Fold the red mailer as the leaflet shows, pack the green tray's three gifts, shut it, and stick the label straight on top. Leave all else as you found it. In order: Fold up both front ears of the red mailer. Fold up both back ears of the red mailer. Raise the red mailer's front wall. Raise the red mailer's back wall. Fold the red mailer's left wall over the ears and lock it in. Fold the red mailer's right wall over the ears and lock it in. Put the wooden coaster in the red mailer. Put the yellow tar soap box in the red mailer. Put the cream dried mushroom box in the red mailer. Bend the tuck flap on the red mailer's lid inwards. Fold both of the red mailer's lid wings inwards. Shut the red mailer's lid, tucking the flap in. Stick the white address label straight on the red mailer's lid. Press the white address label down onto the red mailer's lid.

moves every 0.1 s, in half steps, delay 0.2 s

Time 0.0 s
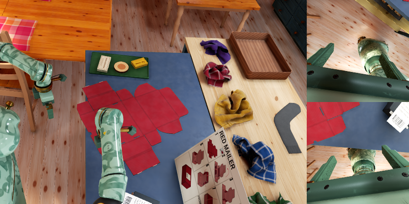C549 R497754393500600499545499411110e503707321 L427770453499600500545500411110e364726487

hold
R498492499e492484497 L498492499
R496478499e482464496 L496478499e503502503
R496464499501500498500e479452495 L496466499e507502505
R498466499e480454497 L498468499e506494502
R500482500500500500500e485468499 L500482500e504496501
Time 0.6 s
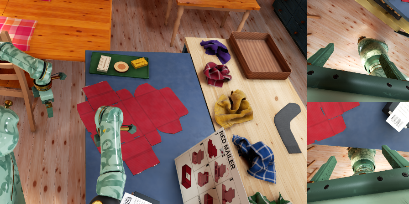C549 R497749392500600499545499411110e500700320 L427766453499600500545500411110e365725488

R502498501499500502500e496488501 L501496503e504506499
Le504508501
hold
hold
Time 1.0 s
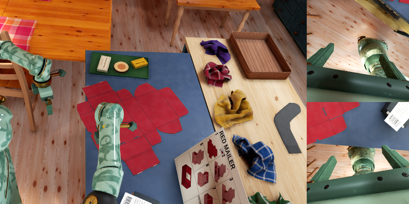C549 R497747393500600499545499411110e498696320 L427764453499600500545500411110e366726488

hold
hold
R497500501502502501500
R492500504503504503500
R487500508506506508500e502502494
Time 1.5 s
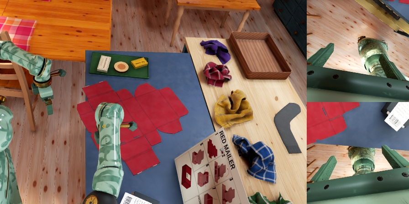C549 R497747393500600499545500411110e498696320 L427764453499600500545500410110e366726488

R481502512509510512500e503502492
R476500515510514514500e503502492
R470500519512516519500e506508494
R466498524515520522500e509512493
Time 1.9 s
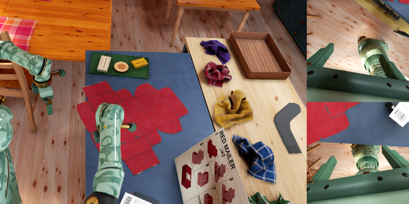C549 R494748395493600505539507408110e498697320 L427764453499600500545500410110e366726488

R460494528516524527500e510514491
R453488530516530533500e510514491
R450480533516534539500e511516487
R449472537516538546500e511516487
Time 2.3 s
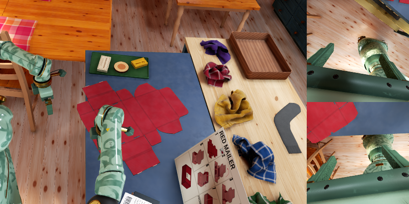C549 R486747401477596518520523405110e500699318 L427764453499600500545500410110e366726488

R446462538514542551500e512518485
R448452539511546559500e512518485
R454442541508548568500e513522481
R462430542505550576500e514526486
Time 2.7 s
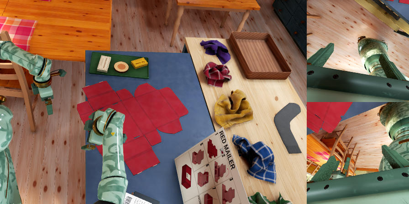C549 R475740409454580539479533408110e503703315 L427764453499600500545500410110e366726488

R473420541501552583500e513526481
R487412538493554591500e515526482
R503406533489552598500e514530479
R523408531486552605500e514532479
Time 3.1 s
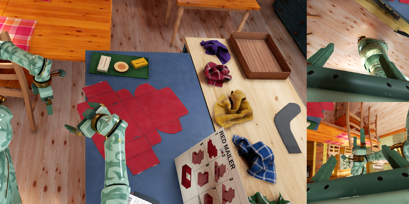C549 R468724419437545563432506427110e505708312 L427764453499600500545500410110e366726488

R546412527482550612500e512530479
R564422523479546620500e510526478
R581436516478542624500e510530478
R599456509476540629500e510532478
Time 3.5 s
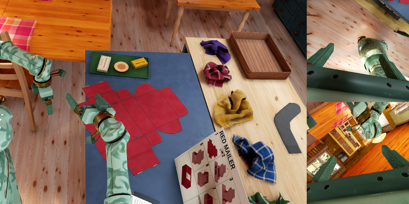C549 R475705426446504584433438460110e507713307 L427763453499600500545500410110e366725488

R608478502476538634500
R611504497477534632500
R610528490479534632500
R605556480478536634500e505530474
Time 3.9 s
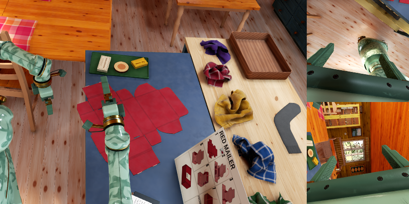C549 R497698427483484597512402486110e509719302 L427764453499600500545500410110e366726488

R593580469476536634500e503526473
R578596460476540629500e502526475
R558614450474542622500e501524479
R538624439472544617500e500520477
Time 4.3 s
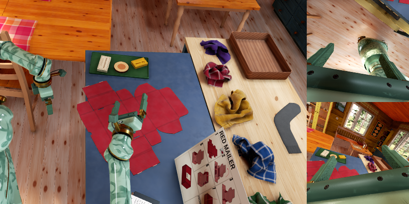C549 R519712422520503598588456484110e510726297 L427763453499600500545500410110e366726488

R517626428467546607500e499518478
R496620420463544593500e498516480
R482608417460540577500e498512482
R473592414458532559500e498508482
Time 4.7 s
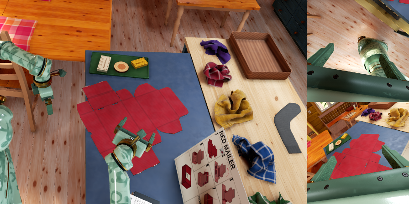C549 R525739407531547583583529453110e510731291 L427764453499600500545500410110e366726488

R469574413456524546500e498506487
R469560413456518535500e499506491
R468548417457512527500e498504493
R469538419459508521500e498502493
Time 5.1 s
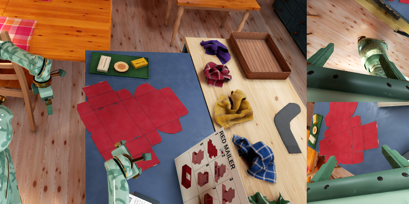C549 R519758388519581556553540425110e509733287 L427764453499600500545500410110e366726488

R474528423462506516500e498502493
R478522429466504513500e499504491
R480514436469500510500e499502496
R484510443473498510500e499502496
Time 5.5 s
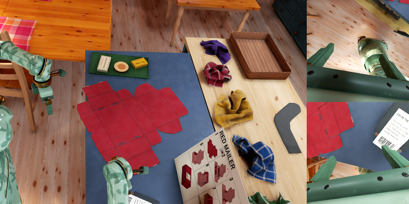C549 R513766370508595529542523412110e508734285 L427764453499600500545500410110e366726488

R488506451476498507500e499498497
R490504456480498503500e499500497
R494500464484496503500e499502497
R495500473487496502500e499500496
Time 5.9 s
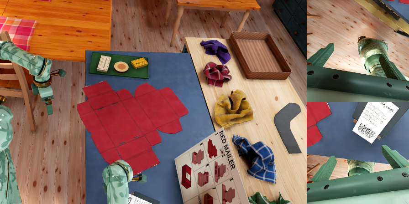C549 R509768358502599511542509410110e508735283 L427763453499600500545500410110e366726488

R497500480489498500500e500500500
R497500484493498502500e499500496
R498498489495498502500e500500500
R498498493
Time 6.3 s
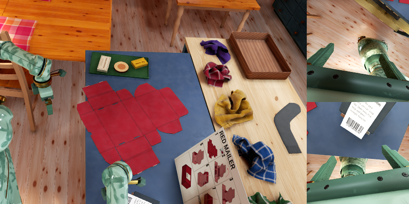C549 R508768353500600502544501410110e508735282 L427764453499600500545500410110e366726488

hold
hold
hold
B501502500
B504505499
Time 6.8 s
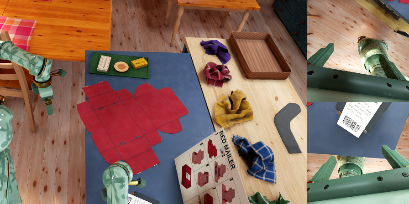C549 R508768351500600500545500411110e508735282 L427764453499600500545500410110e366726488

B507510498
B510514497
B513518497
B516522496
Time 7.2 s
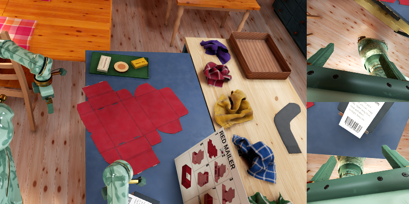C549 R509768355500600500544500410110e508735287 L428763456499600500544500410110e367726493

B518525496
B520528495
B522530495
B524532494
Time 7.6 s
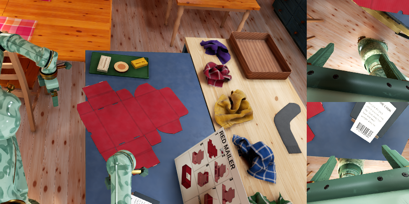C549 R511768366500600500543500410110e510735298 L431763468499600500543500410110e371726507

B525534494
B525535494
L498500499 B525535493
B526535493
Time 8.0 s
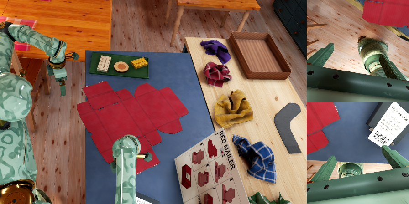C549 R514768381500600500542500409110e512735314 L437763485499600500541500409110e377726525

B525534494
B524533495
B522531495
B521529494
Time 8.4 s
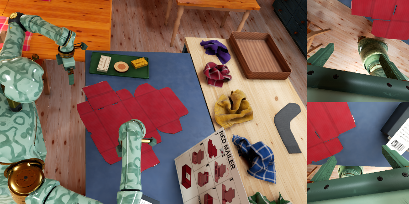C549 R518768398500600500540500408110e515735330 L443764503499600500540500408110e384726544

B519526495
B517523496
B514520497
B512516497
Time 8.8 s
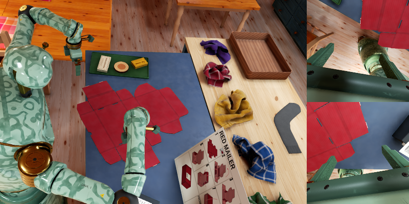C549 R522768411500600500538500408110e517735343 L448764517499600500538500408110e390726558

B509512498
B505507499
B502503499
hold
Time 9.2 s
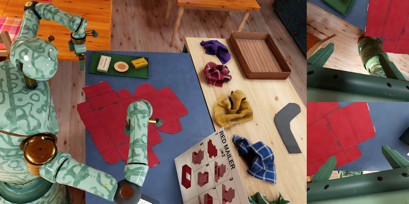C549 R524768418500600500538500407110e518735349 L450764525499600500537500407110e392726565

hold
hold
hold
hold
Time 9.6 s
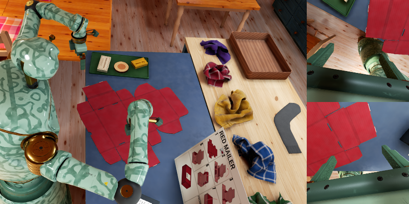C549 R524768418500600500538500407110e518735349 L451764525499600500537500407110e392726565

R500500500e498500499 L500500500e498494499
R500502500e494498500 L500502500e496488499
Re492496499 Le494484498
Re490496499 Le492480497
Re487494500 Le492478497
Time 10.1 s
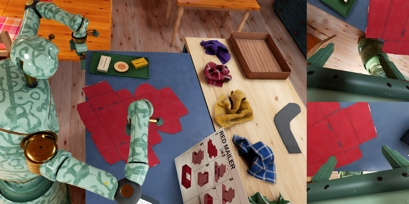C549 R524768418500600500538500407110e517734349 L451764525499600500537500407110e392723565

Re485492499 Le492474497
Re485492499 Le493472495
Re485492499 L497500501e493472495
Re485492499 Le493472495
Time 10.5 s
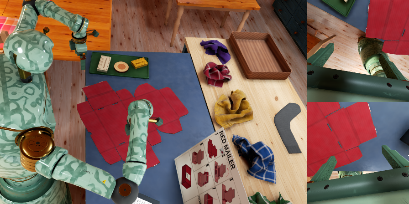C549 R523768418499600500538500407110e514733349 L451764525499600500537500407110e390718564

R500500500e485490499 Le495474496
R500498500e485490501 Le497474497
Re483490500 Le497472497
Re485490501 Le499472497
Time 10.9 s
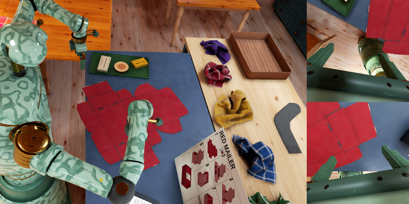C549 R523769418499600500538500407110e511730349 L451764525499600500537500407110e389712563

Re487492500 L498498499e499478497
R500498500e489494500 Le499484497
Re494494500
L498498499502500501500
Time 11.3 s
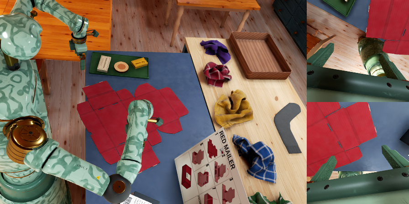C549 R523769418499600500538500407110e508729349 L451764525499600499537500407110e388707562

hold
hold
hold
hold
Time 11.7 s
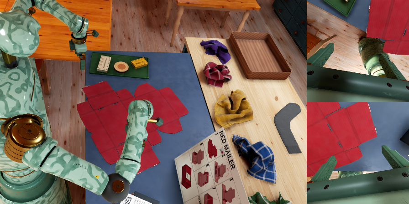C549 R524769418499600500538500407110e507728349 L451764525499600500537501407110e388706562

L500498500
R495508496500498500473 L505508493498498499467
R487536489500494500500 L512534477499492497500
R479562482500490500460 L521556463499488497460
R474578476502488501465 L527570452499486497460
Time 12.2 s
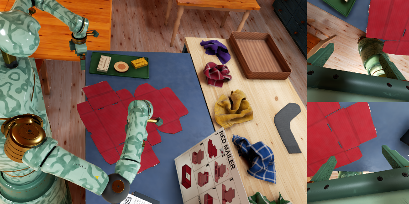C549 R523770417500600500539500408086e506731348 L451766524499600500539500408086e391707562

R471584475502488501460e461560472 L527576446499486497460
R470580477500488500469e460556475 L522576442499488497471
R473570480500488500479 L517572440499490497479
R480556484500490500500 L509566438499492497500
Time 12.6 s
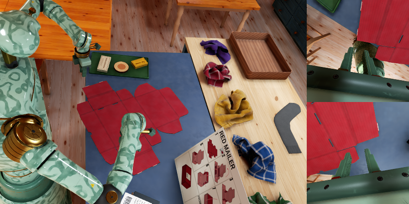C549 R517788412499600501547501412017e499743342 L457781513500600499548499412008e405714561

R487538489 L502556439
R494518494500498500500 L497542448
L496528465
L498512482
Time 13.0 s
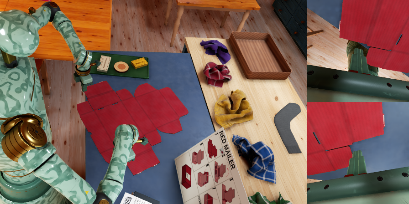C549 R513799409499600501552501415000e494747339 L458795500501600499552498415000e416722556

hold
hold
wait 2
R496520501 L499518502
R493538502503500499500 L497536501
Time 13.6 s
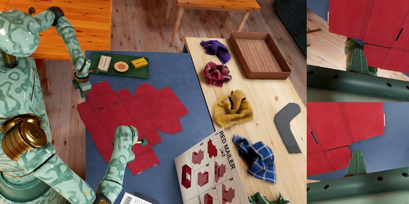C549 R513799409499600501552501415000e494747339 L458798497501600498552498414000e417724556

R496536501 L498534499
R500526500 L498524499
R500514500
L498506499
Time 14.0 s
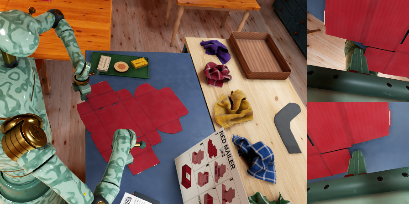C549 R512806409499600502553502415000e492751339 L458804497501600498552498415000e417728555

hold
hold
R494504511 L506502489
R487500519 L511498481
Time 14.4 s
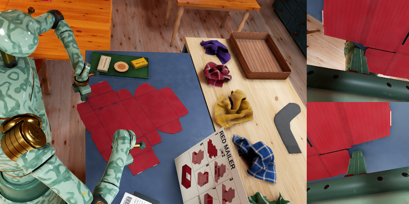C549 R512806409499600501552501415000e492751339 L458804497502600498552497414000e417728555

R490494518 L510494484
R495488507 L505488493
R490476509502500501500 L503476492
R490464511 L504464489496500499500
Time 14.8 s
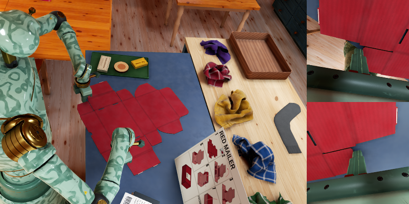C549 R511805411500600500552500415000e493751341 L459804495501600499552499415000e420728553

R486454521509500505500 L511454481491500495500
R484456522514500509500 L514452479486500491500
R499486496523498514500e480504467 L495484507479500486500
R520520467529498519500 L477522536472500484500
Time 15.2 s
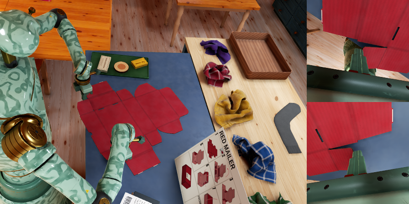C549 R510797413499600503552503415000e496747341 L460796493503600496552495415000e420723555

R517540470531500519500 L478542533469502481500
R506546489530500517500 L492546512471502479500
R503532499519500511500 L499532504483500488500
hold
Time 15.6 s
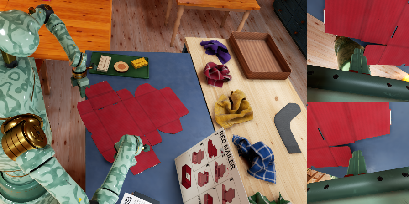C549 R512802409485596524550528418000e486751331 L458801497515596475549471418000e398727559

hold
hold
R498500499
R497500503 L501500496
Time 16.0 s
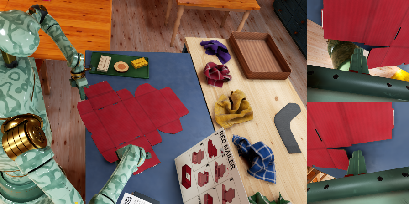C549 R512805409482594529549534420000e486751331 L458803497518594470548465420000e397727560

R491498514 L507498486
R483494524 L515494476
R483474526 L518474472
R483454526 L518452472
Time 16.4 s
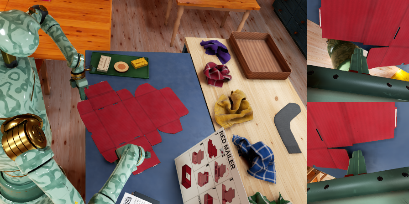C549 R511804411482594529549534420000e486752332 L459803495518594471548465420000e400728559

R474448538 L523446459498500499500
R468454550 L529452449e556490492
R469466553500500500500 L533466448e567492485
R467478552498500499500 L534478446500500500500
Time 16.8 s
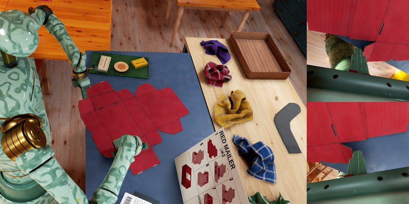C549 R507795418483594528550533420000e491750336 L463793488518594471549466420000e409726558

R464496555 L535494442
R464512555e503526552 L535510442500500500500
R468528550e492534548 L531528447
R471542545500500500500e485536542 L527542454500500500500
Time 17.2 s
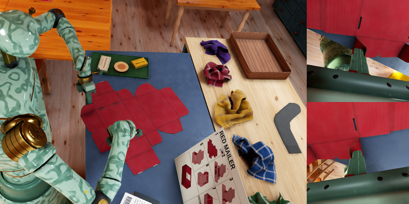C549 R499792430483595527550532419000e494753347 L470790476518594472549467419000e424728552

R477546534498500499500e484532533 L518546466502500501500
R486534523497500497500 L512534477502500501500
R495482507497500497500 L505482491504500501500
R505430491495500496500 L497428509505500504500
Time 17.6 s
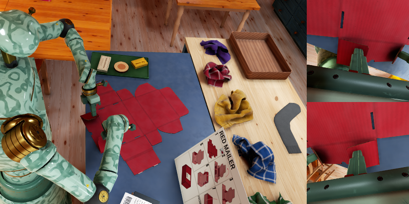C549 R494801439483595526550531419000e491759355 L476799467517595473549468419000e432734544

R524414473491500495500 L488412534509500505500
R544424460489500494500 L484424558511500506500
R570450463487500493500 L495450581512500508500
R588476474486500491500e520468505 L514476594514500509500
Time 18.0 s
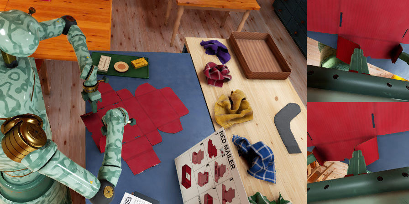C549 R498788436487597521551525418000e500748353 L475786472514597478550474417000e432721549

R599498490487500493500e513486524 L535500595512500508500
R600514505491500495500e512496538 L547516589510500508500
R602520512492500493500e511500548 L552522586508500507500
R601522514492500493500 L553522584509500505500
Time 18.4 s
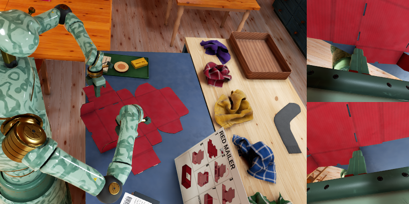C549 R517784431492599512552515416000e504743357 L480783491508599487551484416000e427717552

R599522514492500493500 L553522584509500503500
R598522516492502493500 L552524582509500505500
R598528516494502494500 L552528582509500505500
R590536515494500494500 L547536576509500503500
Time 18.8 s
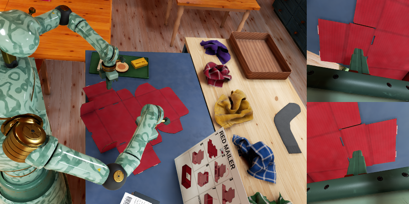C549 R539789434495600506552507415000e506742371 L493788510504600493552492415000e430719550

R562552509496500494500 L533552552
R532562505498500495500 L517564525504500501500
R515554501 L506556508
R504540499 L500538500
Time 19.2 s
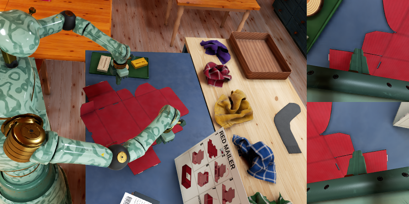C549 R556799437497600501552503415000e505740386 L502798524501600497552497415000e435725546

R500522500 L498518499
L498506499
hold
hold
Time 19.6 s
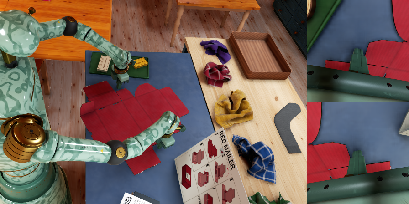C549 R557806437499600501552502415000e504741388 L503804524501600498552498414000e435727545

R497500514 L507502492
R494498523 L515498486
R495494520 L515494488
R498488506 L505486493
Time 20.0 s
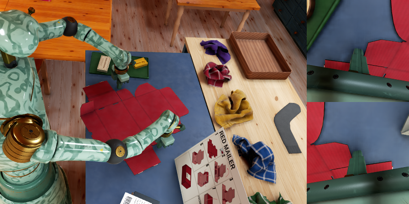C549 R556806439499600501552502415000e504741391 L504804523501600498552498414000e437727544

R496476505 L501474492
R493464508 L504464489499500497500
R490454518506500502500 L510454482493500495500
R489454519513498507500 L511452481488500492500
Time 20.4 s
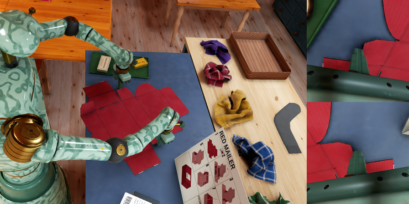C549 R556801440499600500552501415000e505740390 L505799522501600499552498415000e437725544

R502484494523498514500 L494484506479500486500
R521520465529500519500 L477520536472500482500
R519542471531500519500 L479542531469500481500
R506546489530500517500 L490548509471500481500
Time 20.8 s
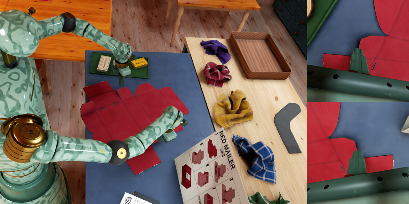C549 R557798438490598515552518416000e506739386 L504796524510598484551481416000e429726549

R500530500518500510500 L497530501483500488500
L500510500
hold
hold
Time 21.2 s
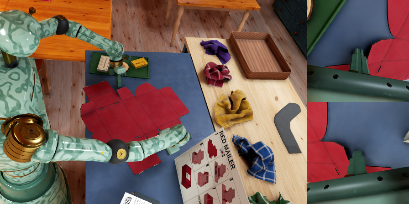C549 R558805437481594529549534420000e505739388 L503803525519594470548465420000e423732551

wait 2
R498498499 L498498499
L498496499
hold
R498498499
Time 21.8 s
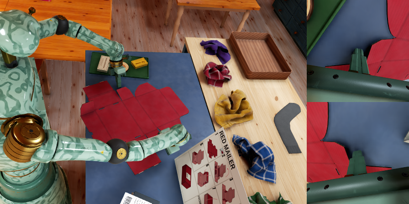C549 R558805437482594529549534420000e505739388 L503803525519594470548465420000e423732551

hold
hold
R492498512 L507498487
R483494526 L516494474
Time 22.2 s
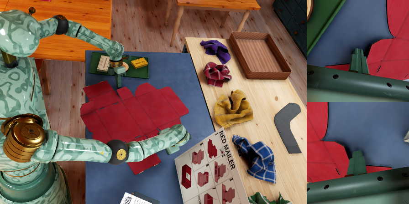C549 R558805437482594529549534420000e505739388 L503803525518594470548465420000e423732551

R482474528 L518474472
R483454526 L516454472
R474446538 L523446459498500499500
R466452548502500501500 L531452449
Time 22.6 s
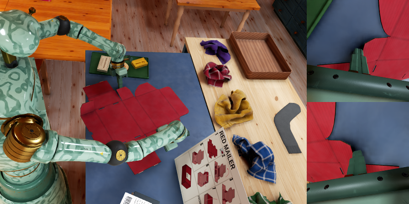C549 R555801441482594528549533420000e505740386 L506799521518594471549466420000e426730550

R467468552500500500500 L533466448499500502500
R466478554498500499500 L534478446502500501500
R464494555 L534494444502500501500e545492469
R464512555 L534510444
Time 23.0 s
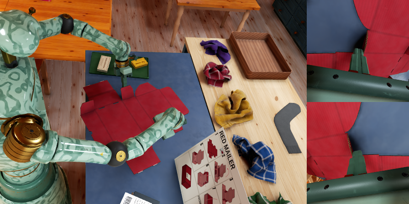C549 R549792452483595528550533420000e504740389 L512789510518594471549466420000e434727546

R468530550 L531528447
R472542543 L525542454
R479546535498500499500 L519548464502500501500
R485536524497500497500 L513538475504500501500
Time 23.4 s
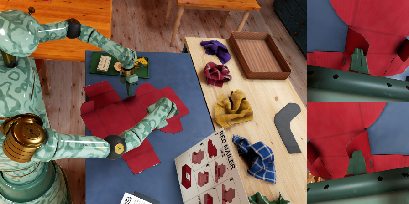C549 R542796463483595527550532419000e501742397 L519793499517594472549467419000e443729537

R493488508497500497500 L505490491504500501500
R501440492497502497500 L496438505504500501500
R507420473493500495500 L483418519508500503500
R510426459491500495500 L469426529509500505500
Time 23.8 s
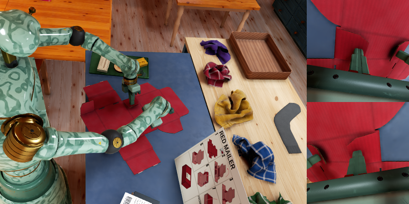C549 R539798467484596525550530419000e501741398 L522795495516595474550470419000e446728535

R514440443489500494500e526482450 L454440539510500508500
R513454433490496492510 L445452542510502508512
R499474449494484494500 L446470528509516503500
R481488470499470496520 L450486510507530498523
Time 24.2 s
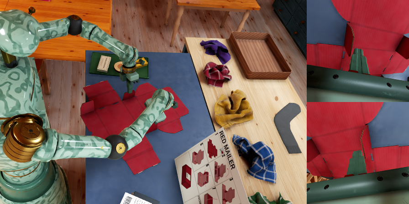C549 R542783457489598518551521417000e506738388 L514781502512597481551478417000e440718544

R472496482504464495500 L453496501505534498500
R471498486504464495529 L455498497505536498510
R470500489504464495500 L456498491506536496500
R470502496506464496508 L460498486505536498508
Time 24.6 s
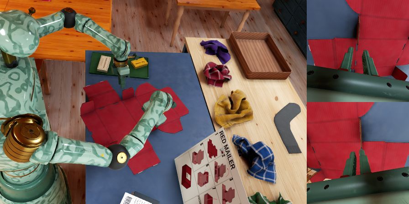C549 R538780451490598517569519431029e506741381 L503778504510598484531482407033e433718549

R470504502506464494500 L464498481505536498500
R470508506505464493508 L467498478505534498508
R470510513504466495500 L470498477504534499500
R468512518504464495507 L471498475504536499507
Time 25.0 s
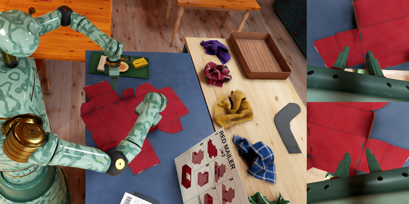C549 R531781450490598518587518454045e505744378 L494778501509599485504485401049e430718551

R469514523505464493500 L471500473505536498500
R469514523505466493508 L470500470505534498507
R467514522505464493500e483522517 L470500470504534499500
R469512523506464494507 L471500473504534499508
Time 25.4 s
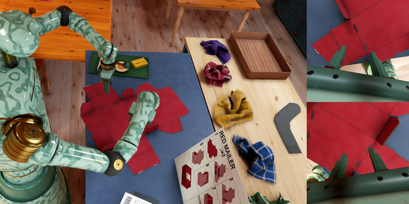C549 R525784455489598518597515480060e502748381 L488778495506599487477489403063e430718551

R468514525506466494500 L471500473505534498500
R469514523505466493508 L470500470505536498507
R467514522505464493500 L470500470504536499500
R469514523505464493507 L471500473504534499508
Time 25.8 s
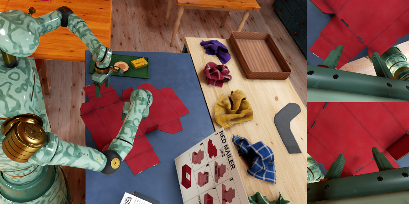C549 R518788460489597519599510508075e499752385 L481778489505599490451493413078e431719550

R468514525505464493500 L471500473505534498500
R465516526506466494508 L470500470505534498507
R460526537506466494500 L468502470504536499500
R457534544504468495500 L469510472504534499503
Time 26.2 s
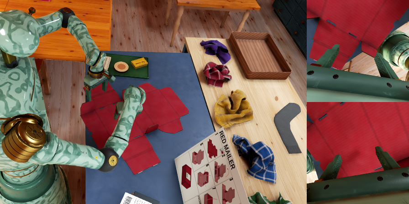C549 R511791466488597520594504535090e496755388 L474778484504600492429497429093e433719548

R459544551503480497500e463522544 L473534476504526499500
R466552549 L476556479503516499500
R479550531501500498500 L485562488
R492540512 L496552499
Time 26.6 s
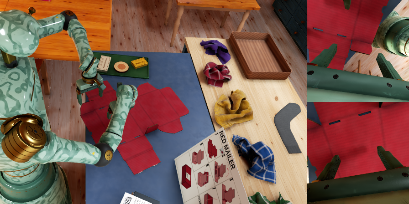C549 R502800476487597520585501553090e488759398 L468784478503600495415500447096e435725546

R497524501 L500530500
hold
hold
hold
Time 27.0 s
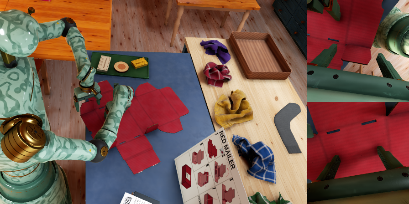C549 R500804479487597520585500553090e487760399 L467793477503600495415500448096e434730545

L501498503
hold
L506500506
L516500514
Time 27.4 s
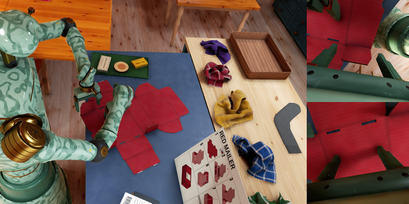C549 R500804479487597520585500553090e487760399 L467793477503600495415500448096e433730545

L519494517
L516484514
L519476513
L524472515
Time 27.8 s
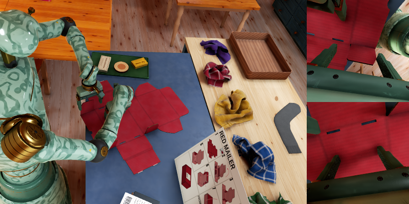C549 R500804479487597520585500553090e487760399 L470791480503600494415500448096e433728546

L533470520
L541468527
L546474531
L548482532
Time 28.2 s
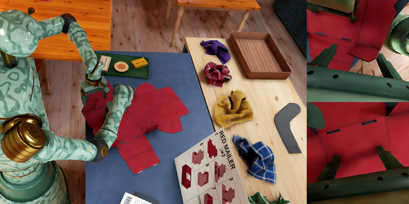C549 R500804479487597520585500552090e487760399 L476785484503600494415500448097e434724547

L552492533
L552500533
L548510534
L541516529
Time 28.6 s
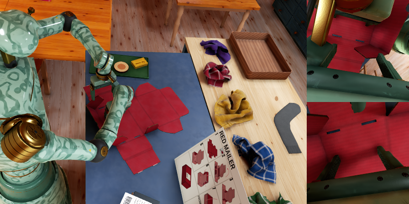C549 R500804479487597521585500552090e487760399 L487782490503600494415499448096e435722546

R500500494 L529516521503502499500
R501466490 L514512509
R505424487 L504506501
R506402483
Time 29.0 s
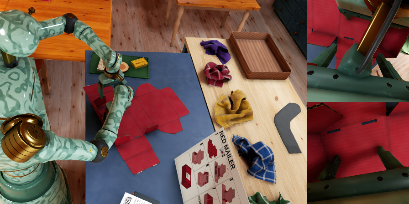C549 R500802478487597520585500552090e488759398 L493784494502600495414499449096e437723545

R495404479
R473420474501500503500
R450454468504500506500
R432498465506500506500e492528461
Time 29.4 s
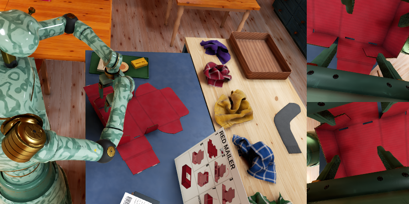C549 R498782474488597521585499552090e496752394 L493784494503600495414500449096e437723545

R440542479e468552472
R470578502501500503500
R498590518
R521580524
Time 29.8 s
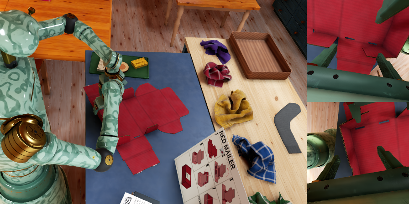C549 R487790470485596525585500552090e490761389 L493784494503600495414500449096e437723545

R527566520
R518552510
R508532503 L505492504
R503516499 L518472510
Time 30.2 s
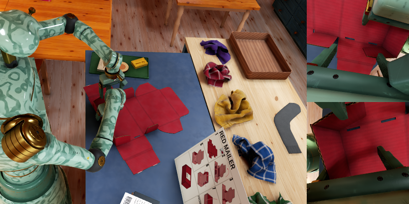C549 R491804474484596525585500553090e484766392 L494784494503600495414500449096e437723545

R503516499 L538468524500500500503
L561484538
R503514499497502503492 L575496547
R506514500 L576502550
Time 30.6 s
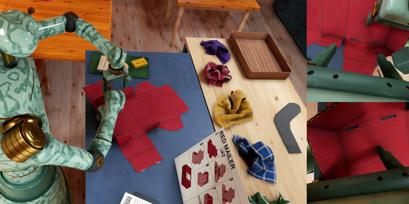C549 R491804475486596526585498552090e484766391 L502779499503600495414500449099e440721543

L560522540
R503514499 L536550523
L516562510
L505556504
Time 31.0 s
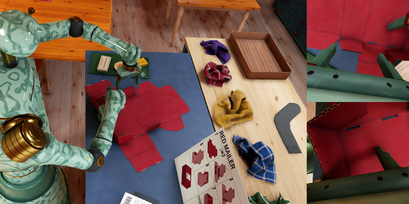C549 R492805475487596526585498552083e484766392 L515784507503600495414500449099e446724537

L500538500
L498518499
L500504500
hold
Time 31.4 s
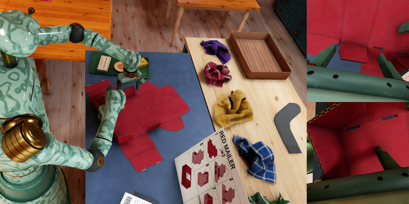C549 R492805475487596526585498552083e484766392 L515792507503600495414500449099e445729535

hold
hold
hold
L504502501
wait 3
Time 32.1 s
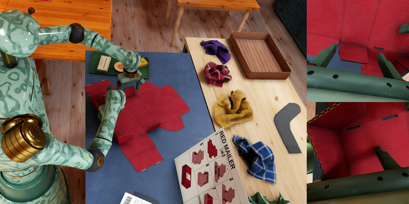C549 R492805475487596526585498552083e484766392 L516793508504600495414501449099e446729535

L501500504499496502500
L498500506499496502485
L494492500500498500500
L489482494
L481476487
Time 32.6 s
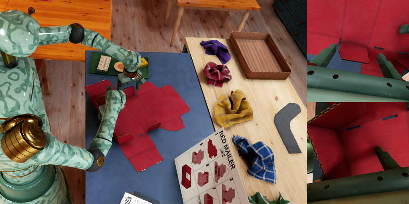C549 R492804475487596526585498552082e484766392 L515792508503600495415500447085e445728536

L474470483
L466470475496500505500
L457474470493500508500
L454482467492502510500
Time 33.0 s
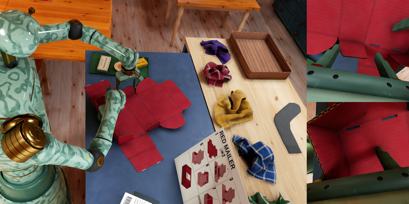C549 R492804475486596526585498552082e484766392 L511786506504600496415501447085e443724540

L454492467492502512500
L452502466493502513500
L452510468494500511500
L457516470492500510500
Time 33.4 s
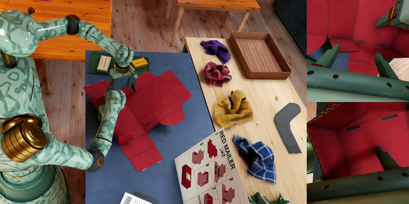C549 R492804475486595526585498552082e484766392 L502780500500600493415496447085e440722543

L466522475
L476524483
L486526491496500505493
L494532498503500499500
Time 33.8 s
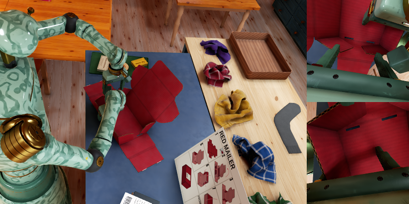C549 R492804475486595527585498552083e484766392 L494781495498600491415493447084e438722544

L500538500508500490487
L503538497
R501508496 L506536496497500501493
R503480486 L504534499
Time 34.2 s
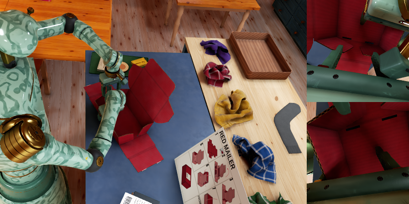C549 R492804475487596526585497552083e484766392 L493783494505600496416503447070e437723545

R504442476
R509410474e539468486
R510400472e547456487
R513400469497502503500e555444483
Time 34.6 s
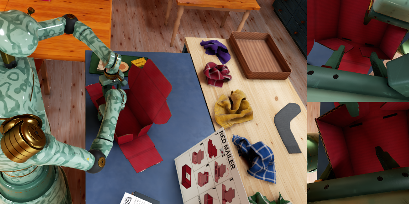C549 R492796471486596525586499552082e489762389 L494784493506600496415503447062e437724544

R521410463497508503493
R532444456494520504500
R541476449490530503494
R544496448490534505500
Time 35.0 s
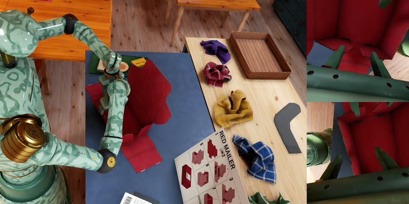C549 R496776464486596525588500547075e500751383 L494784493505600496415502447062e437724544

R546502448490536505494e512486453
R546502448490536503500e510488455
R546504448490536503494e510484455
R546504448490536505500e510482455
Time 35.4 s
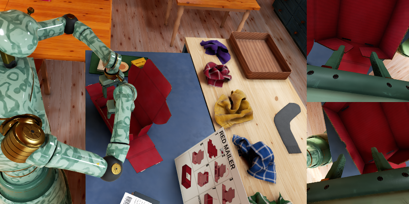C549 R505775451490597521597505522063e503747372 L494784493505600496415502447062e437724544

R544504448490536505494e507482456
R544504448490536503500e506482460
R546504448490536503495e503482461
R543504449490536503500
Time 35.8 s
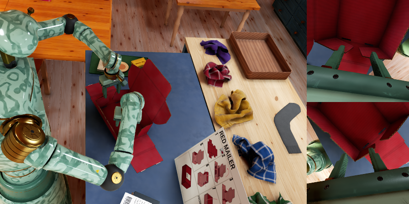C549 R514775439493598517599509494051e504743362 L494784493505600496415502447062e437724544

R543504449490536503494 L499530502499500504500
R543504449490534503500
R545506450490534503490
R547518457491534501500
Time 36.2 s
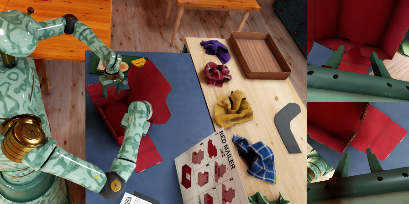C549 R523776427494599512594509466040e505739354 L494784493505600496415502447062e437724544

R551532465494534500490
R551538469494532500500e491516495
R549536469494532500491
R549536470494532498500
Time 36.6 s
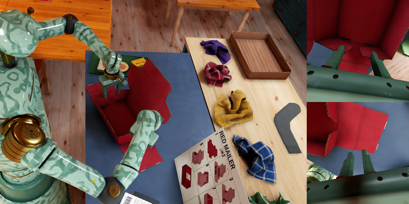C549 R533781417496600507581507442020e504739350 L494784493505600496415502447062e438724544

R551538469494532498489
R550546471494532498500
R546556472494530498500
R532564482496520499500
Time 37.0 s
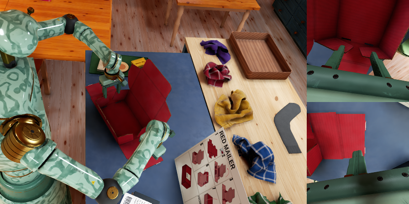C549 R544789410498600503564504423000e503742351 L494784493505600496415502447062e438724544

R517564493499510497500
R506554500
R503538503
R501520503
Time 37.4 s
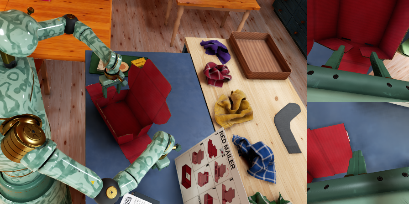C549 R549802406499600501553502415000e501747353 L494784493505600496415502447062e438724544

R501506503
hold
hold
hold
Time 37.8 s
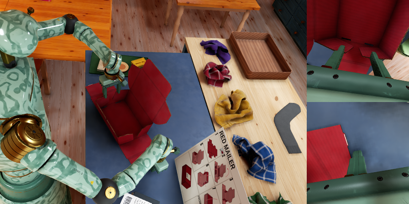C549 R549806406500600501554501416000e500748353 L494784493505600496415502447062e438724544

hold
R505504504
R507506505
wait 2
R505508504 L501526503499502504500
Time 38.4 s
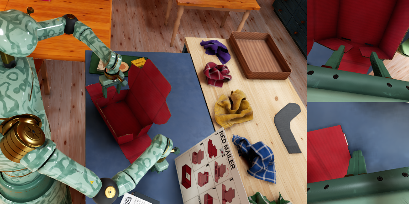C549 R549806406499600501553501415000e500747354 L494784493505600496415502447062e438724544

R505510504 L501524503499504504491
L501524504
L501524504497502503484
L499522504497500501500
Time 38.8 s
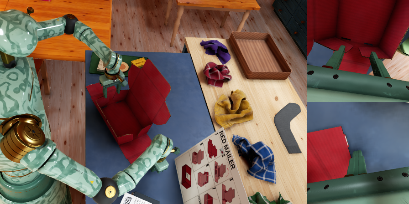C549 R549806406499600501553501415000e500747354 L494784493504600496415501448053e438724544

L499520502499500502492
L499520502499500502500
hold
hold
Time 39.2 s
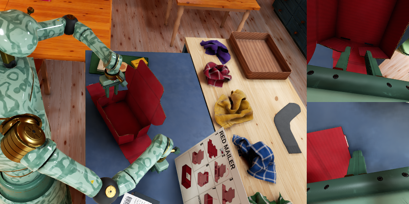C549 R549806406499600501553501415000e500747354 L494785494504600495415501448036e437725544

hold
L500518500495502507500
L498520499492502512491
L497524501491502514500
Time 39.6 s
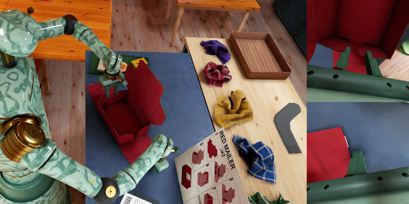C549 R549806406499600501553501415000e500747354 L494785494502600494414499448035e437725544

L497524501492502512492
R505504504 L499522502495502509500
R505498504 L500520500499500504500
L500514500
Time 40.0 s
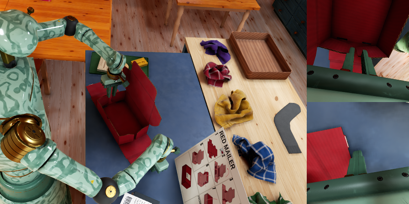C549 R549806406499600500553501415000e500747354 L493788494494599489414489450018e438726543

L498514499
R499498502
hold
hold
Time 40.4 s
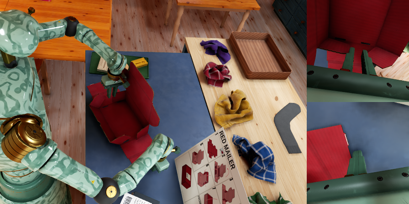C549 R550805407499600501554501416000e500747354 L494788494495599490414490449018e438726543

hold
hold
hold
R499500497
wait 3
R492468504499494502511
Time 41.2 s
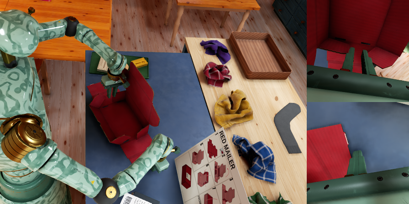C549 R549805406500600501554501416000e500747353 L494788494495599490414490449018e438726543

R484440509499486502518
R481446512500476500500
R478466515502468501505
R475478517502464501500
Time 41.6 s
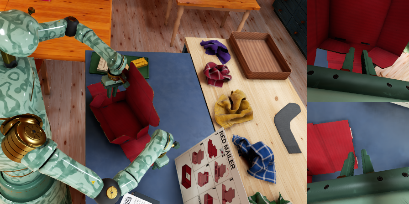C549 R547796408499600501562502422018e502744351 L494788494495599490414490449018e438726543

R475482517501462503506
R477484517501462503500
R477484517500462500505e500504506
R475484517500462500500
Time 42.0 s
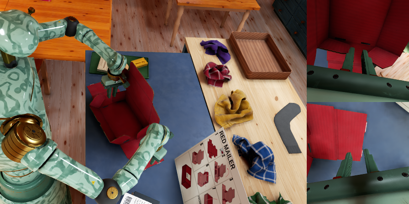C549 R541791412498600502582503443029e502743351 L494788494495599490414490449018e438726543

R477486517502464501506
R477486517501464503500
R478484515501462503506
R478484515502464501500
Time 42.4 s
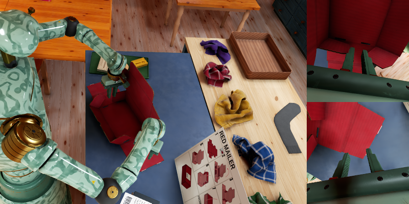C549 R536788416496600503595504468040e502743352 L494788494495599490414490449018e438726543

R475484517502464501505
R475484517500464500500
R477484517502462501506
R478484515501462503500
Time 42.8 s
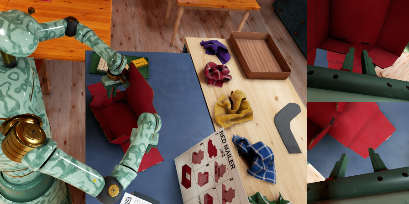C549 R530784419495600503600505497051e503742353 L494788494495599490414490449018e438726543

R478484515501464503506e504502514
R477484517502464501500
R475486517500464500505
R472486520500464500500
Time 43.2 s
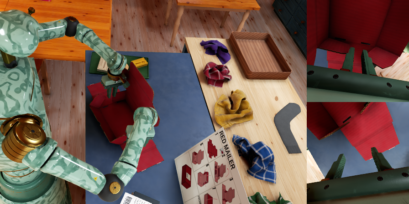C549 R525781423494600503597505526063e504742356 L494788494495599490414490449018e438726543

R469488529501464503500
R461500546501474503500
R455514556500484500500e498518548
R469528540
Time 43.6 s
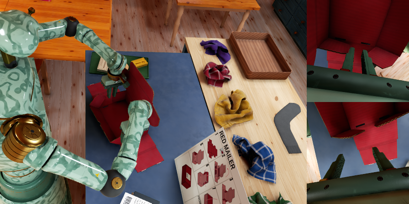C549 R518779430492600502587506549068e505742361 L494788494495599490414490449018e438726543

R485534518500500500503
R496524505
hold
R502502501
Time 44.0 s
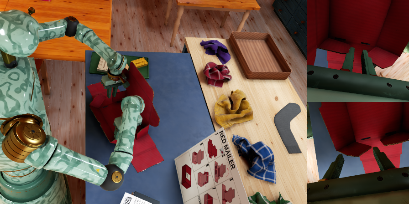C549 R513784435493600501586506551071e503747366 L494788494495599490414490449018e438726543

hold
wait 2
R501504504503500497500
R506508508505500493500
R514504514505500491500
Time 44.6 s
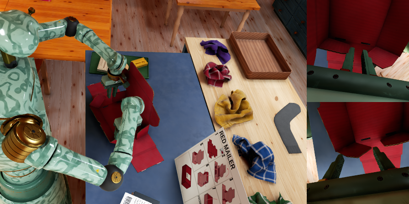C549 R513785435493600501586505551071e503748366 L494788494495599490414490449018e438726543

R524498517506502489500
R529500519506502489500
R533504520505500491500e490516518
R535510521505500493500e488518521
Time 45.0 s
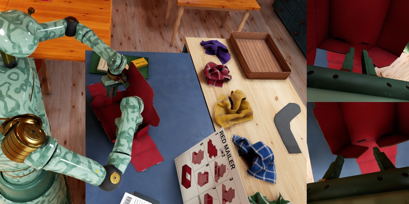C549 R517784438500600505586497551071e502749368 L494788494495599490414490449018e438726543

R533514520504500495500e491516520
R528516516e491514518
R521518512
R512522508496500505500
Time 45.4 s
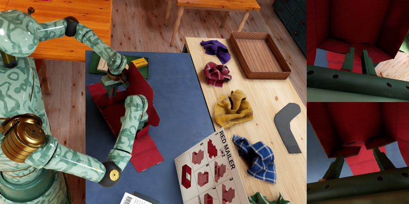C549 R524785442503600508586493551071e501751373 L494788494495599490414490449018e438726543

R503526503492500512500
R499526504495500509500
R498526506 L497514501
hold
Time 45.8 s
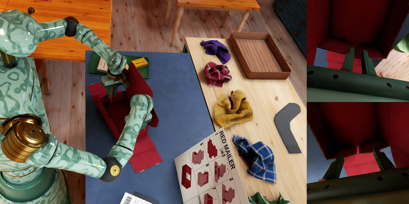C549 R526787444497600504586500551071e501750377 L494788494495599490414490450018e438726543

hold
L497478503499498504500
L494448511499492502500
R497526501 L491450526501480498500
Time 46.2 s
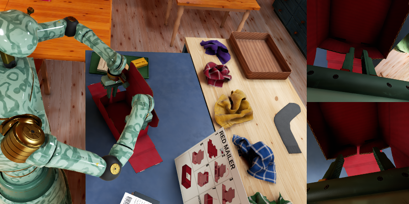C549 R526787444497600504586500551071e501750377 L493788494495599490414490449018e438725543

L482472540503468497497
L478488550505464498500
L478496550505464498500
L480500546503464497500
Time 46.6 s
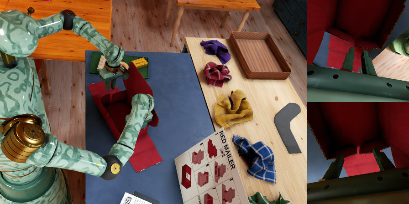C549 R526787445497600505586500551071e501750377 L490779500498600491425493434015e431719550

L480502546503464497497
L484504541504464499500
L486508535504464501500
L487512531501464503500
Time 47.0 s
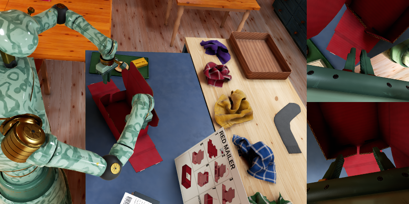C549 R526787445497600505586500551071e501750377 L485779511503600494446496416012e422717555

L488516528499464502497
L488516528499464502500
L488516528501464503500
L488516528501464503500
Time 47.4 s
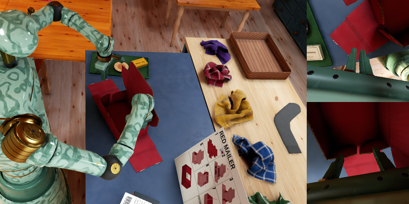C549 R526787445497600505586500551071e501750377 L482781517503600495472497404009e417717557

L489516526499464502500
L488516528499462502500
L488516528501464503503
L488516528501464503503
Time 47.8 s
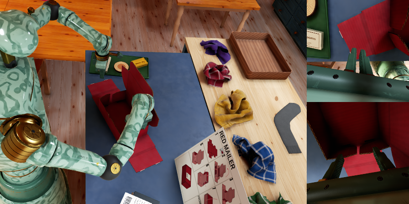C549 R526787445497600505586500551071e501750377 L479785523503600496500496400009e413718558

L489516526499464502488
L489516526499464502500
L489522526501464503500
L489538524501468503500
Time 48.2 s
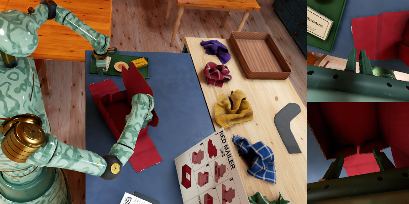C549 R526787445497600505586500551071e501750377 L476788529502600497528497404000e409718559

L491554520500474500500
L496556511500486500500
L499546504
L502526501
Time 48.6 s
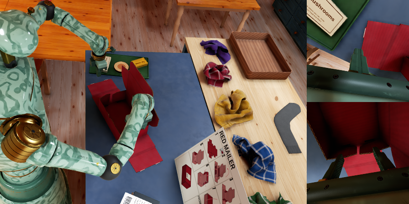C549 R526787445497600505586500551071e501750377 L474797534502600498549497413000e408722559

hold
hold
L504506501
L504512501
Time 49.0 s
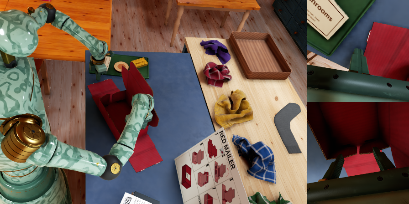C549 R526787445497600505586500551071e501750377 L474802534502600498549497413000e408723559

L504514501
L502512501
hold
hold
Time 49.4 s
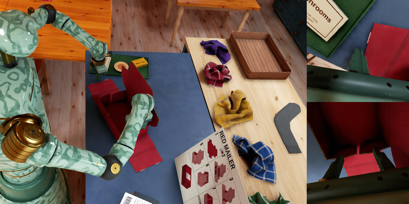C549 R526787445497600505586500551071e501750377 L474804534502600498549497413000e409724558

L508504490501498503500
L511502481
L510496484
L507490492498500499500
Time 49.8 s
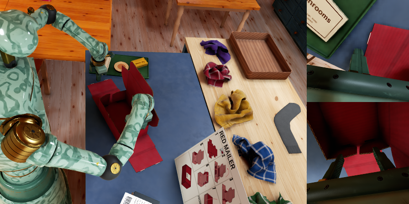C549 R526787445497600505586500551071e501750377 L475804533501600499550499413000e411725558

L507482492
L508474490
L512464485497500497500
L516458480493500495500
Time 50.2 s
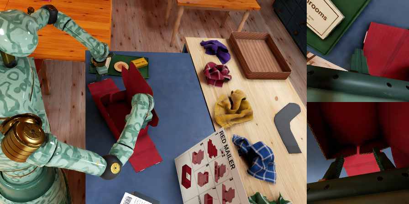C549 R526787445497600504586500551071e501750377 L475801532500600499550499413000e411723558

L521452469491502495500
L522458467491502495500e508480501
L506486494494500498500
L484520526500500500500
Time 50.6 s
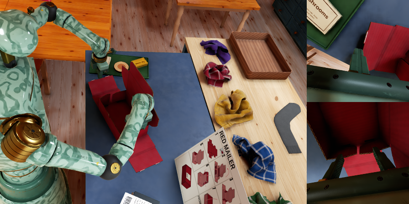C549 R526787445497600504586500551071e501749377 L477792528503600496550495413000e411719558

L479546537504500501500
L485556531505500504500
L493552514505500504500
L499538502
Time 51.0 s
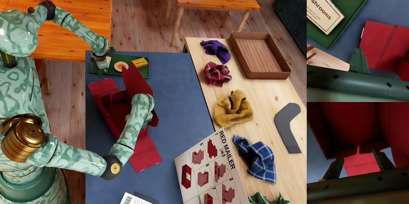C549 R526787445497600504586500551071e501750377 L474797533502600497550496413000e409722559

L503520499
hold
hold
R496524499 L509500493
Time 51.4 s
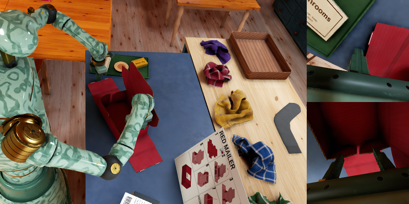C549 R526787445497600505586500551071e501749377 L474804534501600499550498413000e409724558

R498520499500500500511 L514498484498500499500
R497518501 L512486485495500496500
R496518499497500501518 L508470488489500494500
R496520501499500502500 L512454483479500488500
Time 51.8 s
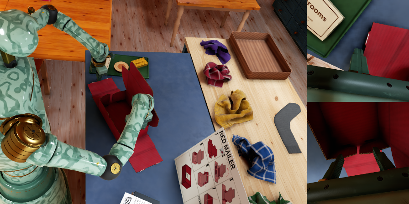C549 R526787445498600505586500551082e501749377 L475803532501600498550497413000e410724558

L517440476472500484500
L519432469469502481500
L523432464471502481500
L526440462481500489500
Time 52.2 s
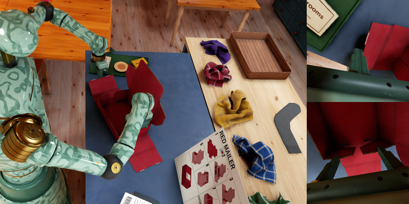C549 R526786445498600505586500551093e502749377 L477792528511598481549478415000e403720560

L525448464492500497520
L525460464498500499500
L523472466498500499540
L523486464494500498528
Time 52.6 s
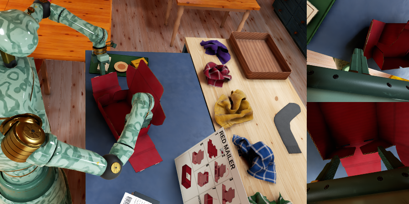C549 R526786445498600505586500551093e502749377 L482779520517594470546466418016e405718560

L523496466491500495500
L516500478493500495500
hold
hold
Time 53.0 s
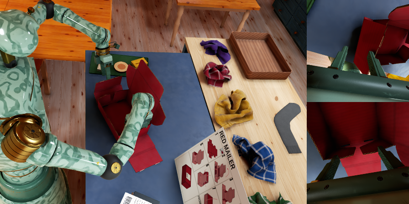C549 R526786445498600505586500551093e502749377 L486776512520592466546461420048e409718559

hold
R497528497 L516514480491500495528
R497530497499500502489 L528526457481500489540
R497532497 L534538446481500489534e519530490
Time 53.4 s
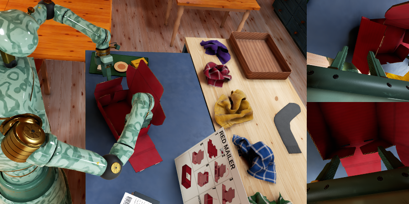C549 R526786445498600505586500551093e502749377 L487777510521590463545457421066e409719559

R497534497497500501483 L537544443486500493500
L537532443504500501500
L534516446521500512474
L533510448531498515500
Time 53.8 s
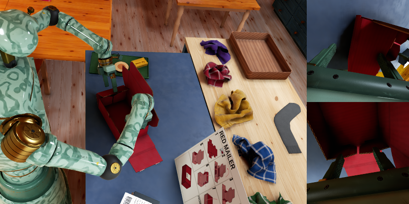C549 R526787445497600504586500551070e501749378 L495784498525586456543449425100e417725555

L530512456536496513476
L519526475537496504500
L510544497535494496494
L507552509535494491500
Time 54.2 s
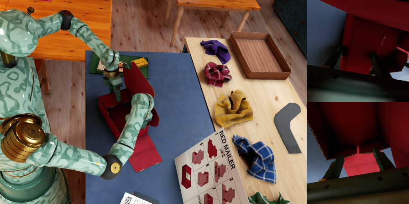C549 R526787445497600504586500551071e501749378 L500787490519596481548473416064e434722547

L506552513537496492492
L505542515537498490500
L505532515535498491492
L505516510527500495500
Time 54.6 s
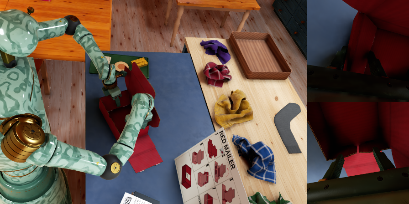C549 R526787445497600504586500551071e501749378 L501798492527596508549493413050e441725541

L504506506520500498465
L497498514511500500500
L492494516
L493498519
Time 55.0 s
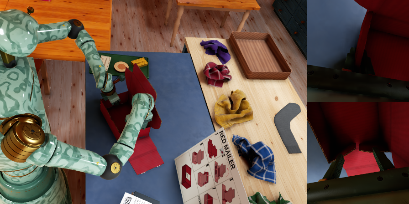C549 R526787445497600504586500551071e501749378 L500799494531593521549503413010e444725538

L497502514506498502497
hold
hold
L502508505
L504514499
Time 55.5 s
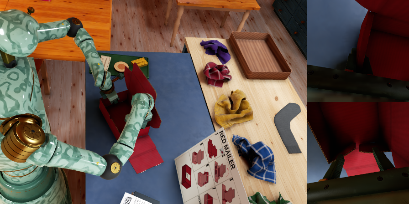C549 R526787445497600505586500551070e501749378 L500798495531593520549503413008e442724540

L504522499
L504528501
L503534503
L501542504
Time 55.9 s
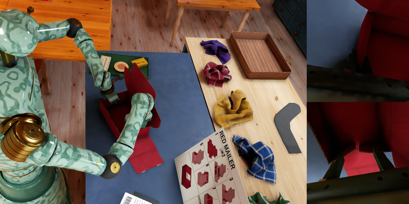C549 R526787445497600504586500551070e501749378 L500800495532593519549501413009e442726540

L501548504
L501552504
hold
R508506503499500502500 L508504503499500502500
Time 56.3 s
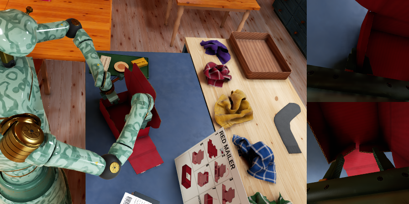C549 R525787445498600504586500551070e501749378 L500800495532593519548501413009e442726539

hold
hold
R494506498
L496504499
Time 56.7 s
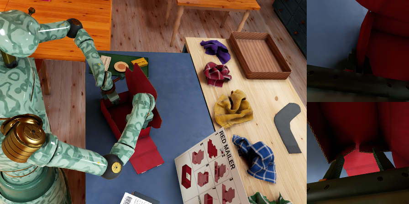C549 R527787445497600504586501550070e502749378 L502800495532593518548500412008e442726540

L500504500501500503505
R498512499 L501504503505500504500
R498518499 L504504508511500506500
R498520499 L506502506509500505500
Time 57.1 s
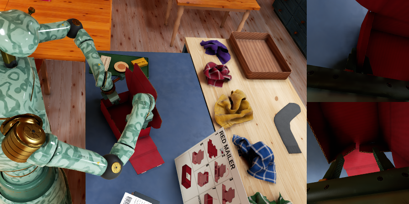C549 R527787445497600504586500550070e502749378 L501800495532593519548501412014e442726539

L504502506504500501497
L503504503
L502506501
hold
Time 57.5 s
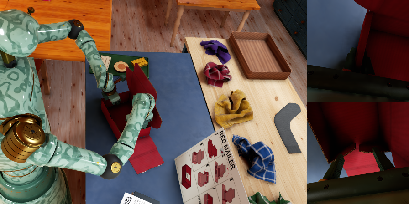C549 R527787445497600504587500550070e501749378 L502800496530593522548506412012e444725538

L501508503
L501514503
L501524503
L501532503
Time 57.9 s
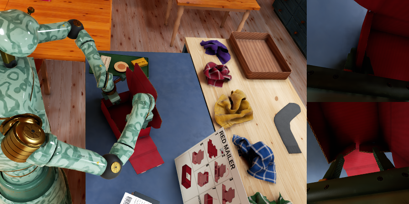C549 R527787445497600504587500550070e501749378 L502800496530593522548505412012e443726538

L499540502
L499540502
L499540504
L499540504
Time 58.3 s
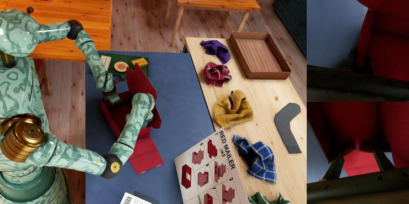C549 R526787445497600504586500550070e501749378 L502801496531593522548504412012e443727538

hold
hold
L502512501502498505514
L503488499499498508500
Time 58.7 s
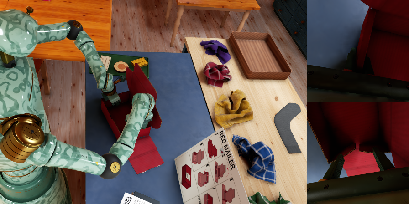C549 R526787445497600504586500550070e501749378 L502802495530593521548504412012e443727538

L505466498498498506500
L503458499496500505500
L500472500
hold
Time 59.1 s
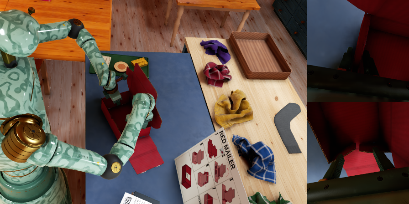C549 R526787445497600505586500550070e501749378 L502796495526595518548504412026e444723539

hold
hold
R501518496500500500504 L504522499506498494500
R501516496 L507540498510498489497
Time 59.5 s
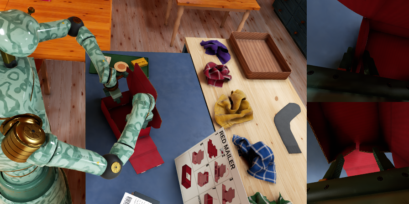C549 R526787445497600505586500550070e501749378 L502795495525595518548504412026e444722539

L503532503508500494496
L497512508
R499518497 L498502506500500500497
hold
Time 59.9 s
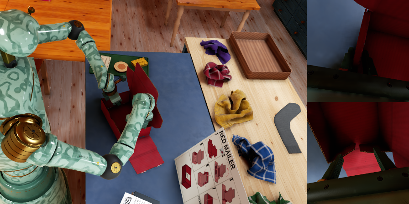C549 R527787445497600505586500550074e501749378 L502800496530593523549506413022e444726537

L502498501500500500497
L502496501
L502496501500500500497
hold
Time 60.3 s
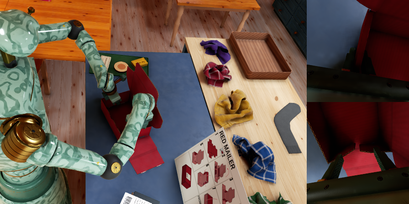C549 R527787445497600505586500550074e501749378 L502800496530593523549506413017e444726538

L499500502502500501497
hold
hold
hold
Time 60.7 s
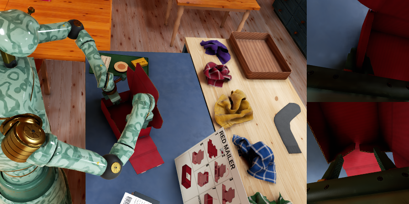C549 R527787445497600505586500551074e501749378 L502799496530593523548506413012e444726538

hold
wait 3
L499510502
L499520502
L500524500
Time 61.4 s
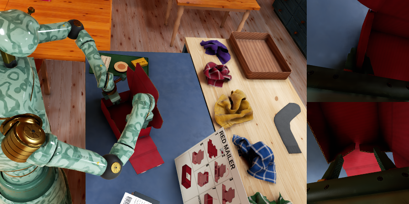C549 R527787445497600505586500551074e501749378 L502800496530593523548506413012e443726538

L499532502
L499538502e503514491
L499540504e506514489
L499542504
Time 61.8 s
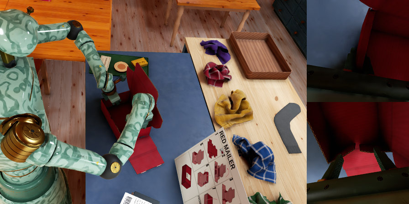C549 R526787445498600505586500550074e501749378 L502801496531593522548505412013e443727538

L499542504
hold
L501540504
hold
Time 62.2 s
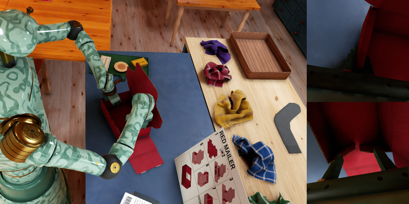C549 R526787445498600505586500550074e501749378 L502802496530593521548505413013e444727538

hold
hold
hold
L501538504
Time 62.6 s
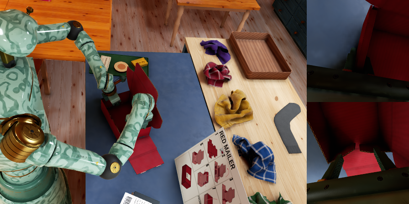C549 R526787445498600505587500550074e501749378 L502802496530593521548504413012e444727538

hold
L501528503504500499514
L504500501501498503500
L504468499499498504500
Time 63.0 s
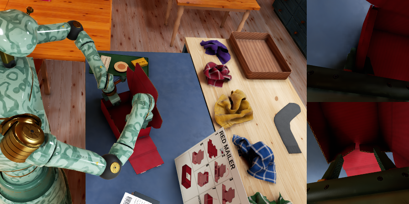C549 R526787445497600505587500550074e501749378 L502802495529594520548504412015e443727538

L503436497496500505500
R503508492497502501495 L496420494491500507500
R507484481497508501500 L492410493488500511500
R515466469499518502487 L496412486485500514497
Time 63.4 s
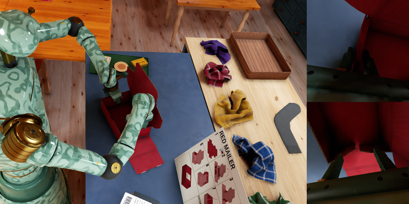C549 R527787445497600504587500550068e502749377 L501790495524596516549503413026e443720540

R522470457500528500500 L505424468478500514500
R524486449499534502488 L518450449473502512494
R526496450499538502500e501494462 L534482434470502508500
R527500454499538502491 L542514430468502506493
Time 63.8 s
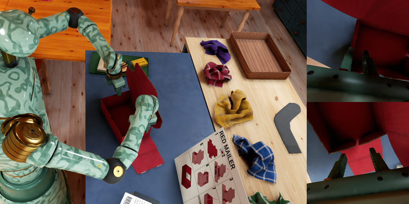C549 R531782436497600504595501532043e504744369 L502775488514599501548494413017e445711540

R523506457499536502500 L534548440475502504500
R521506459499538502493 L524574455484502503496
R520508462497538501500 L514588473
R520510467497538501495 L505596485498500499495
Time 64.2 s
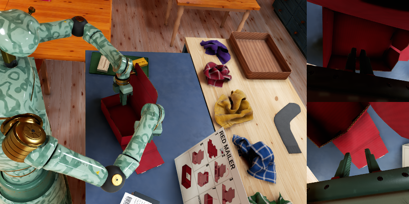C549 R537782426498600505600502503027e504743362 L510783475509598483547480414002e450721532

R519512471499536502500 L503590492
R516514472500536500496 L500580494
R516514474498536499500 L499558497
R515514476497538501496e495506490 L498538499
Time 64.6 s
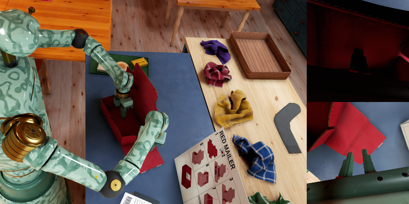C549 R541785419498600504597503474018e504742357 L512802472509598482547479414000e450732527

R515516476497538501500 L495532502
R519520475497536501496
R519518475499536502500
R517516476499538502500
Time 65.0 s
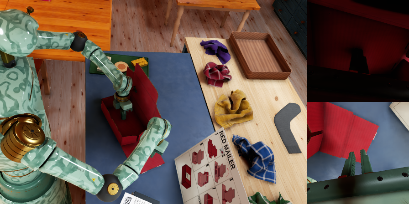C549 R544788413499600503585502447010e503743354 L512803472511598481547478414000e450733526

R519516477498538499500
R519518477498536499490
R519524477497536501500
R516536478499534502500
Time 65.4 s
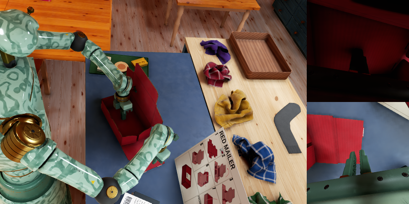C549 R547792408499600502566502425000e502743352 L512803472511598481547478414000e450733526

R512556483500526500500
R510564489500518500500
R508554496
R504536501
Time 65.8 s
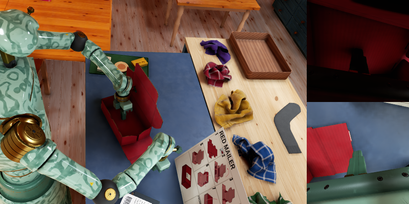C549 R550803404499600502549502413000e500747352 L512803472511598481547478414000e450733526

R502516501
hold
hold
R496510511
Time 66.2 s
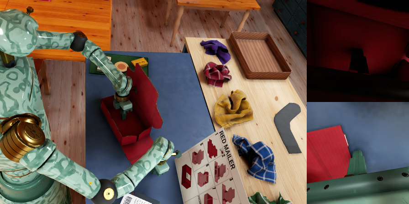C549 R550806404499600502549502413000e499748353 L512803472511598481547478414000e450733526

R490508518500500500500
R489502519
R492496516
R497486509
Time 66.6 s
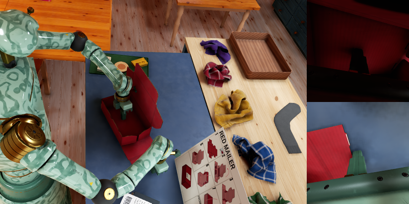C549 R549806405500600501548501413000e499748353 L512803472511598481547478414000e450733527

R496474511
R494464517503500503500
R490458522505500504500
R485454531507498505500
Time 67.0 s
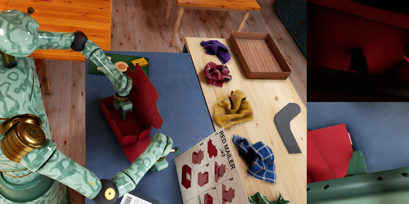C549 R548801406499600501548501412000e500746353 L512803472511598481547478414000e450733527

R484460533509498505500e505492504
R500488506e498502499
R517520476500500500500
R523544466496500499500
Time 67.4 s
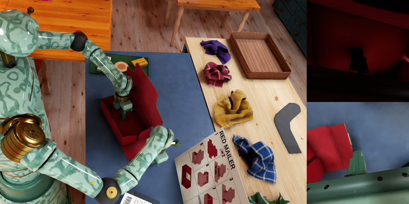C549 R547793409497600505549505413000e501744352 L512803472511598481547478414000e450733526

R518558472494500498500
R510552489
R504538499499500497500
R501520503
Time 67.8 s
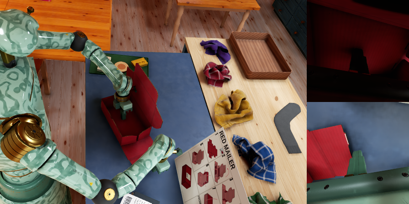C549 R550804404498600502549502413000e499748353 L512803472511598481547478414000e450733526

hold
hold
R495506509
R490502516
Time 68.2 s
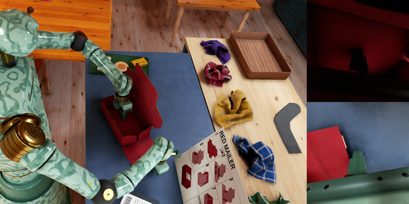C549 R550806404500600502549501413000e499749353 L512803472511598481547478414000e450733526

R490490518505500504500
R495474513512500508500
R494456517521500514500
R489440524528500516500
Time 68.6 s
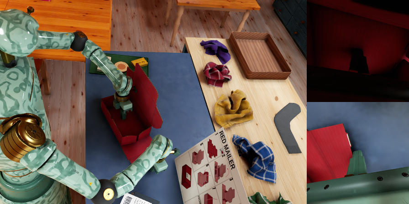C549 R548803406497600505548506413000e499748352 L512803472511598481547478414000e450733526

R484432533532500518500
R482432540530500517500
R482440540519500511500
R483448536507500505520
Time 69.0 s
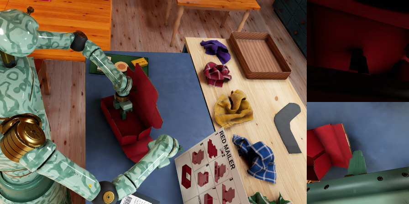C549 R544789413485595527546531417000e500744349 L512803472511598481547478414000e450733526

R484460535
R484472535501500503540
R482488538505500504528
R482496538509500505500
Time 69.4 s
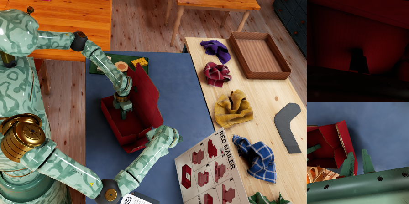C549 R540779420484594530545534418043e503741351 L512803472511598481547478414000e450733526

R489502524507500505500e496514511
hold
hold
hold
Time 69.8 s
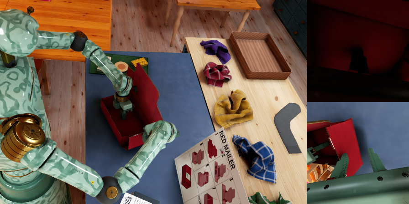C549 R537778425481592534544539419048e502743353 L512803472511598481547478414000e450733526

R490514522509500505528
R478526545519500511540
R471538558521498512540
R471544560514500509513
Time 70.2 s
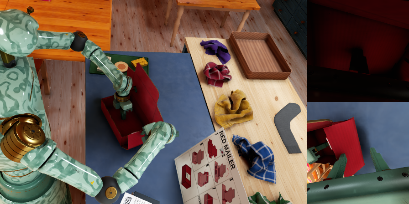C549 R535781430478588541542547422087e501746354 L512803472511598481547478414000e450733526

R471534558494500498500
R472518556479500488474
R476510551473502480500
R480512544473502476476
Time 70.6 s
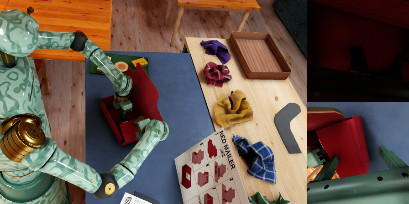C549 R528787443478589540543545422088e500750362 L512803472511598481547478414000e450733526

R491528525478504471500e498510531
R506544508485506465495
R513550498489506464500
R517548495489504464491
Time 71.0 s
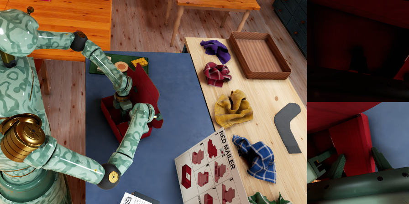C549 R526793448501597524547521414059e500752369 L512803472511598481547478414000e450733526

R518542496489502464500
R518532496489502466492
R513520498490500473500
R509510499493500483468
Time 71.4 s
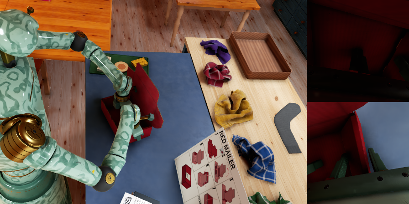C549 R529801448528595516548501412042e496756369 L512803472511598481547478414000e450733526

R510502489494500492500
R508500488
R507500492
hold
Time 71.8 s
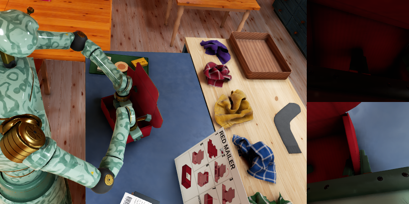C549 R531801445534593514549495413011e496757367 L512803473511598482547479414000e450733527

L496532499
hold
R504502499
R504508499
R502514501
R502524501
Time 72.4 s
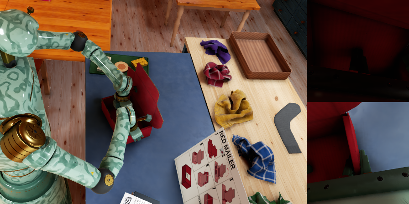C549 R531801445535593514549495413011e496757367 L512803472511598481547478414000e450733526

R502534501
R503542499
R503546499
R503544499
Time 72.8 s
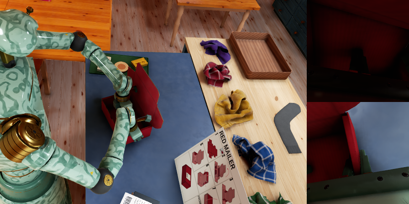C549 R531802445535592515548495413012e495757367 L512803472511598481547478414000e450733526

R503544499
R503544499
hold
hold
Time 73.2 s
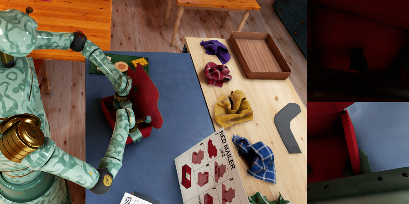C549 R531803445535592515548495413012e495758367 L512803472512598482547478414000e450734526

R501516503495500502515
R499486504495500507500 L496526501
R497450503497502509500 L497494501
R491422497496502511500 L497454501
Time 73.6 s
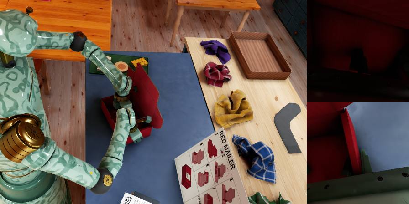C549 R530803445532594513549496413026e496757368 L512803472511598481547478414000e450733527

R484404492497500514500 L500412500
R483400488497496516500 L497394501500500500510
R490418481499486515500 L494394506500500500507
R497442478504474512500 L487402519502500501514
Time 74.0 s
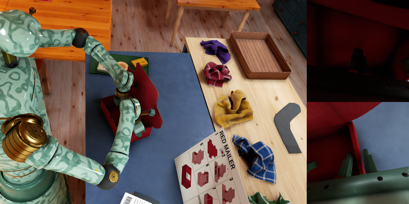C549 R528786444523597511549498413026e502748369 L512790472510598482547479414000e451724530

R502462475507466509500 L466432548505500504500
R503474473508464507500 L444462574507502505519
R502480475508464507500 L435484588509500505500
R504482476508464507503 L435492589508500507520
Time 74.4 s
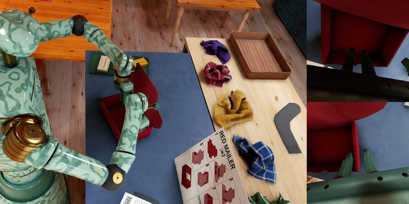C549 R528774439512597519566506425026e504743362 L506772480509598484547482414031e445714539

R507482475508466507500 L437494590508498507500
R506482472508466507500e494502481 L438494593507496505524
R503482473509464505500 L439494595505494504500
R502482475509464505500 L441494596503490503523
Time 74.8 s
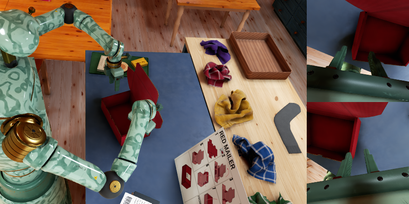C549 R530769433501596527583514446029e503743356 L493770500506599490549488414067e430710551

R506482472507464505500 L447492598503490503500
R507480475507464505500 L457492599503490503508
R510478478511466504500 L486490601505490504500
R511478481515468499500 L518490600505492504500
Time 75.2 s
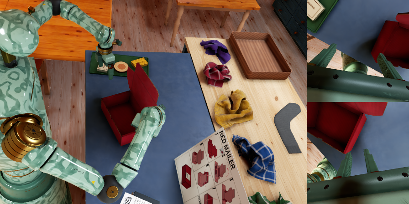C549 R531765427489594532594521472029e503741353 L482768521505600492555490417107e412709559

R514480486518470496500 L544492592504494506500
R515480488519472494503e496512501 L558492588506496506500
R516480491522472493500 L561490585507496505500
R515480495522472491500 L560490583506496502500
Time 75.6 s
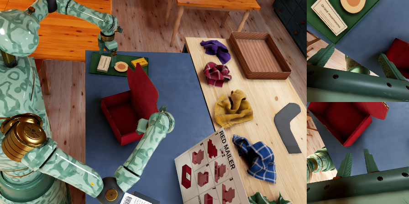C549 R533760424481590540598521499029e503742351 L488766542502600495559495420107e416708558

R515478493522472491500 L556492577506496502500
R513478492522474493500 L544494562506496502500
R513476492522472493500 L526496535
R513476492522472493500
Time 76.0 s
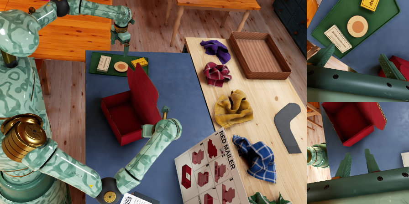C549 R537755422476583550596514523032e502743352 L501764559500600498562499421107e429708552

R513476492522472493500 L499500502
R512480491520474492500
R506488494510484495500
hold
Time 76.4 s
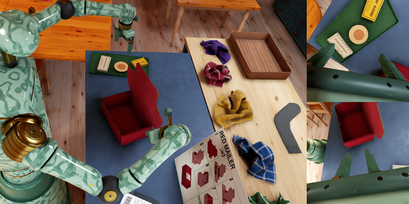C549 R540750420469576558589503545032e504741354 L503763562500600500562499422107e431708551

R500498500500500500500
hold
hold
R498500499
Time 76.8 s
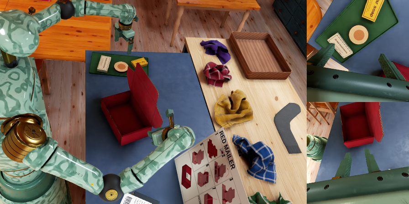C549 R541749420467574558587500549032e504740354 L503763562500600500562500422107e431708551

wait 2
L499498497
hold
L498498499
hold
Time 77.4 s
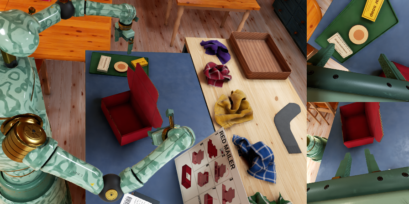C549 R541749420467574558587500549032e504740354 L503763562500600500562500422107e430708551

hold
R500504500 L500504500
R500516500e505500480 L500516500e503520503
R500532500e508506465 L500532500499500502500e502542507
R502544501e510516465 L500546500e500556511
R502552501e508524471 L502552501e500560513
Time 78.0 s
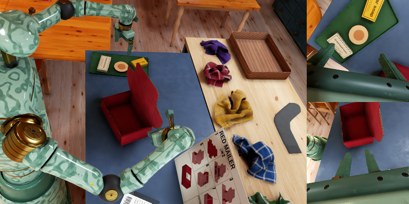C549 R541752420467575558587500549032e505741350 L503766562500600500562500422107e431713552

R498550499e508530477 L499550502e498556512
R498540499e508532484 L498540499e498548512
R498538499499500502500e509530486 L498538499e498544512
R501536498e509530486 L500536500e500542513
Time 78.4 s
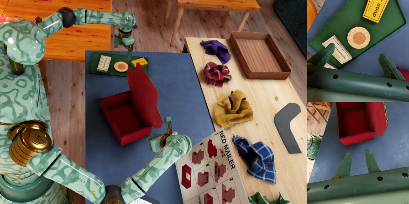C549 R541764420467575558587500549032e507748345 L503778562499600499562500422107e431726554

R498536499e509534486 L500536500e500546513
R498540499e508534484 L498540499e497548514
R498534499501500498500e508530484 L498536499e497544514
R496522499e510526484 L498520499501498498500e497536514
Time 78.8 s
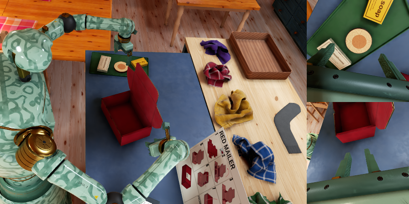C549 R541772420467574558587501548032e509755342 L503787562499600499562500422107e430736557

Re506508489 Le497520509
L498498499500500500500
hold
hold
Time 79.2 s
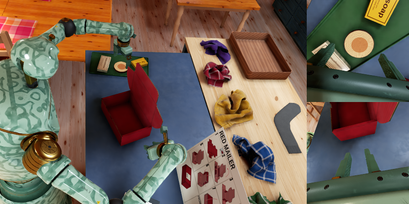C549 R541776420468575558588500548032e510757340 L503790562500600500563500422107e430741559

hold
L504530499500502500500
L510556501500506500500
L508558503
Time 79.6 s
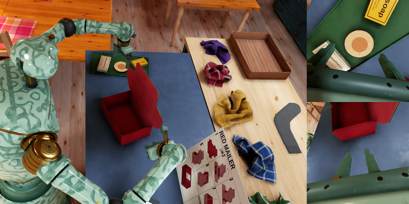C549 R541776420467575558588501548032e510757340 L503791562500600500563500422107e430742559

L502542501
L498522499
hold
hold
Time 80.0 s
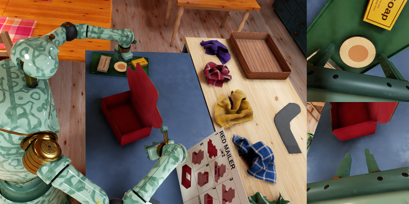C549 R541776420467575558588501548032e510758340 L504802562500600499561500420107e431746558

hold
L498500499502500501497
L498500499502500501496
hold
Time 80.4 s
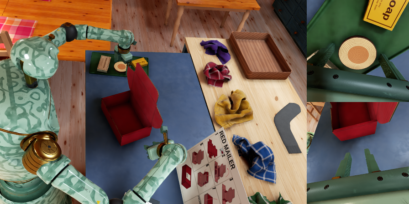C549 R541776420467575558588501548032e510758340 L504803562500600500561500420104e431746558

L500500500500500500497
hold
L500500500500500500497
hold
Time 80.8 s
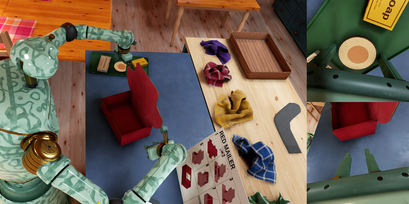C549 R541776420467575558588501548032e510758340 L505802562500600500561500420100e432746558

L498500499500500500497
hold
L498500499500500500497
hold
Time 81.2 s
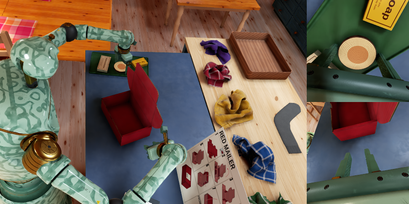C549 R541776420467575558588501548032e510758340 L505803562500600500560500420094e431747558

L497498501500500500497
hold
L500498500500500500497
hold
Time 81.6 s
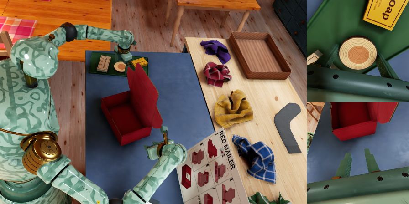C549 R541776420467575558588501548032e510758340 L504803562500600500561500420088e431747558

L500500500500500500497
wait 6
R498498499
hold
R498498499
hold
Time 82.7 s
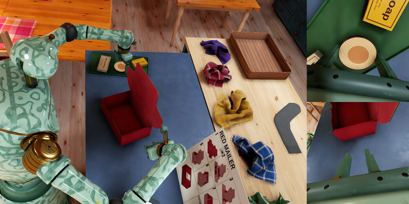C549 R541776420467575558588501548032e510758340 L505803562500600500561500420085e431747558

hold
L499462497
L498424495
L486410478501502498500
L472420454501506498500
L457442434500510500500
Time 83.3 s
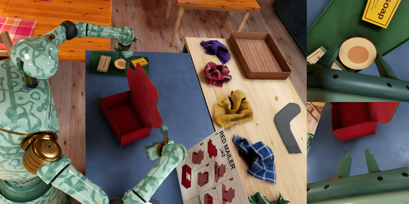C549 R541776420467575558588501548032e510757340 L504792561500600500560500420085e430741559

L448464418499512502500
L445474411499514502500
L445478409498514499500
L457480404498512499500
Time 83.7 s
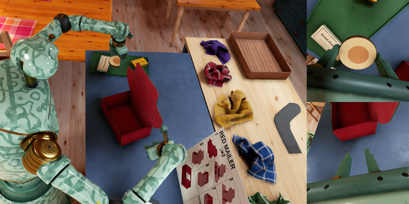C549 R541776420467575558587501548032e510758340 L494781546500600501554501416085e422735562

L474484400497510501500
L504490398
L532494397497504501500
L546498400
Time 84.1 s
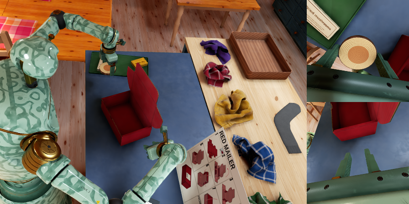C549 R541776420467575558588501548032e510758340 L485777525501600501547500412085e425732561

L550500401
L551500403
L551498403498500499500e582498442
L551502403
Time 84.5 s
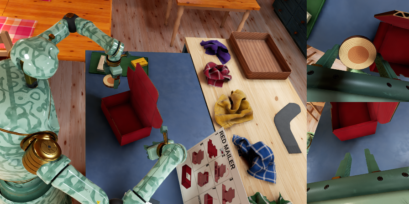C549 R541776420467575558588501548032e510757340 L495777504500600501546501411085e444729551

L550508407
L541514419
L532518433
L520512462
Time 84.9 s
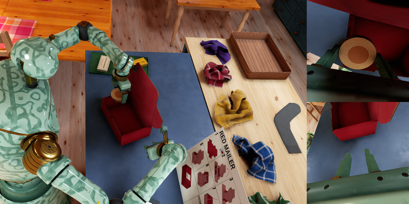C549 R541776420467575558588501548032e510758340 L506778483499600501546501411085e460729536

L507504487
L500500500498500499500
hold
L500506500
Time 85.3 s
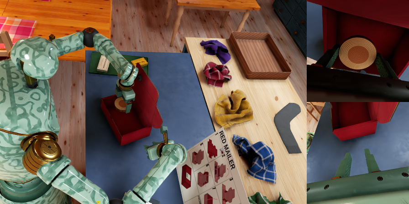C549 R541776420467575558588501548032e510758340 L509781477500600501546501411085e463730533

L498534499
L497564501e499552502
L499578502e498564499
L498578499
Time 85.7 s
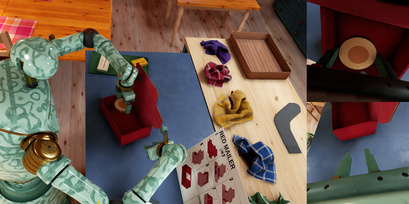C549 R541776420467575558588501548032e510758340 L509786477500600500546500411085e463736533

L498562499
L498542499
L497522501
L498506499500500500510
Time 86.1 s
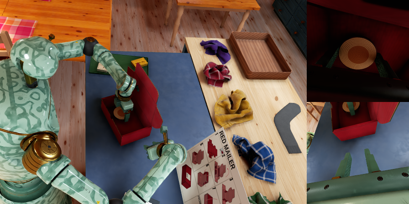C549 R541776420467575558588501548032e510757340 L509801477500600500546500411085e462746532

L500498500
hold
hold
hold
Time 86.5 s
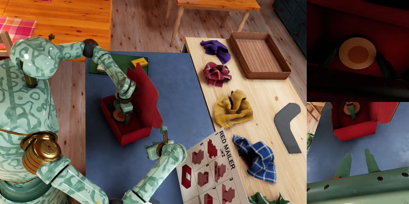C549 R541776420467575558588501548032e510757340 L509803477500600500546500411095e462746532

hold
L498464499
L498428499
L497410501
L493406508501500498497
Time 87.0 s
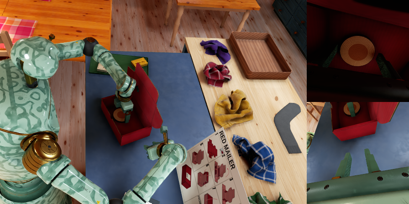C549 R541776420467575558588501548032e510757340 L509796477500600500546500411095e462741533

L481420531
L463444557501498498500e457468549
L453472575503498497500e442490562
L447492583504498495497e429502568
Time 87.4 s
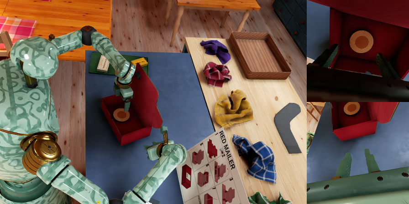C549 R541776420467575558588501548032e510757340 L505779483502600501546500411092e457729539

L447500585504498495496e425504563
L444500586503498497500e418506558
L444500588503498497497e414508552
L444502588506498496500e412510545
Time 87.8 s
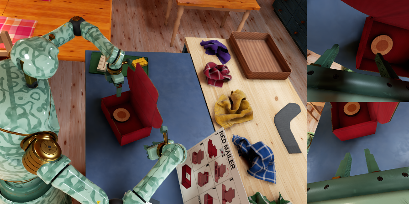C549 R541776420467575558588501548032e510757340 L494778502506600502547499412088e440730554

L446502587506498496497
L452502589503496497500
L476506593503496497500
L508510592506498496500
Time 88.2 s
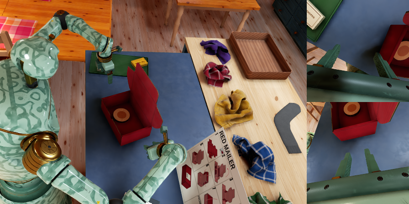C549 R541776420467575558588501548032e510758340 L483778521510599505549499413082e420732563

L540516584506498496500
L561518572504498495500
L571518569504498495500
L572518568505496493500
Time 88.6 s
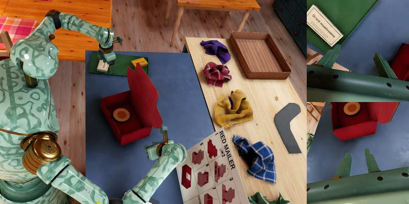C549 R541776420467575558588501548032e510758340 L490781540513599507550500414082e416736564

L572518568505498493500
L574518566505498493500
L572518566504498495500
L572518566506498496500
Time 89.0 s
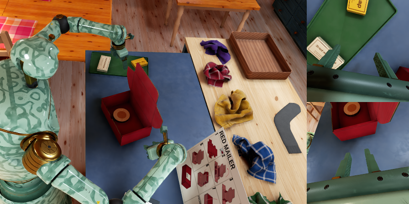C549 R541776420468575558588501548032e510758340 L507785555517598509552499415082e426740561

L571518563505498493500
L566518559505498493500
L554516546504498495500
L539512533504498495500
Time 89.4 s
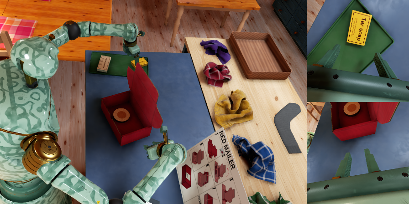C549 R541776420468575558588501548032e510758340 L523788569520597512553499415082e439742554

L523504519
hold
hold
hold
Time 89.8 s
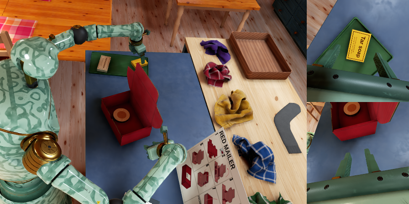C549 R541776420467575558588501548032e510758340 L529789574522597514554499416082e445743550

hold
hold
L508526507500502500500
L514550514500506500500
L512554508
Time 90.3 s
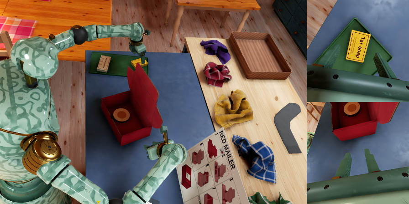C549 R541776420467575558588501548032e510758340 L529790574523596514554499416082e447743549

L504542501
L498522499
hold
hold
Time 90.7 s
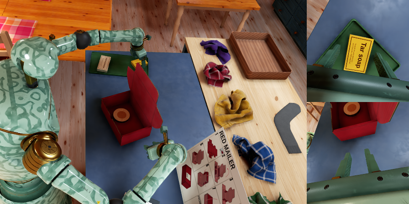C549 R541776420467575558588501548032e510758340 L531800575523596513552499414082e449747546

hold
L500498500500500500497
L500498500500500500496
hold
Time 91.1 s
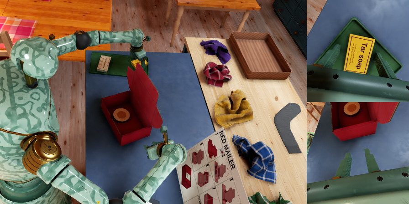C549 R541776420467575558588501548032e510758340 L531801576523596513552500414079e449747546

L498498499500500500497
hold
L498498499500500500497
hold
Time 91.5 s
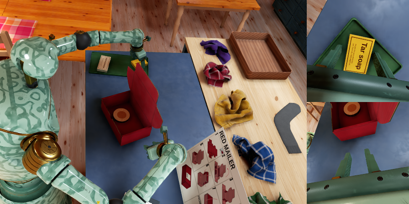C549 R541776420467575558588501548032e510758340 L531801576523596513552499414075e449747546

L498498499500500500497
hold
L500500500500500500497
hold
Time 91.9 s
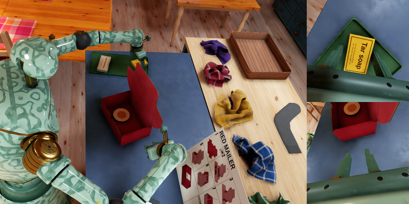C549 R541776420467575558588501548032e510758340 L531801575523596513552500414069e449747546

L500498500500500500497
hold
L498498499500500500497
hold
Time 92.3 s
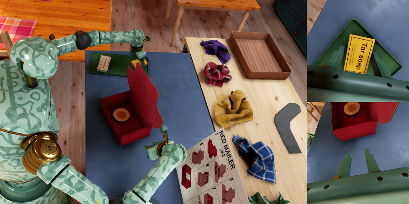C549 R541776420467575558588501548032e510758340 L531801576523597513552500414063e449747546

L498498499500500500497
hold
L500498500500500500497
hold
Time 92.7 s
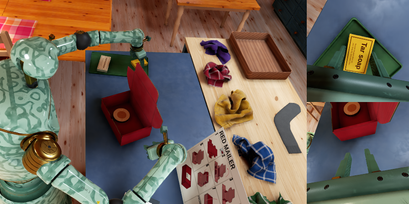C549 R541776420467575558588501548032e510758340 L531801576523597513552500414057e449747546

L498498499500500500497
hold
hold
hold
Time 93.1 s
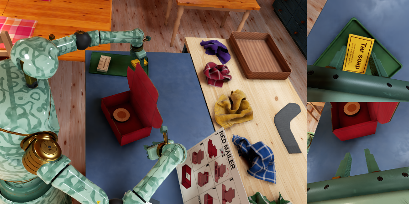C549 R541776420467575558588501548032e510758340 L531801576522597513552500414053e449747546

hold
L500464500
L499430497
L483416483501500498500
L467422467
L449446452500502500500e438482544
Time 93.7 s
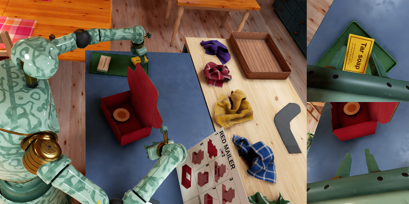C549 R541776420467575558588501548032e510758340 L531791575523596513552500414053e446743549

L437470438500504500500e427488544
L429484431
L425488429
L426488427497504501500
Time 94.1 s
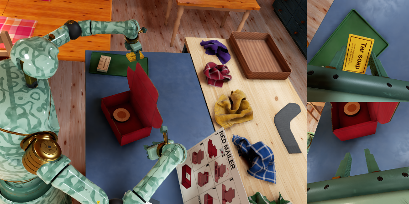C549 R541776420467575558587501548032e510758340 L518781563524596514550500413053e431740559

L428490428
L430490429499502502500
L428488426499502502500
L428490426497504501500
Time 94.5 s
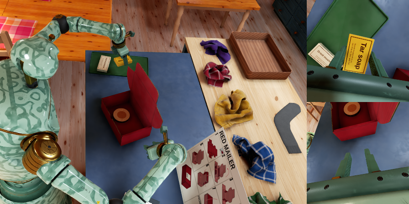C549 R541776420467575558588501548032e510758340 L502779548524596513549500413053e419738563

L434490424
L456492415
L483494405497502501500
L516496402
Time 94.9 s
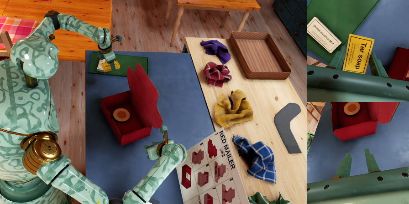C549 R541776420467575558587501548032e510758340 L487777532524596513547500412053e414735564

L538498403
L548500407
L549500409
L547498408
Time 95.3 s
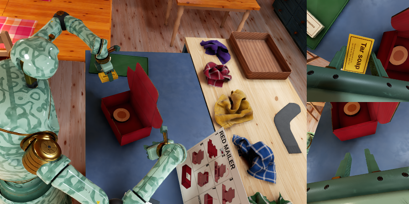C549 R541776420467575558588501548032e510758340 L491776511523596512546500411053e433732558

L547498408
L547500408e581496433
L549500409
L549500409496500499500
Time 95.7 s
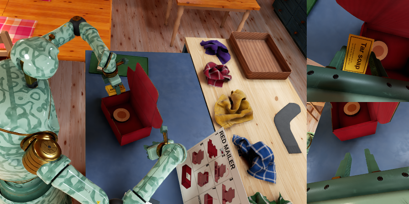C549 R541776420467575558588501548032e510758340 L501776491523596513547501412053e452729544

L547500408
L546502410
L545506414e551512416
L539514425498502499500
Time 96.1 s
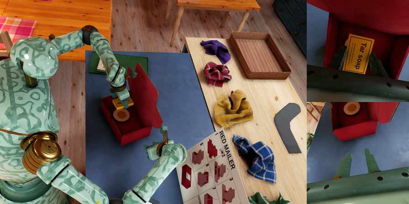C549 R541776420467575558588501548032e510758340 L512777471523596512547500412053e466727527

L531518441
L518510468
L505504491
L500500500
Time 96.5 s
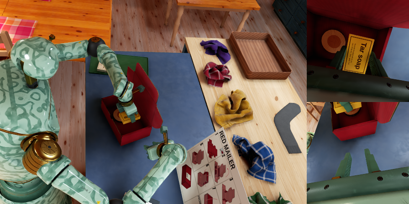C549 R541776420467575558588501548032e510758340 L520780456523597512546500411053e472730514

hold
hold
hold
L500534500
L500568500
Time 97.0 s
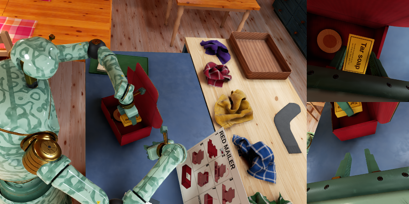C549 R541776420467575558588501548032e510758340 L520780456524596512546499411053e472730514

L499578502
L497572501
L497560501
L498542499502500501500
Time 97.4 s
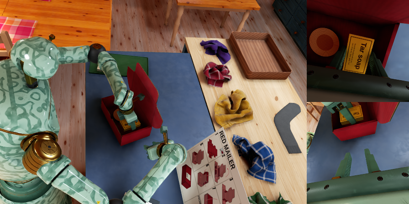C549 R541776420467575558588501548032e510758340 L520794456524597511546499411053e472741514

L498520499
L498504499500500500510
hold
hold
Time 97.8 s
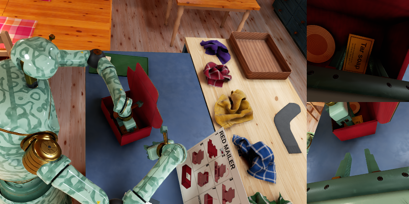C549 R541776420467575558588501548032e510758340 L520802456523597512546500411056e472745513

hold
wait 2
L500460500e501480503
L499420502e502454505
L494402506500502500500
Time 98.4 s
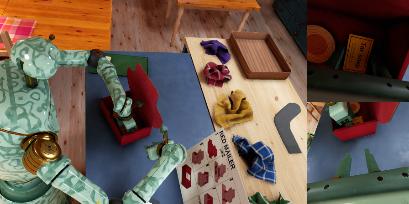C549 R541776420467575558588501548032e510758340 L520801456523597512546500411063e472743514

L487406519500508500503
L471432547502518501500
L455464575503528503505
L447486590502534505500e446514593
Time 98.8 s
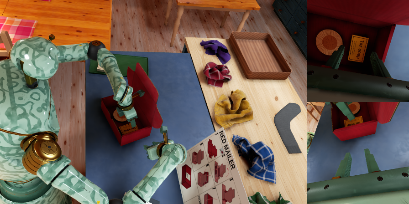C549 R541776420467575558588501548032e510758340 L518780460524596511542500409066e470731521

L443498595503536503503e435526594
L442502592503536503500e426526589
L442502592504536506503e420524582
L444502593504534506500e417524573
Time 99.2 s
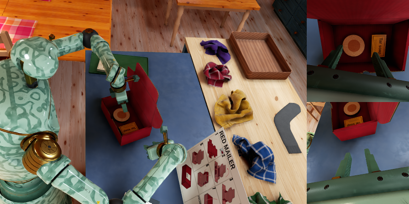C549 R541776420467575558588501548032e510758340 L507777479524597506517502401071e456735541

L443502595505534504500e408524567
L442502594505536504500e403522559
L439502595504536506505
L439504595504536506500
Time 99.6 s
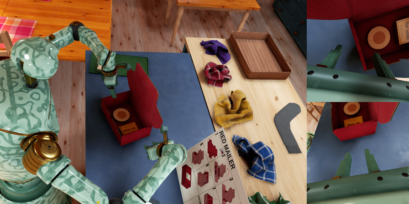C549 R541776420467575558588501548032e510758340 L495777499523597502490505401074e436740556

L442504592504536506500
L451504585504536506500
L460506577504536506500
L471508564504536506500
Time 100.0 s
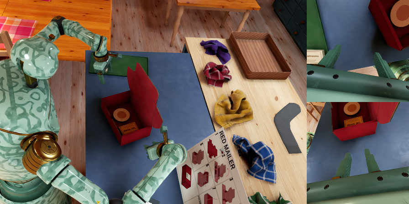C549 R541776420467575558588501548032e510758340 L483778520520598498462506407079e413742564

L481510553505536504503
L490512545505536504500
L496512541502538505500
L497514537502538505500
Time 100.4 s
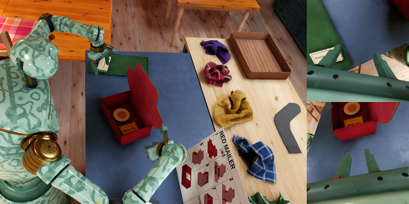C549 R541776420467575558588501548032e510758340 L478780533516599495438507422082e404743565

L497514537505536504500
L497512537505536504500
L497512537503538503500
L497512537503538503500
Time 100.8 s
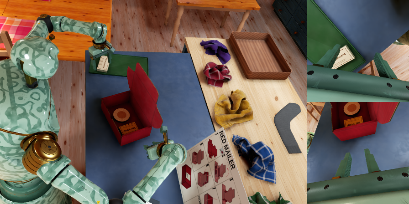C549 R541776420467575558588501548032e510758340 L478783542511599494418506443082e403744565

L499512538503536503500
L500512536503538503500
L498512535503538503500
L497514537504536506500
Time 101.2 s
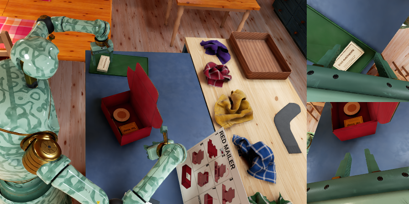C549 R541776420467575558588501548032e510758340 L478786550507599493405504469082e403746565

L497514539504536506500
L497512537503536503500
L499510534503534503500
L499506521502522501500
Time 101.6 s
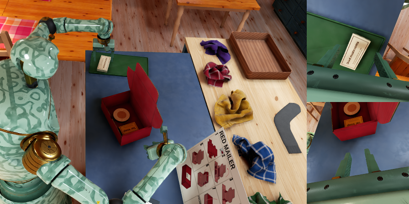C549 R541776420467575558588501548032e510758340 L478789559501600494400501497082e405748564

hold
hold
hold
L500526500
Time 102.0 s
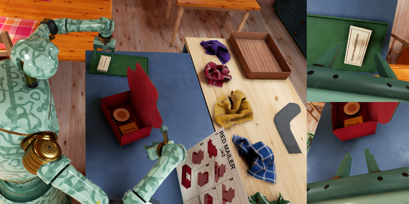C549 R541776420467575558588501548032e510758340 L478790562500600494401501511082e406749564

L499552502e500530494
L499552502
L500538500
L500520500502500501500
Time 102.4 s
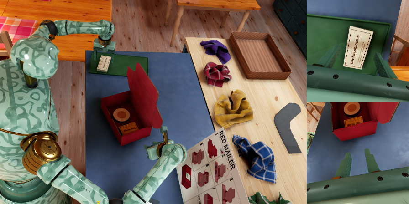C549 R541776420467575558588501548032e510758340 L478797563500600494401501511082e406753563

hold
hold
L498498499500500500497
L498498499500500500496
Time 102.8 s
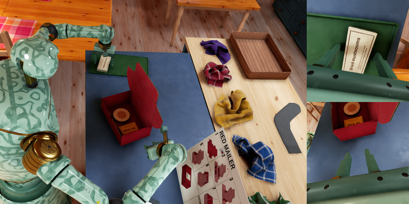C549 R541776420467575558588501548032e510758340 L479801563500600495401501511082e406755563

hold
L500498500500500500497
hold
L498500499500500500497
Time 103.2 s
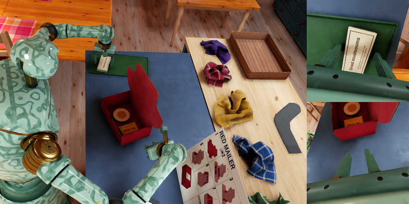C549 R541776420467575558588501548032e510758340 L479801563500600495401501511075e406755563

hold
L498498499500500500497
L500498500
L500500500500500500497
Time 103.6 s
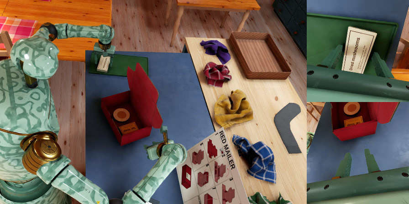C549 R541776420467575558588501548032e510758340 L478801563500600495401500511069e406755563

hold
L498498499500500500497
hold
L500498500500500500497
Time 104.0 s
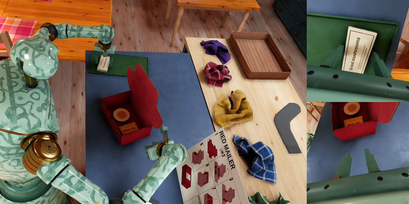C549 R541776420467575558588501548032e510758340 L479801563500600495401500511063e406755563

L500500500
L498500499500500500497
hold
L500498500500500500497
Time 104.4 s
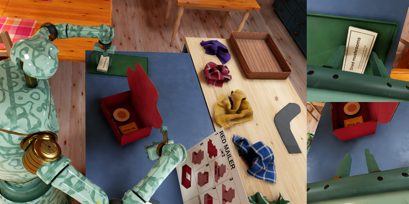C549 R541776420467575558588501548032e510758340 L479801563500600495401500511057e406755563

hold
hold
hold
hold
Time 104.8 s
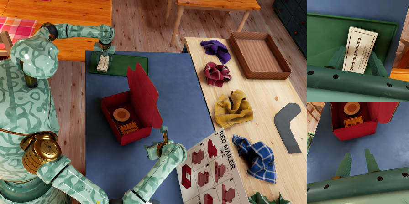C549 R541776420467575558588501548032e510758340 L479801563500600495401500511056e406755563

L499462497
L500426494501498498500
L500414475501488498500
L502422452498478499500
L504446436498470499500
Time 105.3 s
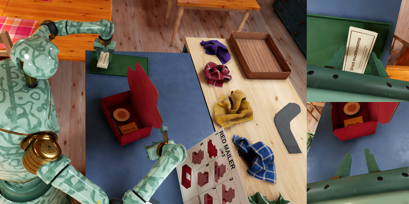C549 R541776420467575558588501548032e510758340 L478789560501600495400501507056e406749564

L503470425500464500500
L504480421498462499500
L505484419498462499500
L507484413497462501500
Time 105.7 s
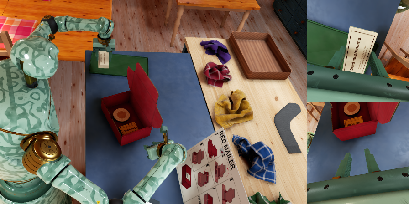C549 R541776420467575558588501548032e510758340 L479780545502600495402501481056e409744565

L512484411497466501500
L525488405498474499500
L536492403498482499500
L545496403
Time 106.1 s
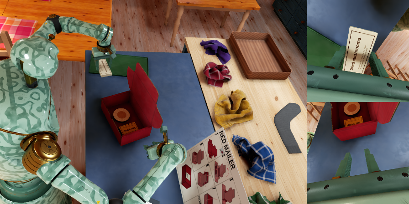C549 R541776420467575558588501548032e510758340 L482777525503600496410501457056e419741563

L549498403498498499500
L550498405e587502457
L552498406498500499500
L552500406
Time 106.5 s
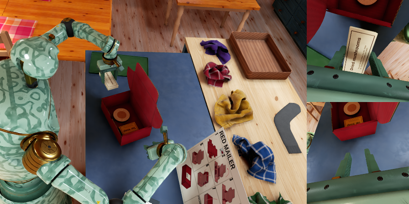C549 R541776420467575558588501548032e510757340 L492777504503600496412501453056e438739555

L550498405
L550498405
L551500408e568504426
L551502408e564510421
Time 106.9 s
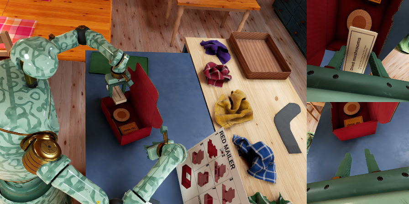C549 R541776420467575558588501548032e510757340 L503777483502600496412500453056e456737541

L549508409498500499500
L542514422
L535518438
L518512466
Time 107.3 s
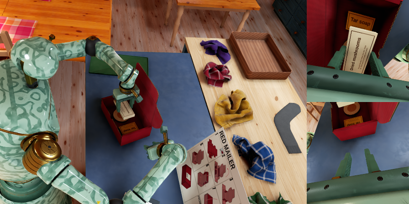C549 R541776420467575558588501548032e510758340 L513778463502600496412500453056e469738523

L506504489
hold
hold
hold
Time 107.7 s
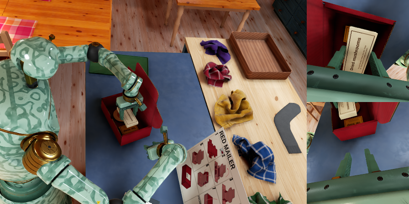C549 R541776420467575558588501548032e510758340 L515780459503600496412500453056e471739518

hold
hold
L501498503
hold
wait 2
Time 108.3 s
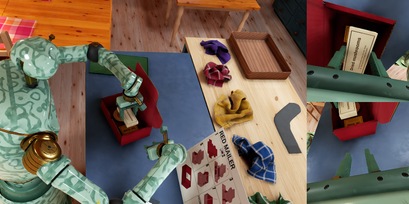C549 R541776420467575558588501548032e510758340 L516780459503600495412501453056e470740519

L498528499
L498556499
L497564501
L497558501
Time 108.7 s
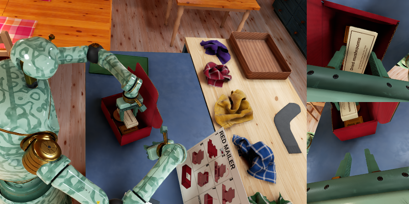C549 R541776420467575558588501548032e510758340 L516786459503600495412500453056e470744519

L498546499e493540495
L498532499
L498516499
L500504500500500500510
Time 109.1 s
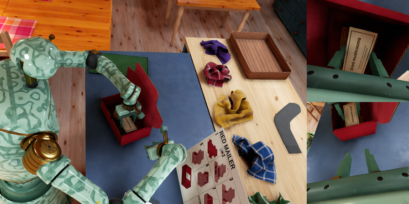C549 R541776420467575558588501548032e510757340 L516797459503600495412500453056e469752518

hold
hold
hold
hold
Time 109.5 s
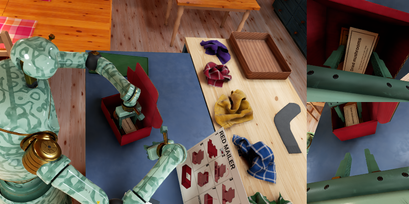C549 R541776420467575558588501548032e510758340 L516797459503600495412500453066e468753518

hold
R498498499 L498496499
R498488499e497488497 L498488499e499478502
R498472499503500499500e495470496 L498474499501500498500e496452501
R496458499e492454499 L498458499e492434497
R496450499e493448502 L496448499e491428495
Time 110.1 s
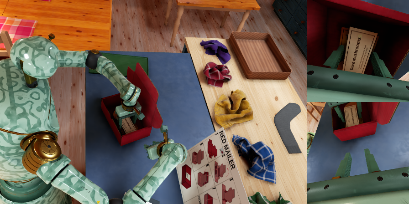C549 R541773420468574559588500548032e509754339 L516795459503600495412501453066e468747518

R497444501e496446505 L498444499e492430493
R499454502e494454504 L498454499e490444492
R500462500e492458506 L500460500e490452492
R498464499e492458506 L498462499e489454490
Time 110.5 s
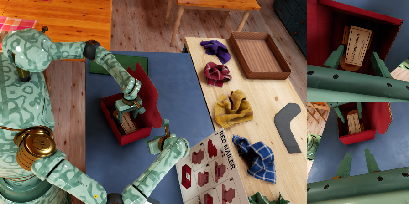C549 R540762420468574559587500548032e508743340 L516783459504600496412501453066e466732517

R498458499e492454506 L498458499e489450490
R500458500e494454506 L499460502e491452490
R500460500e494456506 L499462502e491456490
R500464500e494458506 L500464500e491458490
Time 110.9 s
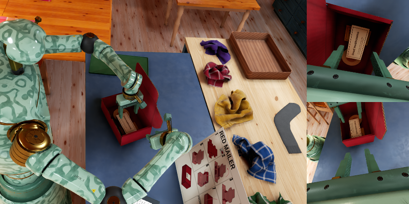C549 R540753420468574559587500548032e506733341 L516774459504600495412501453066e464722515

R500474500e494462506 L500472500e491464488
Re496480505 Le494480492
L500498500499500502500
hold
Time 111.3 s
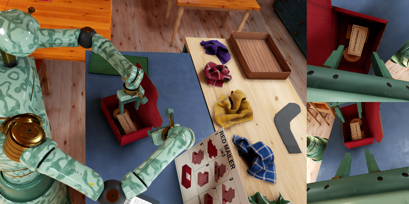C549 R541748420468574559587500549032e505725343 L516769459504600496412501453066e462714513

hold
hold
hold
L498498499 B494499507
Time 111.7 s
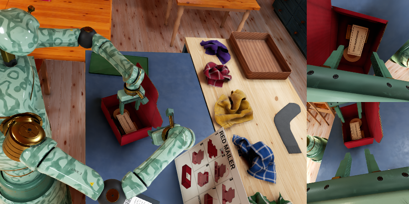C549 R541748420468574559587500548032e505726343 L516769459503600495412500453066e462714513

B482496521
B471493533
B470492534
R496496499 B480495523
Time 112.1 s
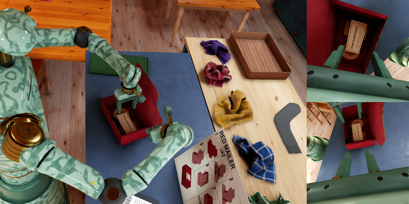C549 R535748424464574557585500553032e503725345 L508769462503600495414500448066e451714512

hold
hold
L503502503500500500500
R494496498500500500500
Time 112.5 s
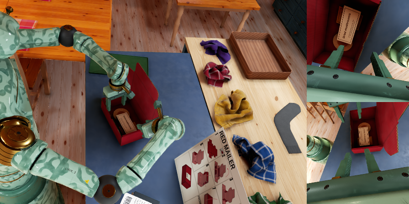C549 R531748427462574555582500557032e502725346 L502769463503600495417500445066e443714511

hold
hold
hold
R527500507500504500500 L514472509496504488497
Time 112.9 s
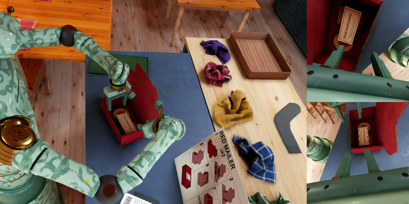C549 R530748426462574555582500557032e502725346 L502769463504600496417501445066e443714511

R557502514499508502500 L526444517490508473495
R576504520497510501500 L532436524488510468500
R584508525498510499500 L533434526488510468500
R579516530500510500500 L532432524487510470500
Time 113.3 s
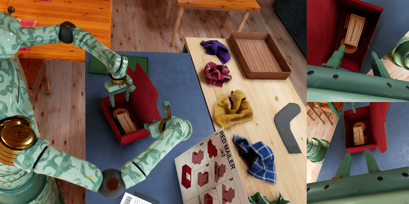C549 R541749429464574556585502553032e505723355 L507760466519598489415511449061e439713517

R561528536500510500500 L533432522487510470496
R527542543498508499500 L533432522488512468500
R495550545 L530432523488510468497
R483546536 L530430523488510468500
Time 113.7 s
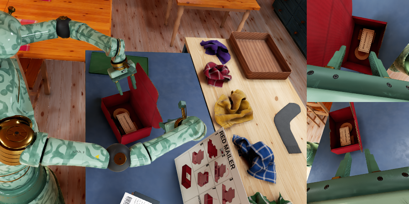C549 R554755437466574558588503547032e507719374 L514745471539589477414526455057e434713524

R486532527 L531430521488510468500
R493516513 L529432521490510469500
R497504503 L532434524490510469500
L546442533494508470500
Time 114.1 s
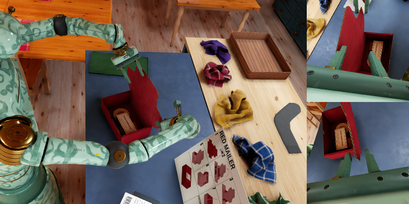C549 R551763443467574558588502547032e506724376 L521729475556575465419542459054e431714529

L557458543500506470510
L566478549506504472500
L567496551510500478500
L545518535509498486500
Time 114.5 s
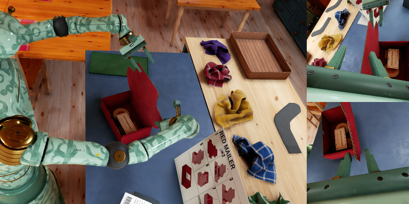C549 R551763443467575558588502547032e506724376 L534719484569560460428558463064e432716527

L519534513505498493500
L504526501
L500508500
hold
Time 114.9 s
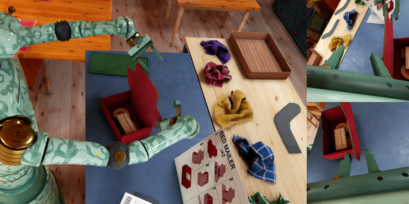C549 R551763443467575558588502547032e506724376 L540724489573557463432564464064e433720524

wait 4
L499498497
hold
hold
L498500499
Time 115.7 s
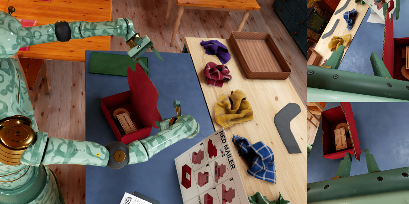C549 R551763443467574558588502547032e506724376 L540724489573557463432564464064e433720524

hold
R498498499500500500468
hold
hold
R500500500
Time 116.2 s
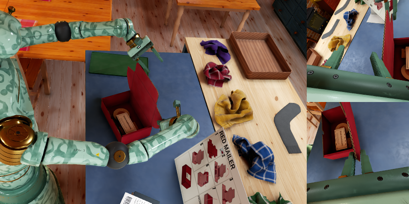C549 R551763443467574558588502547002e506724376 L540724489573557463432564464064e433720524

L492498497
L482496490
L474496484
L468498482
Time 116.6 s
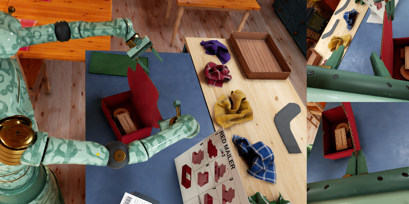C549 R551763443467574558588502547002e506724376 L539724488573557463432564464064e432720525

L462506480
L457514477
L461528478495502507500
L470540483489502519500
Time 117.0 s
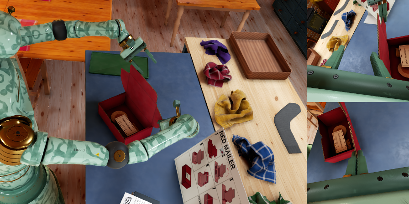C549 R551763443467574558588501547002e506724376 L530725483574557463432564464063e428723530

L481548489486500529500
L486552491484500533500
L490548492482502532500
L493546495482502532500
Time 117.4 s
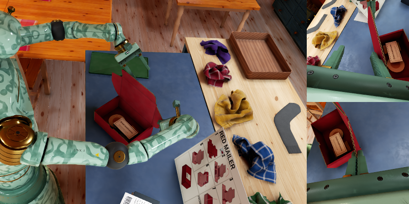C549 R551763443467575558588502547002e506724376 L525734481562566457422546458063e427724530

L499548497482502532500
L503546499482500532500
L500544500482500532500
L496538499483500530500
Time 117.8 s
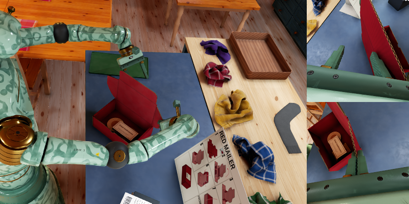C549 R551763443467575558588502547002e506724376 L525745481544573447413519454063e432724525

L497534497488500523487
L501526498
L502520501499500502491
L501516503
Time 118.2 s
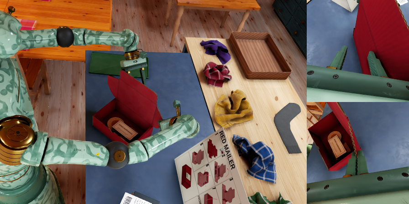C549 R551763443467575558588502547002e506724376 L525752480531574440411500454050e436724519

L498502506502500501492
L492482510
L483464524501500498516
L473454541
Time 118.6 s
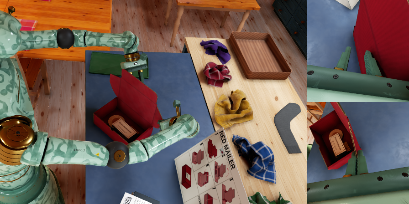C549 R551763443467575558588502547002e506724376 L525752482531574441411500454034e436724520

L471454560500500500506
L475460572
L477472577499500502503
L472486579
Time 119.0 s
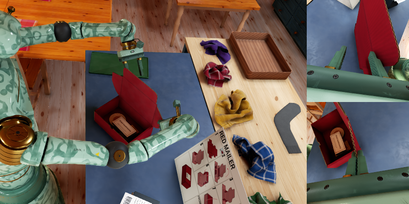C549 R551763443467575558588502547002e506724376 L519743495531574441411500454054e431720527

L471510577
L470538566499500502500
L476560545
L489572519499500502500
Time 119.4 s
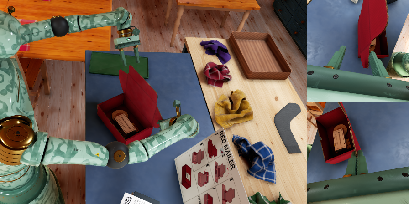C549 R551763443468575558588502547002e506724376 L514745511530574440411499454057e426720532

L497568501e498526495
L501554492
L502534494
L501514496
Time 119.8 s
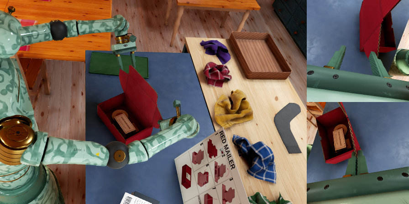C549 R551763443467575558588502547002e506724376 L512760513530574440411498454057e425726531

hold
hold
hold
L498498499500500500460
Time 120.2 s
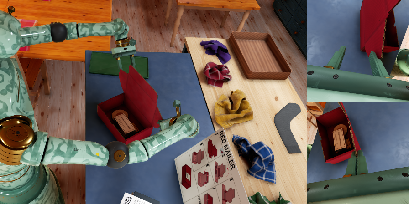C549 R551763443467575558588502547002e506724376 L513762513530574440411498454057e425727531

L500498500500500500460
L500500500500500500460
hold
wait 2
L498498499500500500460
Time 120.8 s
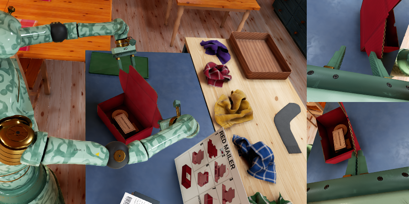C549 R551763443467575558588502547002e506724376 L513762513530574440411498454057e425727531

L498498499500500500479
hold
hold
hold
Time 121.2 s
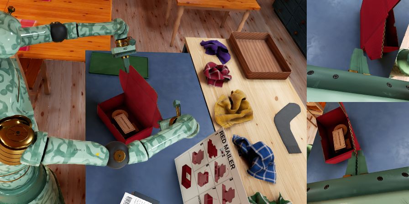C549 R551763443467575558588502547002e506724376 L513761513530574440411498454000e425727531

hold
R498500499500500500524 L504466506500500500510
R497500503 L509432510500500500513
R486500523500494500500 L514416507501500496500
R473500546500486500500 L520412503505500491512
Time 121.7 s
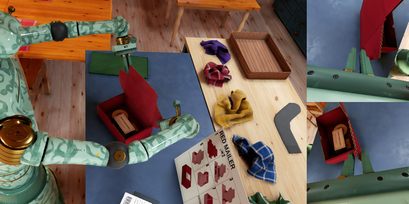C549 R551763443467575558588502547026e505724376 L514754514530574440411498454013e427723531

R469500557500482500500 L533424490510500482500
R468500555500482500500 L545436475514500473512
R474500544500486500500 L549444469515500469500
R481500531500490500500 L547446468517500470511
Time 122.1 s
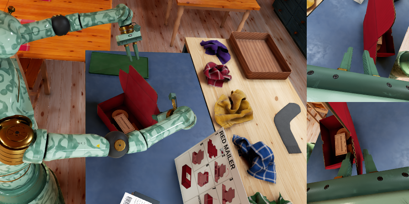C549 R545764454460574554582502557026e504721389 L521738512539573445412513454037e429716530

R490498518 L548446466517500470500
R496498505500500500474 L547448463517500470508
R499500497500500500500 L541456455515500469500e506496496
R501500498 L538462446515500469507
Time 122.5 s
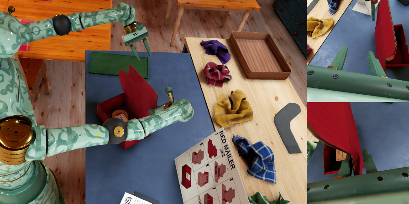C549 R542764459458574552579503561020e502718395 L531726504556569454418538458056e432714527

R502498501500506500500 L533470442517498470500
R499498502500512500500 L528482440514498471500
R499498497500516500500 L514504454509500480500
R497498497500516500500 L499524474505500491500
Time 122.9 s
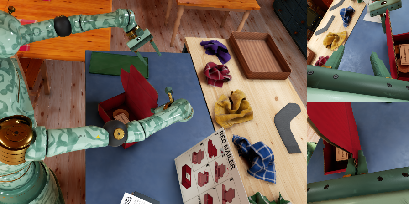C549 R543764459460574553582503558002e503721391 L539720491571559461429560463063e433715525

R497498497500514500500 L494520492
R498498499500512500500 L496508499501500498500
R499498497500508500500
hold
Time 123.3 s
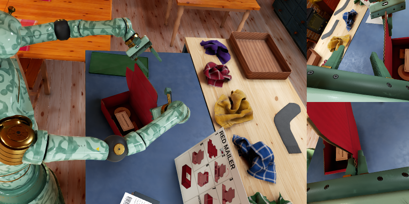C549 R542764459467575558588502548002e504727382 L539724488573557462432564465063e432719526

hold
hold
L491498495
L484498490
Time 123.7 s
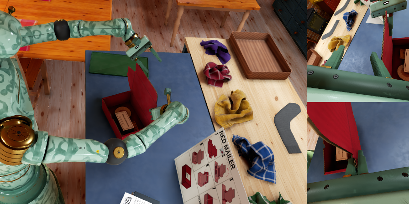C549 R542764458467575558588502547002e504727381 L539724488573557462432564465063e432719526

L479500486
L476502485
R500498500 L466510482
L459520477499500504500
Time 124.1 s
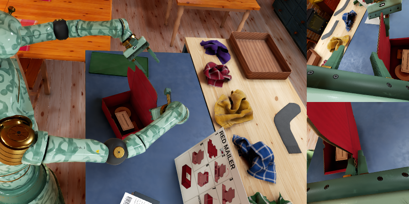C549 R542764458467575558588502547002e504727381 L534724485573557463432565465063e430720528

L462532480493500514500
L474542484486502527500
L482550490484502533500
L487550493485502531500
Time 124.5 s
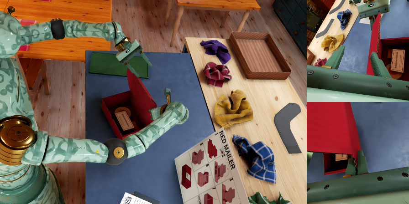C549 R542764458467574558588501547002e504727381 L527729481567561459426555461063e427722531

L493532495491500518500
hold
L498506499
L500504500
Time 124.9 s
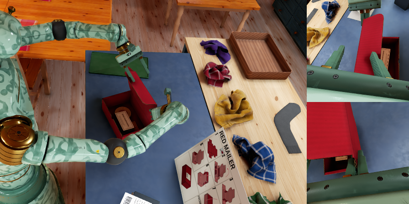C549 R542764459467574558588502547002e504727381 L525735481558567454419541458063e428722529

hold
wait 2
R498496499
hold
hold
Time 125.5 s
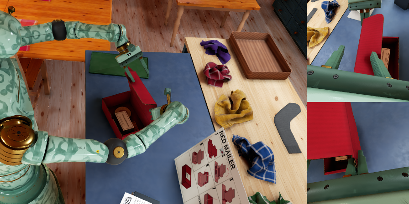C549 R542764458467575558588502547002e504727381 L525736481558567454419541458063e428722529

L498524499493500514500
L499546497486502529500
L503552499482502532500
R501498498 L503550499482500532500
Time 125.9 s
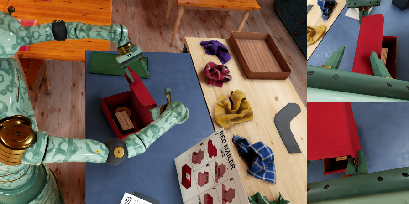C549 R542764459468575558588502547002e504727381 L525740481550571450415529456063e430722527

L498546499485500531500
L496540499486500529488
L496534499491500518500
L500528500498500506481
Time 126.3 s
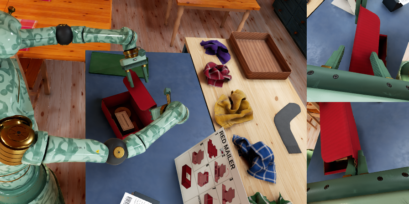C549 R542764458468575558588502547002e504727381 L525749481533574441411503454061e436722520

L502524501
L501518503502500501491
L495498507
L486480514502500501516
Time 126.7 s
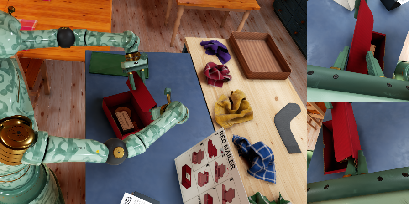C549 R542764458468575558588502547002e504727381 L526753481531574440411500454034e437723518

L477460536
L469448559501500498520
L471454570
L475464578500502500503
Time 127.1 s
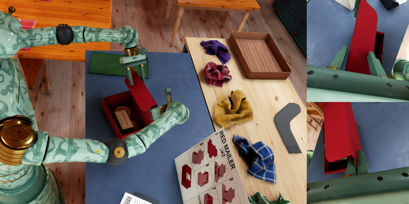C549 R542764458468575558589502546002e504727381 L522746488531574440411500454054e433721524

L475478582
R498498499502500501520 L473494582499500502500e481482523
Re502494494 L469524570
R499498496 L471550558499500502500
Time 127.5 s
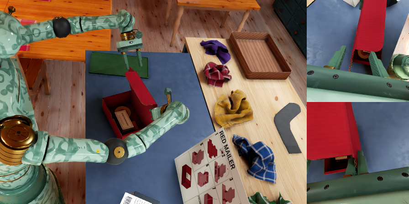C549 R542763458467574558588502547008e504727381 L517742506530574440411499454057e429717530

R512498477 L482566532
R524500455 L492572510499500502500
R531498443 L499562496
R530496445 L503546492502500501500
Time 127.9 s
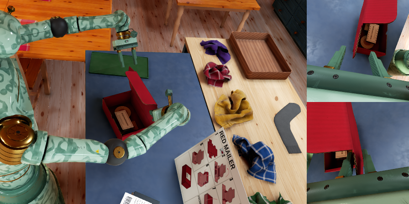C549 R545763454467574558588502547022e505726379 L513755514529574439411498454057e426723531

R524496455 L500524494
R518498466
R509498480
L500498500
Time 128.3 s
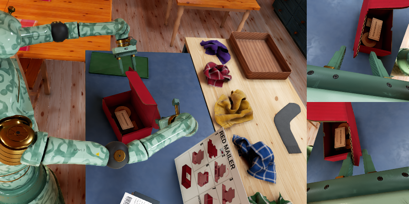C549 R551763443467574559588502547022e506724376 L513761513529574440411498454057e426726530

hold
L498498499500500500460
L498498499500500500460
L498498499500500500460
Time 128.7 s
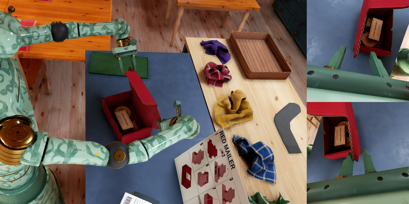C549 R551763443467574558588502547022e506723376 L513761513529574440411498454054e426725530

L500498500500500500477
hold
hold
R500498500500500500478
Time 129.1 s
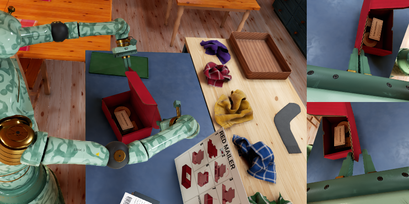C549 R551763443467574558588502547022e506723376 L514761513529574440411498454002e426725530

hold
hold
hold
hold
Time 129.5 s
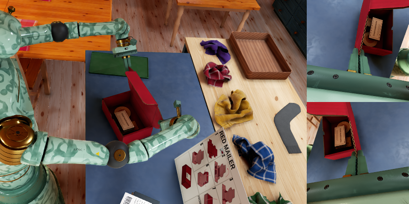C549 R551763443467574558588503547002e506723376 L514761513529574440411498454002e426725530

hold
R496498499500508500500 L495498496500490500500
R494498498500514500500 L491498495500482500500
R493498495501516498500 L490498492500480500500
R493498495500520500500 L492498493500478500500
R491500495498526499500 L490498492501472503500
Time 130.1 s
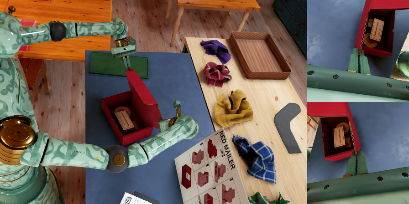C549 R551763442471574560592503540002e505727370 L512761513535574443415498447002e420728534

R485498495498534499500 L489496490501466503500
R481498493498536499500 L488496487502462501500
R480498495499536497500 L488496487502462501500
R482498498498538499500 L489498488502462501500
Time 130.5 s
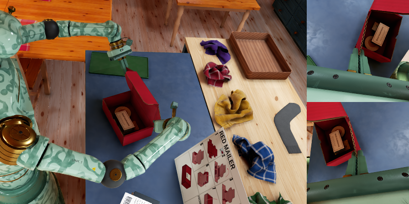C549 R548763442486575565598503518002e503731356 L510761510547574452430498429002e411730540

R482500498498538499500 L491498488502462501500
R481500500498536499500 L492498487502462501500e483488513
R481500500499536497500 L491498484503462499500e488490509
R481502500501536496500 L489498483503464497500
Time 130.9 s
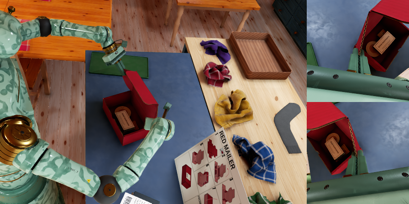C549 R544763441506575566599502489002e500733346 L508761507559574468454498411002e405730543

R479504499502536494500 L489502483504464495500
R479506499503536492500 L490504481505464491500
R478506501503536491500 L490504481506464489500
R478506501506534489500 L491504482504464489500
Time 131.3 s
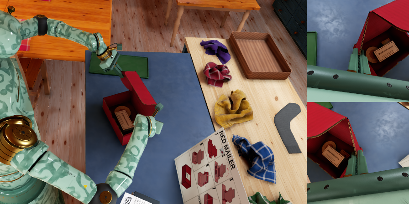C549 R540763442527573563592499462002e497734341 L506762503568573488481501402002e404731543

R478508501508534490500 L491504482504464489500
R480510502508536490500 L492506480505464487500
R482512502510536489500 L492508480503466484500
R482512502511534487500 L491512482504466482500
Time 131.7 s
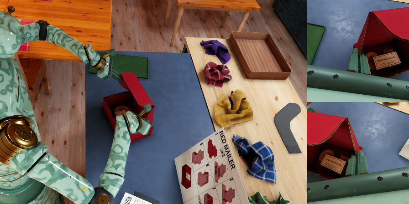C549 R534764443549566558579496438002e494741341 L504763498575566509508505400002e407738538

R482514502513534488500e482548528 L491512482504466482500
R484514503515532488500e477550530 L493512483502468482500
R484516503515532486500e468554531 L493514483503468480500
R485520501518530485500 L491516484504472476500
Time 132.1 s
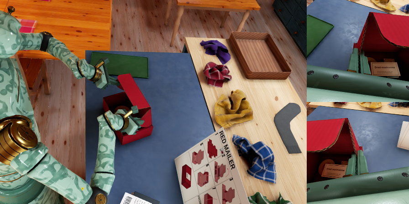C549 R530766444568555549560497420002e490752347 L502765494579554530533503406002e410750529

R485522499519526481500 L488520485505476474500
R489526496518520479500 L489524490507480473500
R489528494519516477500 L488526492510486472500e492528476
R491528490517510474500 L487526493512492470500e490520486
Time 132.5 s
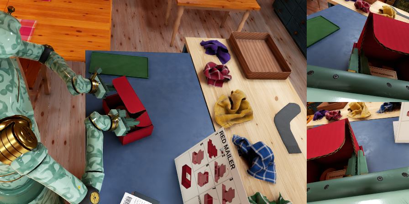C549 R525770445582538542544503410002e481762351 L501769490580538546550497414002e410759520

R493530489514506473500 L486526497514494473500e489516488
R497530490511504474500 L488524498515498476500
R498526489509504475500 L490522499514500477500
R501518492505504485500 L494514500509500486500
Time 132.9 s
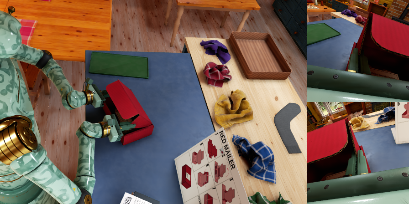C549 R523776444589515543543507410002e476765348 L498775488585515551552494415002e408762518

R504510495
L499502504
hold
L499500504498498499514
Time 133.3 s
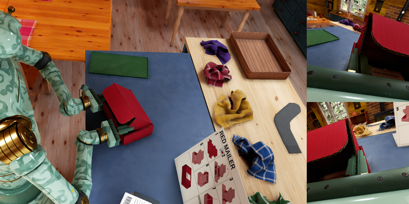C549 R522778443589505544544507410002e475766347 L497777488586505551551494414002e407763518

L499500504500498500500
L497500501499500502500
L487500493
L476498485500500500500
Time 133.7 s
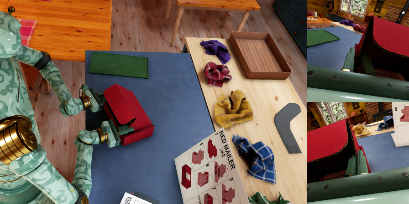C549 R522778443590506542542506410002e475767348 L497777488586505551551495414016e406763518

L460498475
L451498470e477518492
L453496471e480516491
L460496480501502503503e480510497
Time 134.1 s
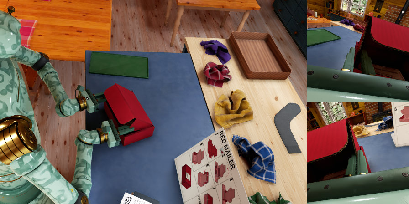C549 R522778443590505542542506409002e475767348 L490777484586506551551495414016e402766517

L465492509502510511500e475486536
L467488539505518521500e468456573
L472482550506522525500e468434586
L480478544505522527506e471426581
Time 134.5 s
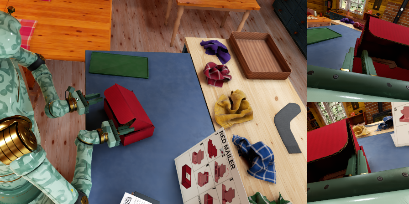C549 R522778443590505542542506409002e475767348 L481776483588510546547499411019e396763524

L494474530505522527500e485428567
L507470515505524527504e499430552
L514466507505524527500e507432541
L518462502505522527504e511434534
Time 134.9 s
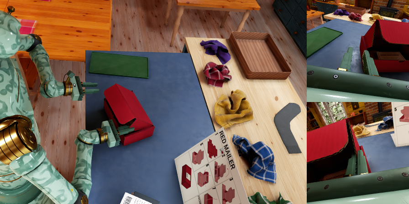C549 R522778443590505542542506409002e475767348 L478771492591527531529512405029e393747539

L521462501505522527500e515430529
L521462501505524527504
L519462500505524527500
L517462500503524529505
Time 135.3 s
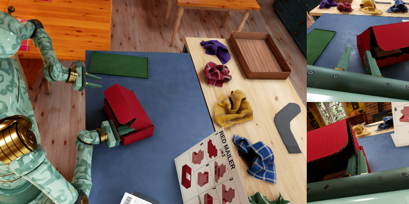C549 R522778443590505542542506409002e475767348 L481763492588545517508521402037e396731546

L517464500503522529500
L518464498505522527504
L520468492505524527500
L520474486505524529505
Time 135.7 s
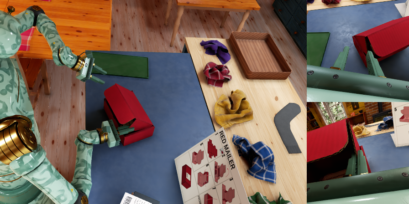C549 R522778443590505542542506409002e474767348 L485755492578562504486524404046e399717549

L523484476505524529500
L526492467505524527505
L527498461505524527500
L528500457505524529505
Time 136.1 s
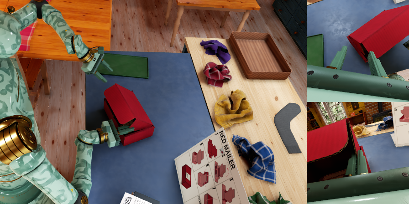C549 R522778443590505542542506409002e474767348 L490750489563577494463523410056e408707546

L530502457505524527500
L527502459505524527504
L527502459505524527500
L527500459505522527505
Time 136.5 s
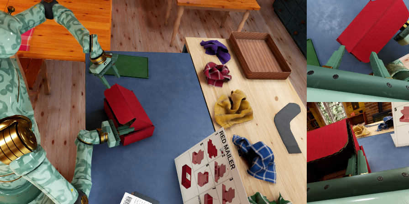C549 R522778443590505542542506409002e474767348 L497750480544589489443518420065e423702536

L527500459505522527500
L527502459505524527504
L524506462505524527500
L523516464505524527500
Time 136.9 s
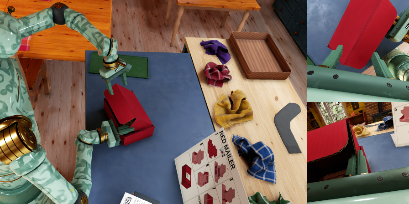C549 R522778443590505542542506409002e474767348 L503751471521597487427507432074e436699522

L518536468506522525500
L512556470506522525500
L509558480505518521500
L505550485505514517500
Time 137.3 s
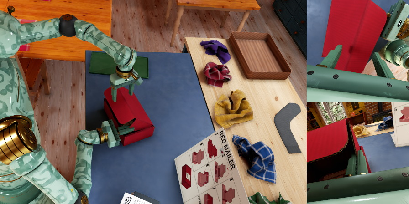C549 R522778443590505542542506409002e474767348 L507756463498599490416493447074e447703503

L500528494
L499524497499502504503
hold
hold
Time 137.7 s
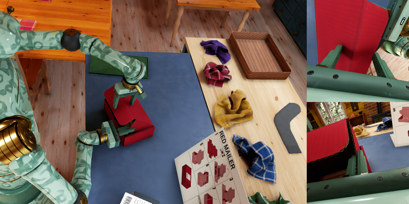C549 R522779442591504541541506409002e474767348 L509762460489599494412488454073e450706495

L498520499
hold
hold
L507504492
L517494483
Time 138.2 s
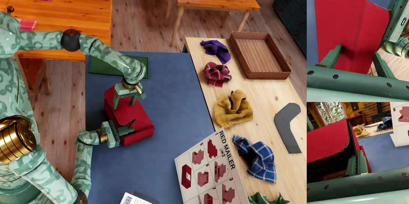C549 R522779443591504542541506409002e474767348 L509762460489599494412488454076e449706495

L524496468497502503500
R498498499500500500514 L526506462
R499500496500500500500 L516514474
R501498492 L505516491
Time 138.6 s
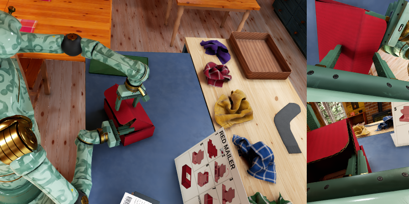C549 R522779443590506542542506409002e474767348 L513762455487599493412485455076e452707480

R491498490e503496491 L501514503500498500500
R475498487
R456496480 L499504502
R446496473500498500496
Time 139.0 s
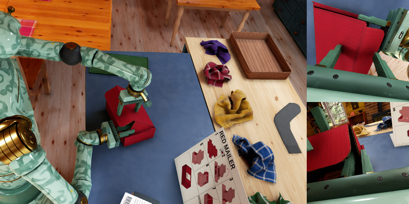C549 R521778441591506542542506409016e474766346 L515764453487599493412485455076e452709477

R472496465494488504500
R508498460488476509497
R523498464486470510500e545416427
R524500474486470510500e542416441
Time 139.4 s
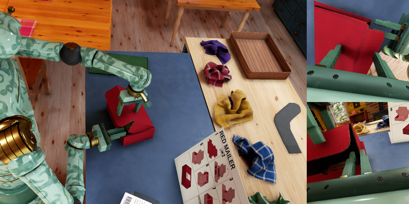C549 R514778434587509548548505412008e474761334 L515765453487599493412486455076e452709477

R522500493486470510500
R520502509486470510500
R519504517486470510500
R519504519486470510492
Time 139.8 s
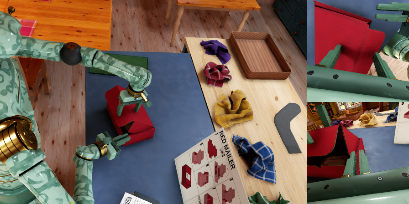C549 R519778430573522565566500425008e482745325 L515765453487599493412486454076e452709477

R519504519485472512500
R519506519485472512500
R517514523488472511500
R517520523488474509500 L500500500501500498500
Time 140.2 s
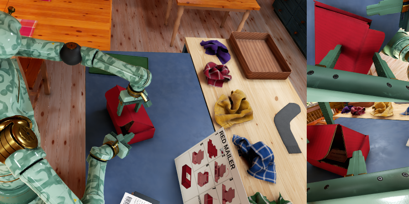C549 R523779435555535576581499442000e488736325 L515765453487599493412486454076e452709478

R511520517 L502504501505500493500
R503518510497496501500 L502506501507500486500
R499520508 L498508499509500482500
R500520506 L498508499509500482492e496488543
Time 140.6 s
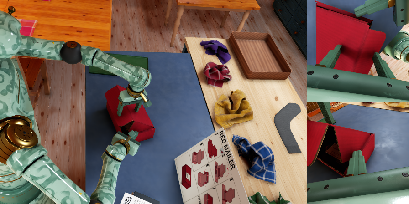C549 R526784439541542581589500454000e491733328 L515765453491600496412490454076e452708483

R499522504 L503510499509500482500
R497522501497500503500 L504510499509500482500
R498522499 L504510499510500482500
L504508499510500482493
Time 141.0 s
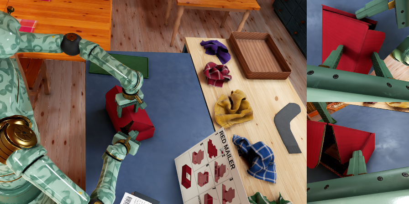C549 R527784440542540581589499455000e491735329 L515767453506600503411506454068e450706491

L504508501508500484500
L504508501508500484500
L504510501510500482500
L504510501510500482493
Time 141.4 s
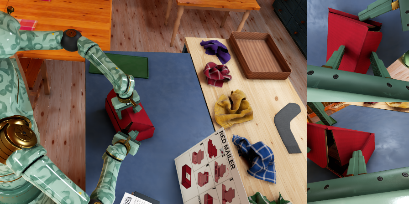C549 R527784440542540582589500455000e491735329 L515769453519598509413521455061e450705495

L504508501508500484500
L504510499508500484500
L504510499510498482500
L504512499510498482494
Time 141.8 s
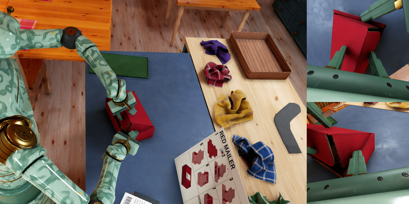C549 R527784440542540582589500455000e491735329 L515771453532593516417535457055e449704497

L501516498511500481500
L499520496512500479497
L499522496512500479500e501500490
L498522495509500482500e501500490
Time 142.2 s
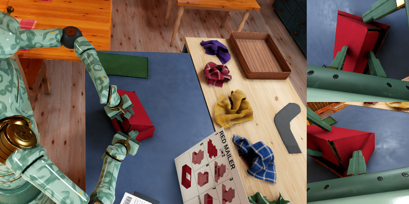C549 R527784440542540582589500455000e491735329 L514774453545586524424551460046e449704496

L499514496
L503506497501500498500
hold
hold
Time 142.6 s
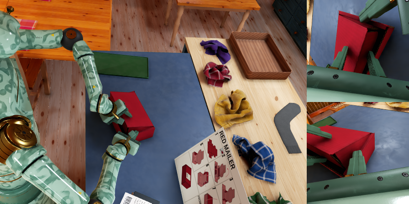C549 R527784440542540582589500455000e491735329 L514777453554579528430561463046e450704494

R496512492 L497502497493502514500
R496502486494502504500 L489504494486504527500
R497492484495504502500 L486502493482504532500
R497482484498504499500 L483500494482504534500
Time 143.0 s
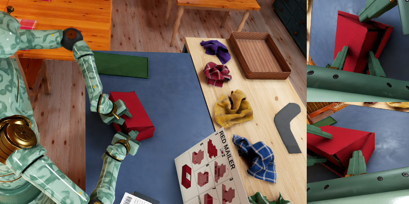C549 R526784439541541581589500454000e491734328 L513778453549584525426555462046e449704495

R497476484500504500500 L481500493482504534500
R495476479 L481502493483504530538
R491478448498502499500 L485514495488502523500
R484482418496504499510 L489526496493500514500
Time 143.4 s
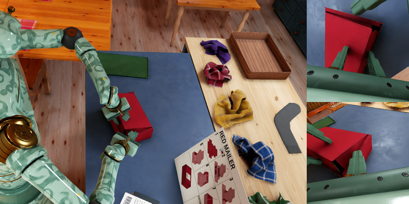C549 R526780436543542579588500452000e490730324 L509777451527595513414530459046e449706497

R481494410487508493506 L491532495497500509500
R482504417477512486500 L493532495497500509500
R489510435472514484505 L496530499
R491512448471514486506 L497526501
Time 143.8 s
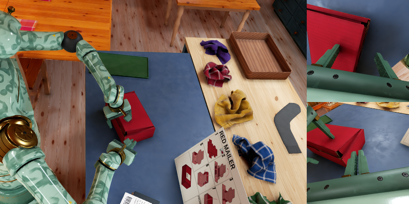C549 R522777418549546574585493448002e482722312 L507783450517598508411519458085e449711496

R492512457471514486500e499492497 L497522501
R492512457470514483503 L499516502
R493512459470516483500
R495512460469516485503 L497506501
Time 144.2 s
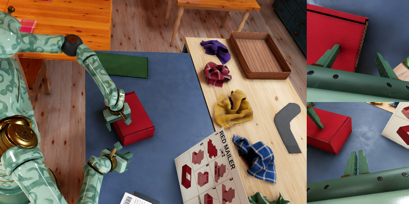C549 R520779407562554557577471443008e480720310 L507787450517598508411518458085e449713495

R495510460469514485500 L499476502497500503500
R491510459472514484500 L499442510495500502483
R489508458472516484500 L501432540489500500500
R489508458470516483504 L502448573483502500482
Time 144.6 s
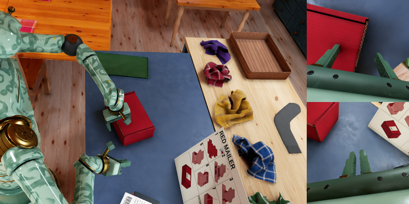C549 R519782397574557537566450445011e480722311 L507783450517598507411518458082e449710498

R492508461470516483500 L503470594478502501500
R492506461472516484500 L503486601478502503482
R489506458472516484500 L502492603478502501500e456514571
R490506456472516484505 L501492600478502501484
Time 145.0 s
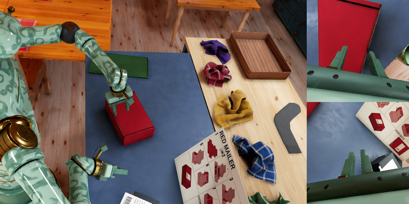C549 R517783388584553515553430452015e481728314 L508773466516599494410512457035e441709516

R489506458470516483500e502532518 L499490599477502500500
R491506459470516483500 L499494593479500499492
R491506459472516484500 L501494577483500500500
R487506457472516484504 L500496555487502500500
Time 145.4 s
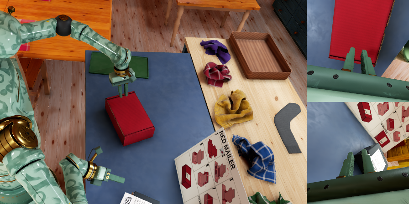C549 R514784379590543495539415464020e481735317 L509771488515596476410503457006e431713528

R488504456470516483500 L500496530
R489502458470516483500
R489502460472516484500
R488502462474516484500e454544492
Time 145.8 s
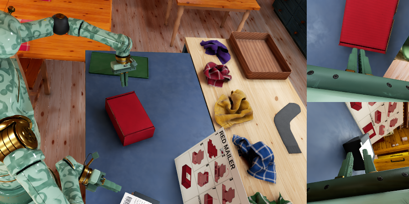C549 R512785369593528476524405481024e476743318 L509770498515594469409500458006e429715530

R492500476484510490500
R496500492494502498503 L498500499
R500500500498500499500
hold
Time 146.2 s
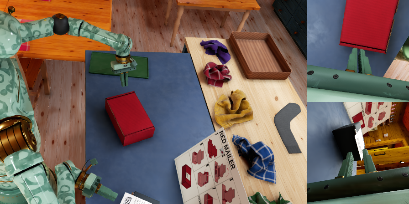C549 R510786363592516465515401494025e470749317 L509770498515594469409501458006e429715530

hold
R498498499
hold
hold
hold
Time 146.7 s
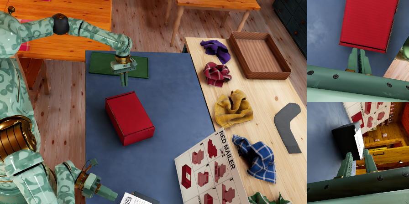C549 R510786363592516465515401495027e470749317 L509770498515594469409500458006e429715530

hold
R500500500
hold
R500500500
hold
R500500500
hold
R503500499
R517502493
R534504487e516480497
R537506485
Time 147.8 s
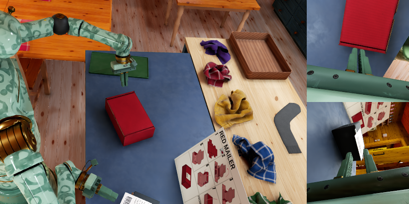C549 R512786363592516465515401495027e471748317 L509770498515594469409501458006e429715530

R529504489
R515500495
R504500499502500501473
R500498500
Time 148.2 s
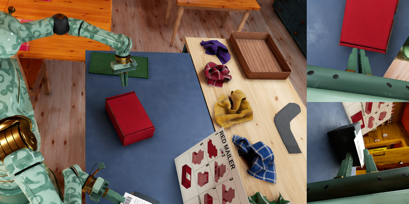C549 R518787360592515465515401495027e474744316 L509770498515594469409501458006e429715530

R498498499500500500500
hold
hold
hold
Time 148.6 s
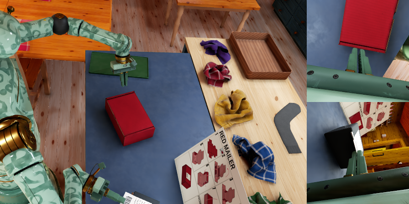C549 R519786360593513465513401496000e474744316 L509770498515594469409501458006e429715530

hold
hold
hold
hold
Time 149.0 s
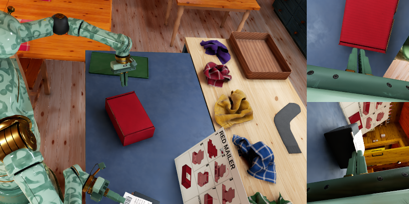C549 R519786360593513465512401496000e474744316 L509770498515594469409501458006e429715530

hold
L503500499
L504500499499500502500
hold
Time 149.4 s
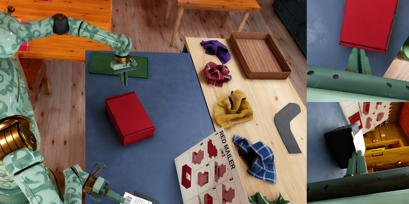C549 R519786360593513465512401496000e474744316 L509770498515594469409501458006e430715529

hold
hold
R498476499
R497444503
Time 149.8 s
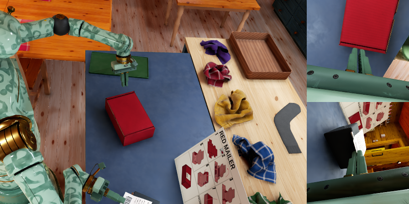C549 R519786360593513465512401496000e474744316 L510770498514594469409500458006e430715529

R496430530501494503500
R491438561500486500500e501510509
R494462585500480500500e503534529
R493488597500478500500e508548543
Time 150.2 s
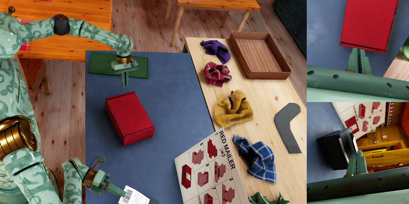C549 R518773367594516469515401496000e474742315 L510770498514594469409500458006e430715529

R491498603501476498500
R491498605501476498500
R491498605500476500500
R491500605500474500500
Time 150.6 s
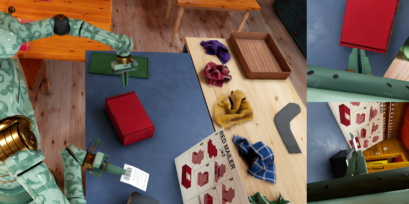C549 R516772389598516486516401498000e477752327 L510770498514594469409500458006e430715529

R488500606500474500500e533512569
R489498604500476500500e534506571
R488498606500476500500e532502573
R488498606500474500500
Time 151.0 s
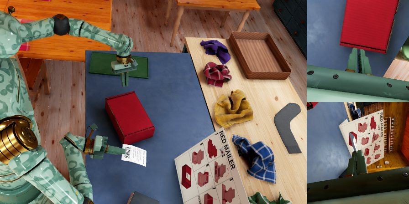C549 R514771412599516504516401501000e484756342 L510770498514594469409500458006e430715529

R489500604500474500500
R489500604500476500500
R488498606500476500500e527482575
R487498604499474502500e527474573
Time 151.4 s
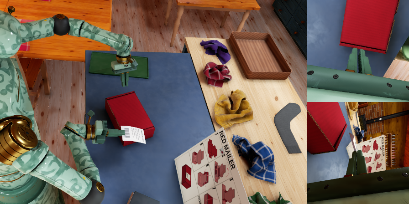C549 R512771436596515522515401504000e489756358 L510771498514594469409500458006e430715529

R487500604499474502500e522474571
R488506600500476500500e514476569
R491528575502482501500e505484553
R494550547501488503500e498496535
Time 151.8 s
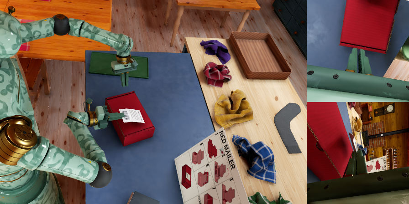C549 R510772458591515538514401507000e494751374 L510770498514594469409500458006e430715529

R496552522499494502500e493506519
R498540506e493508508
R498522499
hold
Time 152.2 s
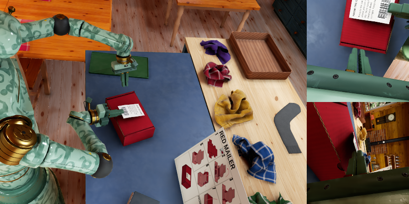C549 R509782465589516543514401507000e492751380 L510771498514594469409500458006e430715529

hold
hold
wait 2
L496498499
hold
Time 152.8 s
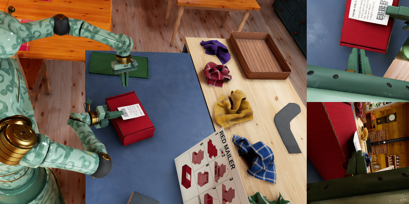C549 R509783465589516543515401507000e492752380 L510771498514594469409500458006e430715529

hold
hold
R498498499
Re504508499 L498498499e498500506
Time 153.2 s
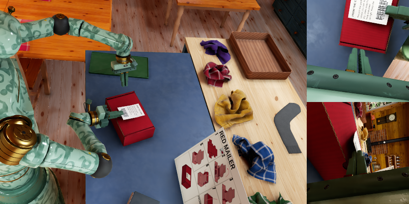C549 R509782465589516543515401507000e492752380 L509770498514594469409500458006e430715529

Re509516499 L498496499e499504510
R500496500e511524498 Le500512513
Re511528498 L502494501e502514513
Re513532498 Le502516513
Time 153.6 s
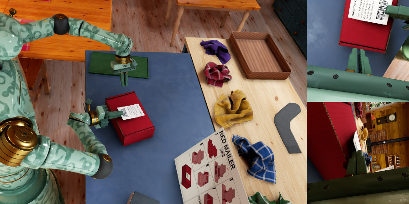C549 R509782465589516543515401507000e494755379 L509770498514594469409500458006e430716531

R498498499e513534500 Le501516515
Re513534500 L501500498e502516513
R500500500e511530500 Le503516510
Re506524500 L500500500500500500500e501512509
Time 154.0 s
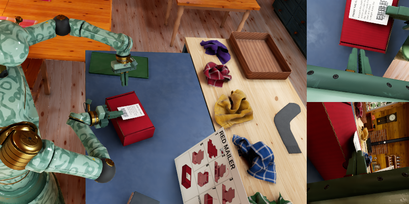C549 R509782465589517543515401508000e497762379 L509770498514594469409500458006e431720534

Le500508506
hold
hold
hold
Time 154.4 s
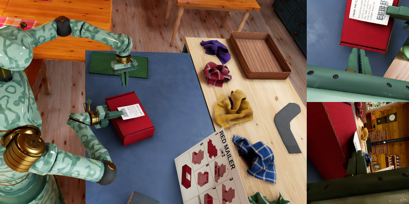C549 R509782465589516543515401507000e498766379 L509771498514594469409500458006e431722535

hold
hold
R496502499 L516506472508500503500
R492500497 L533512442517498506500
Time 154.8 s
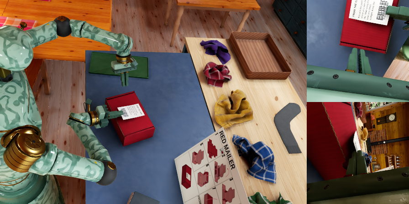C549 R509782465589516543515401507000e498766379 L509771498514594469409500458006e431721535

R498500495 L544514424523498508500
L547514419525498509500
R498500499 L547518419525498509500
L546520423525500509500
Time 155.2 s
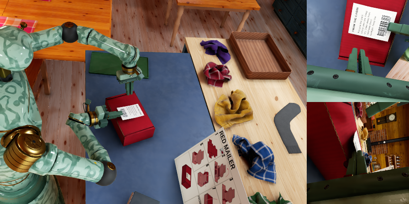C549 R509783464589516543515401507000e497767379 L518774483509598484410501457006e445719518

L538528433521500507500
L527540446517498506500
L514542473
L505538493
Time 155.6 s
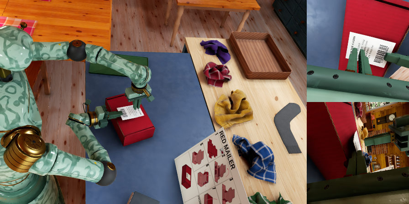C549 R508783464589516543515401507000e497767379 L527780469503600500410503456006e455722490

L499522502
R499498502500498500510
R500498500500498500509 L500514500
R498498499
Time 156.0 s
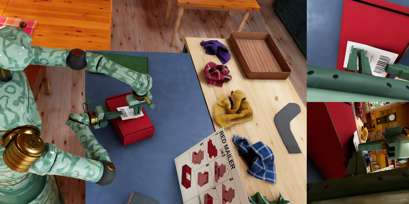C549 R508783464589516543515401507006e497766379 L527783468504600501410504456006e456724487

R489494494 L500516500
R477490488 L500518500
R459490471
R448488454500500500514e477532475 L500516500499500502500
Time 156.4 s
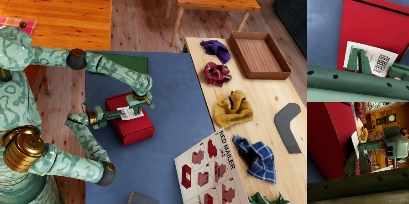C549 R505781463588516544514401507008e496768378 L527783468504600502410504456006e456724487

R468486429e490516450 L499502502
R498484410501502498526e506494422 L497490508
R516484406e515474410 L489486526
R519484411501502498506e515462410 L478490543e486482571
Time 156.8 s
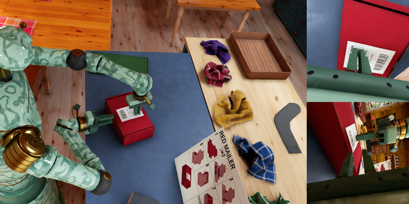C549 R499778448588516544515401507034e495771367 L527783468503600502410503456006e456724488

R517488428 L482506534
R515492446 L491518514500500500500
R509496469500500500500 L497518501
L499516502
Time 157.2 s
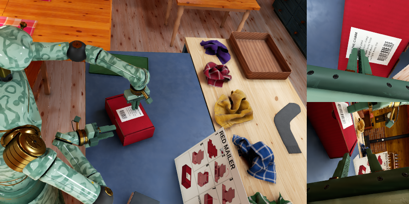C549 R502776432589516544514401507040e497764350 L524784475503600501410504456006e454723498

R502500501
L498514499
L496500499
L492488497
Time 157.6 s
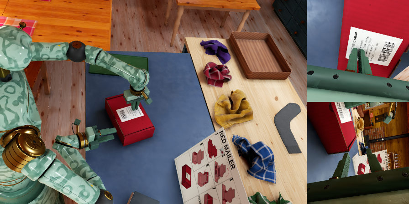C549 R503776431588516544514401507040e497762349 L524784475504600502410504456006e454723498

L474484484
L456490474
L464508483
L486520493498500499500
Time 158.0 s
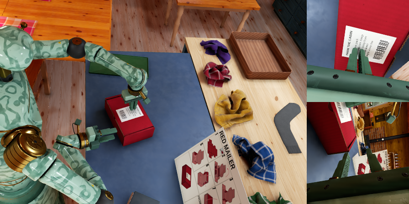C549 R503776431588516544514401507040e497762349 L518782472503600502410504456006e452720504

L497520497
L497512497
L496514499
L498512499
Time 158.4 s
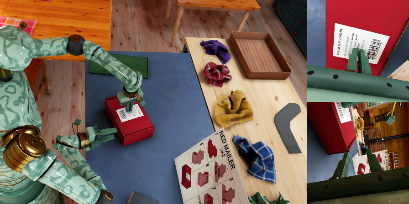C549 R503775431589516544514401507040e497762349 L517784471504600501410504456006e451721506

L501498498
L503486492
L512484472
L520492456
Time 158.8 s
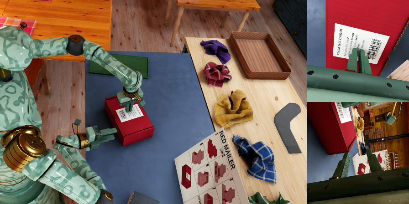C549 R503776431589516544514401507040e497763349 L517783471503600501410504456006e451721505

L516508467
L507518486
L501518498
L497514501
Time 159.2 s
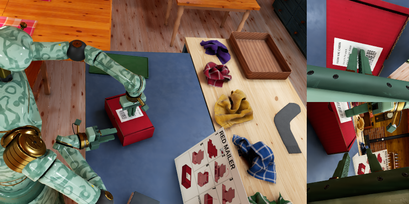C549 R503776431589516544514401507040e497763349 L520784464503600501410504456006e454722497

hold
L497512501
L496500499
L491486497e500480506
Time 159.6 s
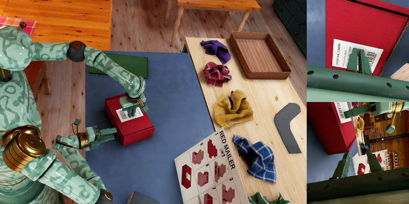C549 R503776431589516544514401507040e497762349 L520784464504600501410504456006e454722497

L473482486e495474521
L455492478
L464508481
L484518492
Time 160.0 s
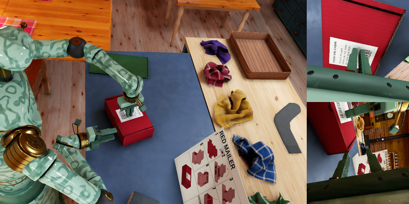C549 R503776431589516544514401507040e497763349 L514782461504600501410504456006e453718501

L496518499
L498514499
hold
L498510499
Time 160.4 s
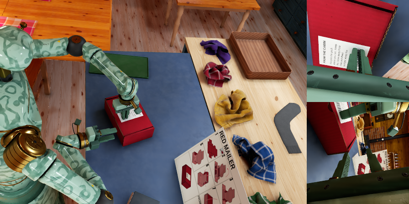C549 R503775431589516544514401507040e497762349 L512785460504600501410504456006e452719502

L497496501
R500500500 L495484507
L487482525
L477492541
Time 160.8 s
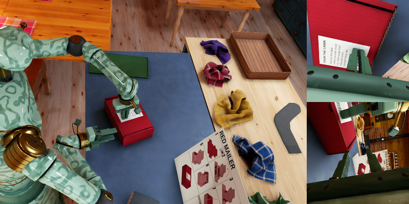C549 R503776431589516544514401507040e497763349 L512783461503600501410503456006e452718503

L482508534
L493518514
L499518502
L500512500
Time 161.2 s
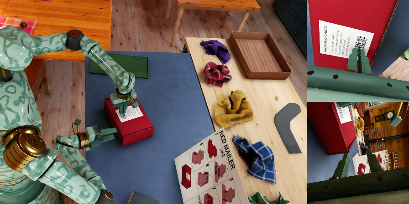C549 R503776431589516544514401507040e497763349 L509784467503600501410503456006e449719510

L497512501
hold
hold
hold
L497482501
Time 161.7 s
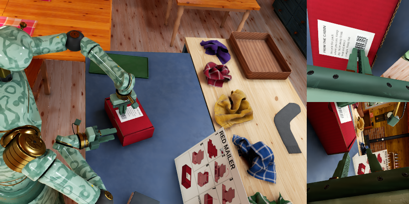C549 R503776431589516544514401507040e497763349 L509785467504600501410504456006e449719510

L496452505500502500511
L488436523493500495500
L473444546487500495513
L464462566483500494500
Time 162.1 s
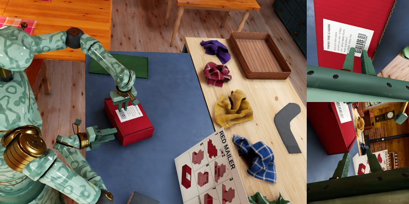C549 R503776431588516544514401507040e497763349 L508777470505600499410504456017e447714514

L460476573479500493513e430500592
L457484574479500493500
L459484575481500493511
L460486571481502493500
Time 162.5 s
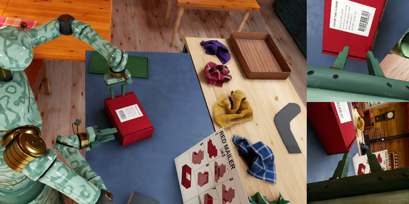C549 R503776431588516544514401507040e497762349 L499770485510598485410502456043e433714533

L462486565483502494506
L469490551487500495500
L479492537489500496500
L488496521
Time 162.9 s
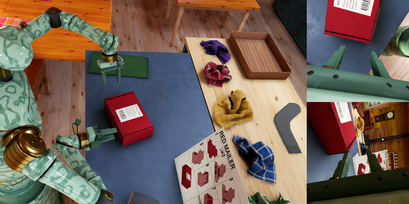C549 R503776431588516544514401507040e497762349 L492767499515595472410501456060e418718545

hold
hold
hold
hold
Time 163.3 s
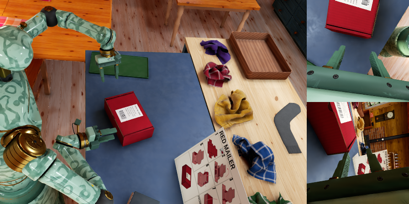C549 R503776431589516544514401507040e497763349 L490767501515594469410500456060e415719547

hold
hold
hold
hold
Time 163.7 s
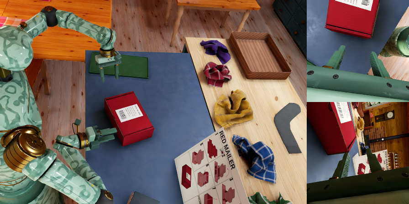C549 R503776431589516544514401507040e497763349 L490767501515594469410500456060e415719547

hold
hold
hold
hold
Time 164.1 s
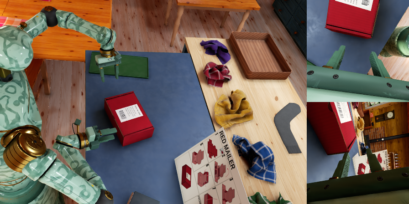C549 R503776431589516544514401507040e497763349 L490767501515594469410500456060e415719547

done
